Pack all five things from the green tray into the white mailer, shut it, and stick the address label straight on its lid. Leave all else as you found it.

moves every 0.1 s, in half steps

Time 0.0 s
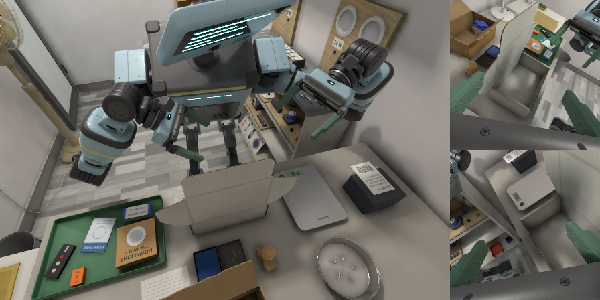C549 R486602348578562501492512401110e395627345 L544585348427551455443490581110e617617407

hold
R500494500 L500494500
R499480502e491474503 L499482502e501480504
R499464502e485452506 L499466502e501462509
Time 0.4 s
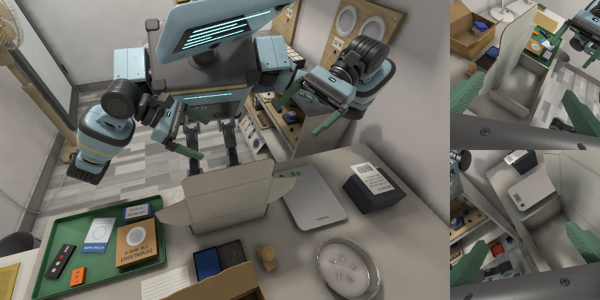C549 R486598348578562501492512401110e394624345 L544581348427551455443490581110e617615407

R499452502498500499500e487442506 L499452502498500499500e500452506
R500448500e492440504 L500446500e498450499
R501452498e494446504 L500450500e498452499
R500460500e494452504 L500458500e499458504
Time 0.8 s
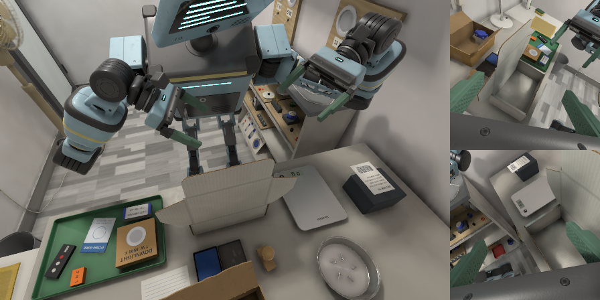C549 R486587349578562501492512401110e392612346 L544570348427551455443491582110e617604408

R500464500e494458506 L500464500e499462504
R500462500e494456506 L501464498e499462504
R501468498e493460508 L501468498e500464506
R501484498e490472509 L501482498502500501500e501474511
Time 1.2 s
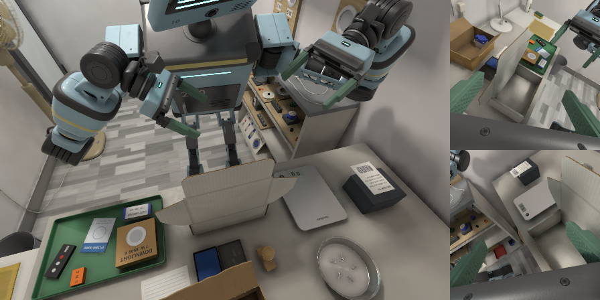C549 R486580348579562501492512401110e391602348 L544563348427551455443491582110e617596409

R501498498502500501500 L501498498
hold
hold
hold
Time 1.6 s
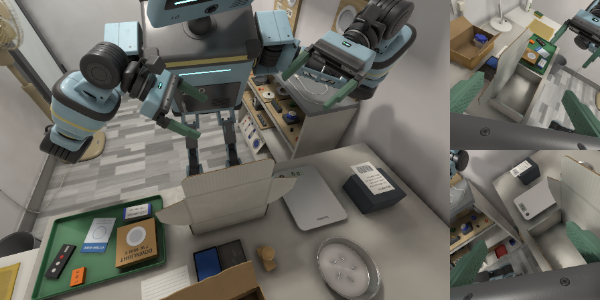C549 R487580348578562502492513401110e390601348 L544563348427551455443490581110e617595410

hold
B499499501
B498495505
B496490510
B494485515
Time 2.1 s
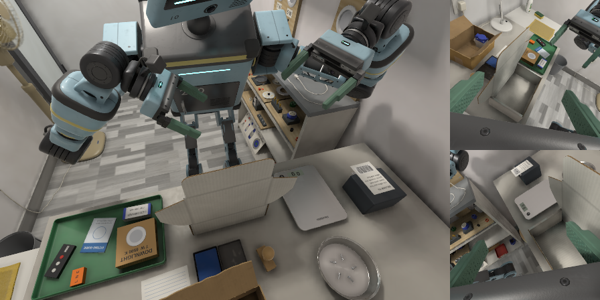C549 R486580349578562503493513401110e389601347 L544563349427551454442490581110e615594412

B492480519
B491476523
B490472527
B488469530
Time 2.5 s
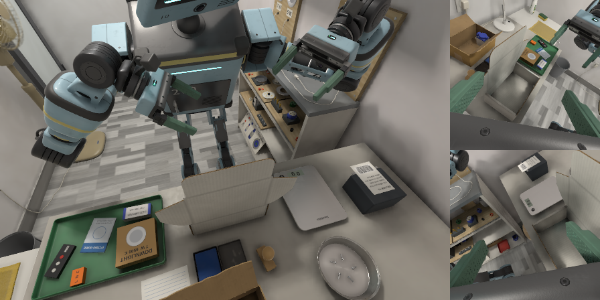C549 R482580352578562508500513401110e386601344 L540563356431551449436490576110e607594424

B487466533
B487465535
B487464536
B487463535
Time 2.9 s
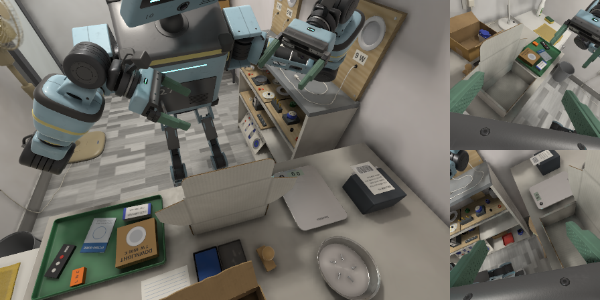C549 R477580356577562516511513401110e382601338 L533563366437551442429490569110e593594441

B487464535
B487465534
B487467532
R500500500 B488470529
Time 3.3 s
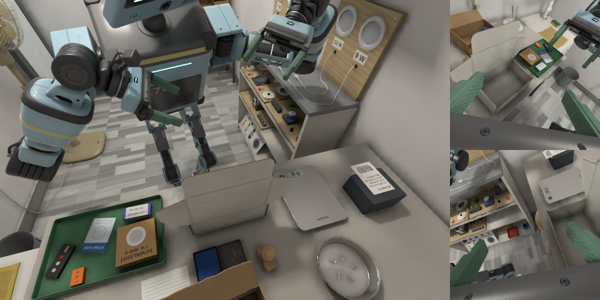C549 R470580359575562524521513403110e378601331 L526563376443551436422490561110e577594456

B490473526
B492477523
B493482519
B494487514
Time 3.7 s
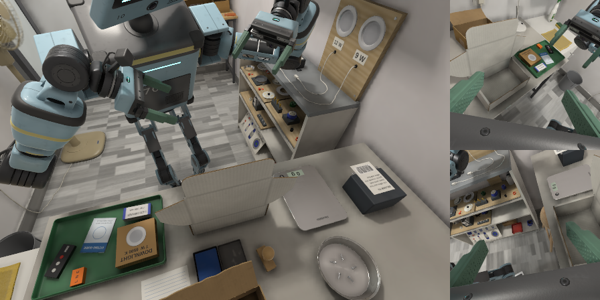C549 R466580361573562529527513405110e376601327 L520563381447551432418490556110e566594465

B496491508
hold
hold
hold
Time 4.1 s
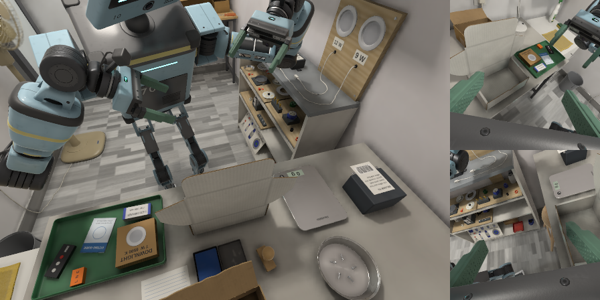C549 R465580361572562530529513405110e375601326 L518563382449551431417490554110e563594467

hold
hold
hold
hold
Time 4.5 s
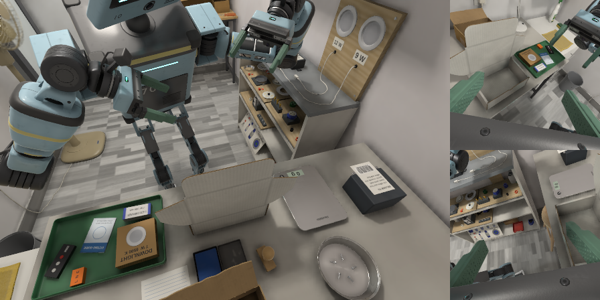C549 R465580362572562530529513405110e375601326 L519563382449551431417490554110e563594467

hold
hold
L499502497502498501500
L498508493504496501500
L496514486506496502500e501494498
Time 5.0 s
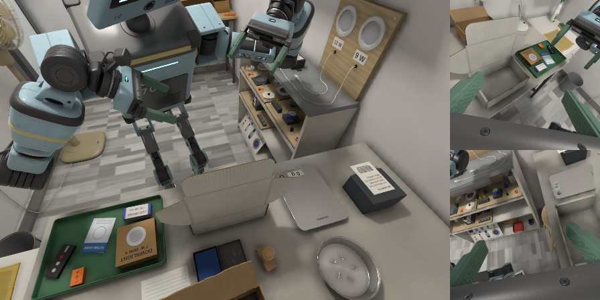C549 R465580362572562530529513405110e375601326 L519564382450552431416489553110e563594467

L494520481510494501500e503488499
L494526479512490502500e501486496
L494532475514486503500e502488494
L492538472516484501500e503484492
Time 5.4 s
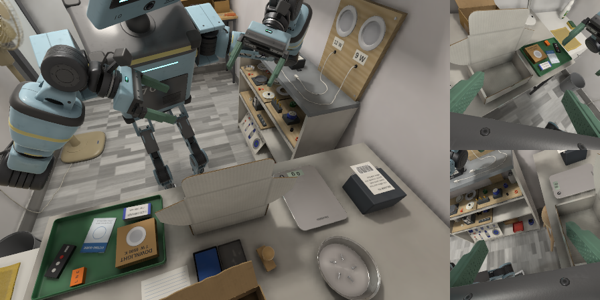C549 R465580362572562530529513405110e375601326 L517571376455558433412482544110e564592466

L492544472518484502500e501484490
L495548471518482502500e502480494
L497554472518478502500e501478492
L498558474518476502500e501476496
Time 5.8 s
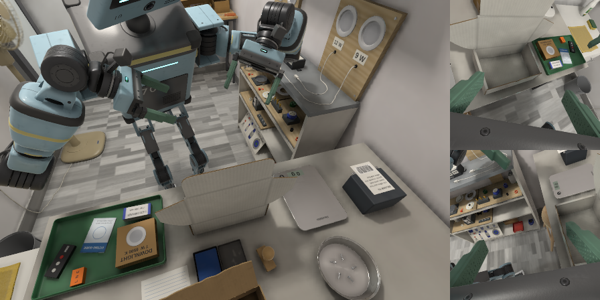C549 R465580362572562530529513405110e375601326 L516582370464567435407475527110e564588464

L499560477518476502500e501478496
L504562480519476500500e503478499
L508564484517476499500e500478494
L511562487515476499500e501478498
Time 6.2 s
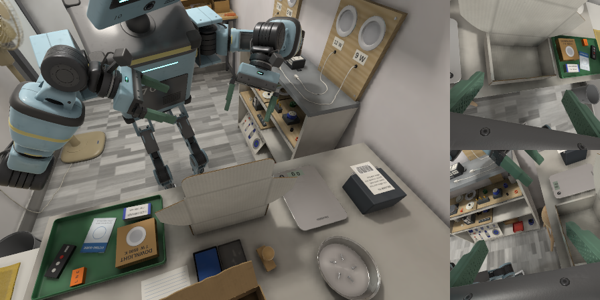C549 R465580362572562530529513405110e375601326 L517596365475576439404473506110e564583463

L513560492513478500500e500482500
L516556497513478500500e500484500
L517554499511478499500e499480502
L516546501509480499500e499482502
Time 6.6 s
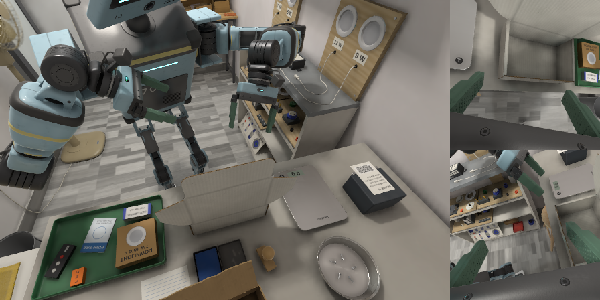C549 R465580362572562530529513405110e375601326 L521608365485581443404474487110e564579463

L516542503509484499500e499484502
L513538504507486498500e500490500
L511528504505488497500e501492503
L511524506504490499500e499492502
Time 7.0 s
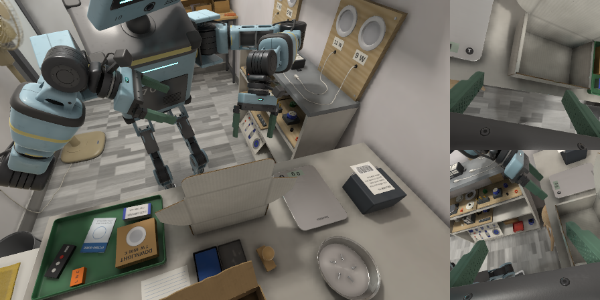C549 R465580362572562530529513405110e375601326 L524615366492583446406475477110e564576463

L508512503503494499500
L504510501
hold
hold
hold
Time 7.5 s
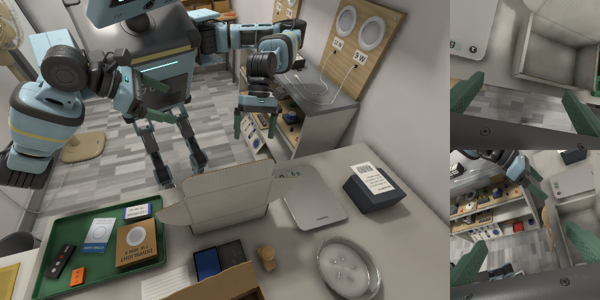C549 R465580362572562530529513405110e375601326 L525617366493584446406476474110e564575463

R499502497500502500500
R496512488503508505500
R488528473507518511500
R479548455509530518500e467512504
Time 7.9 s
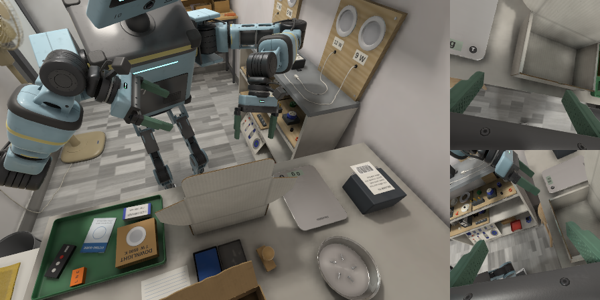C549 R463584357571565525519517403110e372601326 L525617366493584446406476474110e564575463

R470566439511542525500e458516505
R456578428513554530500e442516508
R440588421515564532500e430514513
R424596418515570532500e422512518
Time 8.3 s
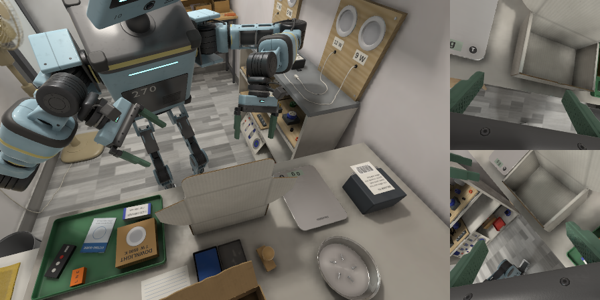C549 R452602341561579503472526408110e360605328 L525617366493584446406476474110e564576463

R408598416514576534500e419510521
R396594421512580534500
R388588431507580530500
R382578442503576528500
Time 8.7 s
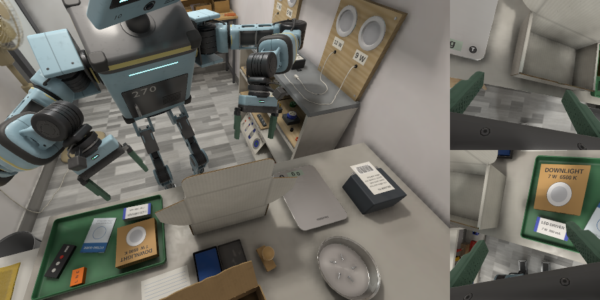C549 R432620326540590482425521437110e342606333 L525617366493584446406476474110e564576463

R384564451500572525500
R393550462497564522500
R406538473494554519500
R424526481493544515500
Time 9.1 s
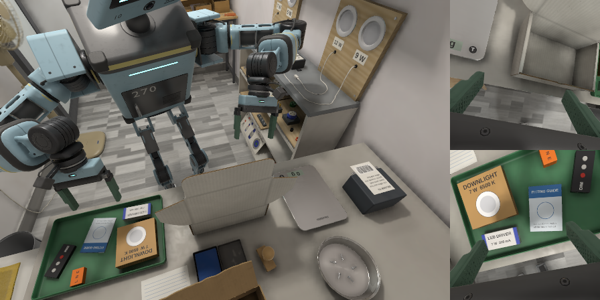C549 R406633317509594466401504485110e329604340 L525617366493584446406476474110e564576463

R445516488494532511500
R466508493496518507500
R489504496
hold
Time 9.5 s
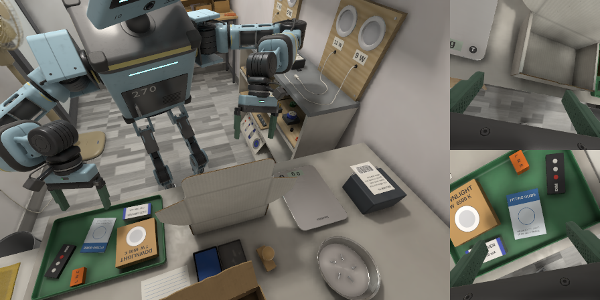C549 R400634315501593463400500496110e325603342 L525617366493584446406476474110e564576463

hold
hold
R500520494500500500481e495498503
R499544485
R499564477500502500500
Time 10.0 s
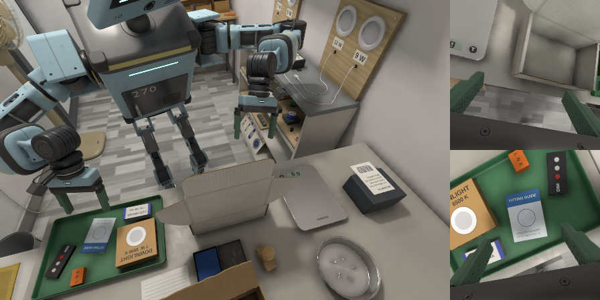C549 R400639314501593463400500496091e325603342 L525617366493584446406476474110e564576463

R498576474
R500572475
R499560477501500498500
R500546481
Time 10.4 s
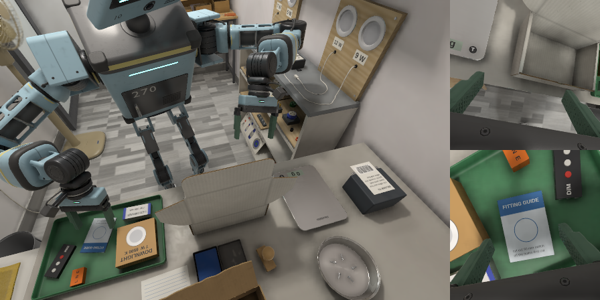C549 R400654308501593464400500497091e325608344 L525617366493584446406476474110e564576463

R501532485500500500500
R501524492
R501520498
hold
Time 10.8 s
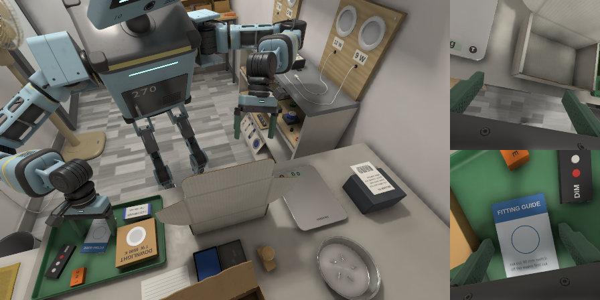C549 R400660306501593464400500497091e325610345 L525617366493584446406476474110e564576463

hold
hold
hold
R500500500501500498479
hold
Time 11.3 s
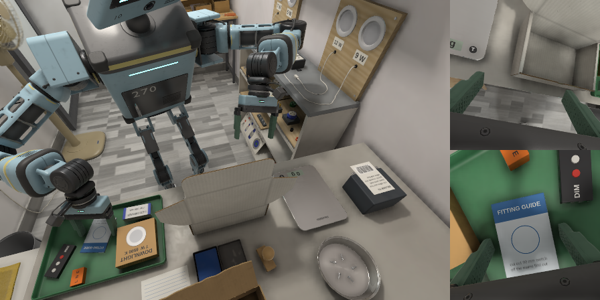C549 R400660306501593463400499497087e325610345 L525617366493584446406476474110e564576463

hold
hold
hold
R502500501500500500495
hold
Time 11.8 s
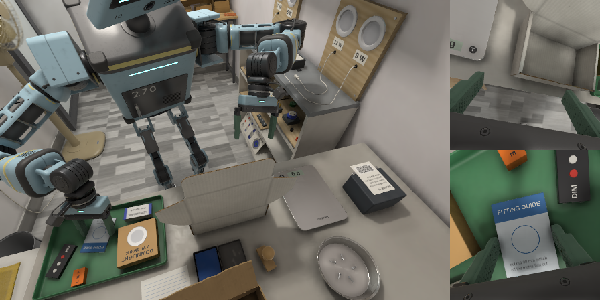C549 R400660306501593463400500497073e325610345 L525617366493584446406476474110e564576463

hold
hold
R500476500501500498506
R504452501
R520440504
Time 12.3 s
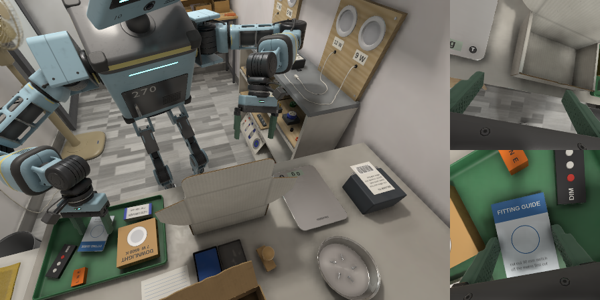C549 R400656306502593464400501497073e325608344 L525617366493584446406476474110e564576463

R541440510500498500500
R564450515499496502500
R583464522499494502500e585520461
R595468524500494500500e592506457
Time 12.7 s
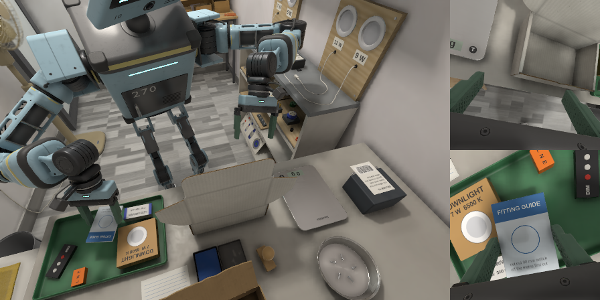C549 R414644310502593464400500494073e339611337 L525617366493584446406476474110e564576463

R595468524500494500500e591482455
R595468524500492500500e587462455
R595468524501492498500e585450461
R595470525501494498500e587444468
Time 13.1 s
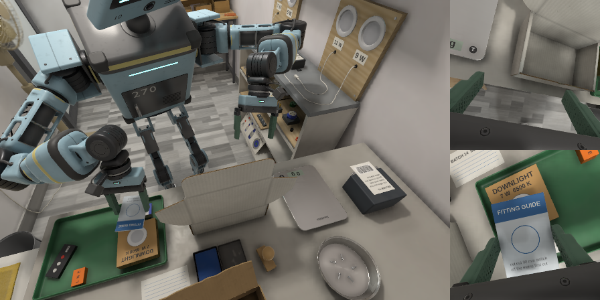C549 R435637315504593464401500489073e358604328 L525617366493584446406476474110e564576463

R595474525500494500500e587440474
R597480524500492500500e592450484
R597488524500492500500e594474496
R597496526501494498500e595490505
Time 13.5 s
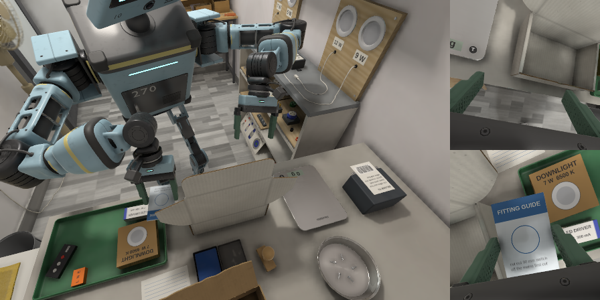C549 R453633319505593464401500485073e379594325 L525617366493584446406476474110e564576463

R599500527501494498500e593498512
R599502525500492500500
R597502524500492500500
R597504526501494498500
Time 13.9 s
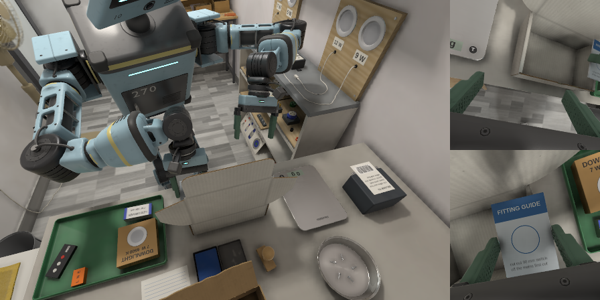C549 R477633326507593465402500479073e400594329 L525617366493584446406476474110e564576463

R597504526501494498500
R595502524498492499500
R592502522498492499500
R573502520501494498500
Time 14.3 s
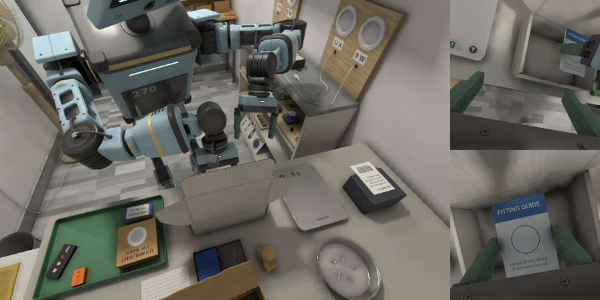C549 R498634331509593465403500474073e419592338 L525617366493584446406476474110e564576463

R552502515
R525502506
R508500501
hold
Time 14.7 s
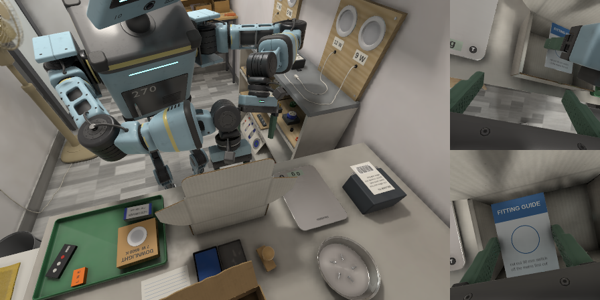C549 R506634333510593465404500473073e425591342 L525617366493584446406476474110e564576463

hold
R501528496
R503556491
R504578489
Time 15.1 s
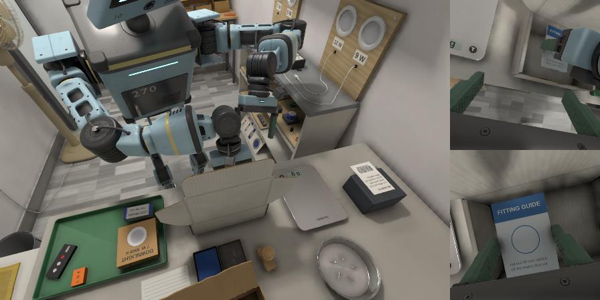C549 R506640332510593465404500473073e425594343 L525617366493584446406476474110e564576463

R504584489
R503572491
R502552494
R501540496
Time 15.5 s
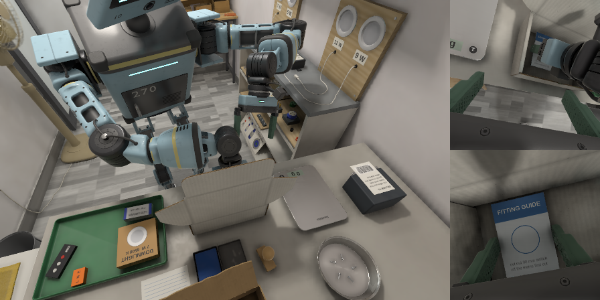C549 R507656330510593465404500473073e425601345 L525617366493584446406476474110e564576463

R501532498500500500511
R500518500
hold
hold
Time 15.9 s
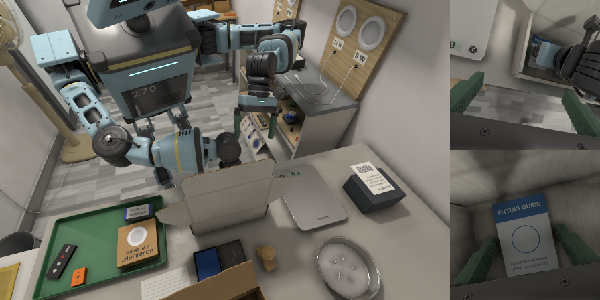C549 R507660330510593465404500473084e425603346 L525617366493584446406476474110e564576463

hold
hold
R499474502
R499446504
R497422508
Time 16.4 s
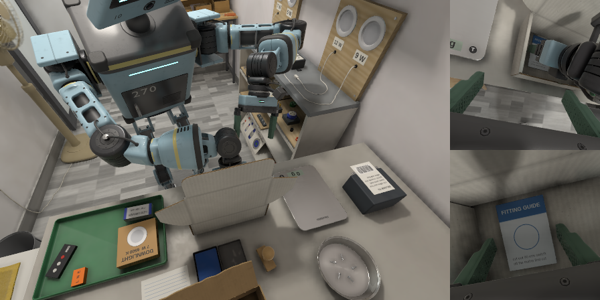C549 R507654330510593465404500473084e425600344 L525617366493584446406476474110e564576463

R492412510500498500497
R477416505500488500500
R458432499500478500497
R443458494500472500500
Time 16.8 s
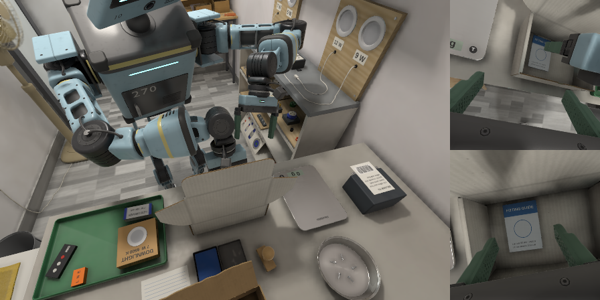C549 R502637331513593466406501465078e419593338 L525617366493584446406476474110e564576463

R436482491500468500497
R432492490500464500500
R432492490500464500497
R432492490500466500500
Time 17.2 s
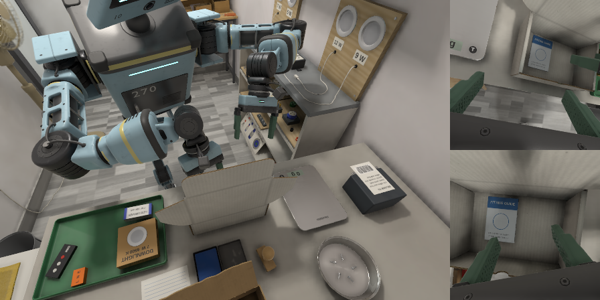C549 R487633329522593470419501442072e401593329 L525617366493584446406476474110e564576463

R434494490500466500497
R432494490499464502500
R432492490499464502497
R431492492502466501500
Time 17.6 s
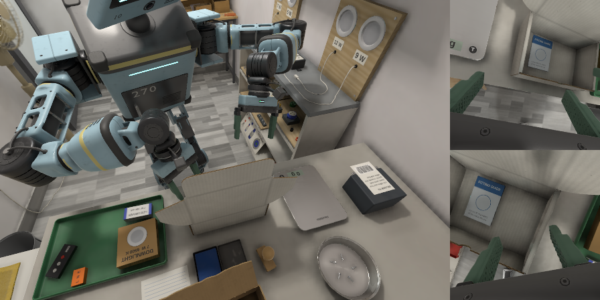C549 R472632327529593477437500422066e382593325 L525617366493584446406476474110e564576463

R431492492502466501497
R431494492500464500500
R431496492500464500497e414490505
R431500492500466500500
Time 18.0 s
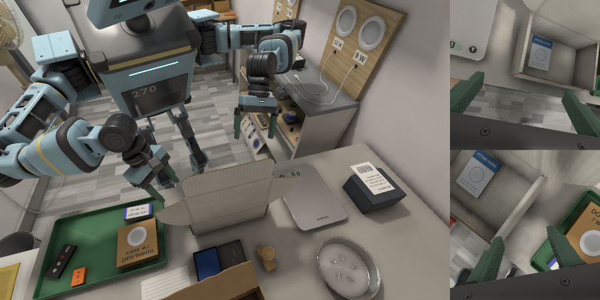C549 R456630326534593486461500408060e363592324 L525617366493584446406476474110e564576463

R431504492500466500497
R431512492500464500500
R431514492500464500497
R429518491500464500500
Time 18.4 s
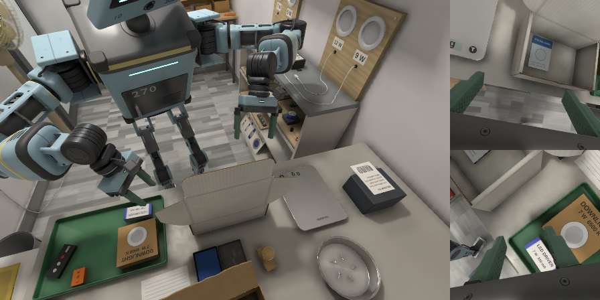C549 R441632324537593495486500401054e345592329 L525617366493584446406476474110e564576463

R429518491500464500497
R431518492500466500500
R435518493499468502500
R447516495499472502500
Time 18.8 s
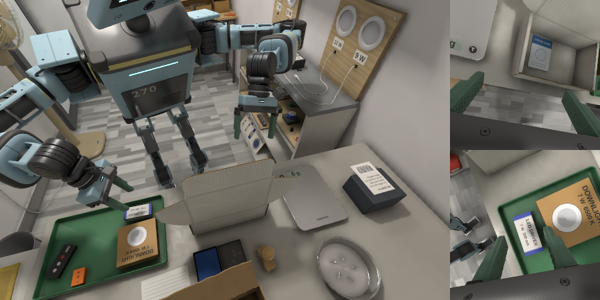C549 R428636322537593504509500400051e331591335 L525617366493584446406476474110e564576463

R461510496500480500500
R480506497500490500500
hold
hold
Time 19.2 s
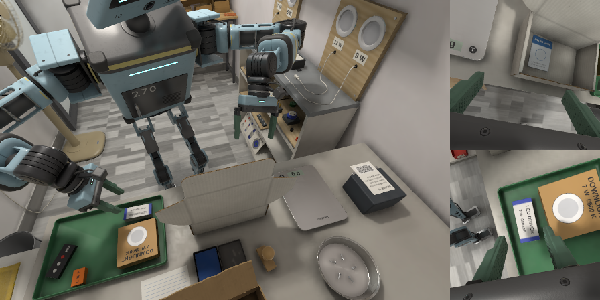C549 R421638322536593508522500402051e327591337 L525617366493584446406476474110e564576463

hold
R506520502
R511544504e508510496
R516560503e515518494
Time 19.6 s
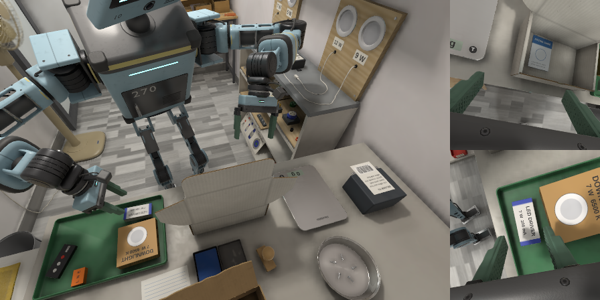C549 R422642322536593508522501402051e328592337 L525617366493584446406476474110e564576463

R518562502e515522494
R518556504
R513544504
R514536503
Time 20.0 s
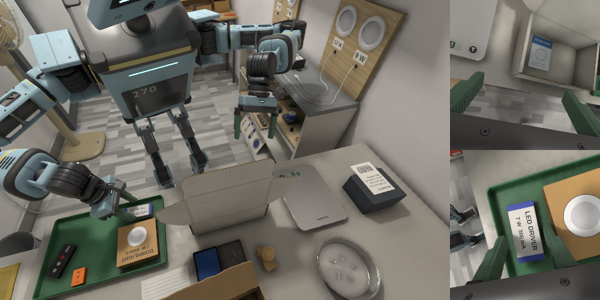C549 R425653323536593508522501402051e332597336 L525617366493584446406476474110e564576463

R512532502
R508518501
hold
hold
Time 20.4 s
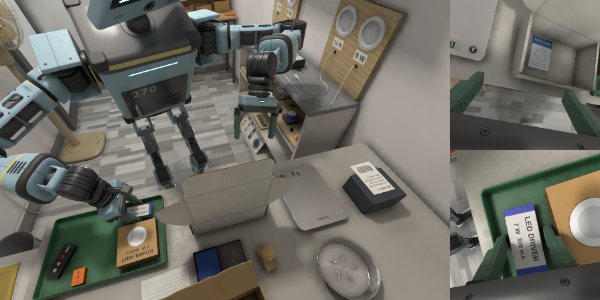C549 R427658323536593508522500402051e333599335 L525617366493584446406476474110e564576463

R497500501500500500485
hold
R500500500
R500500500500500500495
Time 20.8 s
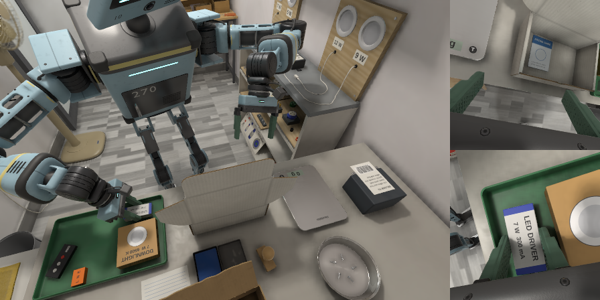C549 R427658323536593508522500402039e333599335 L525617366493584446406476474110e564576463

hold
hold
R500474500500500500506
R504448499500502500500
R516436501500510500500
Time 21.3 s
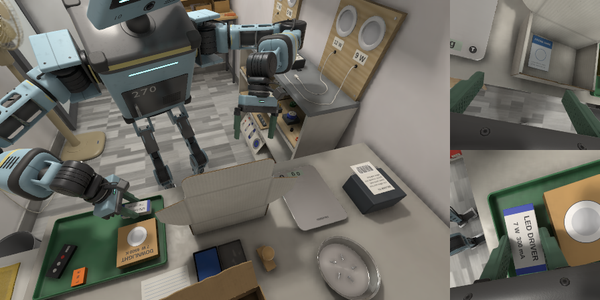C549 R428651323536593507520500402039e333597335 L525617366493584446406476474110e564576463

R532434504500518500500
R549442506500526500500
R561452506500532500500e551486473
R565458507500534500500e562490472
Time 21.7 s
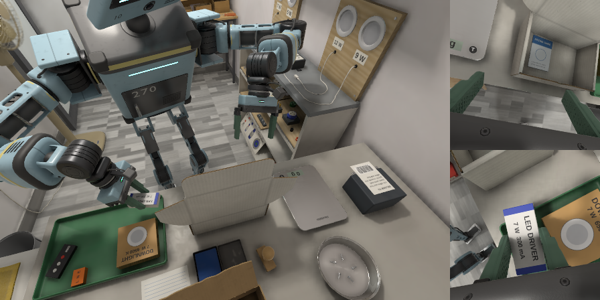C549 R437641324537593501502500400039e341594331 L525617366493584446406476474110e564576463

R567460508500536500500e568494474
R565468507500536500500
R565476507500536500500
R564488509501536498500
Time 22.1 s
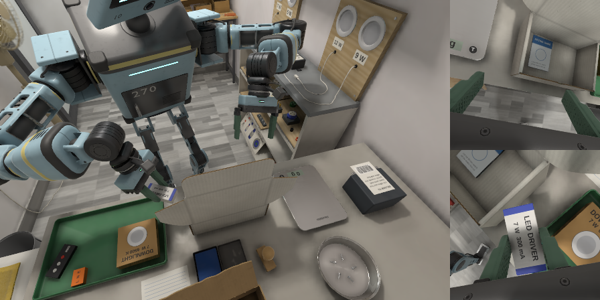C549 R453633326535593490472500404039e357593326 L525617366493584446406476474110e564576463

R564496509501536498500
R563500508500536500500
R564502509500536500500
R565502507500536500500
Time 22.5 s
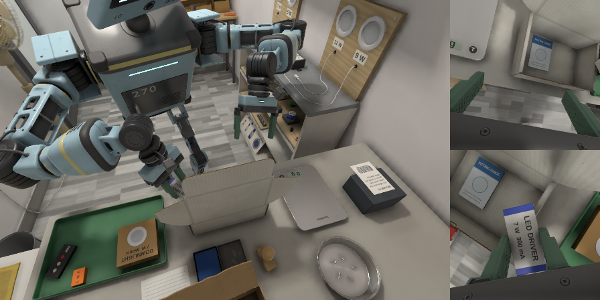C549 R468633328531593481447500415039e374594324 L525617366493584446406476474110e564576463

R563502508500536500500
R563502508500536500500
R563502508500536500500
R562502510500534500500
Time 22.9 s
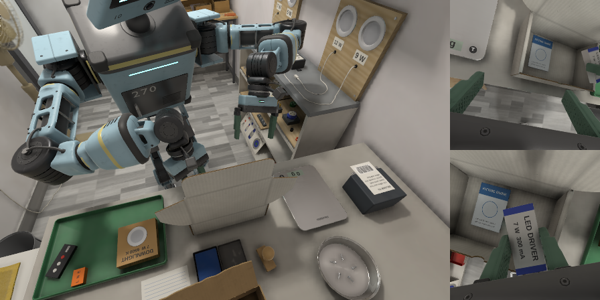C549 R480634329525593474428500431039e393595327 L525617366493584446406476474110e564576463

R562502510500534500500e579490522
R562502510500536500500
R562500510500536500500
R560502510500534500500
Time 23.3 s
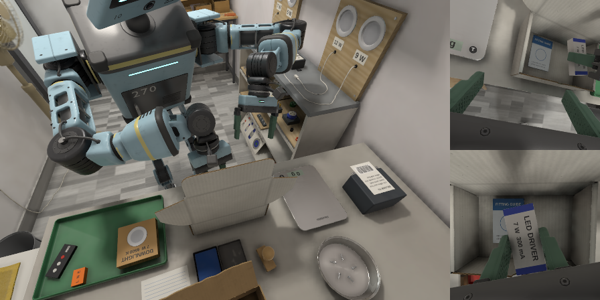C549 R494634331517593468412500453039e410593333 L525617366493584446406476474110e564576463

R558502509500532500500
R546502507500526500500
R534500507501518498500
R518500504499510497500
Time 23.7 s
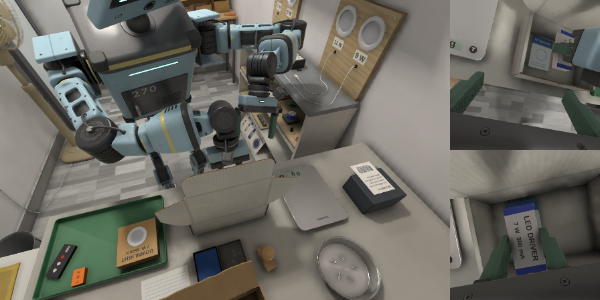C549 R504635333510593466404500471039e423592341 L525617366493584446406476474110e564576463

hold
R500500500500500500500
hold
R501504498
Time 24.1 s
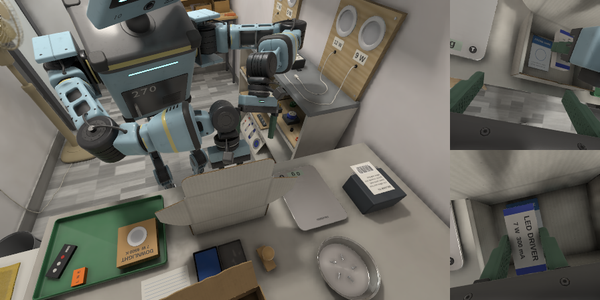C549 R505635333510593465404500473039e424592342 L525617366493584446406476474110e564576463

R501524496
R501546492
R502566488
R502574488
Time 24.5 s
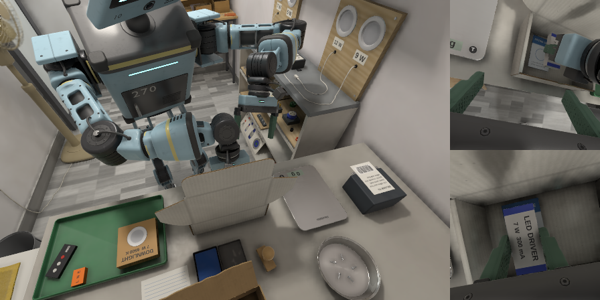C549 R505646331510593465404500473039e424596342 L525617366493584446406476474110e564576463

R503562492
R502544494
R501534498
R499530497500502500511
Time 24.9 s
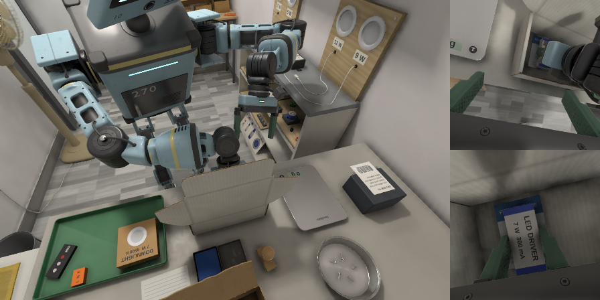C549 R506656330510593465404500473039e424601344 L525617366493584446406476474110e564576463

R499518497
R500506500500500500500
hold
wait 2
R499474502
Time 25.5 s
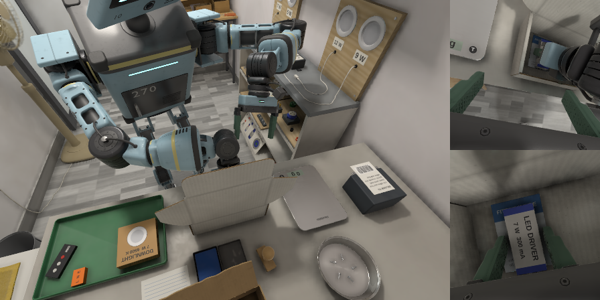C549 R505657330510593465404500473050e424602344 L525617366493584446406476474110e564576463

R498448506
R495424509
R487414508500500500504
R461424497500502500500
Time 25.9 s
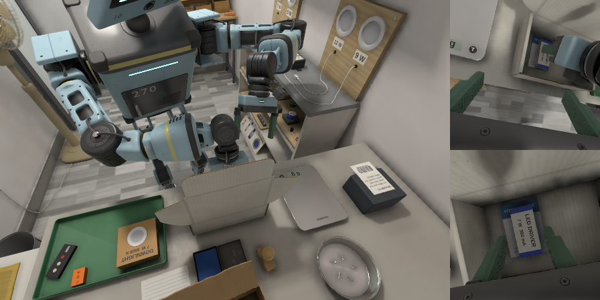C549 R504642331510593465404501473054e423596341 L525617366493584446406476474110e564576463

R430446489500506500500
R411466481500508500500
R402482478501510503500
R398490476501510503500
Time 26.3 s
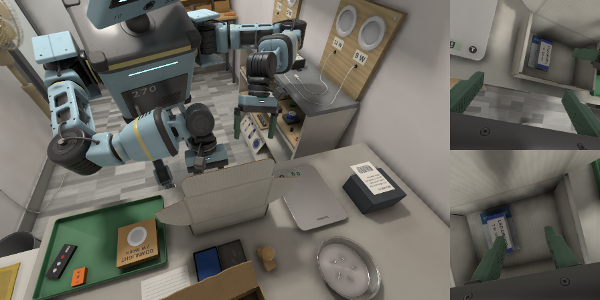C549 R486633328509593464402501478054e408594332 L525617366493584446406476474110e564576463

R400492477500510500500e409482463
R400490477500510500500e403476468
R398490476501508503500e405488476
R398494476501508503500e408494484
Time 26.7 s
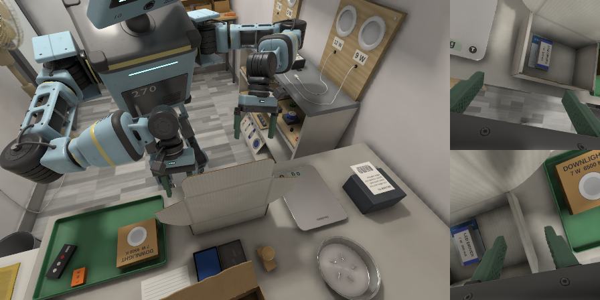C549 R467631324507593464401501484054e387591325 L525617366493584446406476474110e564576463

R399496475500510500500
R399498473500510500500
R400504471501510503500
R403510470501508503500
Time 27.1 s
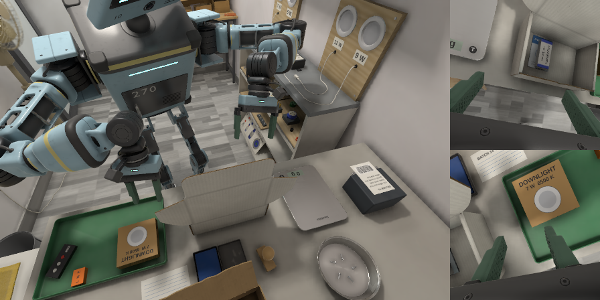C549 R445630318504593464400501491054e366591324 L525617366493584446406476474110e564576463

R403512470500508500500
R403512468500510500500
R403514468500510500500e404490529
R403514468500508500500
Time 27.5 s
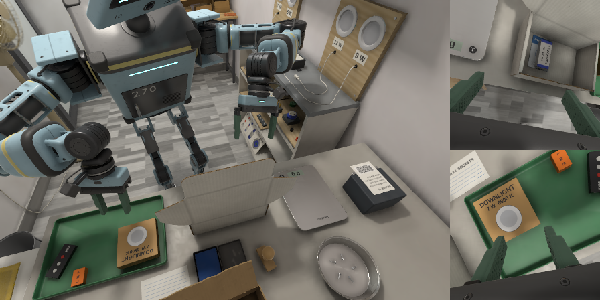C549 R421633310501593464400501499054e344590329 L525617366493584446406476474110e564576463

R401512469499508502500
R403512470499510502500
R403512468500510500500
R405514468500508500500
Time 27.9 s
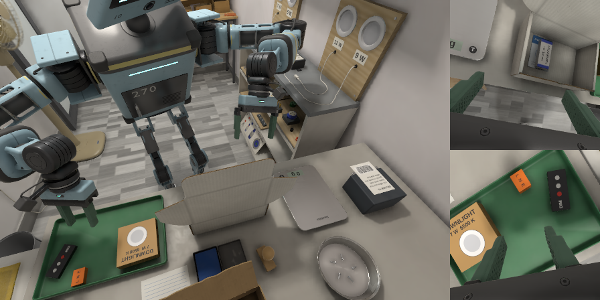C549 R399636303498593464400500506054e325588338 L525617366493584446406476474110e564576463

R410512472500508500500
R427510478500506500500
R447506482500504500500
R472504490
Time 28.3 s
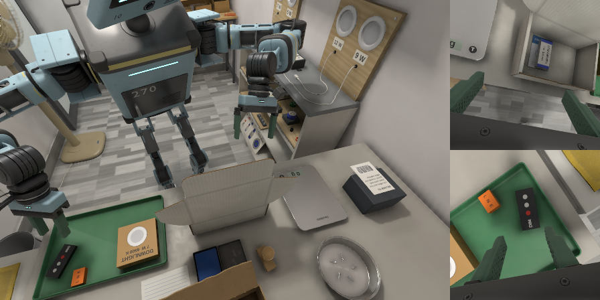C549 R384638299497593464400500510054e314585347 L525617366493584446406476474110e564576463

hold
hold
hold
hold
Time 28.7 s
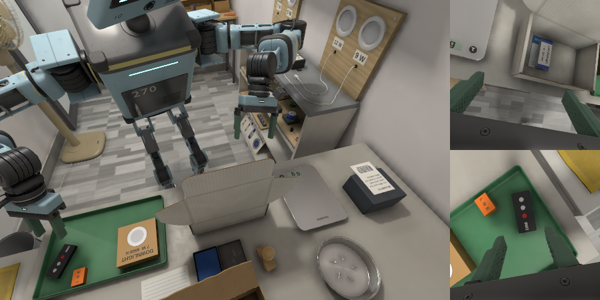C549 R382638298497593464401500510054e313585348 L525617366493584446406476474110e564576463

R500520487500502500500
R501542473
R500556462
R500560462500502500500
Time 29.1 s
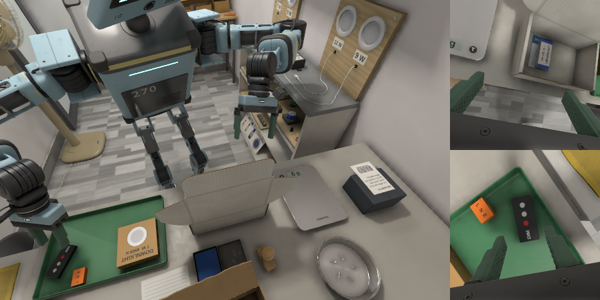C549 R382646293496593464401500511054e316587346 L525617366493584446406476474110e564576463

R498554470
R499544478
R499538483
R498532487
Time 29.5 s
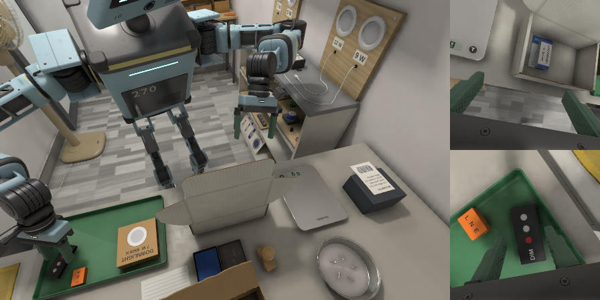C549 R382656288496593464401500512054e319591344 L525617366493584446406476474110e564576463

R498520493
hold
R500500500
R500500500500500500480
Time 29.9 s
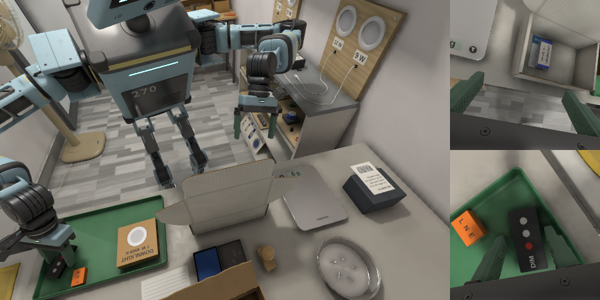C549 R382659286496593464401500512054e319592344 L525617366493584446406476474110e564576463

hold
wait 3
R500500500500500500495
hold
hold
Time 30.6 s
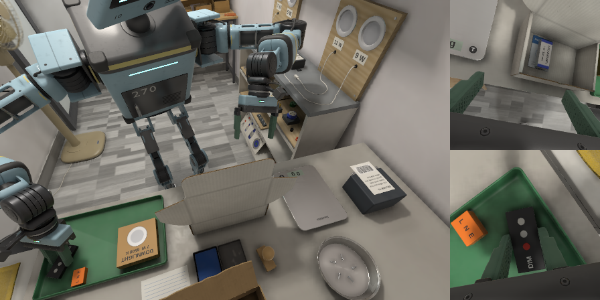C549 R382659286496593464401500512037e319592344 L525617366493584446406476474110e564576463

R500474500500500500506
R504450501
R522440510500498500500
R546444522500496500500e516488484
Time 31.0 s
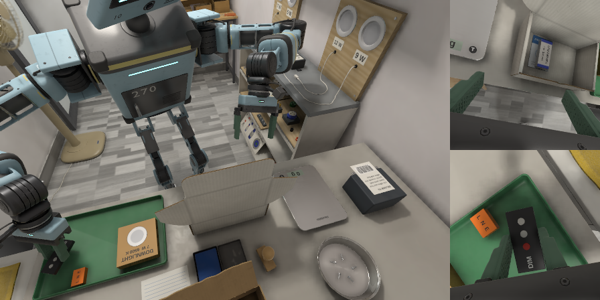C549 R385649288497593464401501511037e319590343 L525617366493584446406476474110e564576463

R570458532500494500500
R586472539500490500500
R593480544502490501500
R593478544500492500500
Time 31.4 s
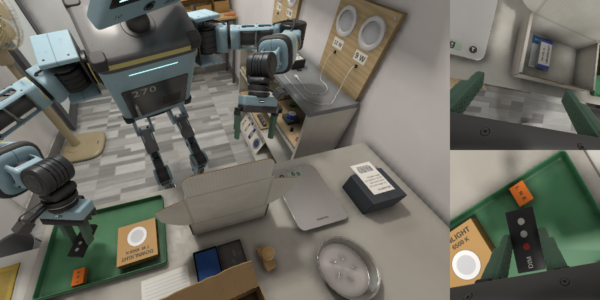C549 R403643297499593464400500504037e328591337 L525617366493584446406476474110e564576463

R593478544500490500500
R594480546500490500500e575506464
R595480544500490500500e581502466
R593478544500490500500e586502470
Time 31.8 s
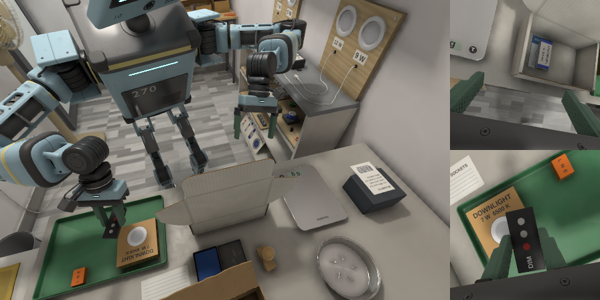C549 R422639305501593463400500498037e345593329 L525617366493584446406476474110e564576463

R593478544500492500500
R593480544500490500500
R595482543501490498500
R596484541501490498500
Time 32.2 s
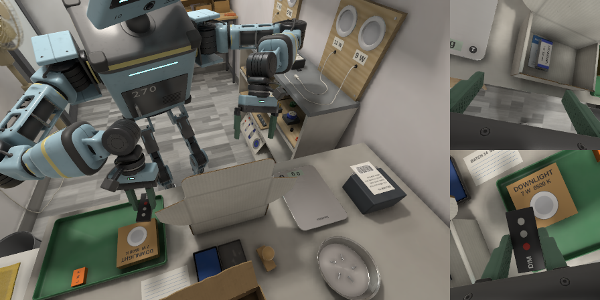C549 R445634316504593464401500490037e365594325 L525617366493584446406476474110e564576463

R597490537500488500500
R599496533500488500500
R600502529500488500500e596494509
R601504525500488500500e592492514
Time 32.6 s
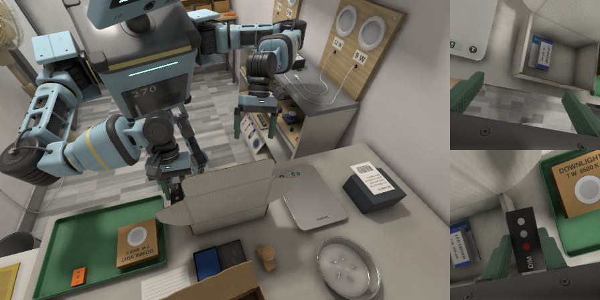C549 R464633322506593464402500482037e387594325 L525617366493584446406476474110e564576463

R599504525501488498500e590494520
R595506525501490498500
R576504519499492497500
R554502514499494497500
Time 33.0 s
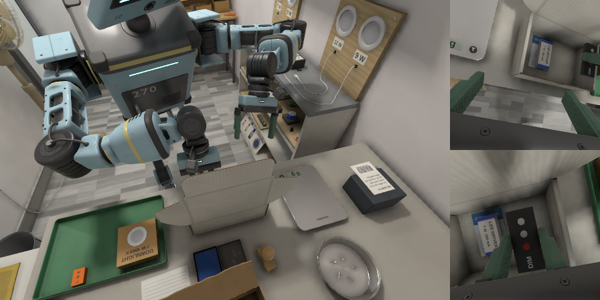C549 R485634328510593465403500474037e405593330 L525617366493584446406476474110e564576463

R527500507500496500500
hold
R500500500
R500500500
R501504498
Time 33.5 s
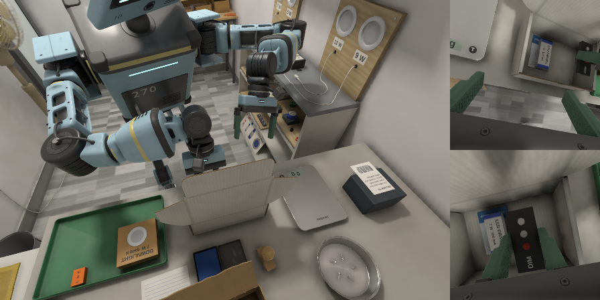C549 R488634328510593465404500473037e408592332 L525617366493584446406476474110e564576463

R502526494
R503552492
R504572489
R504580487
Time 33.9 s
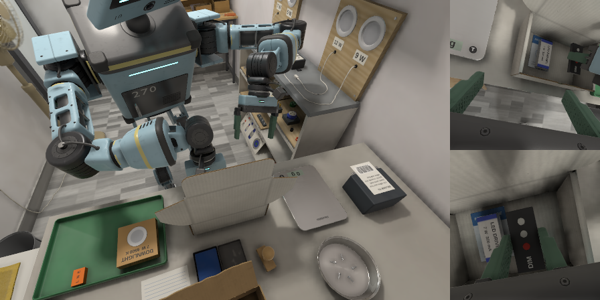C549 R488644326510593465404500473037e408597333 L525617366493584446406476474110e564576463

R501570490
R500550494
R501538496
R501532498500500500511
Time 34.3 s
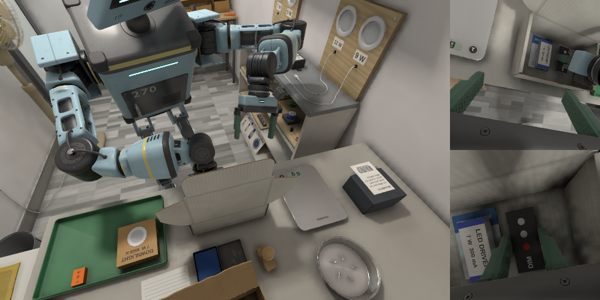C549 R488656325510593465404500473037e407603334 L525617366493584446406476474110e564576463

R500518500
R500506500
hold
hold
hold
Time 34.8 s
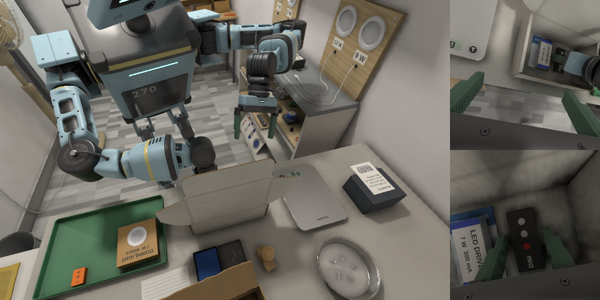C549 R489659325510593465404500473048e407604335 L525617366493584446406476474110e564576463

R499474502
R498448506
R497422508
R491410508
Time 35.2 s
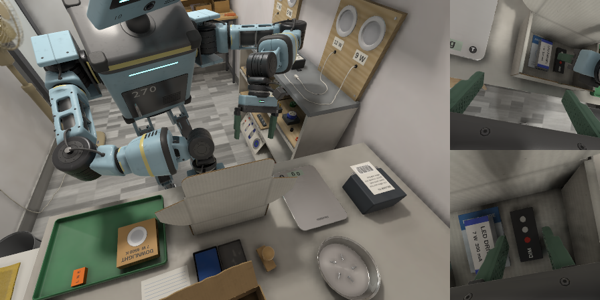C549 R488649326510593465404500473048e407600333 L525617366493584446406476474110e564576463

R470416502
R442432495
R418456485500500500500
R407474482
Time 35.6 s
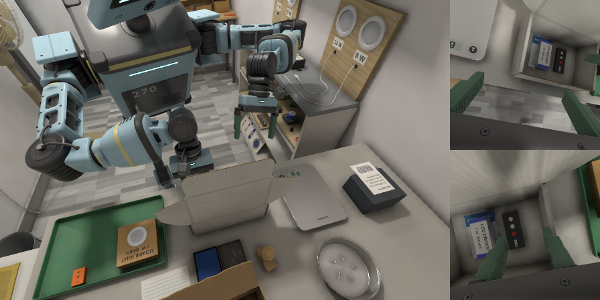C549 R477634325510593465404500473048e397594328 L525617366493584446406476474110e564576463

R401484480500498500500e402490478
R402486478e400488483
R402490471e402490490
R404496466499500502500
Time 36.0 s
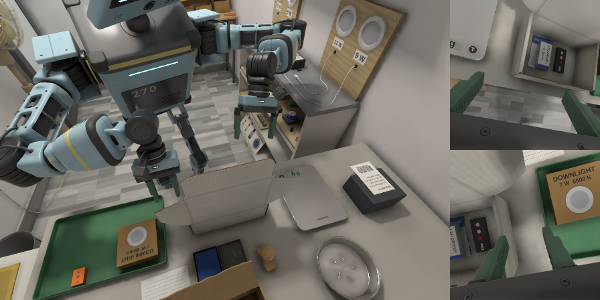C549 R455631320511593465404501472048e375592324 L525617366493584446406476474110e564576463

R406500458
R410508453500500500500
R414512448
R415514444498500499500
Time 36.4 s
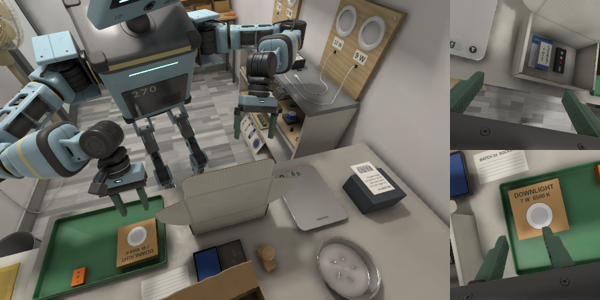C549 R438632311511593465404501472048e354592326 L525617366493584446406476474110e564576463

R415514444
R415514444e418486530
R415514444
R415512444
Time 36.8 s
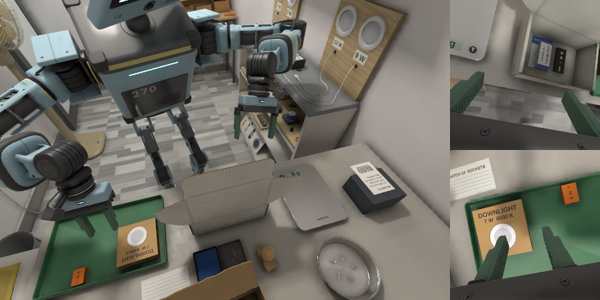C549 R417635297511593464404501472048e336590332 L525617366493584446406476474110e564576463

R417514447
R422514449
R436510458497498501500
R453506470
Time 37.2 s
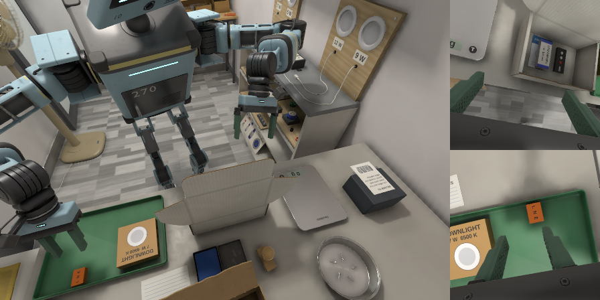C549 R400638286511592464404500471048e325588339 L525617366493584446406476474110e564576463

R475504485
hold
hold
R502500501
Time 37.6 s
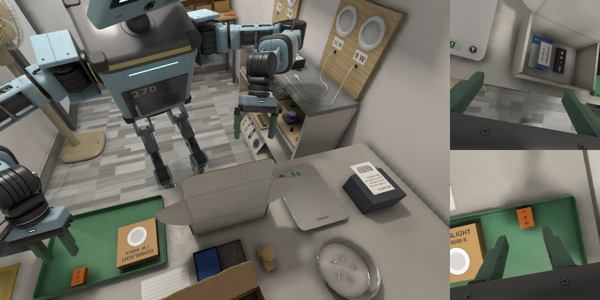C549 R397638285511592463404500471048e323588340 L525617366493584446406476474110e564576463

hold
hold
R503522491
R506544481
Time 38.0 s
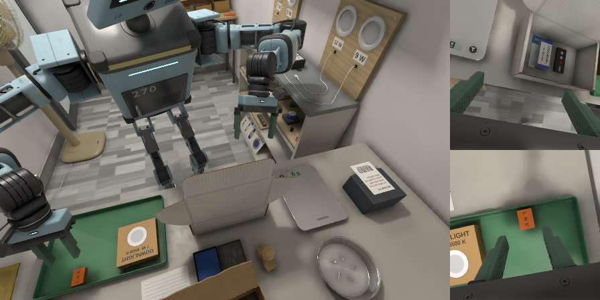C549 R398641283511592463404500471048e324589340 L525617366493584446406476474110e564576463

R508558475
R506560475
R507554479e515516492
R506544483e516506491
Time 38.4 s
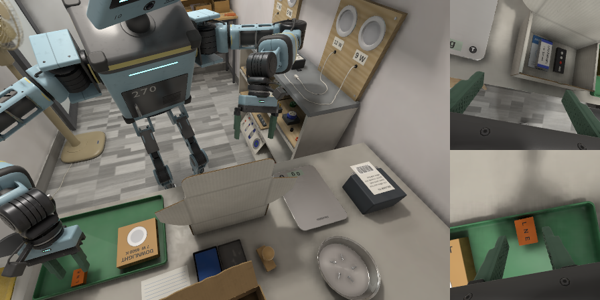C549 R399653278511592463404500471048e328593338 L525617366493584446406476474110e564576463

R505536485e513510494
R504530487
R503518492
hold
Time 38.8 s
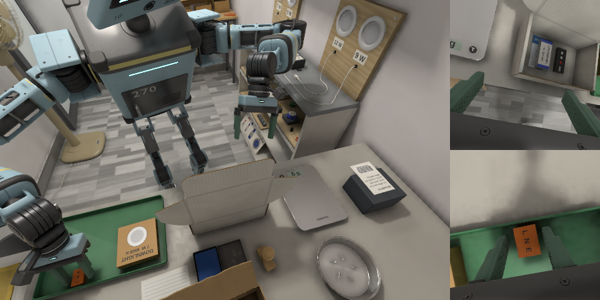C549 R400659276511592463404500471048e330595336 L525617366493584446406476474110e564576463

hold
R499500502500500500478
hold
hold
hold
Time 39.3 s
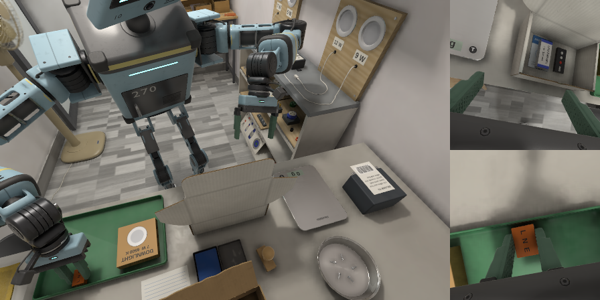C549 R400659276511592463404500471029e330595337 L525617366493584446406476474110e564576463

hold
R500500500500500500495
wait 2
R500474500500500500506
R503448503
R520438515
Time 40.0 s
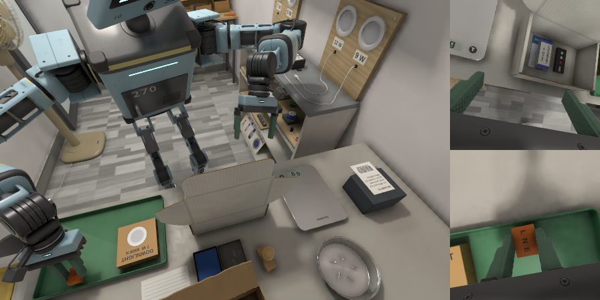C549 R400653276511592463404500471029e329593337 L525617366493584446406476474110e564576463

R540446532
R561458550
R574470563
R579474567500502500500e546500475
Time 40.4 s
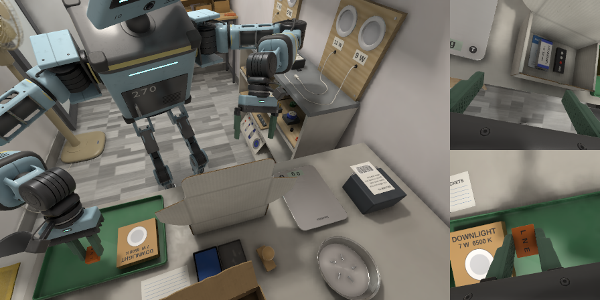C549 R414643288511592463404500471029e334593334 L525617366493584446406476474110e564576463

R579476567e553498474
R579476567e561502474
R581476567e565506475
R581476567e573502476
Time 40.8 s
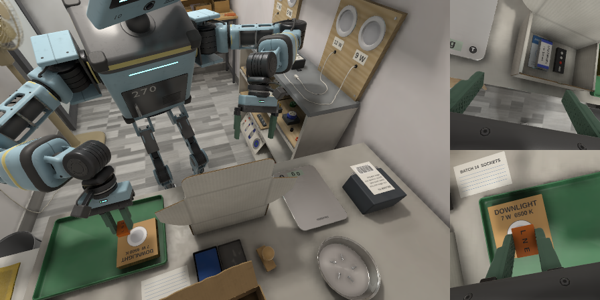C549 R432637303511592463404500472029e347593328 L525617366493584446406476474110e564576463

R579478567e581500479
R582478563e586500482
R587482561503500499500e595500487
R593488550
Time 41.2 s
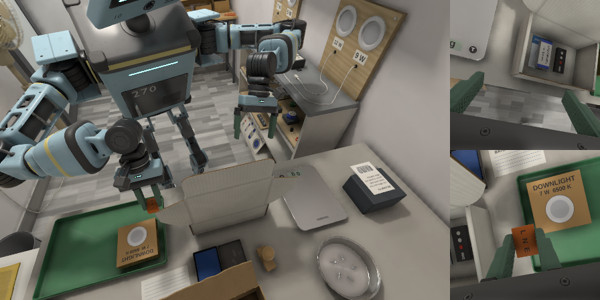C549 R450633317511592463404500472029e367593324 L525617366493584446406476474110e564576463

R597496539
R601502532500502500500
R602504528
R601504525
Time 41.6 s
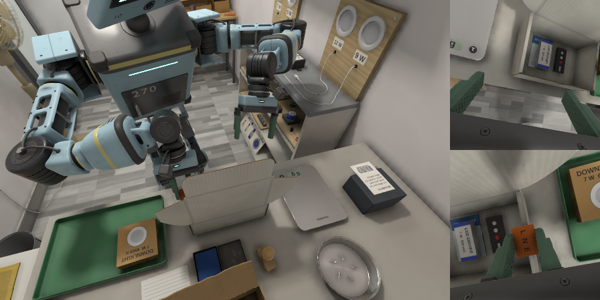C549 R470633323510593464404500473029e390594326 L525617366493584446406476474110e564576463

R595504524
R578504518
R557502513
R529500508
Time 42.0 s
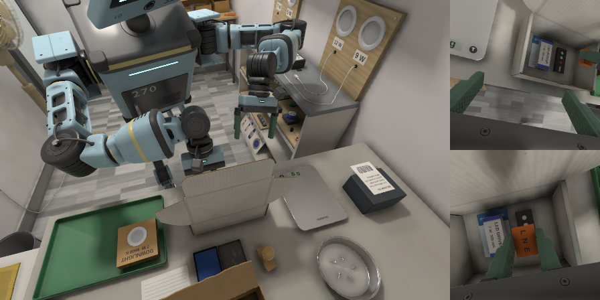C549 R487634327510592463404500473029e407593332 L525617366493584446406476474110e564576463

R508500503
hold
hold
R502524494
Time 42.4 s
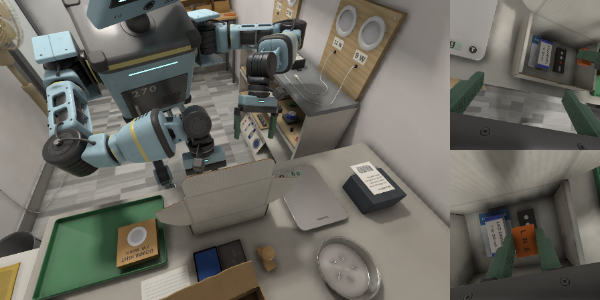C549 R488635327511592463404501473029e408593332 L525617366493584446406476474110e564576463

R503548491
R504566489
R504568487
R503558491
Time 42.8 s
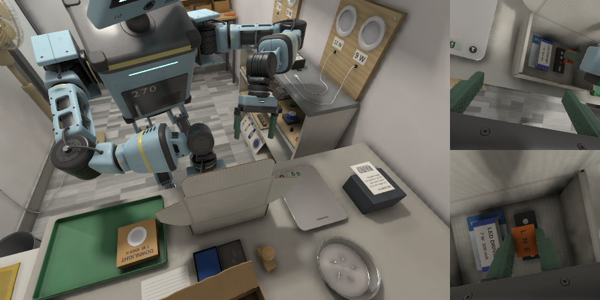C549 R489649325511592463404500473029e408599333 L525617366493584446406476474110e564576463

R502544494
R501534498
R499530497500500500511
R501518498
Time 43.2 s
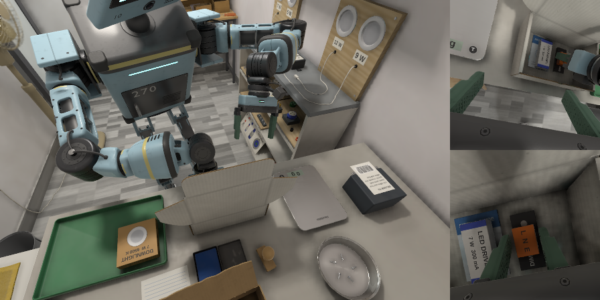C549 R489656324511592463404500473040e407603334 L525617366493584446406476474110e564576463

hold
hold
hold
hold
R497474503
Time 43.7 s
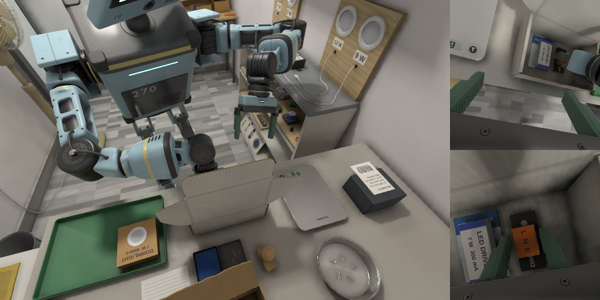C549 R489656324511592463404500473040e408604335 L525617366493584446406476474110e564576463

R496448507
R495424509e500458487
R487416508500500500506
R457426502
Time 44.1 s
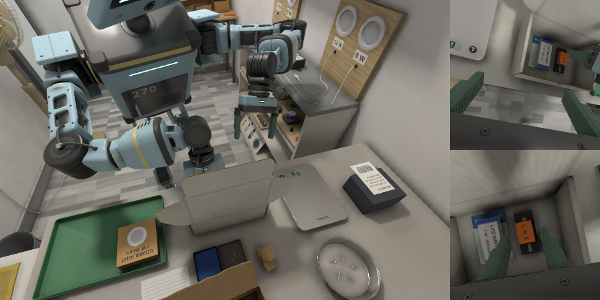C549 R487639326511592463404501472046e407596332 L525617366493584446406476474110e564576463

R428448495
R411466489
R403480488
R399486487
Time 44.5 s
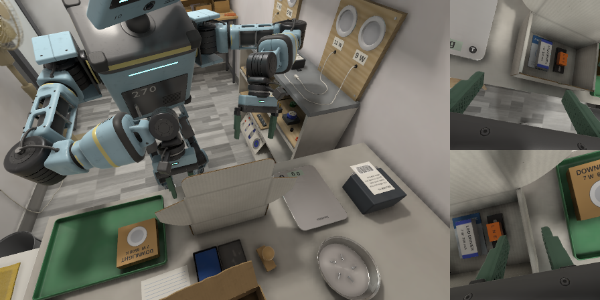C549 R467632324511592463404501472046e390593326 L525617366493584446406476474110e564576463

R400488483500500500500 L497500497500500500460
R404492478497498495500 L479502487497500501460
R406500473496494488500 L459506471495504503460e494496462
R413508464494488481500 L436508458495506503460
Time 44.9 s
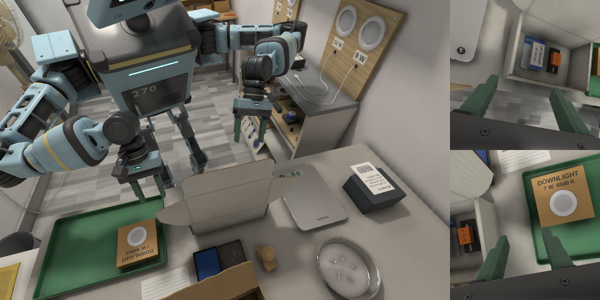C549 R446631319519590461405507469046e365594325 L519618361491583444406474476066e564576459

R419512458494486475500 L422510449492508504473
R426518456492484472500 L415512444492510504500
R435516455491484472500 L416508442492510504500e476508420
R439518456492484472500e383484560 L414508442490508505500e470508420
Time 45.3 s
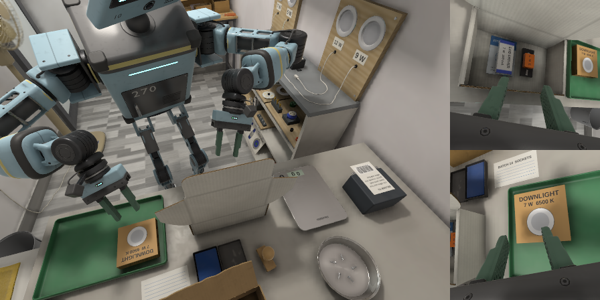C549 R430635309542582460413524457046e334595334 L500620349485579441406471485046e559577442

R442516459492484474500e399474561 L413510444490508505500e465512423
R452510467492488478500 L415510444492508504500
R465510478495492484500 L416512442492508504500
R483506488497496491500 L416514442492508504500
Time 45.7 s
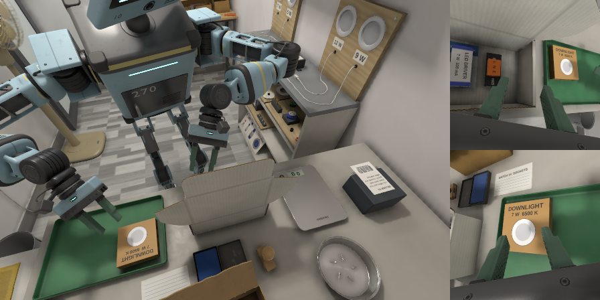C549 R421637303556573461421534449046e317590345 L481623335479575437406467492046e551581425

L417518445492506504500e445516431
L418522447495504503500
L418524447497504501500
L418528447
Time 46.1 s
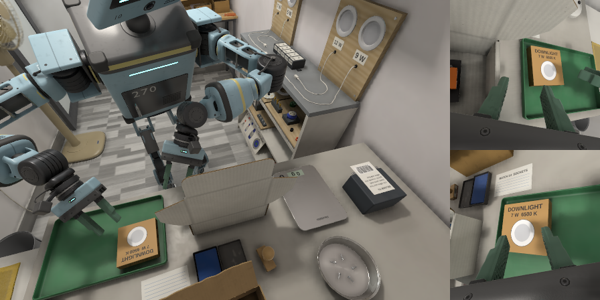C549 R421637303557572461421534449046e316590346 L465627325476573436406466496046e537585410

L418530449e424518443
L422530451e422516449
L427530452e424518458
L441526463e435516468
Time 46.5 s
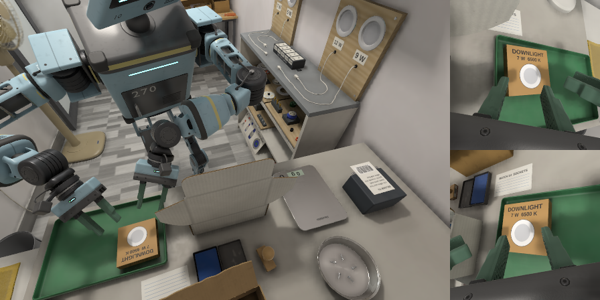C549 R421637303557572461421534449046e317590346 L446635312476573436406466497046e520590398

R500500500 L458518473e456510481
L479510487
hold
hold
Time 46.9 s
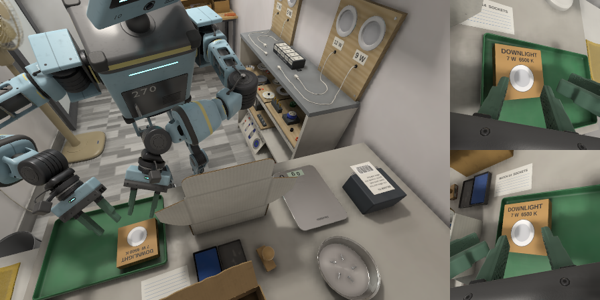C549 R421637303557572461421534449046e317590346 L442636310476573435406466497046e514591395

L503500499
hold
R501502498 L501502498
R505518491 L506518489
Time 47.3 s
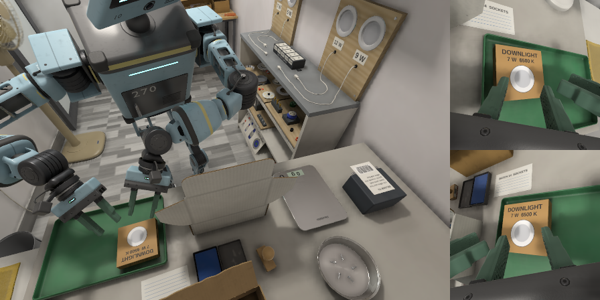C549 R421637303557572461421534449046e317590346 L443637309476573435406466497046e514591395

R510538484 L514538477
R511550479 L516552470
R514552477 L516556470
R510546484 L511548479
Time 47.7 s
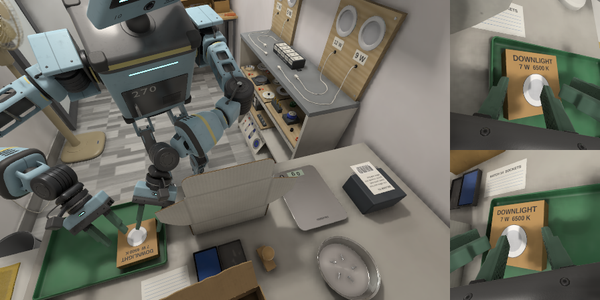C549 R423647299557573461421534449046e320594343 L446647304476573436406466497046e511597395

R506538494 L504538489
R504530499 L499530497
R506522502 L494522498
R508512503 L492512497
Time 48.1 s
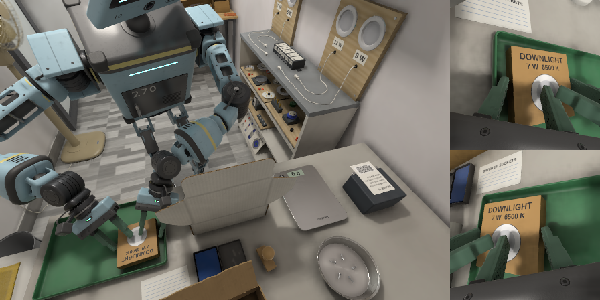C549 R425654298557572461421534449046e322598342 L446654302476573436406466497046e509601395

R509504503 L491504497
hold
L494500500
Le497494497
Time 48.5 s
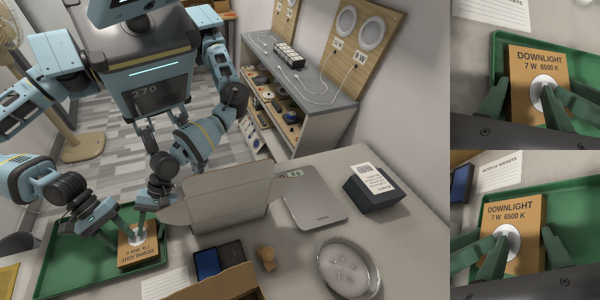C549 R425654298556573460421533449047e323598342 L445654302477573436406467496046e507601395

L496500501499500502500
hold
hold
R505482504 L496482501
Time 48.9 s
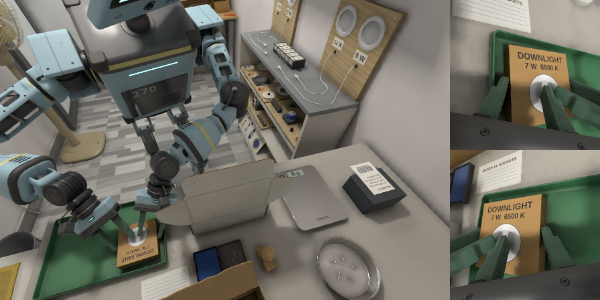C549 R425654298556573460421533449047e323598342 L445654302477573435406467496046e507600394

R505464504 L495464503
R503454509501498498500 L493454508
R499452521e491476503 L490454518499502502500
R490450535e480470510 L492452535500502500500
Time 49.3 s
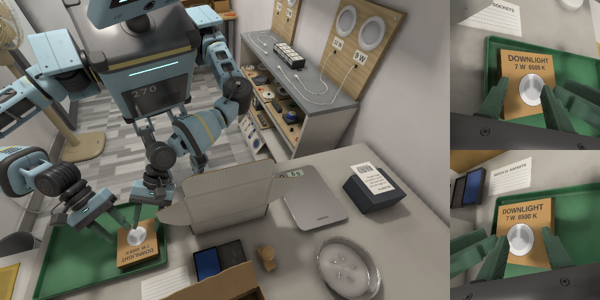C549 R425644301557573461421534449046e321595342 L444645305476572435406466497046e510596394

R490448549500502500500 L492446550
R502446556 L505446554500502500500
R522448554500502500500 L525450551500504500500e554470520
R550458540 L551458538e563470527
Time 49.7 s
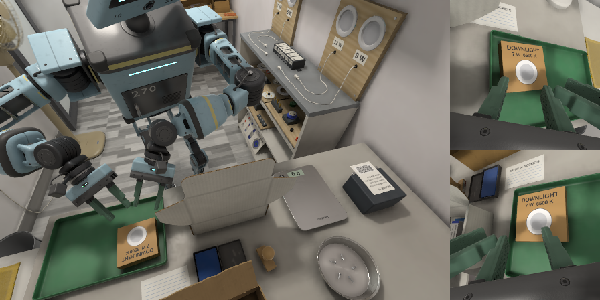C549 R427633313556572460420534450046e320591343 L446633316475572435406466499046e519590398

R571468528500502500500 L569468527500502500500e564476534
R581476523 L580478520e566482541
R583480524500502500500 L584482520e563486544
R587490525 L585490522e563490551
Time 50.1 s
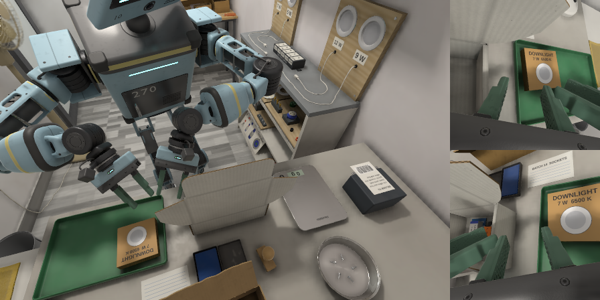C549 R445628318555572459420534451046e336597333 L464628321475572435406466499046e534586406

R590494522 L590496522e560492554
R592500522 L592502520
R591500524e602514477 L592502520
R591500524e601506483 L590500522
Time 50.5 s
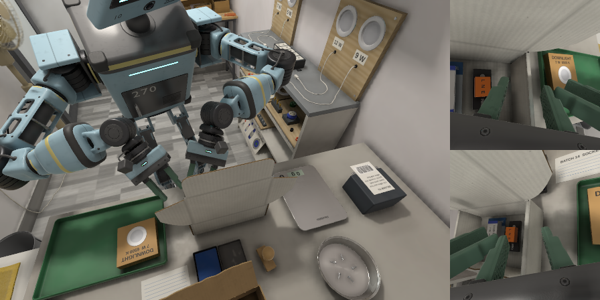C549 R465628323555572459420534451046e359601327 L484628326474572436406466499046e546585419

R589500524 L590500522
R589500524 L590500520
R585500522503500499500 L586500520e532496555
R570500517 L571500515e525490544
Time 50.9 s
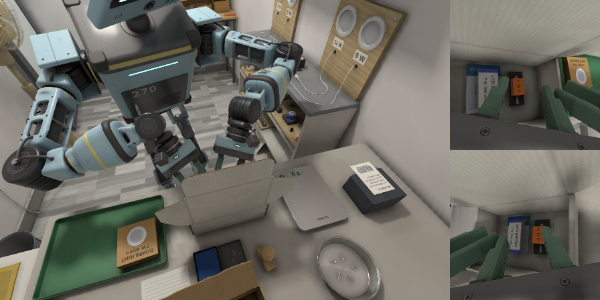C549 R484628328555573459420534451046e381602327 L503628331474572436406466499046e555585432

R551500513 L551502511
R527500507 L527502507
hold
hold
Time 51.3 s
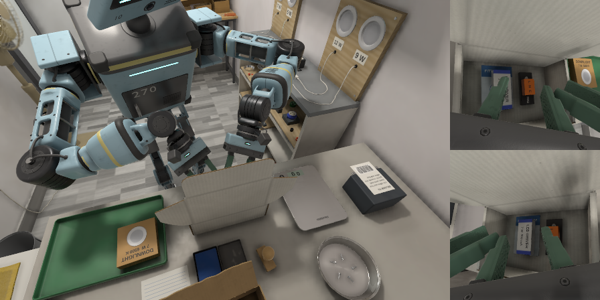C549 R490628329556573459420534451046e388603328 L508628333474572436406466499046e557584436

hold
R477500494 L479500495
R451502488 L454500491
R426502482e425492492 L432500488
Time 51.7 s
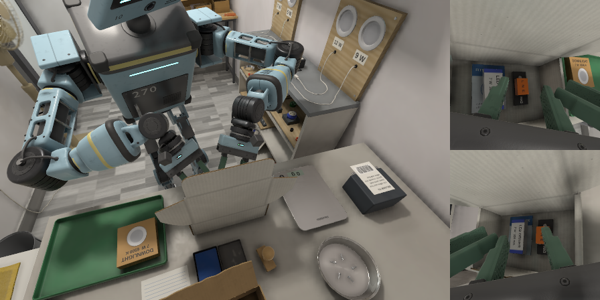C549 R484628328556572459420534451046e383603327 L504628332474572436406466499046e556584433

R412502479 L421500484
R406502477 L415500484
R405504476 L411500483e460502442
R405502476 L411500483e458500444
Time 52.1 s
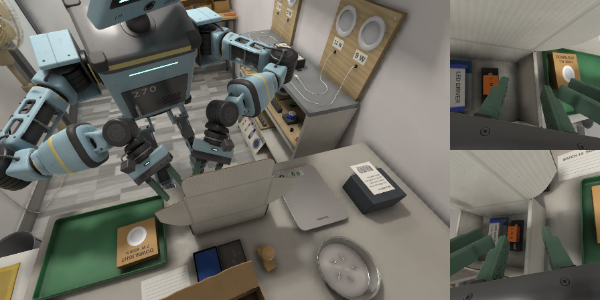C549 R464628323556572460420535451046e361602327 L485628328474572436406466499046e548585422

R405502476 L413500482e453502444
R405504475 L414504480e449506445
R407508469497498501500 L415506476e443508445
R412516462 L418514468500498500500e436512445
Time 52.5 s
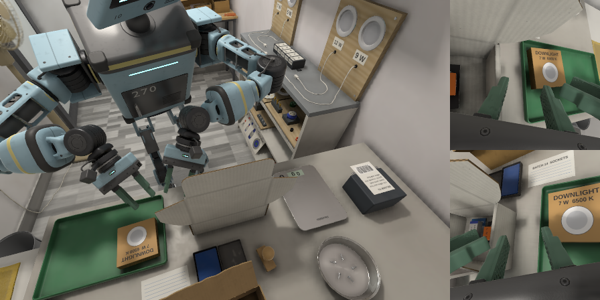C549 R441630316556572459420534450046e337597333 L464629322475572436406466499046e537586409

R415522457500496500500 L423522459500496500500e429516447
R421528452500494500500 L429528455500496500500e427522452
R430528451500494500500 L433528454500496500500e427518459
R444524460 L448524461500496500500e439516469
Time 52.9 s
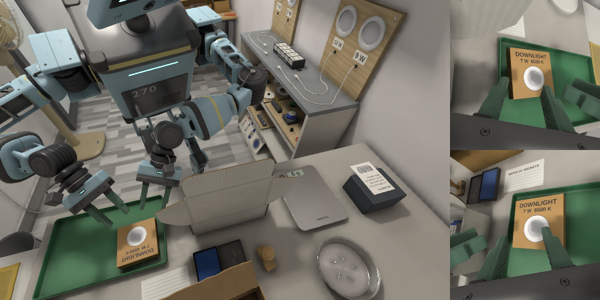C549 R425636306557572462422534448046e320591343 L448635312477573435406466496046e521590398

R459516471500498500500 L463516473500496500500e454510478
R480510485 L482508485e476506490
L495502496e494502498
Le500500500
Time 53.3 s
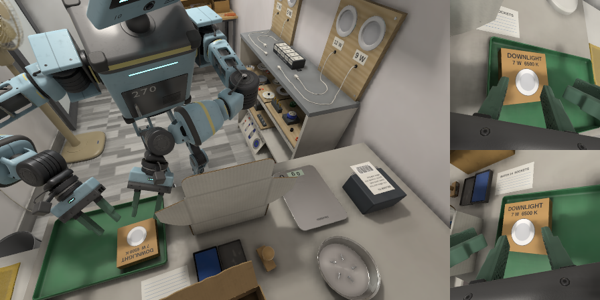C549 R421637303558572462422534447046e316590346 L445637309478573435406466495046e515591395

hold
hold
L500500500
R503510497 L500510494
R506530487 L501528484
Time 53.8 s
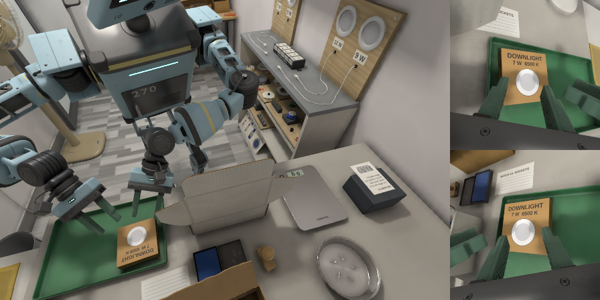C549 R421638303558572462422534447046e316590346 L445638308478573435406466495046e514592395

R511546479 L501546477
R513554475 L503554473
R511552480 L501550479
R506544489 L497542489
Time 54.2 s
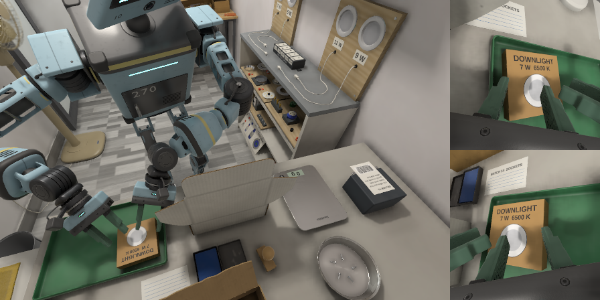C549 R423647299558572462422534447046e320595343 L446647304478573435406466495046e510598395

R505532497 L498534493
R504526501 L497526497e490510499
R506516502 L494518498e492504499
R509508503 L491506497e489502496
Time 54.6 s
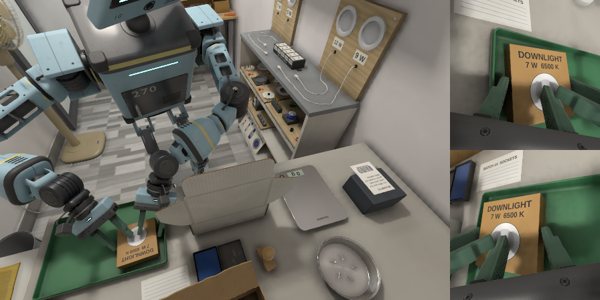C549 R425655298558572462422534447046e322598343 L445654302478573435406467495046e507601395

R508502503 L491500497e491500497
L492500499499500502500
hold
hold
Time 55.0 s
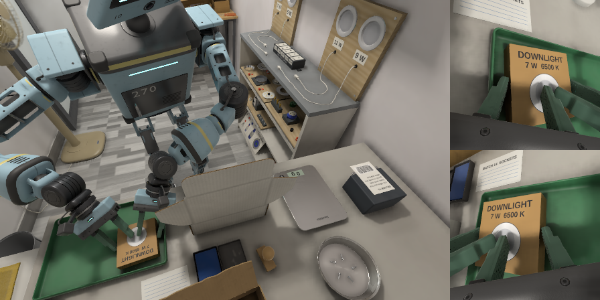C549 R425655298557573461422533447047e323598343 L445655302479573435406467494046e507601394

R509500505 L490500499
R511500506 L488500498
hold
R511498506 L487498500
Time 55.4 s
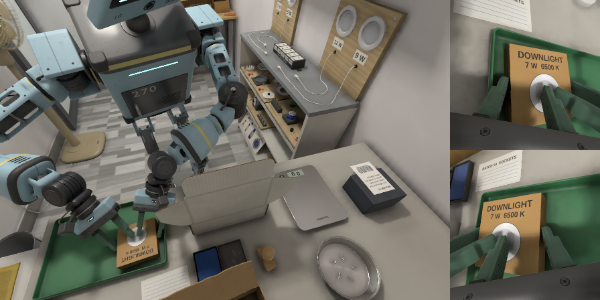C549 R425655298556573461421533448047e323599342 L444655302479573435406467493047e506601394

R511490506 L487490500
R511480506 L487478500
R510470508e499482496 L487470502
R509468510e497482497 L485468506
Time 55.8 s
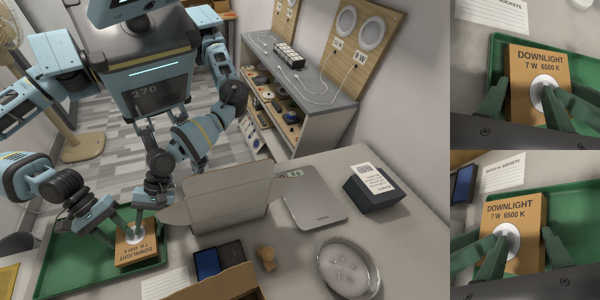C549 R425651299556573461421533448047e322597342 L444651302480573435406468493047e507599394

R509468511 L485468506
R508472513 L485470508
R509480510 L485478506
hold
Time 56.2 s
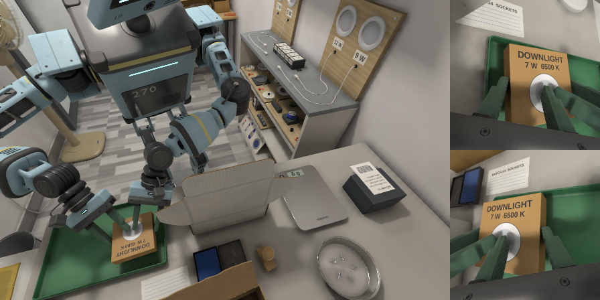C549 R425646300556573461421533448047e321595342 L444646303480573435406468493047e508596394

hold
hold
R508482526 L485482518499504504500
R506466544501498496500 L485466539499506504500
R506454557501500496500 L485452552e535474510
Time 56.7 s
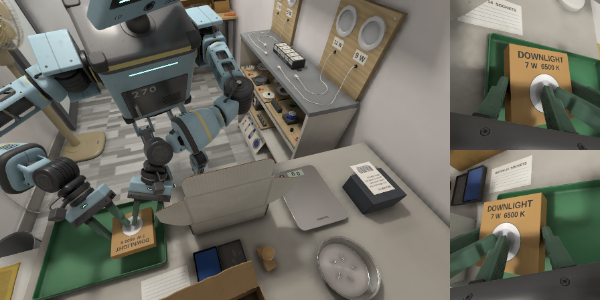C549 R424643304556573461421533448047e320593343 L443643307479573435406467494047e512595395

R513452561501500496500 L492450554499506504500
R532452555501500496500 L513452549499508502500
R554456546501500496500 L535458541499508502500
R573462535501500496500 L553464530499508504500
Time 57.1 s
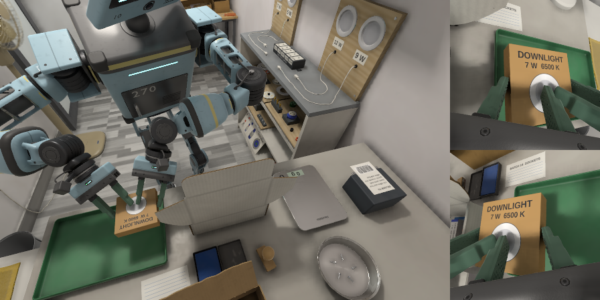C549 R429634314555573459420533450047e322593341 L448633318478573435405468496047e522589399

R583470530501500498500 L562470523e563480538
R589478525 L567478520e562484542
R590486526501498496500 L569484521499506504500e559490545
R592492527 L571492522e557494549
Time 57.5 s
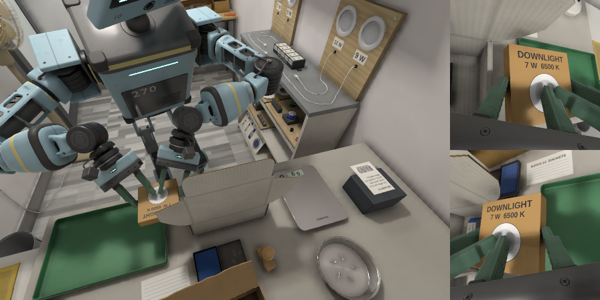C549 R445629319554573459419533452047e341598332 L465629323476573436406467498047e536586408

R593494525e594518470 L571494522
R592496527e596516477 L571498522
R592496527e598516484 L571498522
R594498527e597512488 L573498522
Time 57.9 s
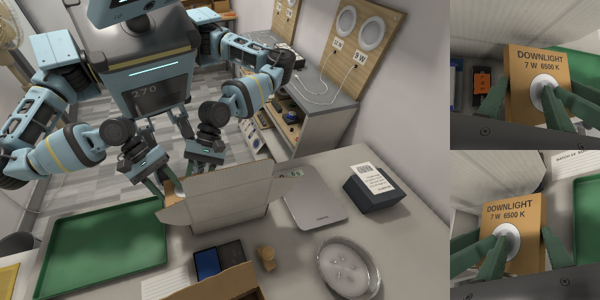C549 R461629323554573459419533452047e361602327 L481629327476573436406467498047e547584420

R595498525e595508494 L571498522
R592496527e592508501 L571498522
R590494526e589506506 L567496520
R577496522e575502508 L556498517
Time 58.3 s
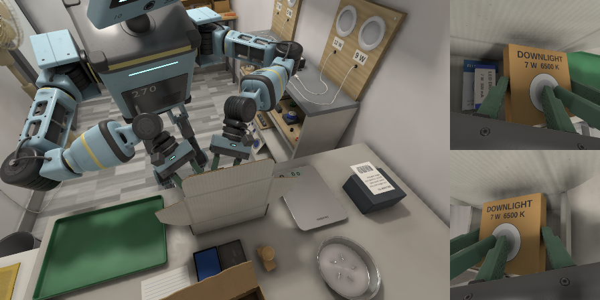C549 R479629328554573459419533452048e381603327 L499629332476573436406467498047e555583433

R561498518e556502508 L540498513
R538498513e532500504 L515498507499502502500
Re512500502 L496496501
hold
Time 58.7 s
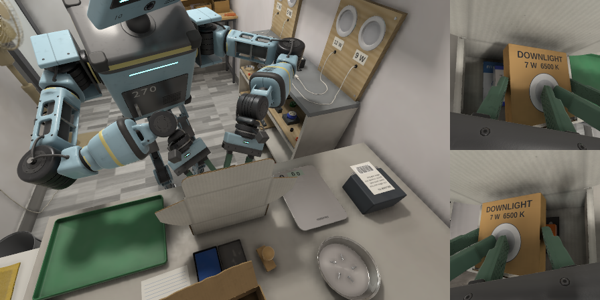C549 R489629330554573458418532452048e388603328 L508629335476573436405467498047e557583437

hold
hold
R510518501 L489520494
R512542496 L489544490
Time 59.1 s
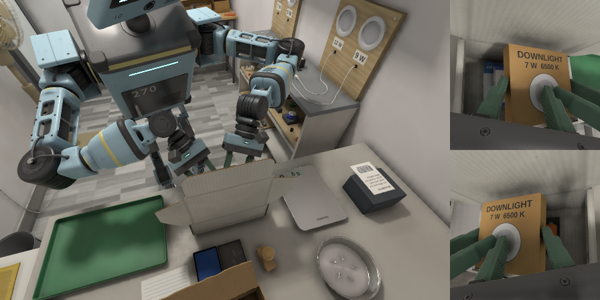C549 R489630330554573458419533452048e388604328 L508629334477573436405468498047e557584437

R511556491 L489558488
R511556491 L487556487
R509548497 L489548490
R510536501 L487538494
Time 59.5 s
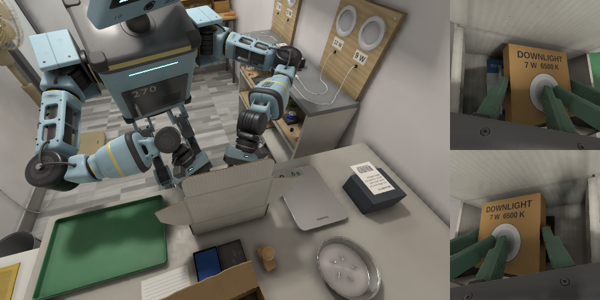C549 R489643327554573459419533452047e386610330 L509642332476573436405468498047e556591435

R509528503 L486530497
R509524505501498496500 L485524499
R509514505 L485514499
R507502504
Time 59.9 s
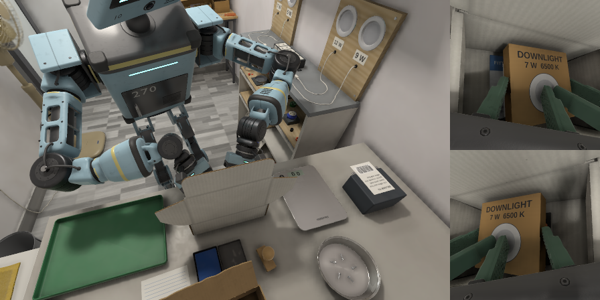C549 R490648327554573458419533452047e386613331 L509648332477573436405468498047e555594435

R503498503e495494496 L492500499
R497498501 L497500501
R492498499 L503500503e504494506
R491498497 L508500503
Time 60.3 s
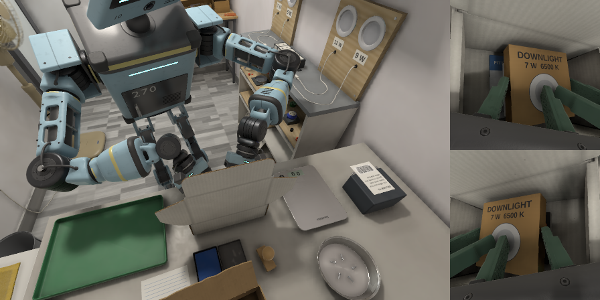C549 R489648327555573459419534451046e384612330 L509648332475573436406467499046e555593435

R492500497 L508498503
L504498501
hold
hold
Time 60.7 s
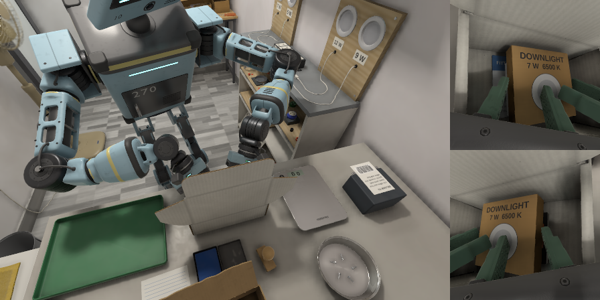C549 R488648327556573459420534451046e383612330 L510648332475573436406466499046e556593436

R497476503 L501476504
R492448506500500500486 L503450509500502500486
R485424508497494501500 L510428514499506497500
R477418507496488505500e485450482 L517422518500512494500
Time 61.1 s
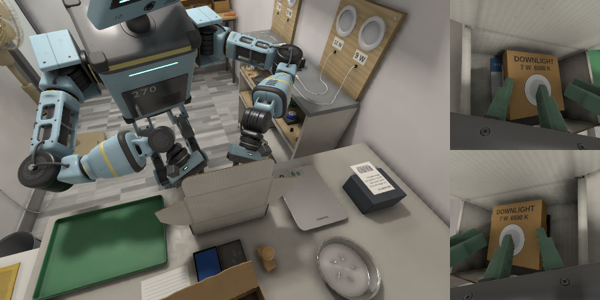C549 R486638328556572460420534450032e382608328 L511638334474573436406467501032e558589438

R468434502496478511500e472446482 L528434516500520487500
R463456496496472513500e461454485 L535456514501528484500
R463468492495468515500 L538468513501530484500
R463468492493468515500 L539470511501530484500
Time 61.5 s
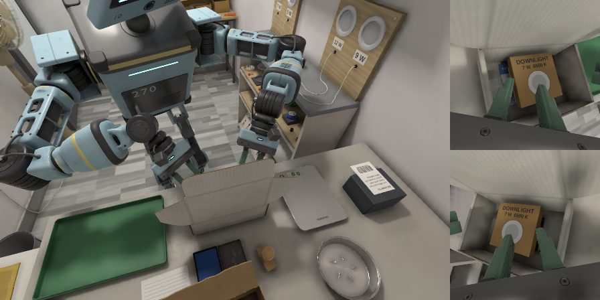C549 R478627328556576468429524434032e375598325 L518627338470576442405477519032e559582442

R460468493493468515500 L540468511500532481500
R460468493495468515500 L540470513500532481500
R460468493496468513500 L540470513501530484500
R460470493494468513500 L540468513501530484500
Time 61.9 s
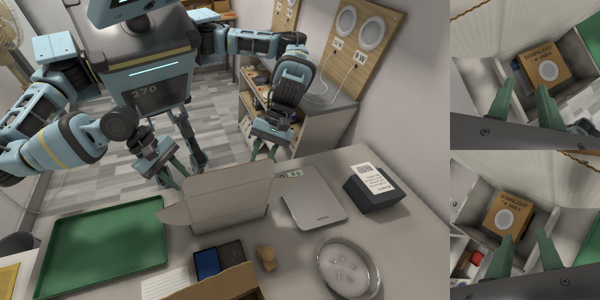C549 R471620326554581477443515419032e366591324 L526621341468580449409487538032e560579443

R461470491493468515500 L538468513499532483500
R461470491495468515500 L539470511500532481500
R464470488495470515500 L537472508502530482500
R467472485493470515500 L535472503502530482500
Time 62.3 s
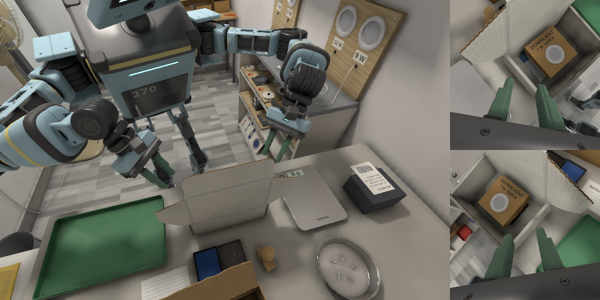C549 R461613324549586486466505406032e360585324 L535613344467585459421499561032e559576442

R477476480493468515500e496472501 L530476493501532484500e490476473
R487478475493468515500 L524480485501532484500
R496482469495468515500 L521484475502530482500
R501484465495468515500 L518484470500530481500
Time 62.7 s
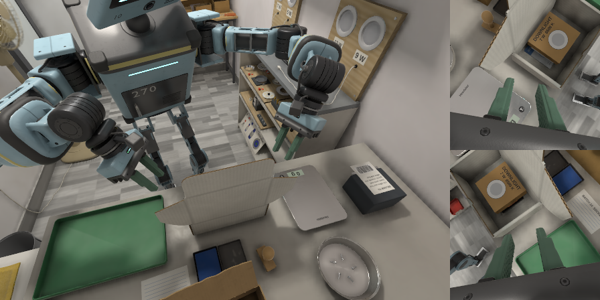C549 R457608318542590494489498401032e361580324 L541608341470590468438507578032e556571434

R502484463493468515500 L517484468500530481500
R504484463493468515500 L517484468500530481500
R504486461493470515500 L515486467501530484500
R505488460494472513500 L516490463501528484500
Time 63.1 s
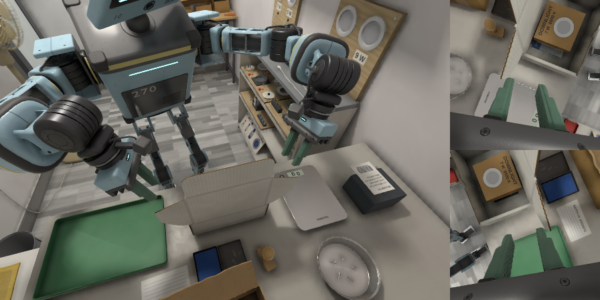C549 R458605311534594498511494401032e369576323 L544605335474593474457513589032e548568423

R506496458494476511500 L516496459501522485500
R508502458496484507500 L514502458499516489500
R506504475497492503500 L509504473
R503502491
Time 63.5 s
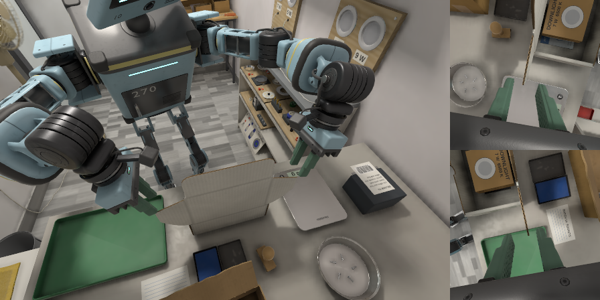C549 R460604302527596500527492404032e375575323 L547604326479595478473515595032e538566411

L502500501500500500500
hold
hold
R503516499 L492514497504500501500
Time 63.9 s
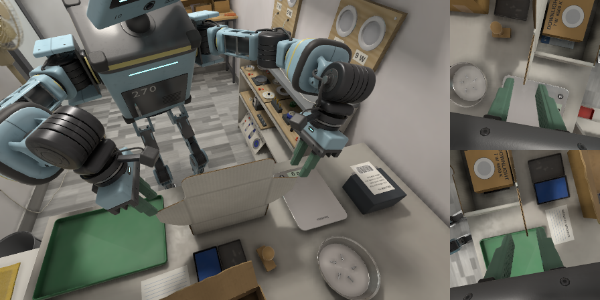C549 R460604302528596499527491404032e375575323 L547604326479595478473515595032e537566411

R505530497 L487528496508500503500
R509538499 L485538493508500501500
R510538501 L487538494508500501500
R508534509 L489534501
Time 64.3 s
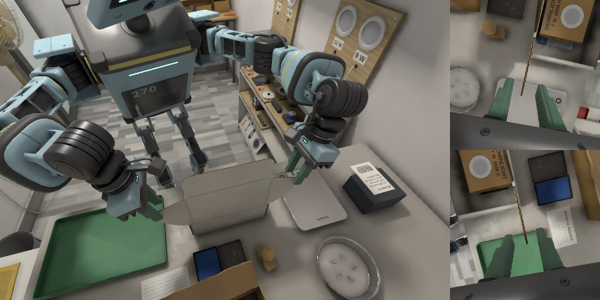C549 R461612302528596499527491404032e375578323 L544611325478596484473509596032e533569407

R504526512 L491526508
R501514509 L495514509
hold
hold
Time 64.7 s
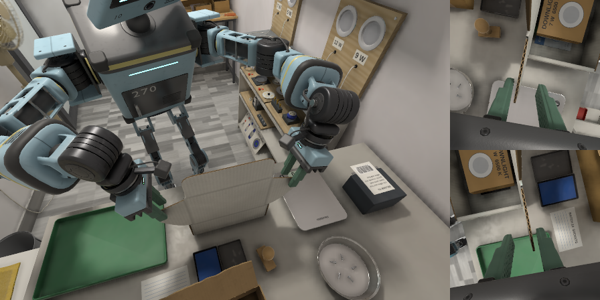C549 R462615304528596499527491404032e375580323 L543615326478596485473509596032e536571409

R500500500500500500497 L500500500500500500497
L500500500500500500496
R500500500500500500497 L500500500500500500497
hold
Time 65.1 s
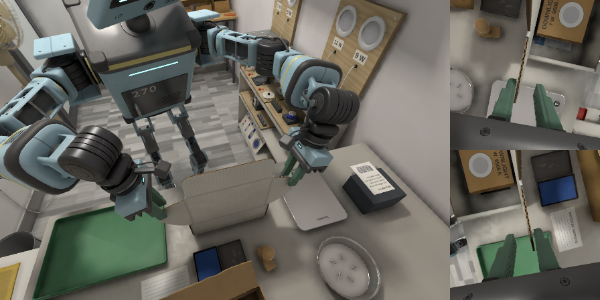C549 R462615304528596499527491404026e375580323 L543615326478596485473509596026e536571409

R500500500500500500497 L500500500500500500497
R500500500
R500500500500500500497 L500500500499500502497
hold
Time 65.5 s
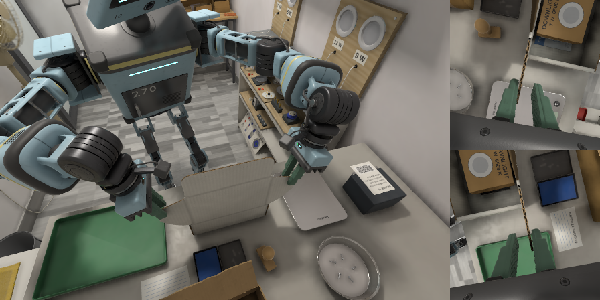C549 R462615303528596499527491404020e375580323 L543615326477596484473509596020e536571409

R500500500500500500497 L500500500500500500497
hold
R500500500500500500497 L500498500500500500497
hold
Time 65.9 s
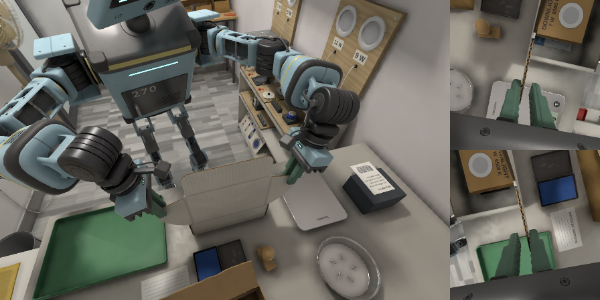C549 R462615303528596499527491404014e375580323 L543615326477596484473509596014e536571409

R500500500500500500497 L500500500500500500497
hold
R500500500500500500497 L500500500500500500497
L500500500
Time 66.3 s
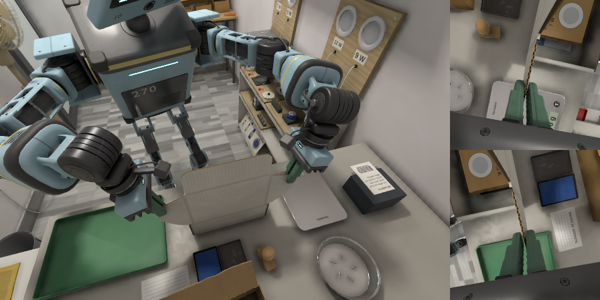C549 R462615303528596499527491404006e375580323 L543615326477596484473509596006e536571409

R500500500500500500497 L500500500500500500497
hold
hold
hold
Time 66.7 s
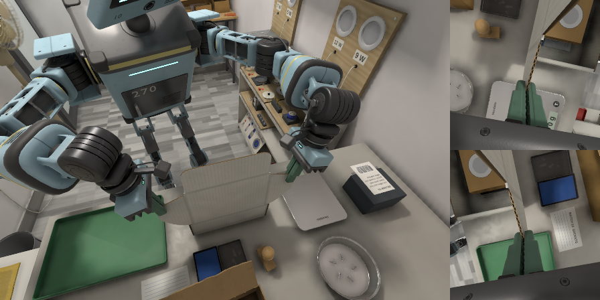C549 R462615303528596499527491404002e375580323 L543615326477596485473509596002e536571409

R501500504500508500500 L499500504498492499500
R499500510499518497500 L497502509497482501508
R499502516499528497500 L493502515497472501500
R497502520499534497500 L492502518495466503500
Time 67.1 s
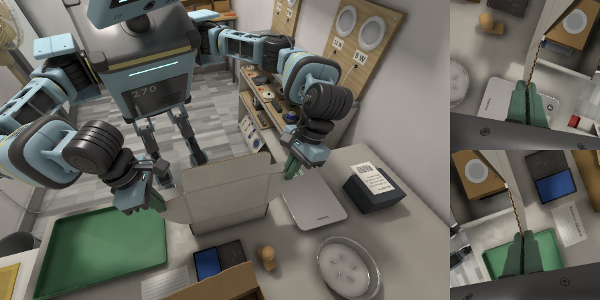C549 R461616306529596494511490401002e373581323 L542615329479596480457510590002e542572414

R499502521497536495500 L489502520494466504500
R499502521497536495500 L487502519496466505500
R502502520499536496500 L486502516496464505500
R504502518499538496500e500492500 L486502516496464505500
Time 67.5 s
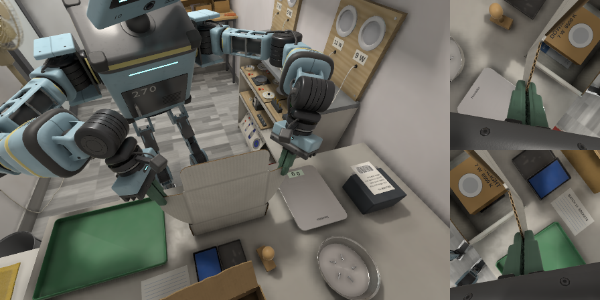C549 R461616310529594484484489402002e371581323 L540616333484594471434512575002e550572424

R506502519499538496500 L485502514496464505500
R506502519501536496500 L485502514498464506500e515488526
R506502519501536496500 L484502511498464506500e511492518
R509502518501538496500 L484502509498464506500e509492518
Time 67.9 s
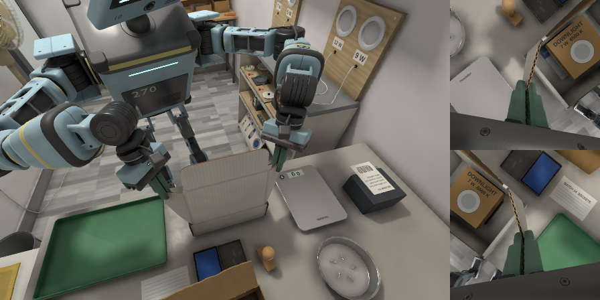C549 R462617314527593476457490410002e372580323 L537616335490593465416511553002e553571430

R509502516501538496500 L482502509498466506500e506494513
R511502516504536495500 L483502507500466506500e503494505
R512502515504536495500 L483502507500464506500
R515500513501536496500 L483502507500464506500
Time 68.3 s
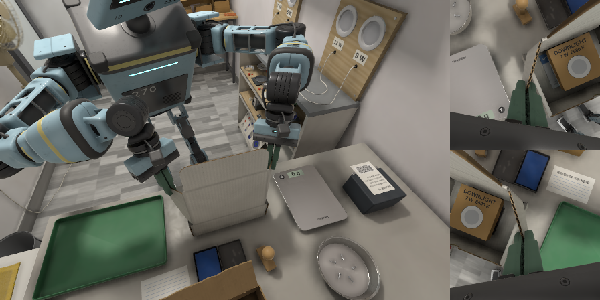C549 R465617318523593470433493426002e377580323 L533617337497593462404508528002e554569432

R515500513501536496500 L482502504500464506500
R515500513504536495500 L482502503500466506500
R515502511504536495500 L480502502500466506500
R516502510501536496500 L481502500498464506500
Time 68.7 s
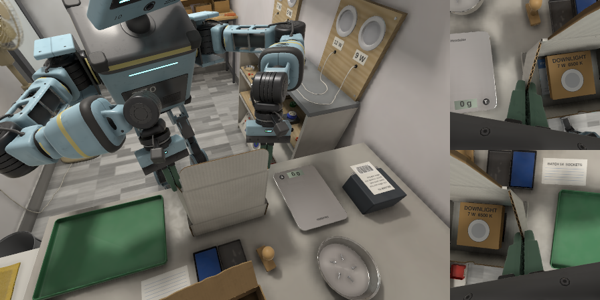C549 R468617320518592465415496447002e383580324 L530617338503592461400504501002e554568432

R516502510501536496500 L481502500498464506500
R516500508504536495500 L482502498500466506500
R517500506504534495500 L482502496500466506500
R516502508500534494500 L482504498498466506500
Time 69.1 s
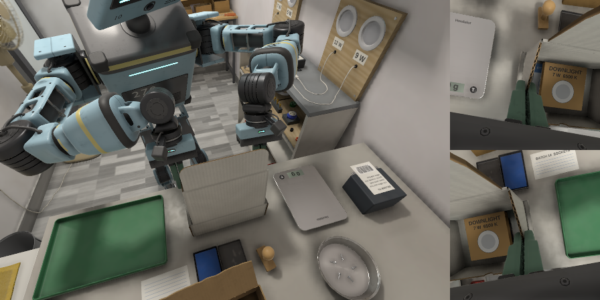C549 R471617322511592462404500472002e391581325 L526617337511592462404500474002e552566429

R512510515492528491500 L484512505491472503500e500498500
R506518521482520490500e511490504 L484520516481480500500e508502520
R499526527474510489500e506484502 L487530525473488497500
R494534530470504490500e508498503 L490536528470496496500
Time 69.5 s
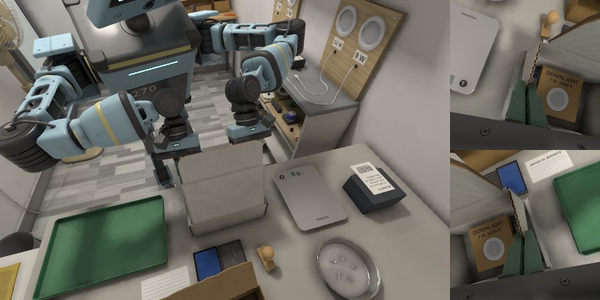C549 R472620326512585449401504484002e395579326 L523620340518585450408497461003e554567432

R493538527468500489500e511504504 L490540528468500496500
R494540523470498490500e519494506 L494542525466502495500
R496542520469500492500e527486507 L495544521468502494500
R497540516471500492500e538490513 L494544519470502494500
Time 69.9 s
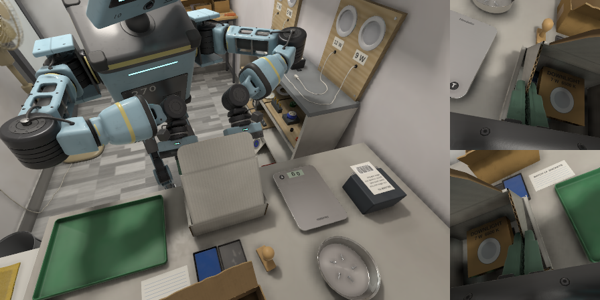C549 R470630331518565426402508482002e399578327 L521629345524565428407493463003e559576440

R498534512477500492500e530498510 L496536513474502496508
R499524508485498495500e526498511 L497526509482502498500
R501514504492498497500e511496504 L498516506492502499500
R501506503500500500500
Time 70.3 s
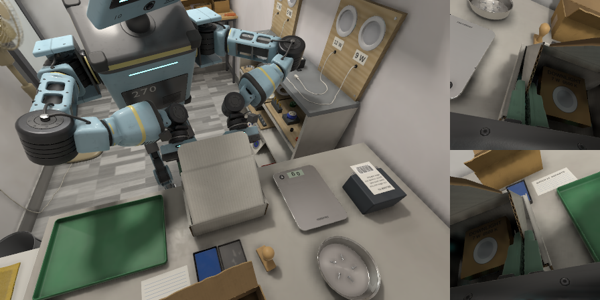C549 R470634333521555419402510481002e405577329 L521633347525555420407491464003e560585444

hold
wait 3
R498502499
R496502499504498501516e494484498
hold
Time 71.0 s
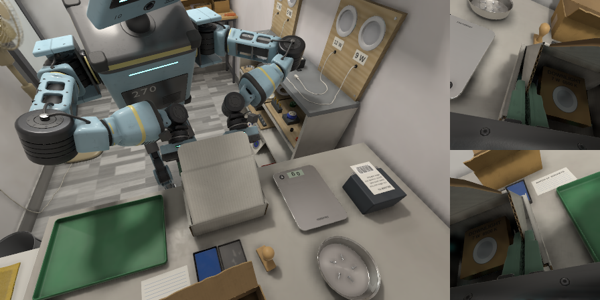C549 R470634333521555420402509481009e405576329 L521633347525555420407491465003e560585444

hold
hold
R499496504
R491484520e512470508
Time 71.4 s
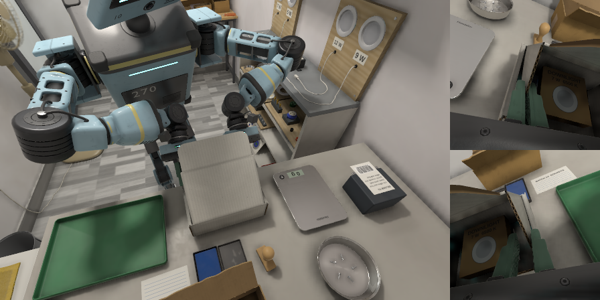C549 R469634333521556420402509481018e405575329 L521633347525555421407491465003e560585444

R485472537501500498512e517444512
R480466535509498492500e491452501
R477470524520496485500e450472485
R478474508527494482500
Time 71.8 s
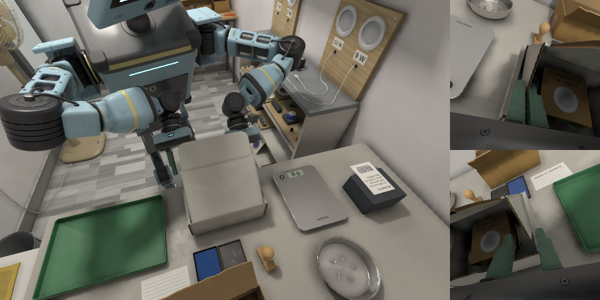C549 R465627340526561425403517480030e402566329 L521634347525555421407491465003e560585444

R482480498530492480500
R482482496528492478500
R482482496528494478500
R482480496528494480500
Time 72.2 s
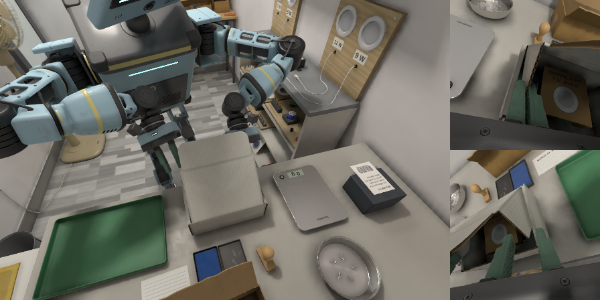C549 R461623340540570441409536481030e382566324 L521634347525556421407491465003e560585444

R482480496528492480500e406504498
R484480497528492478500
R484480497528492478500
R486482497530492479500
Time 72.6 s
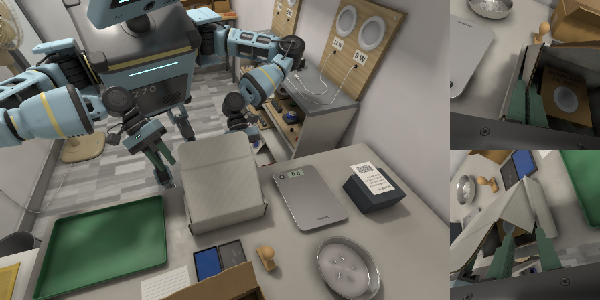C549 R457618339555573460417554486030e361569325 L521634347525556421407491465003e560585444

R490484499530494479500
R496488499528494480500e436514514
R503494499528492480500e449514514
R506494500528492478500
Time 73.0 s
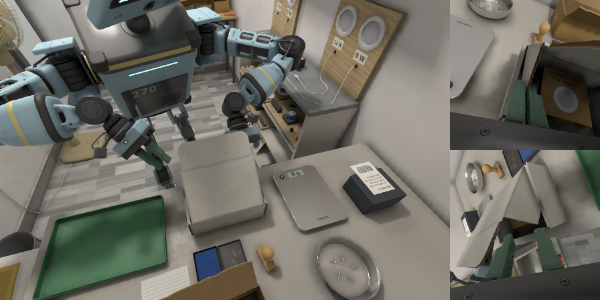C549 R456616339568571479427568496030e346572328 L521633347525556421407491465003e560585444

R506494502528492478500
R504492499528492478500
R504494501530492479500
R504492501528494478500e477510513
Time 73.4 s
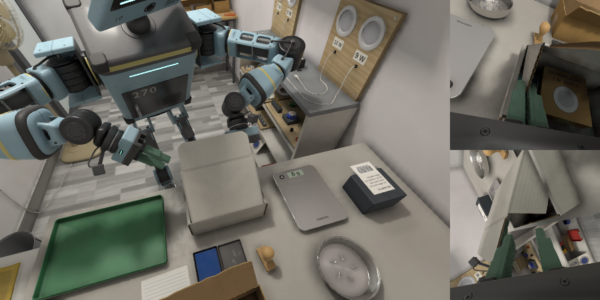C549 R457614339578562496438578507030e338577330 L521634347525556421407491465003e560585444

R504492501528494480500
R504494501528492480500
R504494499528492478500
R504490499528492478500
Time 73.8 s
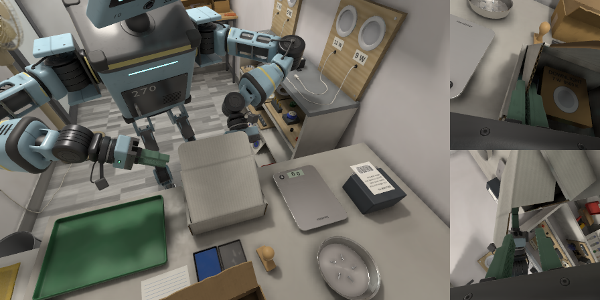C549 R458613340587548512450584522030e334581333 L521634347525556421407491465003e560584444

R503488499530492479500
R503488499530492479500
R503488499528492478500
R502488501529494476500
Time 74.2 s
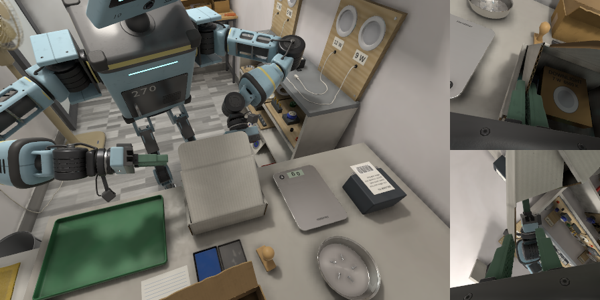C549 R459610339592527527464584541030e333592334 L521634347525556421407491465003e560584444

R503488499529494476500
R501488496528492478500
R501488498528492478500
R503490499526494479500
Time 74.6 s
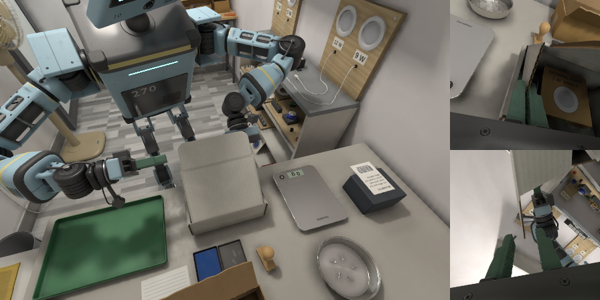C549 R459607338593504536475578557030e334605337 L521634347525556421407491465003e560584444

R508490501523494482500
R525490508515496488500
R541492516508498494500
R547496518503500499500
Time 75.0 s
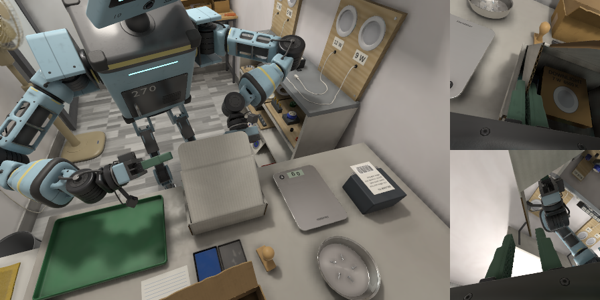C549 R464605340592491538480573565030e340613338 L521634347525556421407491465003e560584444

R541498516
R524498510
hold
hold
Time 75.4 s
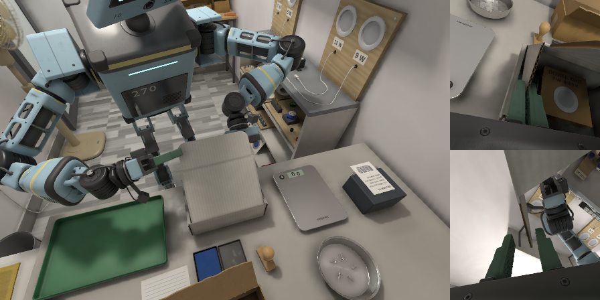C549 R470605342592491538480573565030e344613336 L521634347525556421407491465003e560584444

R500500500500500500470
hold
hold
hold
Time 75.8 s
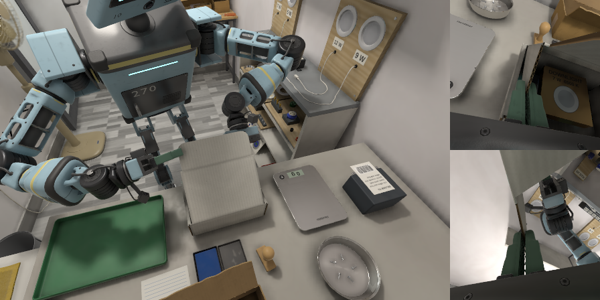C549 R470605343592491538480573565002e345614336 L521633347525556421407491465003e560584444

hold
hold
hold
L502502501499500502490
L504502501499500502515
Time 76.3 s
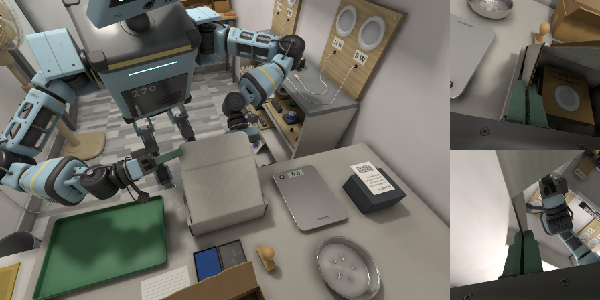C549 R470605343592491538480573566002e345613336 L521633347525556421407491465002e560584444

hold
hold
hold
L501498504
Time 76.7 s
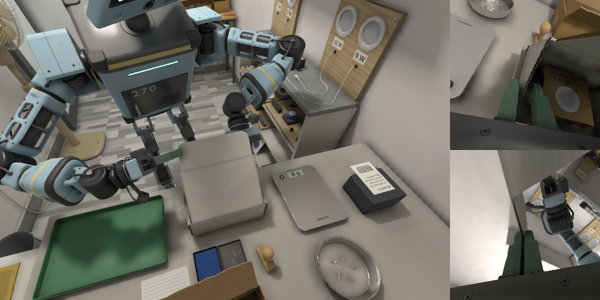C549 R470605342592491538480573566002e344614336 L521634347524556421407491465018e560584444

L497486522
L499470542500500500482
L524460554
L552458551503500499500e522468585
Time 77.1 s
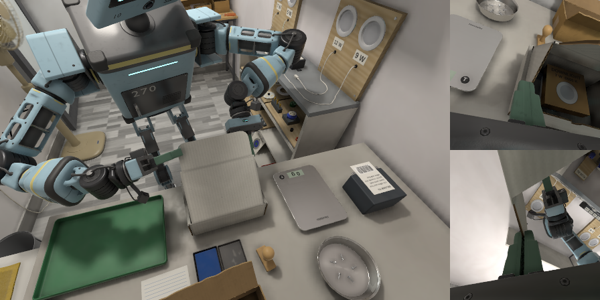C549 R470605342592491538480573566002e344614336 L525627357524556421407491465000e562582453

L566460511513502500500e509452549
L565460465525504502500
L556458432530506504500
L543462422532506504540
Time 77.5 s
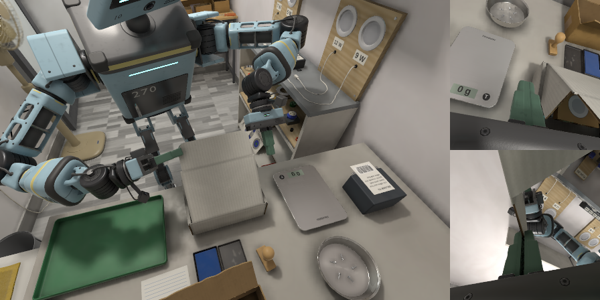C549 R470605343592491538480573566002e344614336 L538618348521570432406495466000e563571456

L513478416530504506540
L481496413526504504540e458470393
R497506503492500499500 L451516420518502502539e453486396
R496512507482500496500 L433528429513502500500e448496403
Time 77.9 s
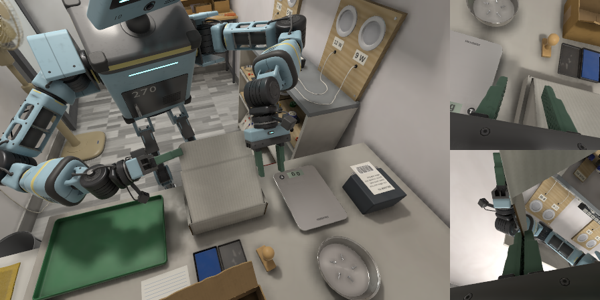C549 R470605343592491538481575564002e344614336 L534617332517581443405497468049e555565434

R496518511475500494500 L425536435510502501500
R496520513469500492500 L423534434510500501500
R496524513467500491500 L424538432510500501500
R496524511465500490500 L424534432510502501500
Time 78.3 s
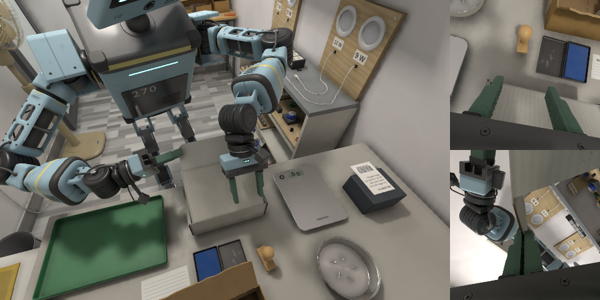C549 R469610346591494540486589544002e344617338 L516626315515586451405499469060e541568414

R497524509463502490500 L425532433510502501500
R497522509463502490500 L427534435508502501500
R497522508465502490500 L439536448506502502500
R499520504465502490500 L455536464504500501500
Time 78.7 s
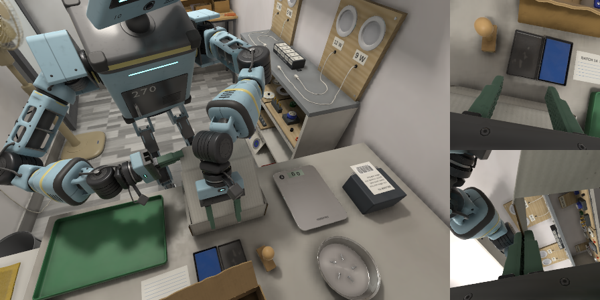C549 R468615348591497541494598519002e343620339 L501634303513589457405500470060e523574399

R499518502463502490500 L473540485502500501500
R499518502463500490500 L487546502
R500518500466500489500 L496538511
R501518498466500489500 L497528514
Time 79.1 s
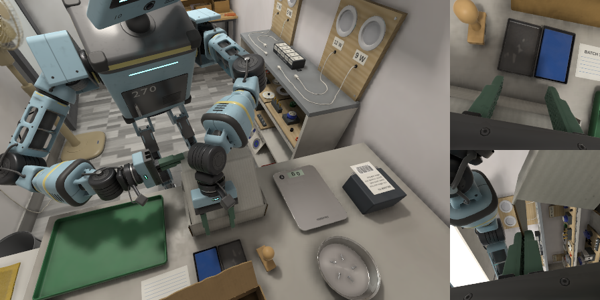C549 R468619348591501541502600493002e343622341 L498642303513589457405500470060e519579397

R501518498465500490500 L499512508
R501518496465502490500 L499504502
R502518494466502489500 L500500500
R503518492466502489500
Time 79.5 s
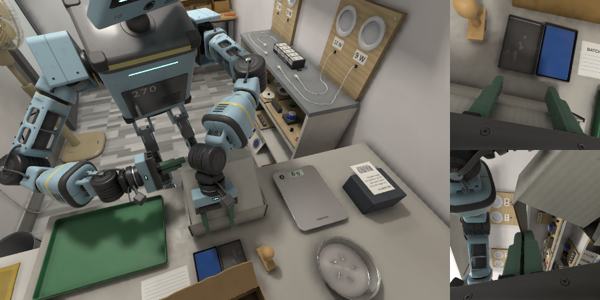C549 R469623348591504541510594468002e344625342 L498643304513589457405500470060e520580397

R503518492466502489500
R503518491466500489500
R503516491466500489500
R503516491466502489500
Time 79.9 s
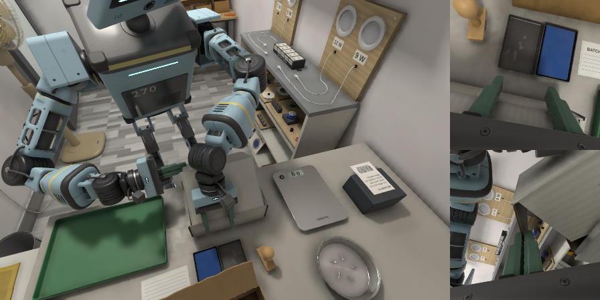C549 R469626346592507540517581445002e345627344 L498643304513589457405500470060e520580397

R504514489466502489500
R504512489466502489500
R504512487468502489500
R504510487470500490500
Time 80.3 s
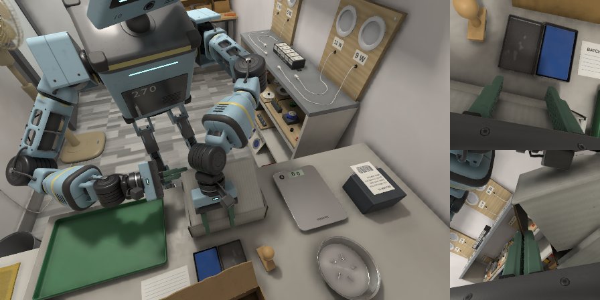C549 R470629343592510537522563426002e346629345 L498643304513589457405500470060e520580397

R504508489474500489500
R503506492482500492500
hold
hold
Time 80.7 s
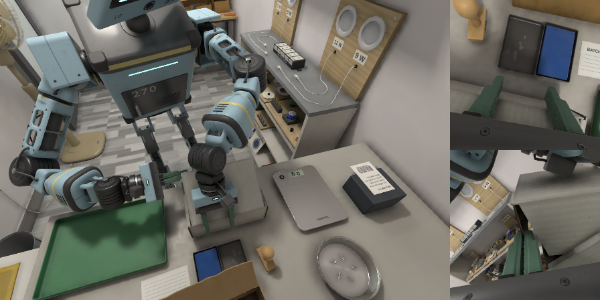C549 R470630342593511536525554419002e347630345 L498643304513589457405500470060e520580397

hold
R499498502507502498500
R500494506516502501500
R501492509526504504500e493492496
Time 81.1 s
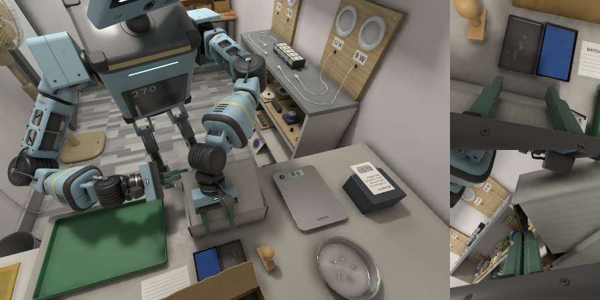C549 R470630343593511536523559423002e346630345 L498643304513589457405500470060e520580397

R501488511530504506500 Le497492497
R501488511532504506500
R499486510534502507500
R499486510534502507500
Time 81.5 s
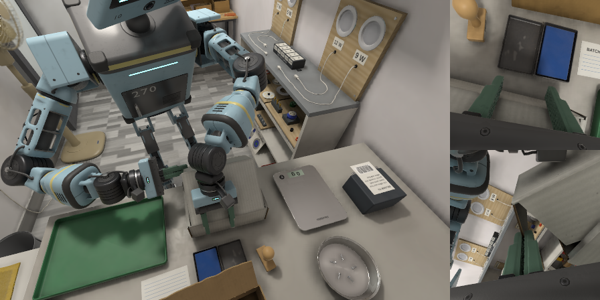C549 R470627345593508536517577439002e345627344 L498643304513589457405500470060e520579397

R499486510534502507500
R499484510534500507500
R499484508532500506500
R498488506524500504500
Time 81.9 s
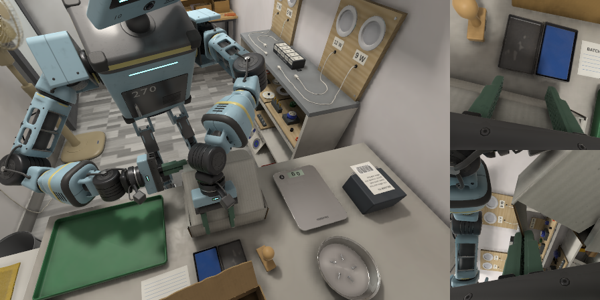C549 R470624347593505537511591460002e344625343 L498643304513590457405500470060e520579397

R499492504516500503513
R499496504508500501500
R499498502
R500500500500500500500
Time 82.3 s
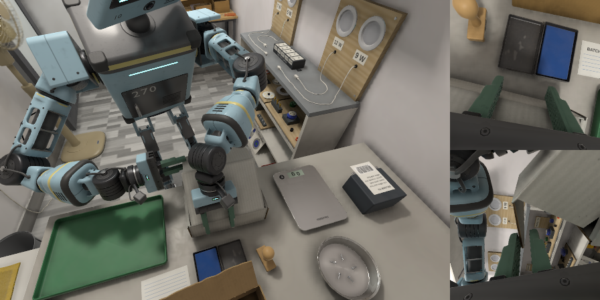C549 R469623348593504537509594467015e344625343 L498643304513590457405500470060e520579397

R496500499
R477496492
R461492485499500502485
R462480487491504508500
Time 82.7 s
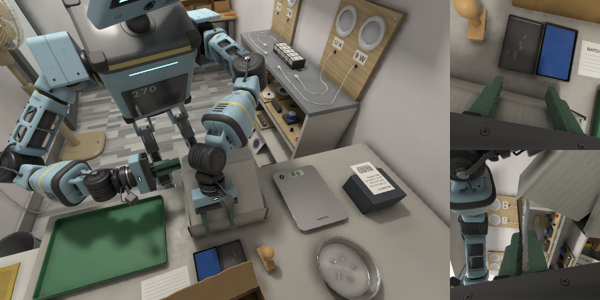C549 R465622346593505537508594467009e340623343 L498643304513590457405500470060e520579397

R475470494483508513500
R493464502479510518500
R509466505478510520500
R530480510482510517500e523434461 L497500501
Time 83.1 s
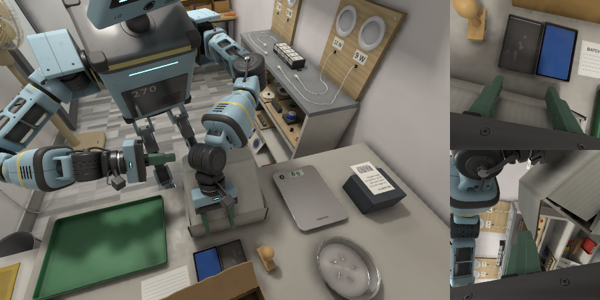C549 R463615346593523527493587452000e335606337 L498643304513590457405500470060e520579397

R549496517485508514500e548464463 L497500503500502500500
R559502520488506511500e561484468 L495500503
R559506518488506511500 L495500503498504499500
R558514515489506509500 L492500504498504499500
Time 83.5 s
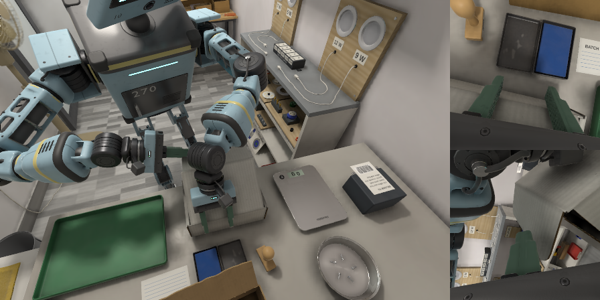C549 R476616350592533521484581444000e348601330 L497643304512590457404500473060e520578397

R542524508494506506500 L496500505500502500500
R519534500
R505540491
R504542489
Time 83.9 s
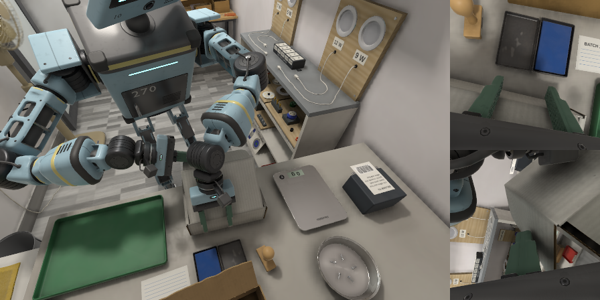C549 R480623350592535518481580443000e354606330 L496643305512590457404500473060e520578397

R506538483e503502499 L501500498
R506534475
R509526467
R510520465
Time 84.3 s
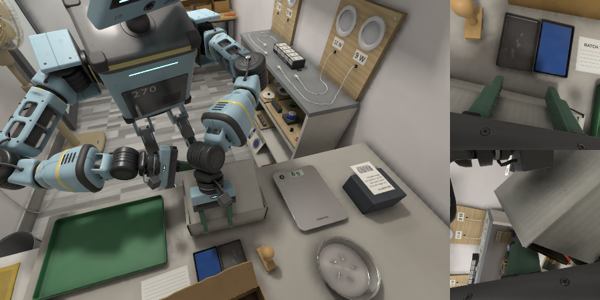C549 R482629345592535518481580443000e355606329 L497643305512589457404500473060e521579397

R506518477 L500502500494500498500
R503518492 L498500499488500498500
R499522504 L497500501482500496500
R497524509 L497498501477500494500
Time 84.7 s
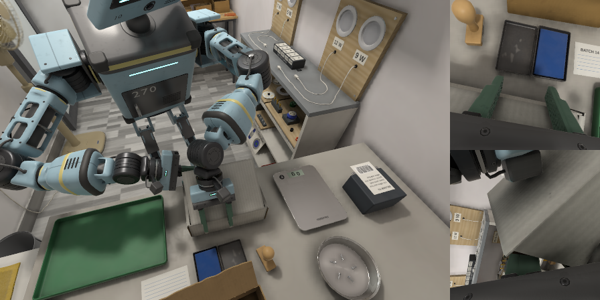C549 R482633345592535518481580443000e355607330 L497642304515584447404500474060e523578399

R496522511 L497498501475498494500
R496516511 L497498501474498496500
R497512509498500499500 L497502501478500497500
R498506506 L497504501484500497500
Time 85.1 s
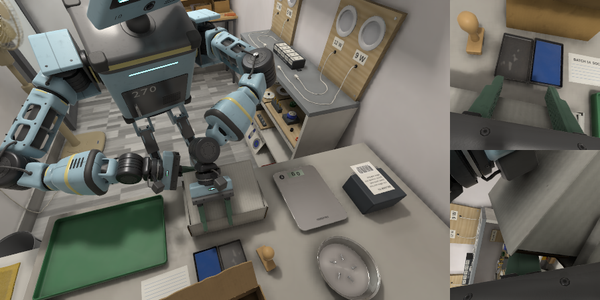C549 R481637348592535518481580442000e355611331 L497641304518573435404500473060e527578401

R499502502 L497504501491500497500
hold
hold
hold
R485492508 L499488497504500506460
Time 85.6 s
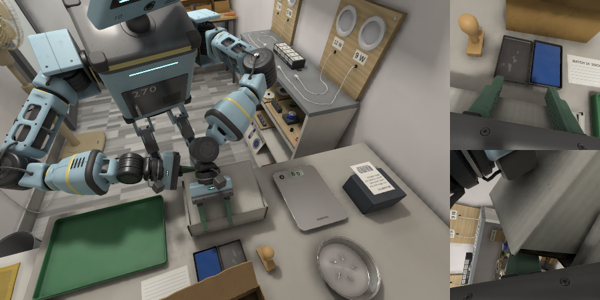C549 R481638348592535518481580442000e355612331 L497641304518572433404500473060e527578402

R469484517e468492506 L499470497511502510460
R457474509 L503452511514502515460
R455464489 L505452535519502519460
R453456470494496504500 L510458565522504522500
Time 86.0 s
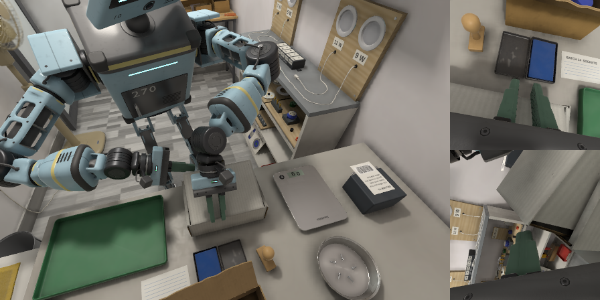C549 R473632349592535518481579442000e346607332 L497633307509581442404492474011e531572404

R458456456489492509500 L509468585522504522500e557470551
R475468462483488513500 L509476587519504519500
R493484470479484518500 L506486578518504516500
R501494473477482520500 L502506558515502511500
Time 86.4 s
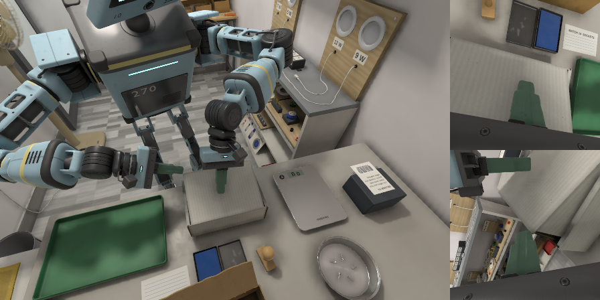C549 R467625340586546520479570431000e343596330 L498627325494589454405481475000e542568415

R502494475477482518500 L498524537513502506500
R500494475477482518500 L496536524511502504500
R501494473475484519500 L496538518508502503500
R503496473475484519500 L497540516506502502500
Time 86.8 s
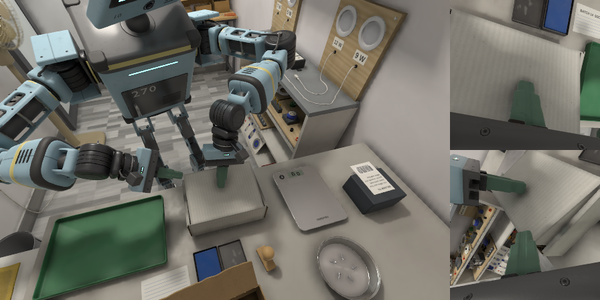C549 R467624334576561521481553417000e349592327 L498633331490591461405479475000e544571417

R503496473477484520500 L496538511
R501494473477484518500 L497530508
R501494473475482517500 L499522504
R501494473475482519500 L499512502
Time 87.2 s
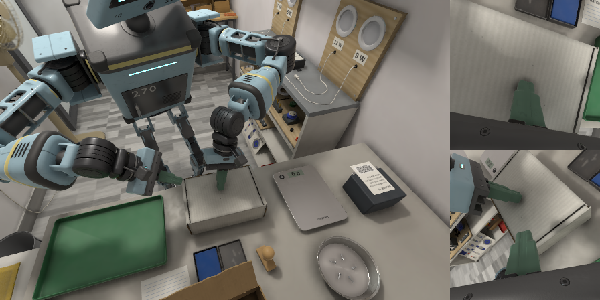C549 R467623328564574518487534407000e356587325 L497639333490592462405479475000e545574417

R501494473477484520500 L499506502
R499494470477484520500
R499494470475484517500e534468494
R501492471475484517500
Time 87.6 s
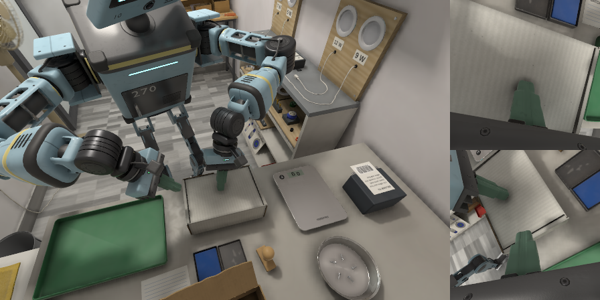C549 R467622322551585511495515401000e363581324 L497640333490592461405479475000e545574417

R501492473477486518500
R501494479483488513500
R501496485487490508500
R501498492492496506500
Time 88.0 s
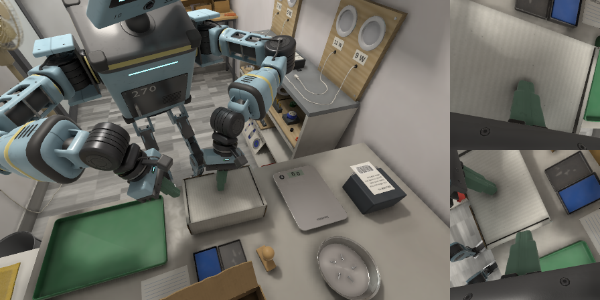C549 R467620317542591503504501400000e369576323 L497640333490592461405479475000e545574417

hold
R500500500500500500500
hold
L499500502
L499482502
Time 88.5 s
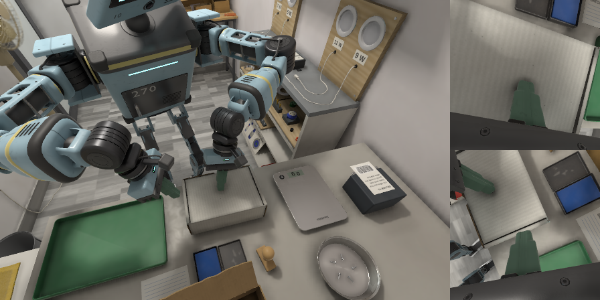C549 R467620317541591502505500400000e369576323 L497640333490592462405479475000e545574417

L504458501500500500532
L517446506499504496500e506462513
L534450513499512489500e512462521
L554466522499518485500
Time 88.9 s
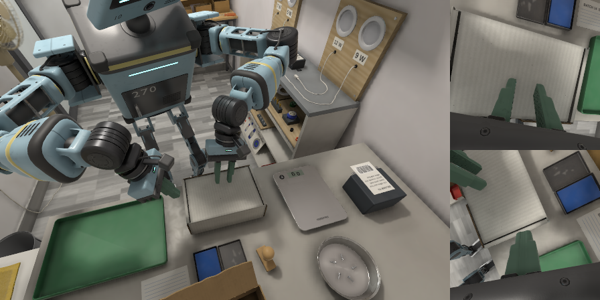C549 R467620317541591502505500400000e369576323 L500631334491592462404481478026e546568420

L568484529498524480500
L576494532498526476500
L578492532498526476500
L576492532497526478500
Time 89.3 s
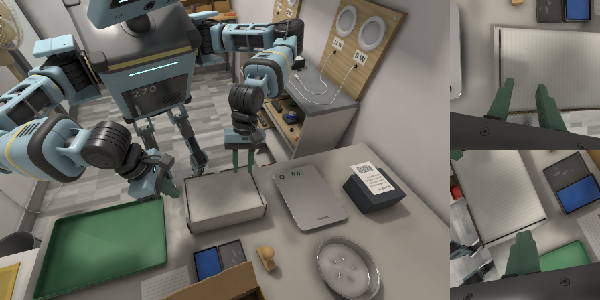C549 R467620317541591502505500400000e369576323 L517627342500592462400499498032e553566430

L576492532498526476500e525492551
L576492532498526476500e523490552
L576492532498528476500e521490556
L576492532499528477500
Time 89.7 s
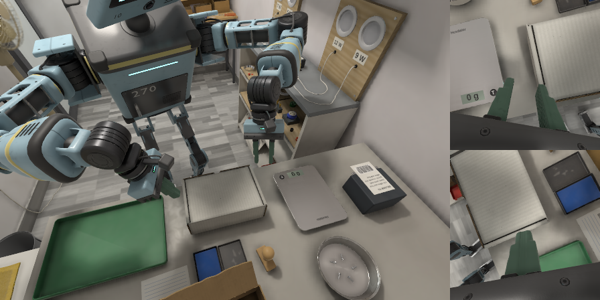C549 R467620317541591502505500400000e369576323 L534625349508591459403517519032e558564442

L576490532499526478500
L576490530497526478500
L576492530498526476500
L576490532498526476500
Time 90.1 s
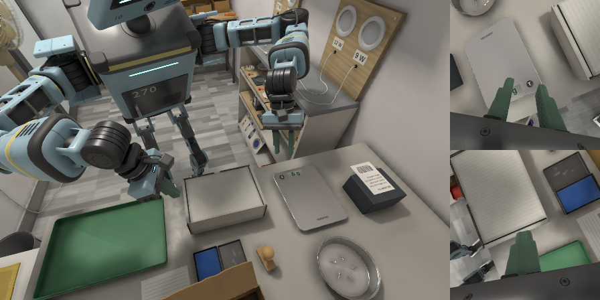C549 R467620317541591502505500400000e369576323 L550623357515589456413533537032e562565455

L576490532498526476500e510500558
L576490530498526476500
L575490529498526476500
L576492532497526478500
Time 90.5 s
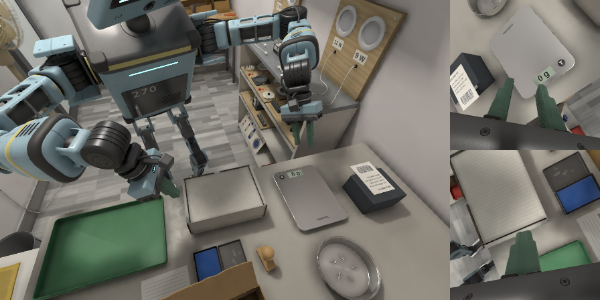C549 R467620317541591502505500400000e369576323 L567621364521585451430548553032e563567467

L576490530498526476500
L578496524498526476500
L582502519498526476500
L587516510499526478500e500510519
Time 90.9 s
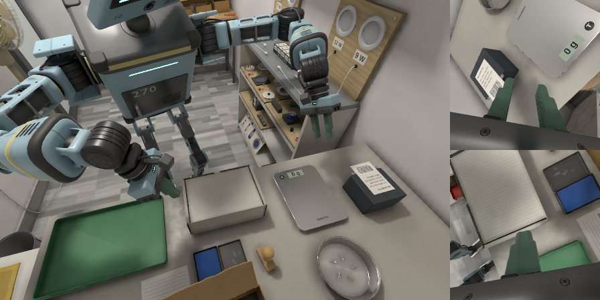C549 R467620317541591502505500400000e369576323 L582620369525580446448558563032e564570476

L593528499499526478500e501508496
L592536489497524478500
L584542484497520482500
L566534484498514487500
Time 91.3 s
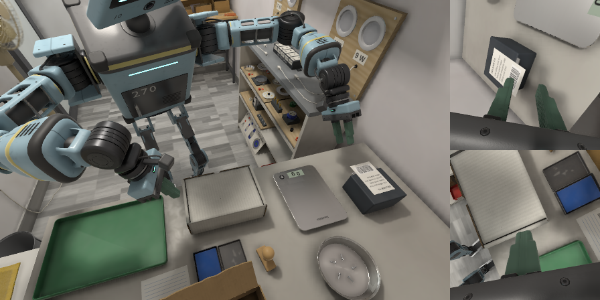C549 R467620317541591502505500400000e369576323 L604628369526576440472565570032e564573473

L548524489499510489500
L525512496500506494500
L507504498
hold
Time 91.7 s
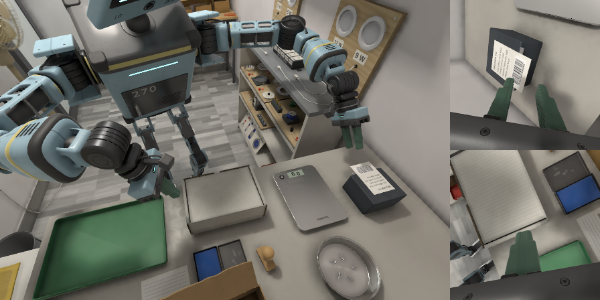C549 R467620317541591502505500400000e369576323 L611631368527574438479567571032e564576470

hold
L510514489
L522528480
L525536475
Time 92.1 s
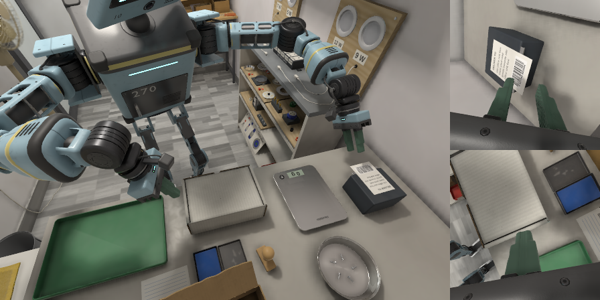C549 R467620317541591502505500400000e369576323 L613634365527574439479567571032e564577466

L522536472
L516534472
L513528473
L511518474
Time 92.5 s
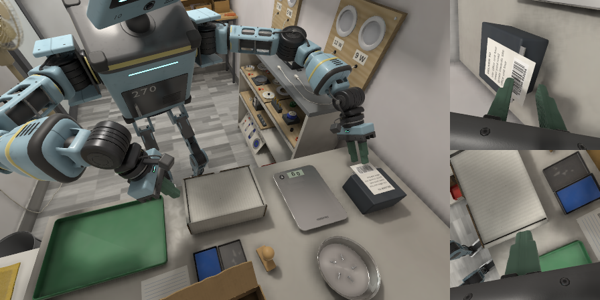C549 R467620317541591502505500400000e369576323 L617640360527574439479567572032e563582457

L508506475
L506492483
L503484491
L501478496
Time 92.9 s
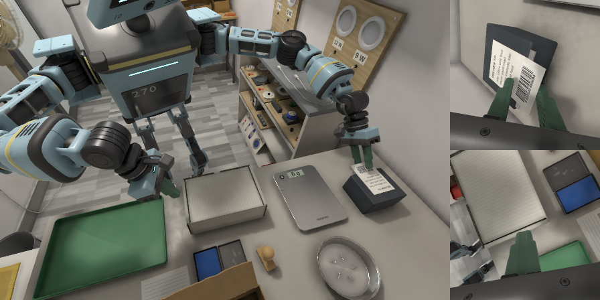C549 R467620317541591502505500400000e369576323 L618640355527574439479567571032e562583452

L501478498
L500488500
hold
hold
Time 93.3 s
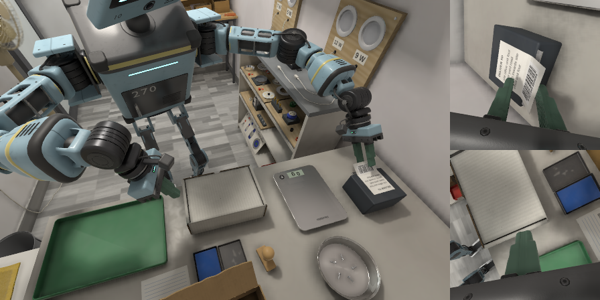C549 R467620317541591502505500400000e369576323 L618637355527574439479567571032e562581452

L500500500500500500468
hold
hold
hold
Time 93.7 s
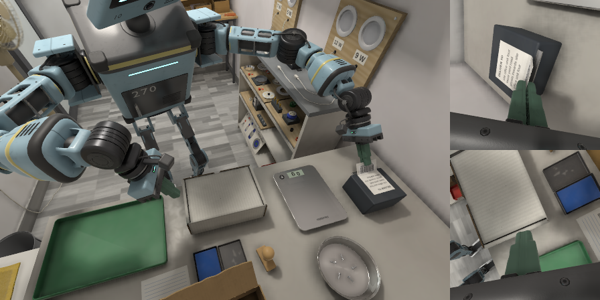C549 R467620317541591502505500400000e369576323 L618637355527574439479567571001e562581452

hold
hold
hold
hold
L499478504
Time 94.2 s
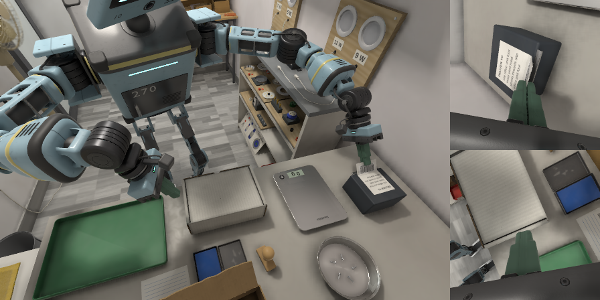C549 R467620317541591502505500400000e369576323 L618637355527574439479567572000e562581452

L499456510
L495446515500500500500e505468523
L491440514e504468527
L480442515498500499500e505472535
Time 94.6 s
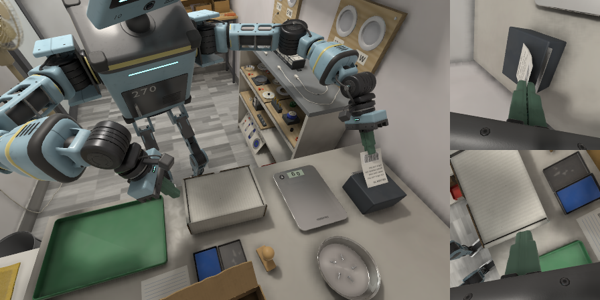C549 R467620317541591502505500400000e369576323 L617625358527574438479567571000e563575457

L465444516494502500500e507470549
L439448518492502499500e503472560
L416454516490502499500
L403470507490502499500
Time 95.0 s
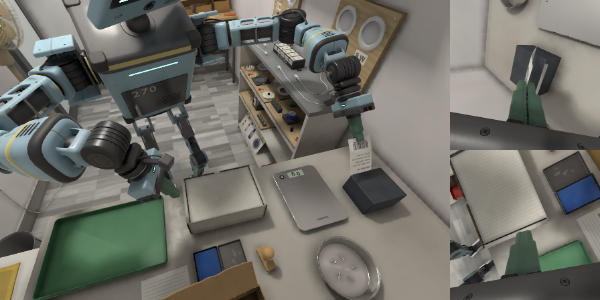C549 R467620317541591502505500400000e369576323 L602614361527569433481572566000e564570470

L399482494492502497500
L396494484494502498500
L396500478496502501500
L398504476497502501500e499492483
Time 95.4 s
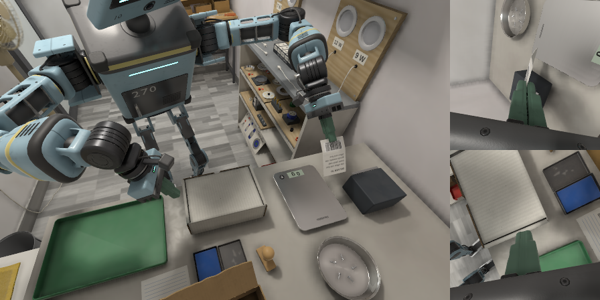C549 R467620317541591502505500400000e369576323 L579613357528566430483575564000e564569473

L398504476497502501500e499492472
L398502476496500501500e498492468
L398506478496500499500
L398502478
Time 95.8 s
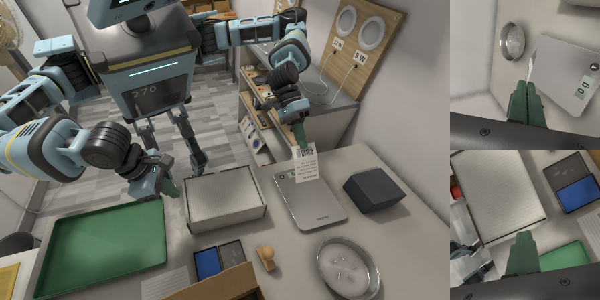C549 R467620317541591502505500400000e369576323 L557613352528563428484577562000e564568466

L398502476497502501500
L398504476496502501500e491496440
L400504477e485492432
L400502477496500499500e480494426
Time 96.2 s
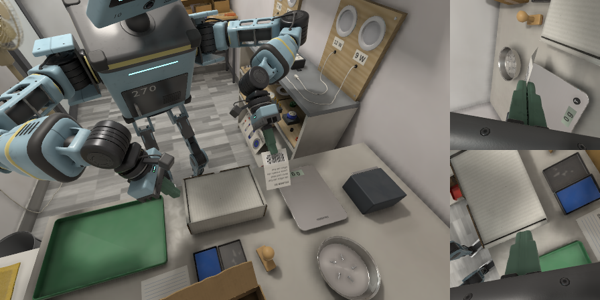C549 R467620317541591502505500400000e369576323 L535614346528561426484579560000e561567452

L399504479e475496422
L398500476496500499500e470498418
L400504477496502499500e461500415
L402504478e456496418
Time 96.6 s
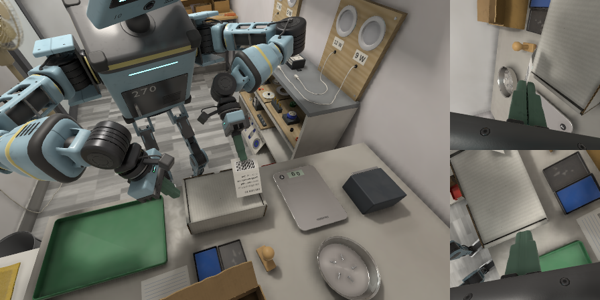C549 R467620317541591502505500400000e369576323 L513615341528559424486581557000e555566434

L406502479496500499500e453498421
L423500483
L445502488
L473500493
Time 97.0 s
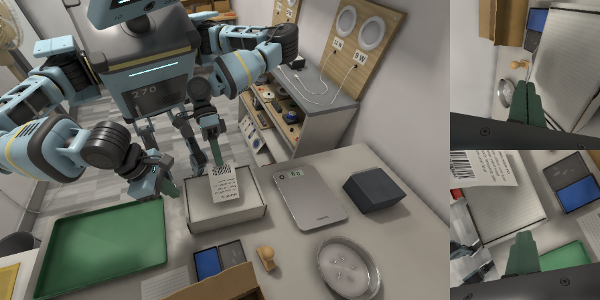C549 R467620317541591502505500400000e369576323 L497614337528557423486582556000e546566420

hold
hold
hold
R523510501 L499522502
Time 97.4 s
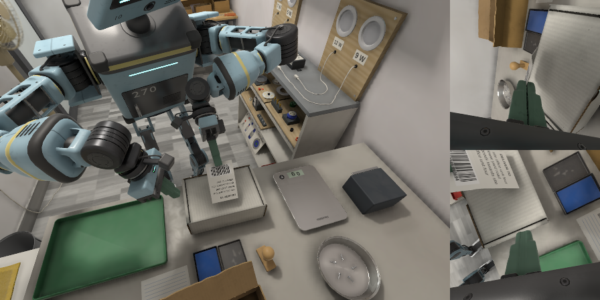C549 R468620317541591502505500400000e369576323 L497615337528557423486582556000e545566419

R551520506 L501542503
R575530510 L503548503
R587536510 L503544505497498501500
R591538512e589510511 L497540508e496520494
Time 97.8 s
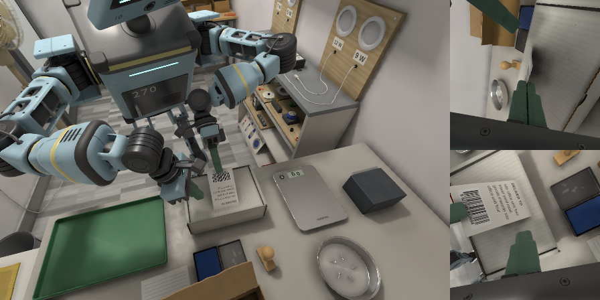C549 R485627319540591502505500400000e384579324 L497625338529557423485582555000e545573418

R584536513 L497538508500500500500e496516494
R564534511500502500500 L497534508
R545538511 L499532508
R527536507 L499518504
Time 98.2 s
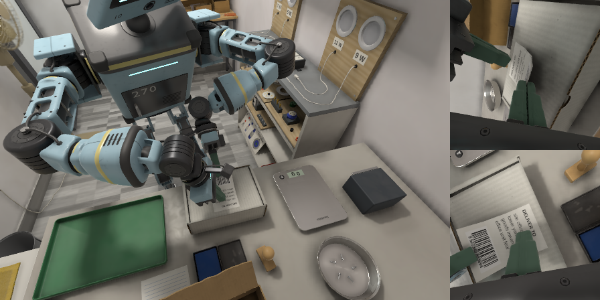C549 R497635321540592502504501400000e398582327 L497632339529557423485582555000e545577417

R517532506 L499506502
R508526503
R501522503
R499514502
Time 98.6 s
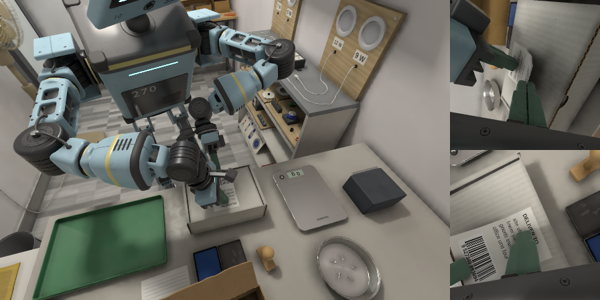C549 R499640322541591502504500400000e401585328 L497632339529557423486582555000e545578417

hold
hold
hold
L500498500500500500522
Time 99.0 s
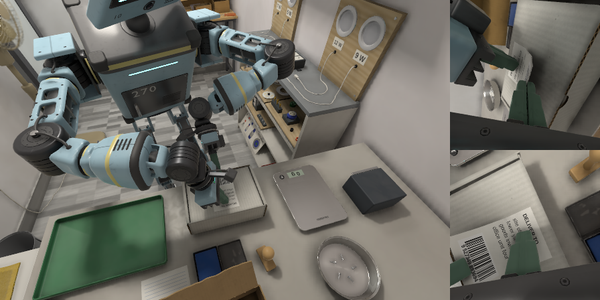C549 R499640322541591502504500400000e400585328 L497632339529557423486582555000e545578417

hold
hold
hold
L502498501
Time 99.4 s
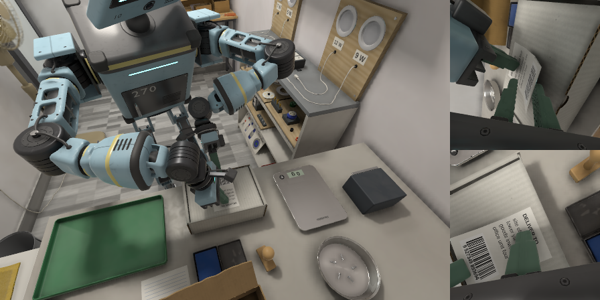C549 R499640322541591502504500400000e401585328 L497632340529557423486582555022e545577417

L502492513
L504484525
L519484525
L537486521
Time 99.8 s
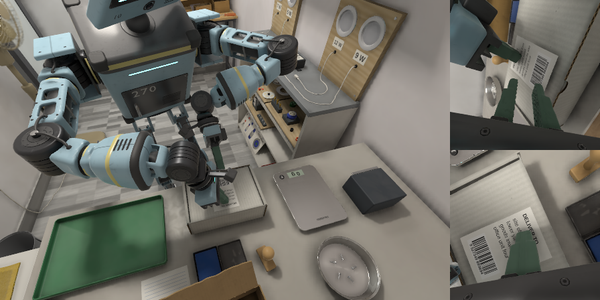C549 R499640322541591502504500400000e401585328 L500629344529557423486582555022e548576421

L562490517
R499504502 L580490512500500500540e540486568
R498492506 L590484503500500500540e537476572
R497478516 L590478494500500500540
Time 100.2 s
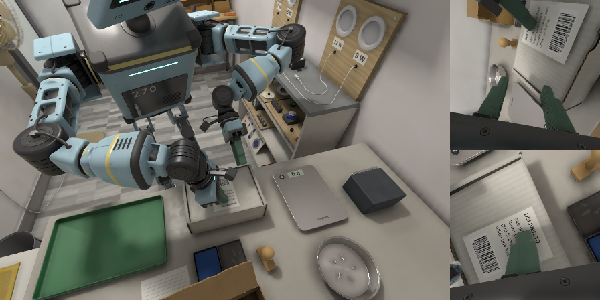C549 R499640323540591502504500400000e400585328 L515627346529557423486582555046e556572435

R492476531 L587470485500500500534
R488490542 L584466477
R490504535 L581466472
R495514521 L576468475
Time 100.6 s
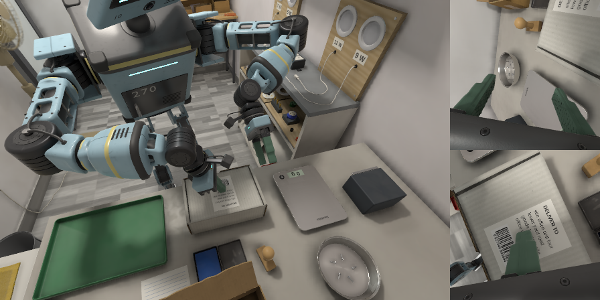C549 R497637330540591502504500400000e398583327 L534620343529557423486582555080e560569446

R499520510 L561474480
R498520506 L544482487e501488511
R499512502 L523490493e500488506
R499502502
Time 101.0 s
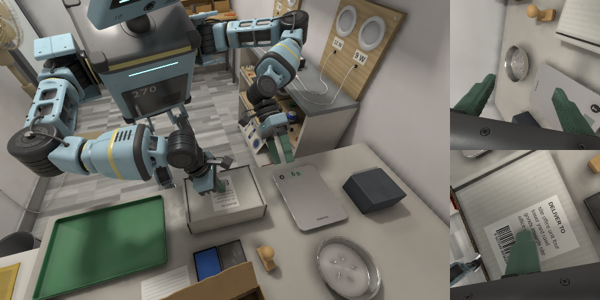C549 R496640331541591502504500400000e398585327 L544615340529557423485582555080e561566449

R498488506
R495474515 L500500500
R492476529
R490492541
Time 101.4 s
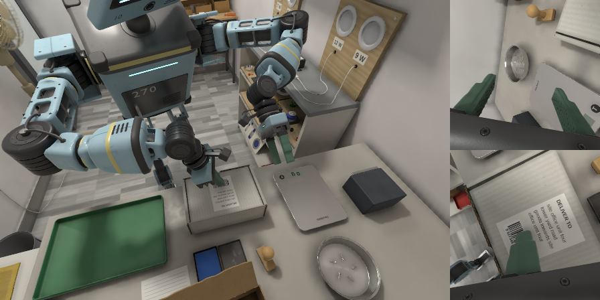C549 R495636336541591502504500400000e397583327 L544615340529557423486582555080e561566449

R490508535
R496516520
R499520510
R500520506
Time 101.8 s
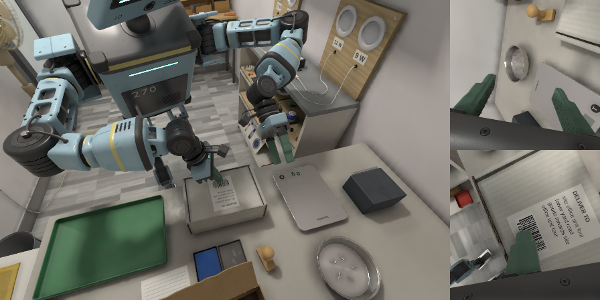C549 R494640340540591502504500400000e397584327 L544615340529557423485582555080e561566449

R499514502
hold
hold
R497480501
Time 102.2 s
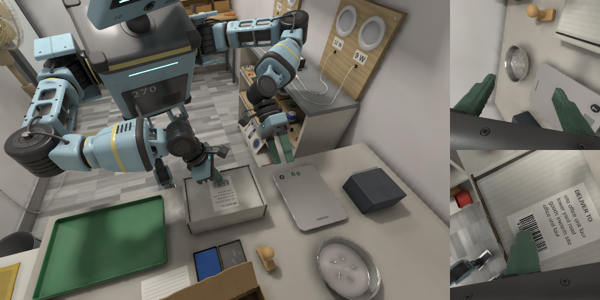C549 R494640341540591502504500400000e397585327 L544615340529557423485582555080e561566449

R491458501500500500540e491472497
R472446503500500500540e469464492
R447448508500500500540
R425448511500500500540
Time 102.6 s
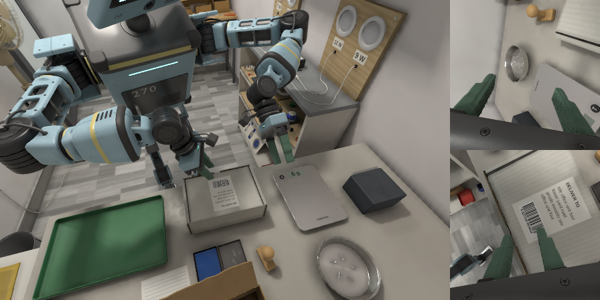C549 R486629342541591502504500400041e391579325 L544615340529557423485582555080e561566449

R413448513500500500540
R409450514500500500532
R413452513
R430462513
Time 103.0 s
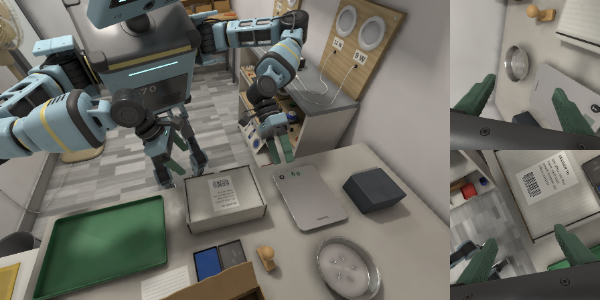C549 R467618345541591501504500400080e372573323 L544615340529557423486582555080e561566449

R451472509
R473486504
hold
R500500500
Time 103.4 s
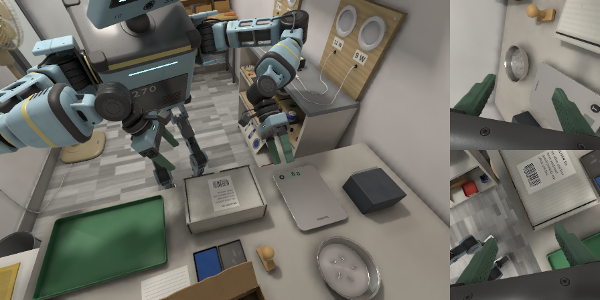C549 R462615346541591502504500400080e366572324 L544615340529557423485582555080e561566449

hold
hold
hold
hold
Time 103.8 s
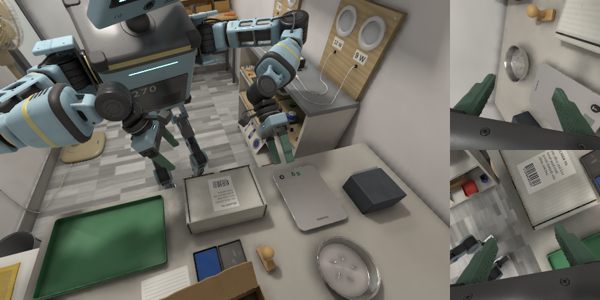C549 R462615346541591502504500400080e366572324 L544615340529557423485582555080e561566449

hold
hold
hold
hold
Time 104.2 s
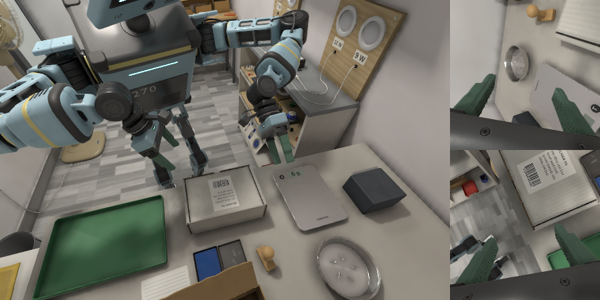C549 R462615346541591502504500400080e366572324 L544615340529557423485582555080e561566449

done
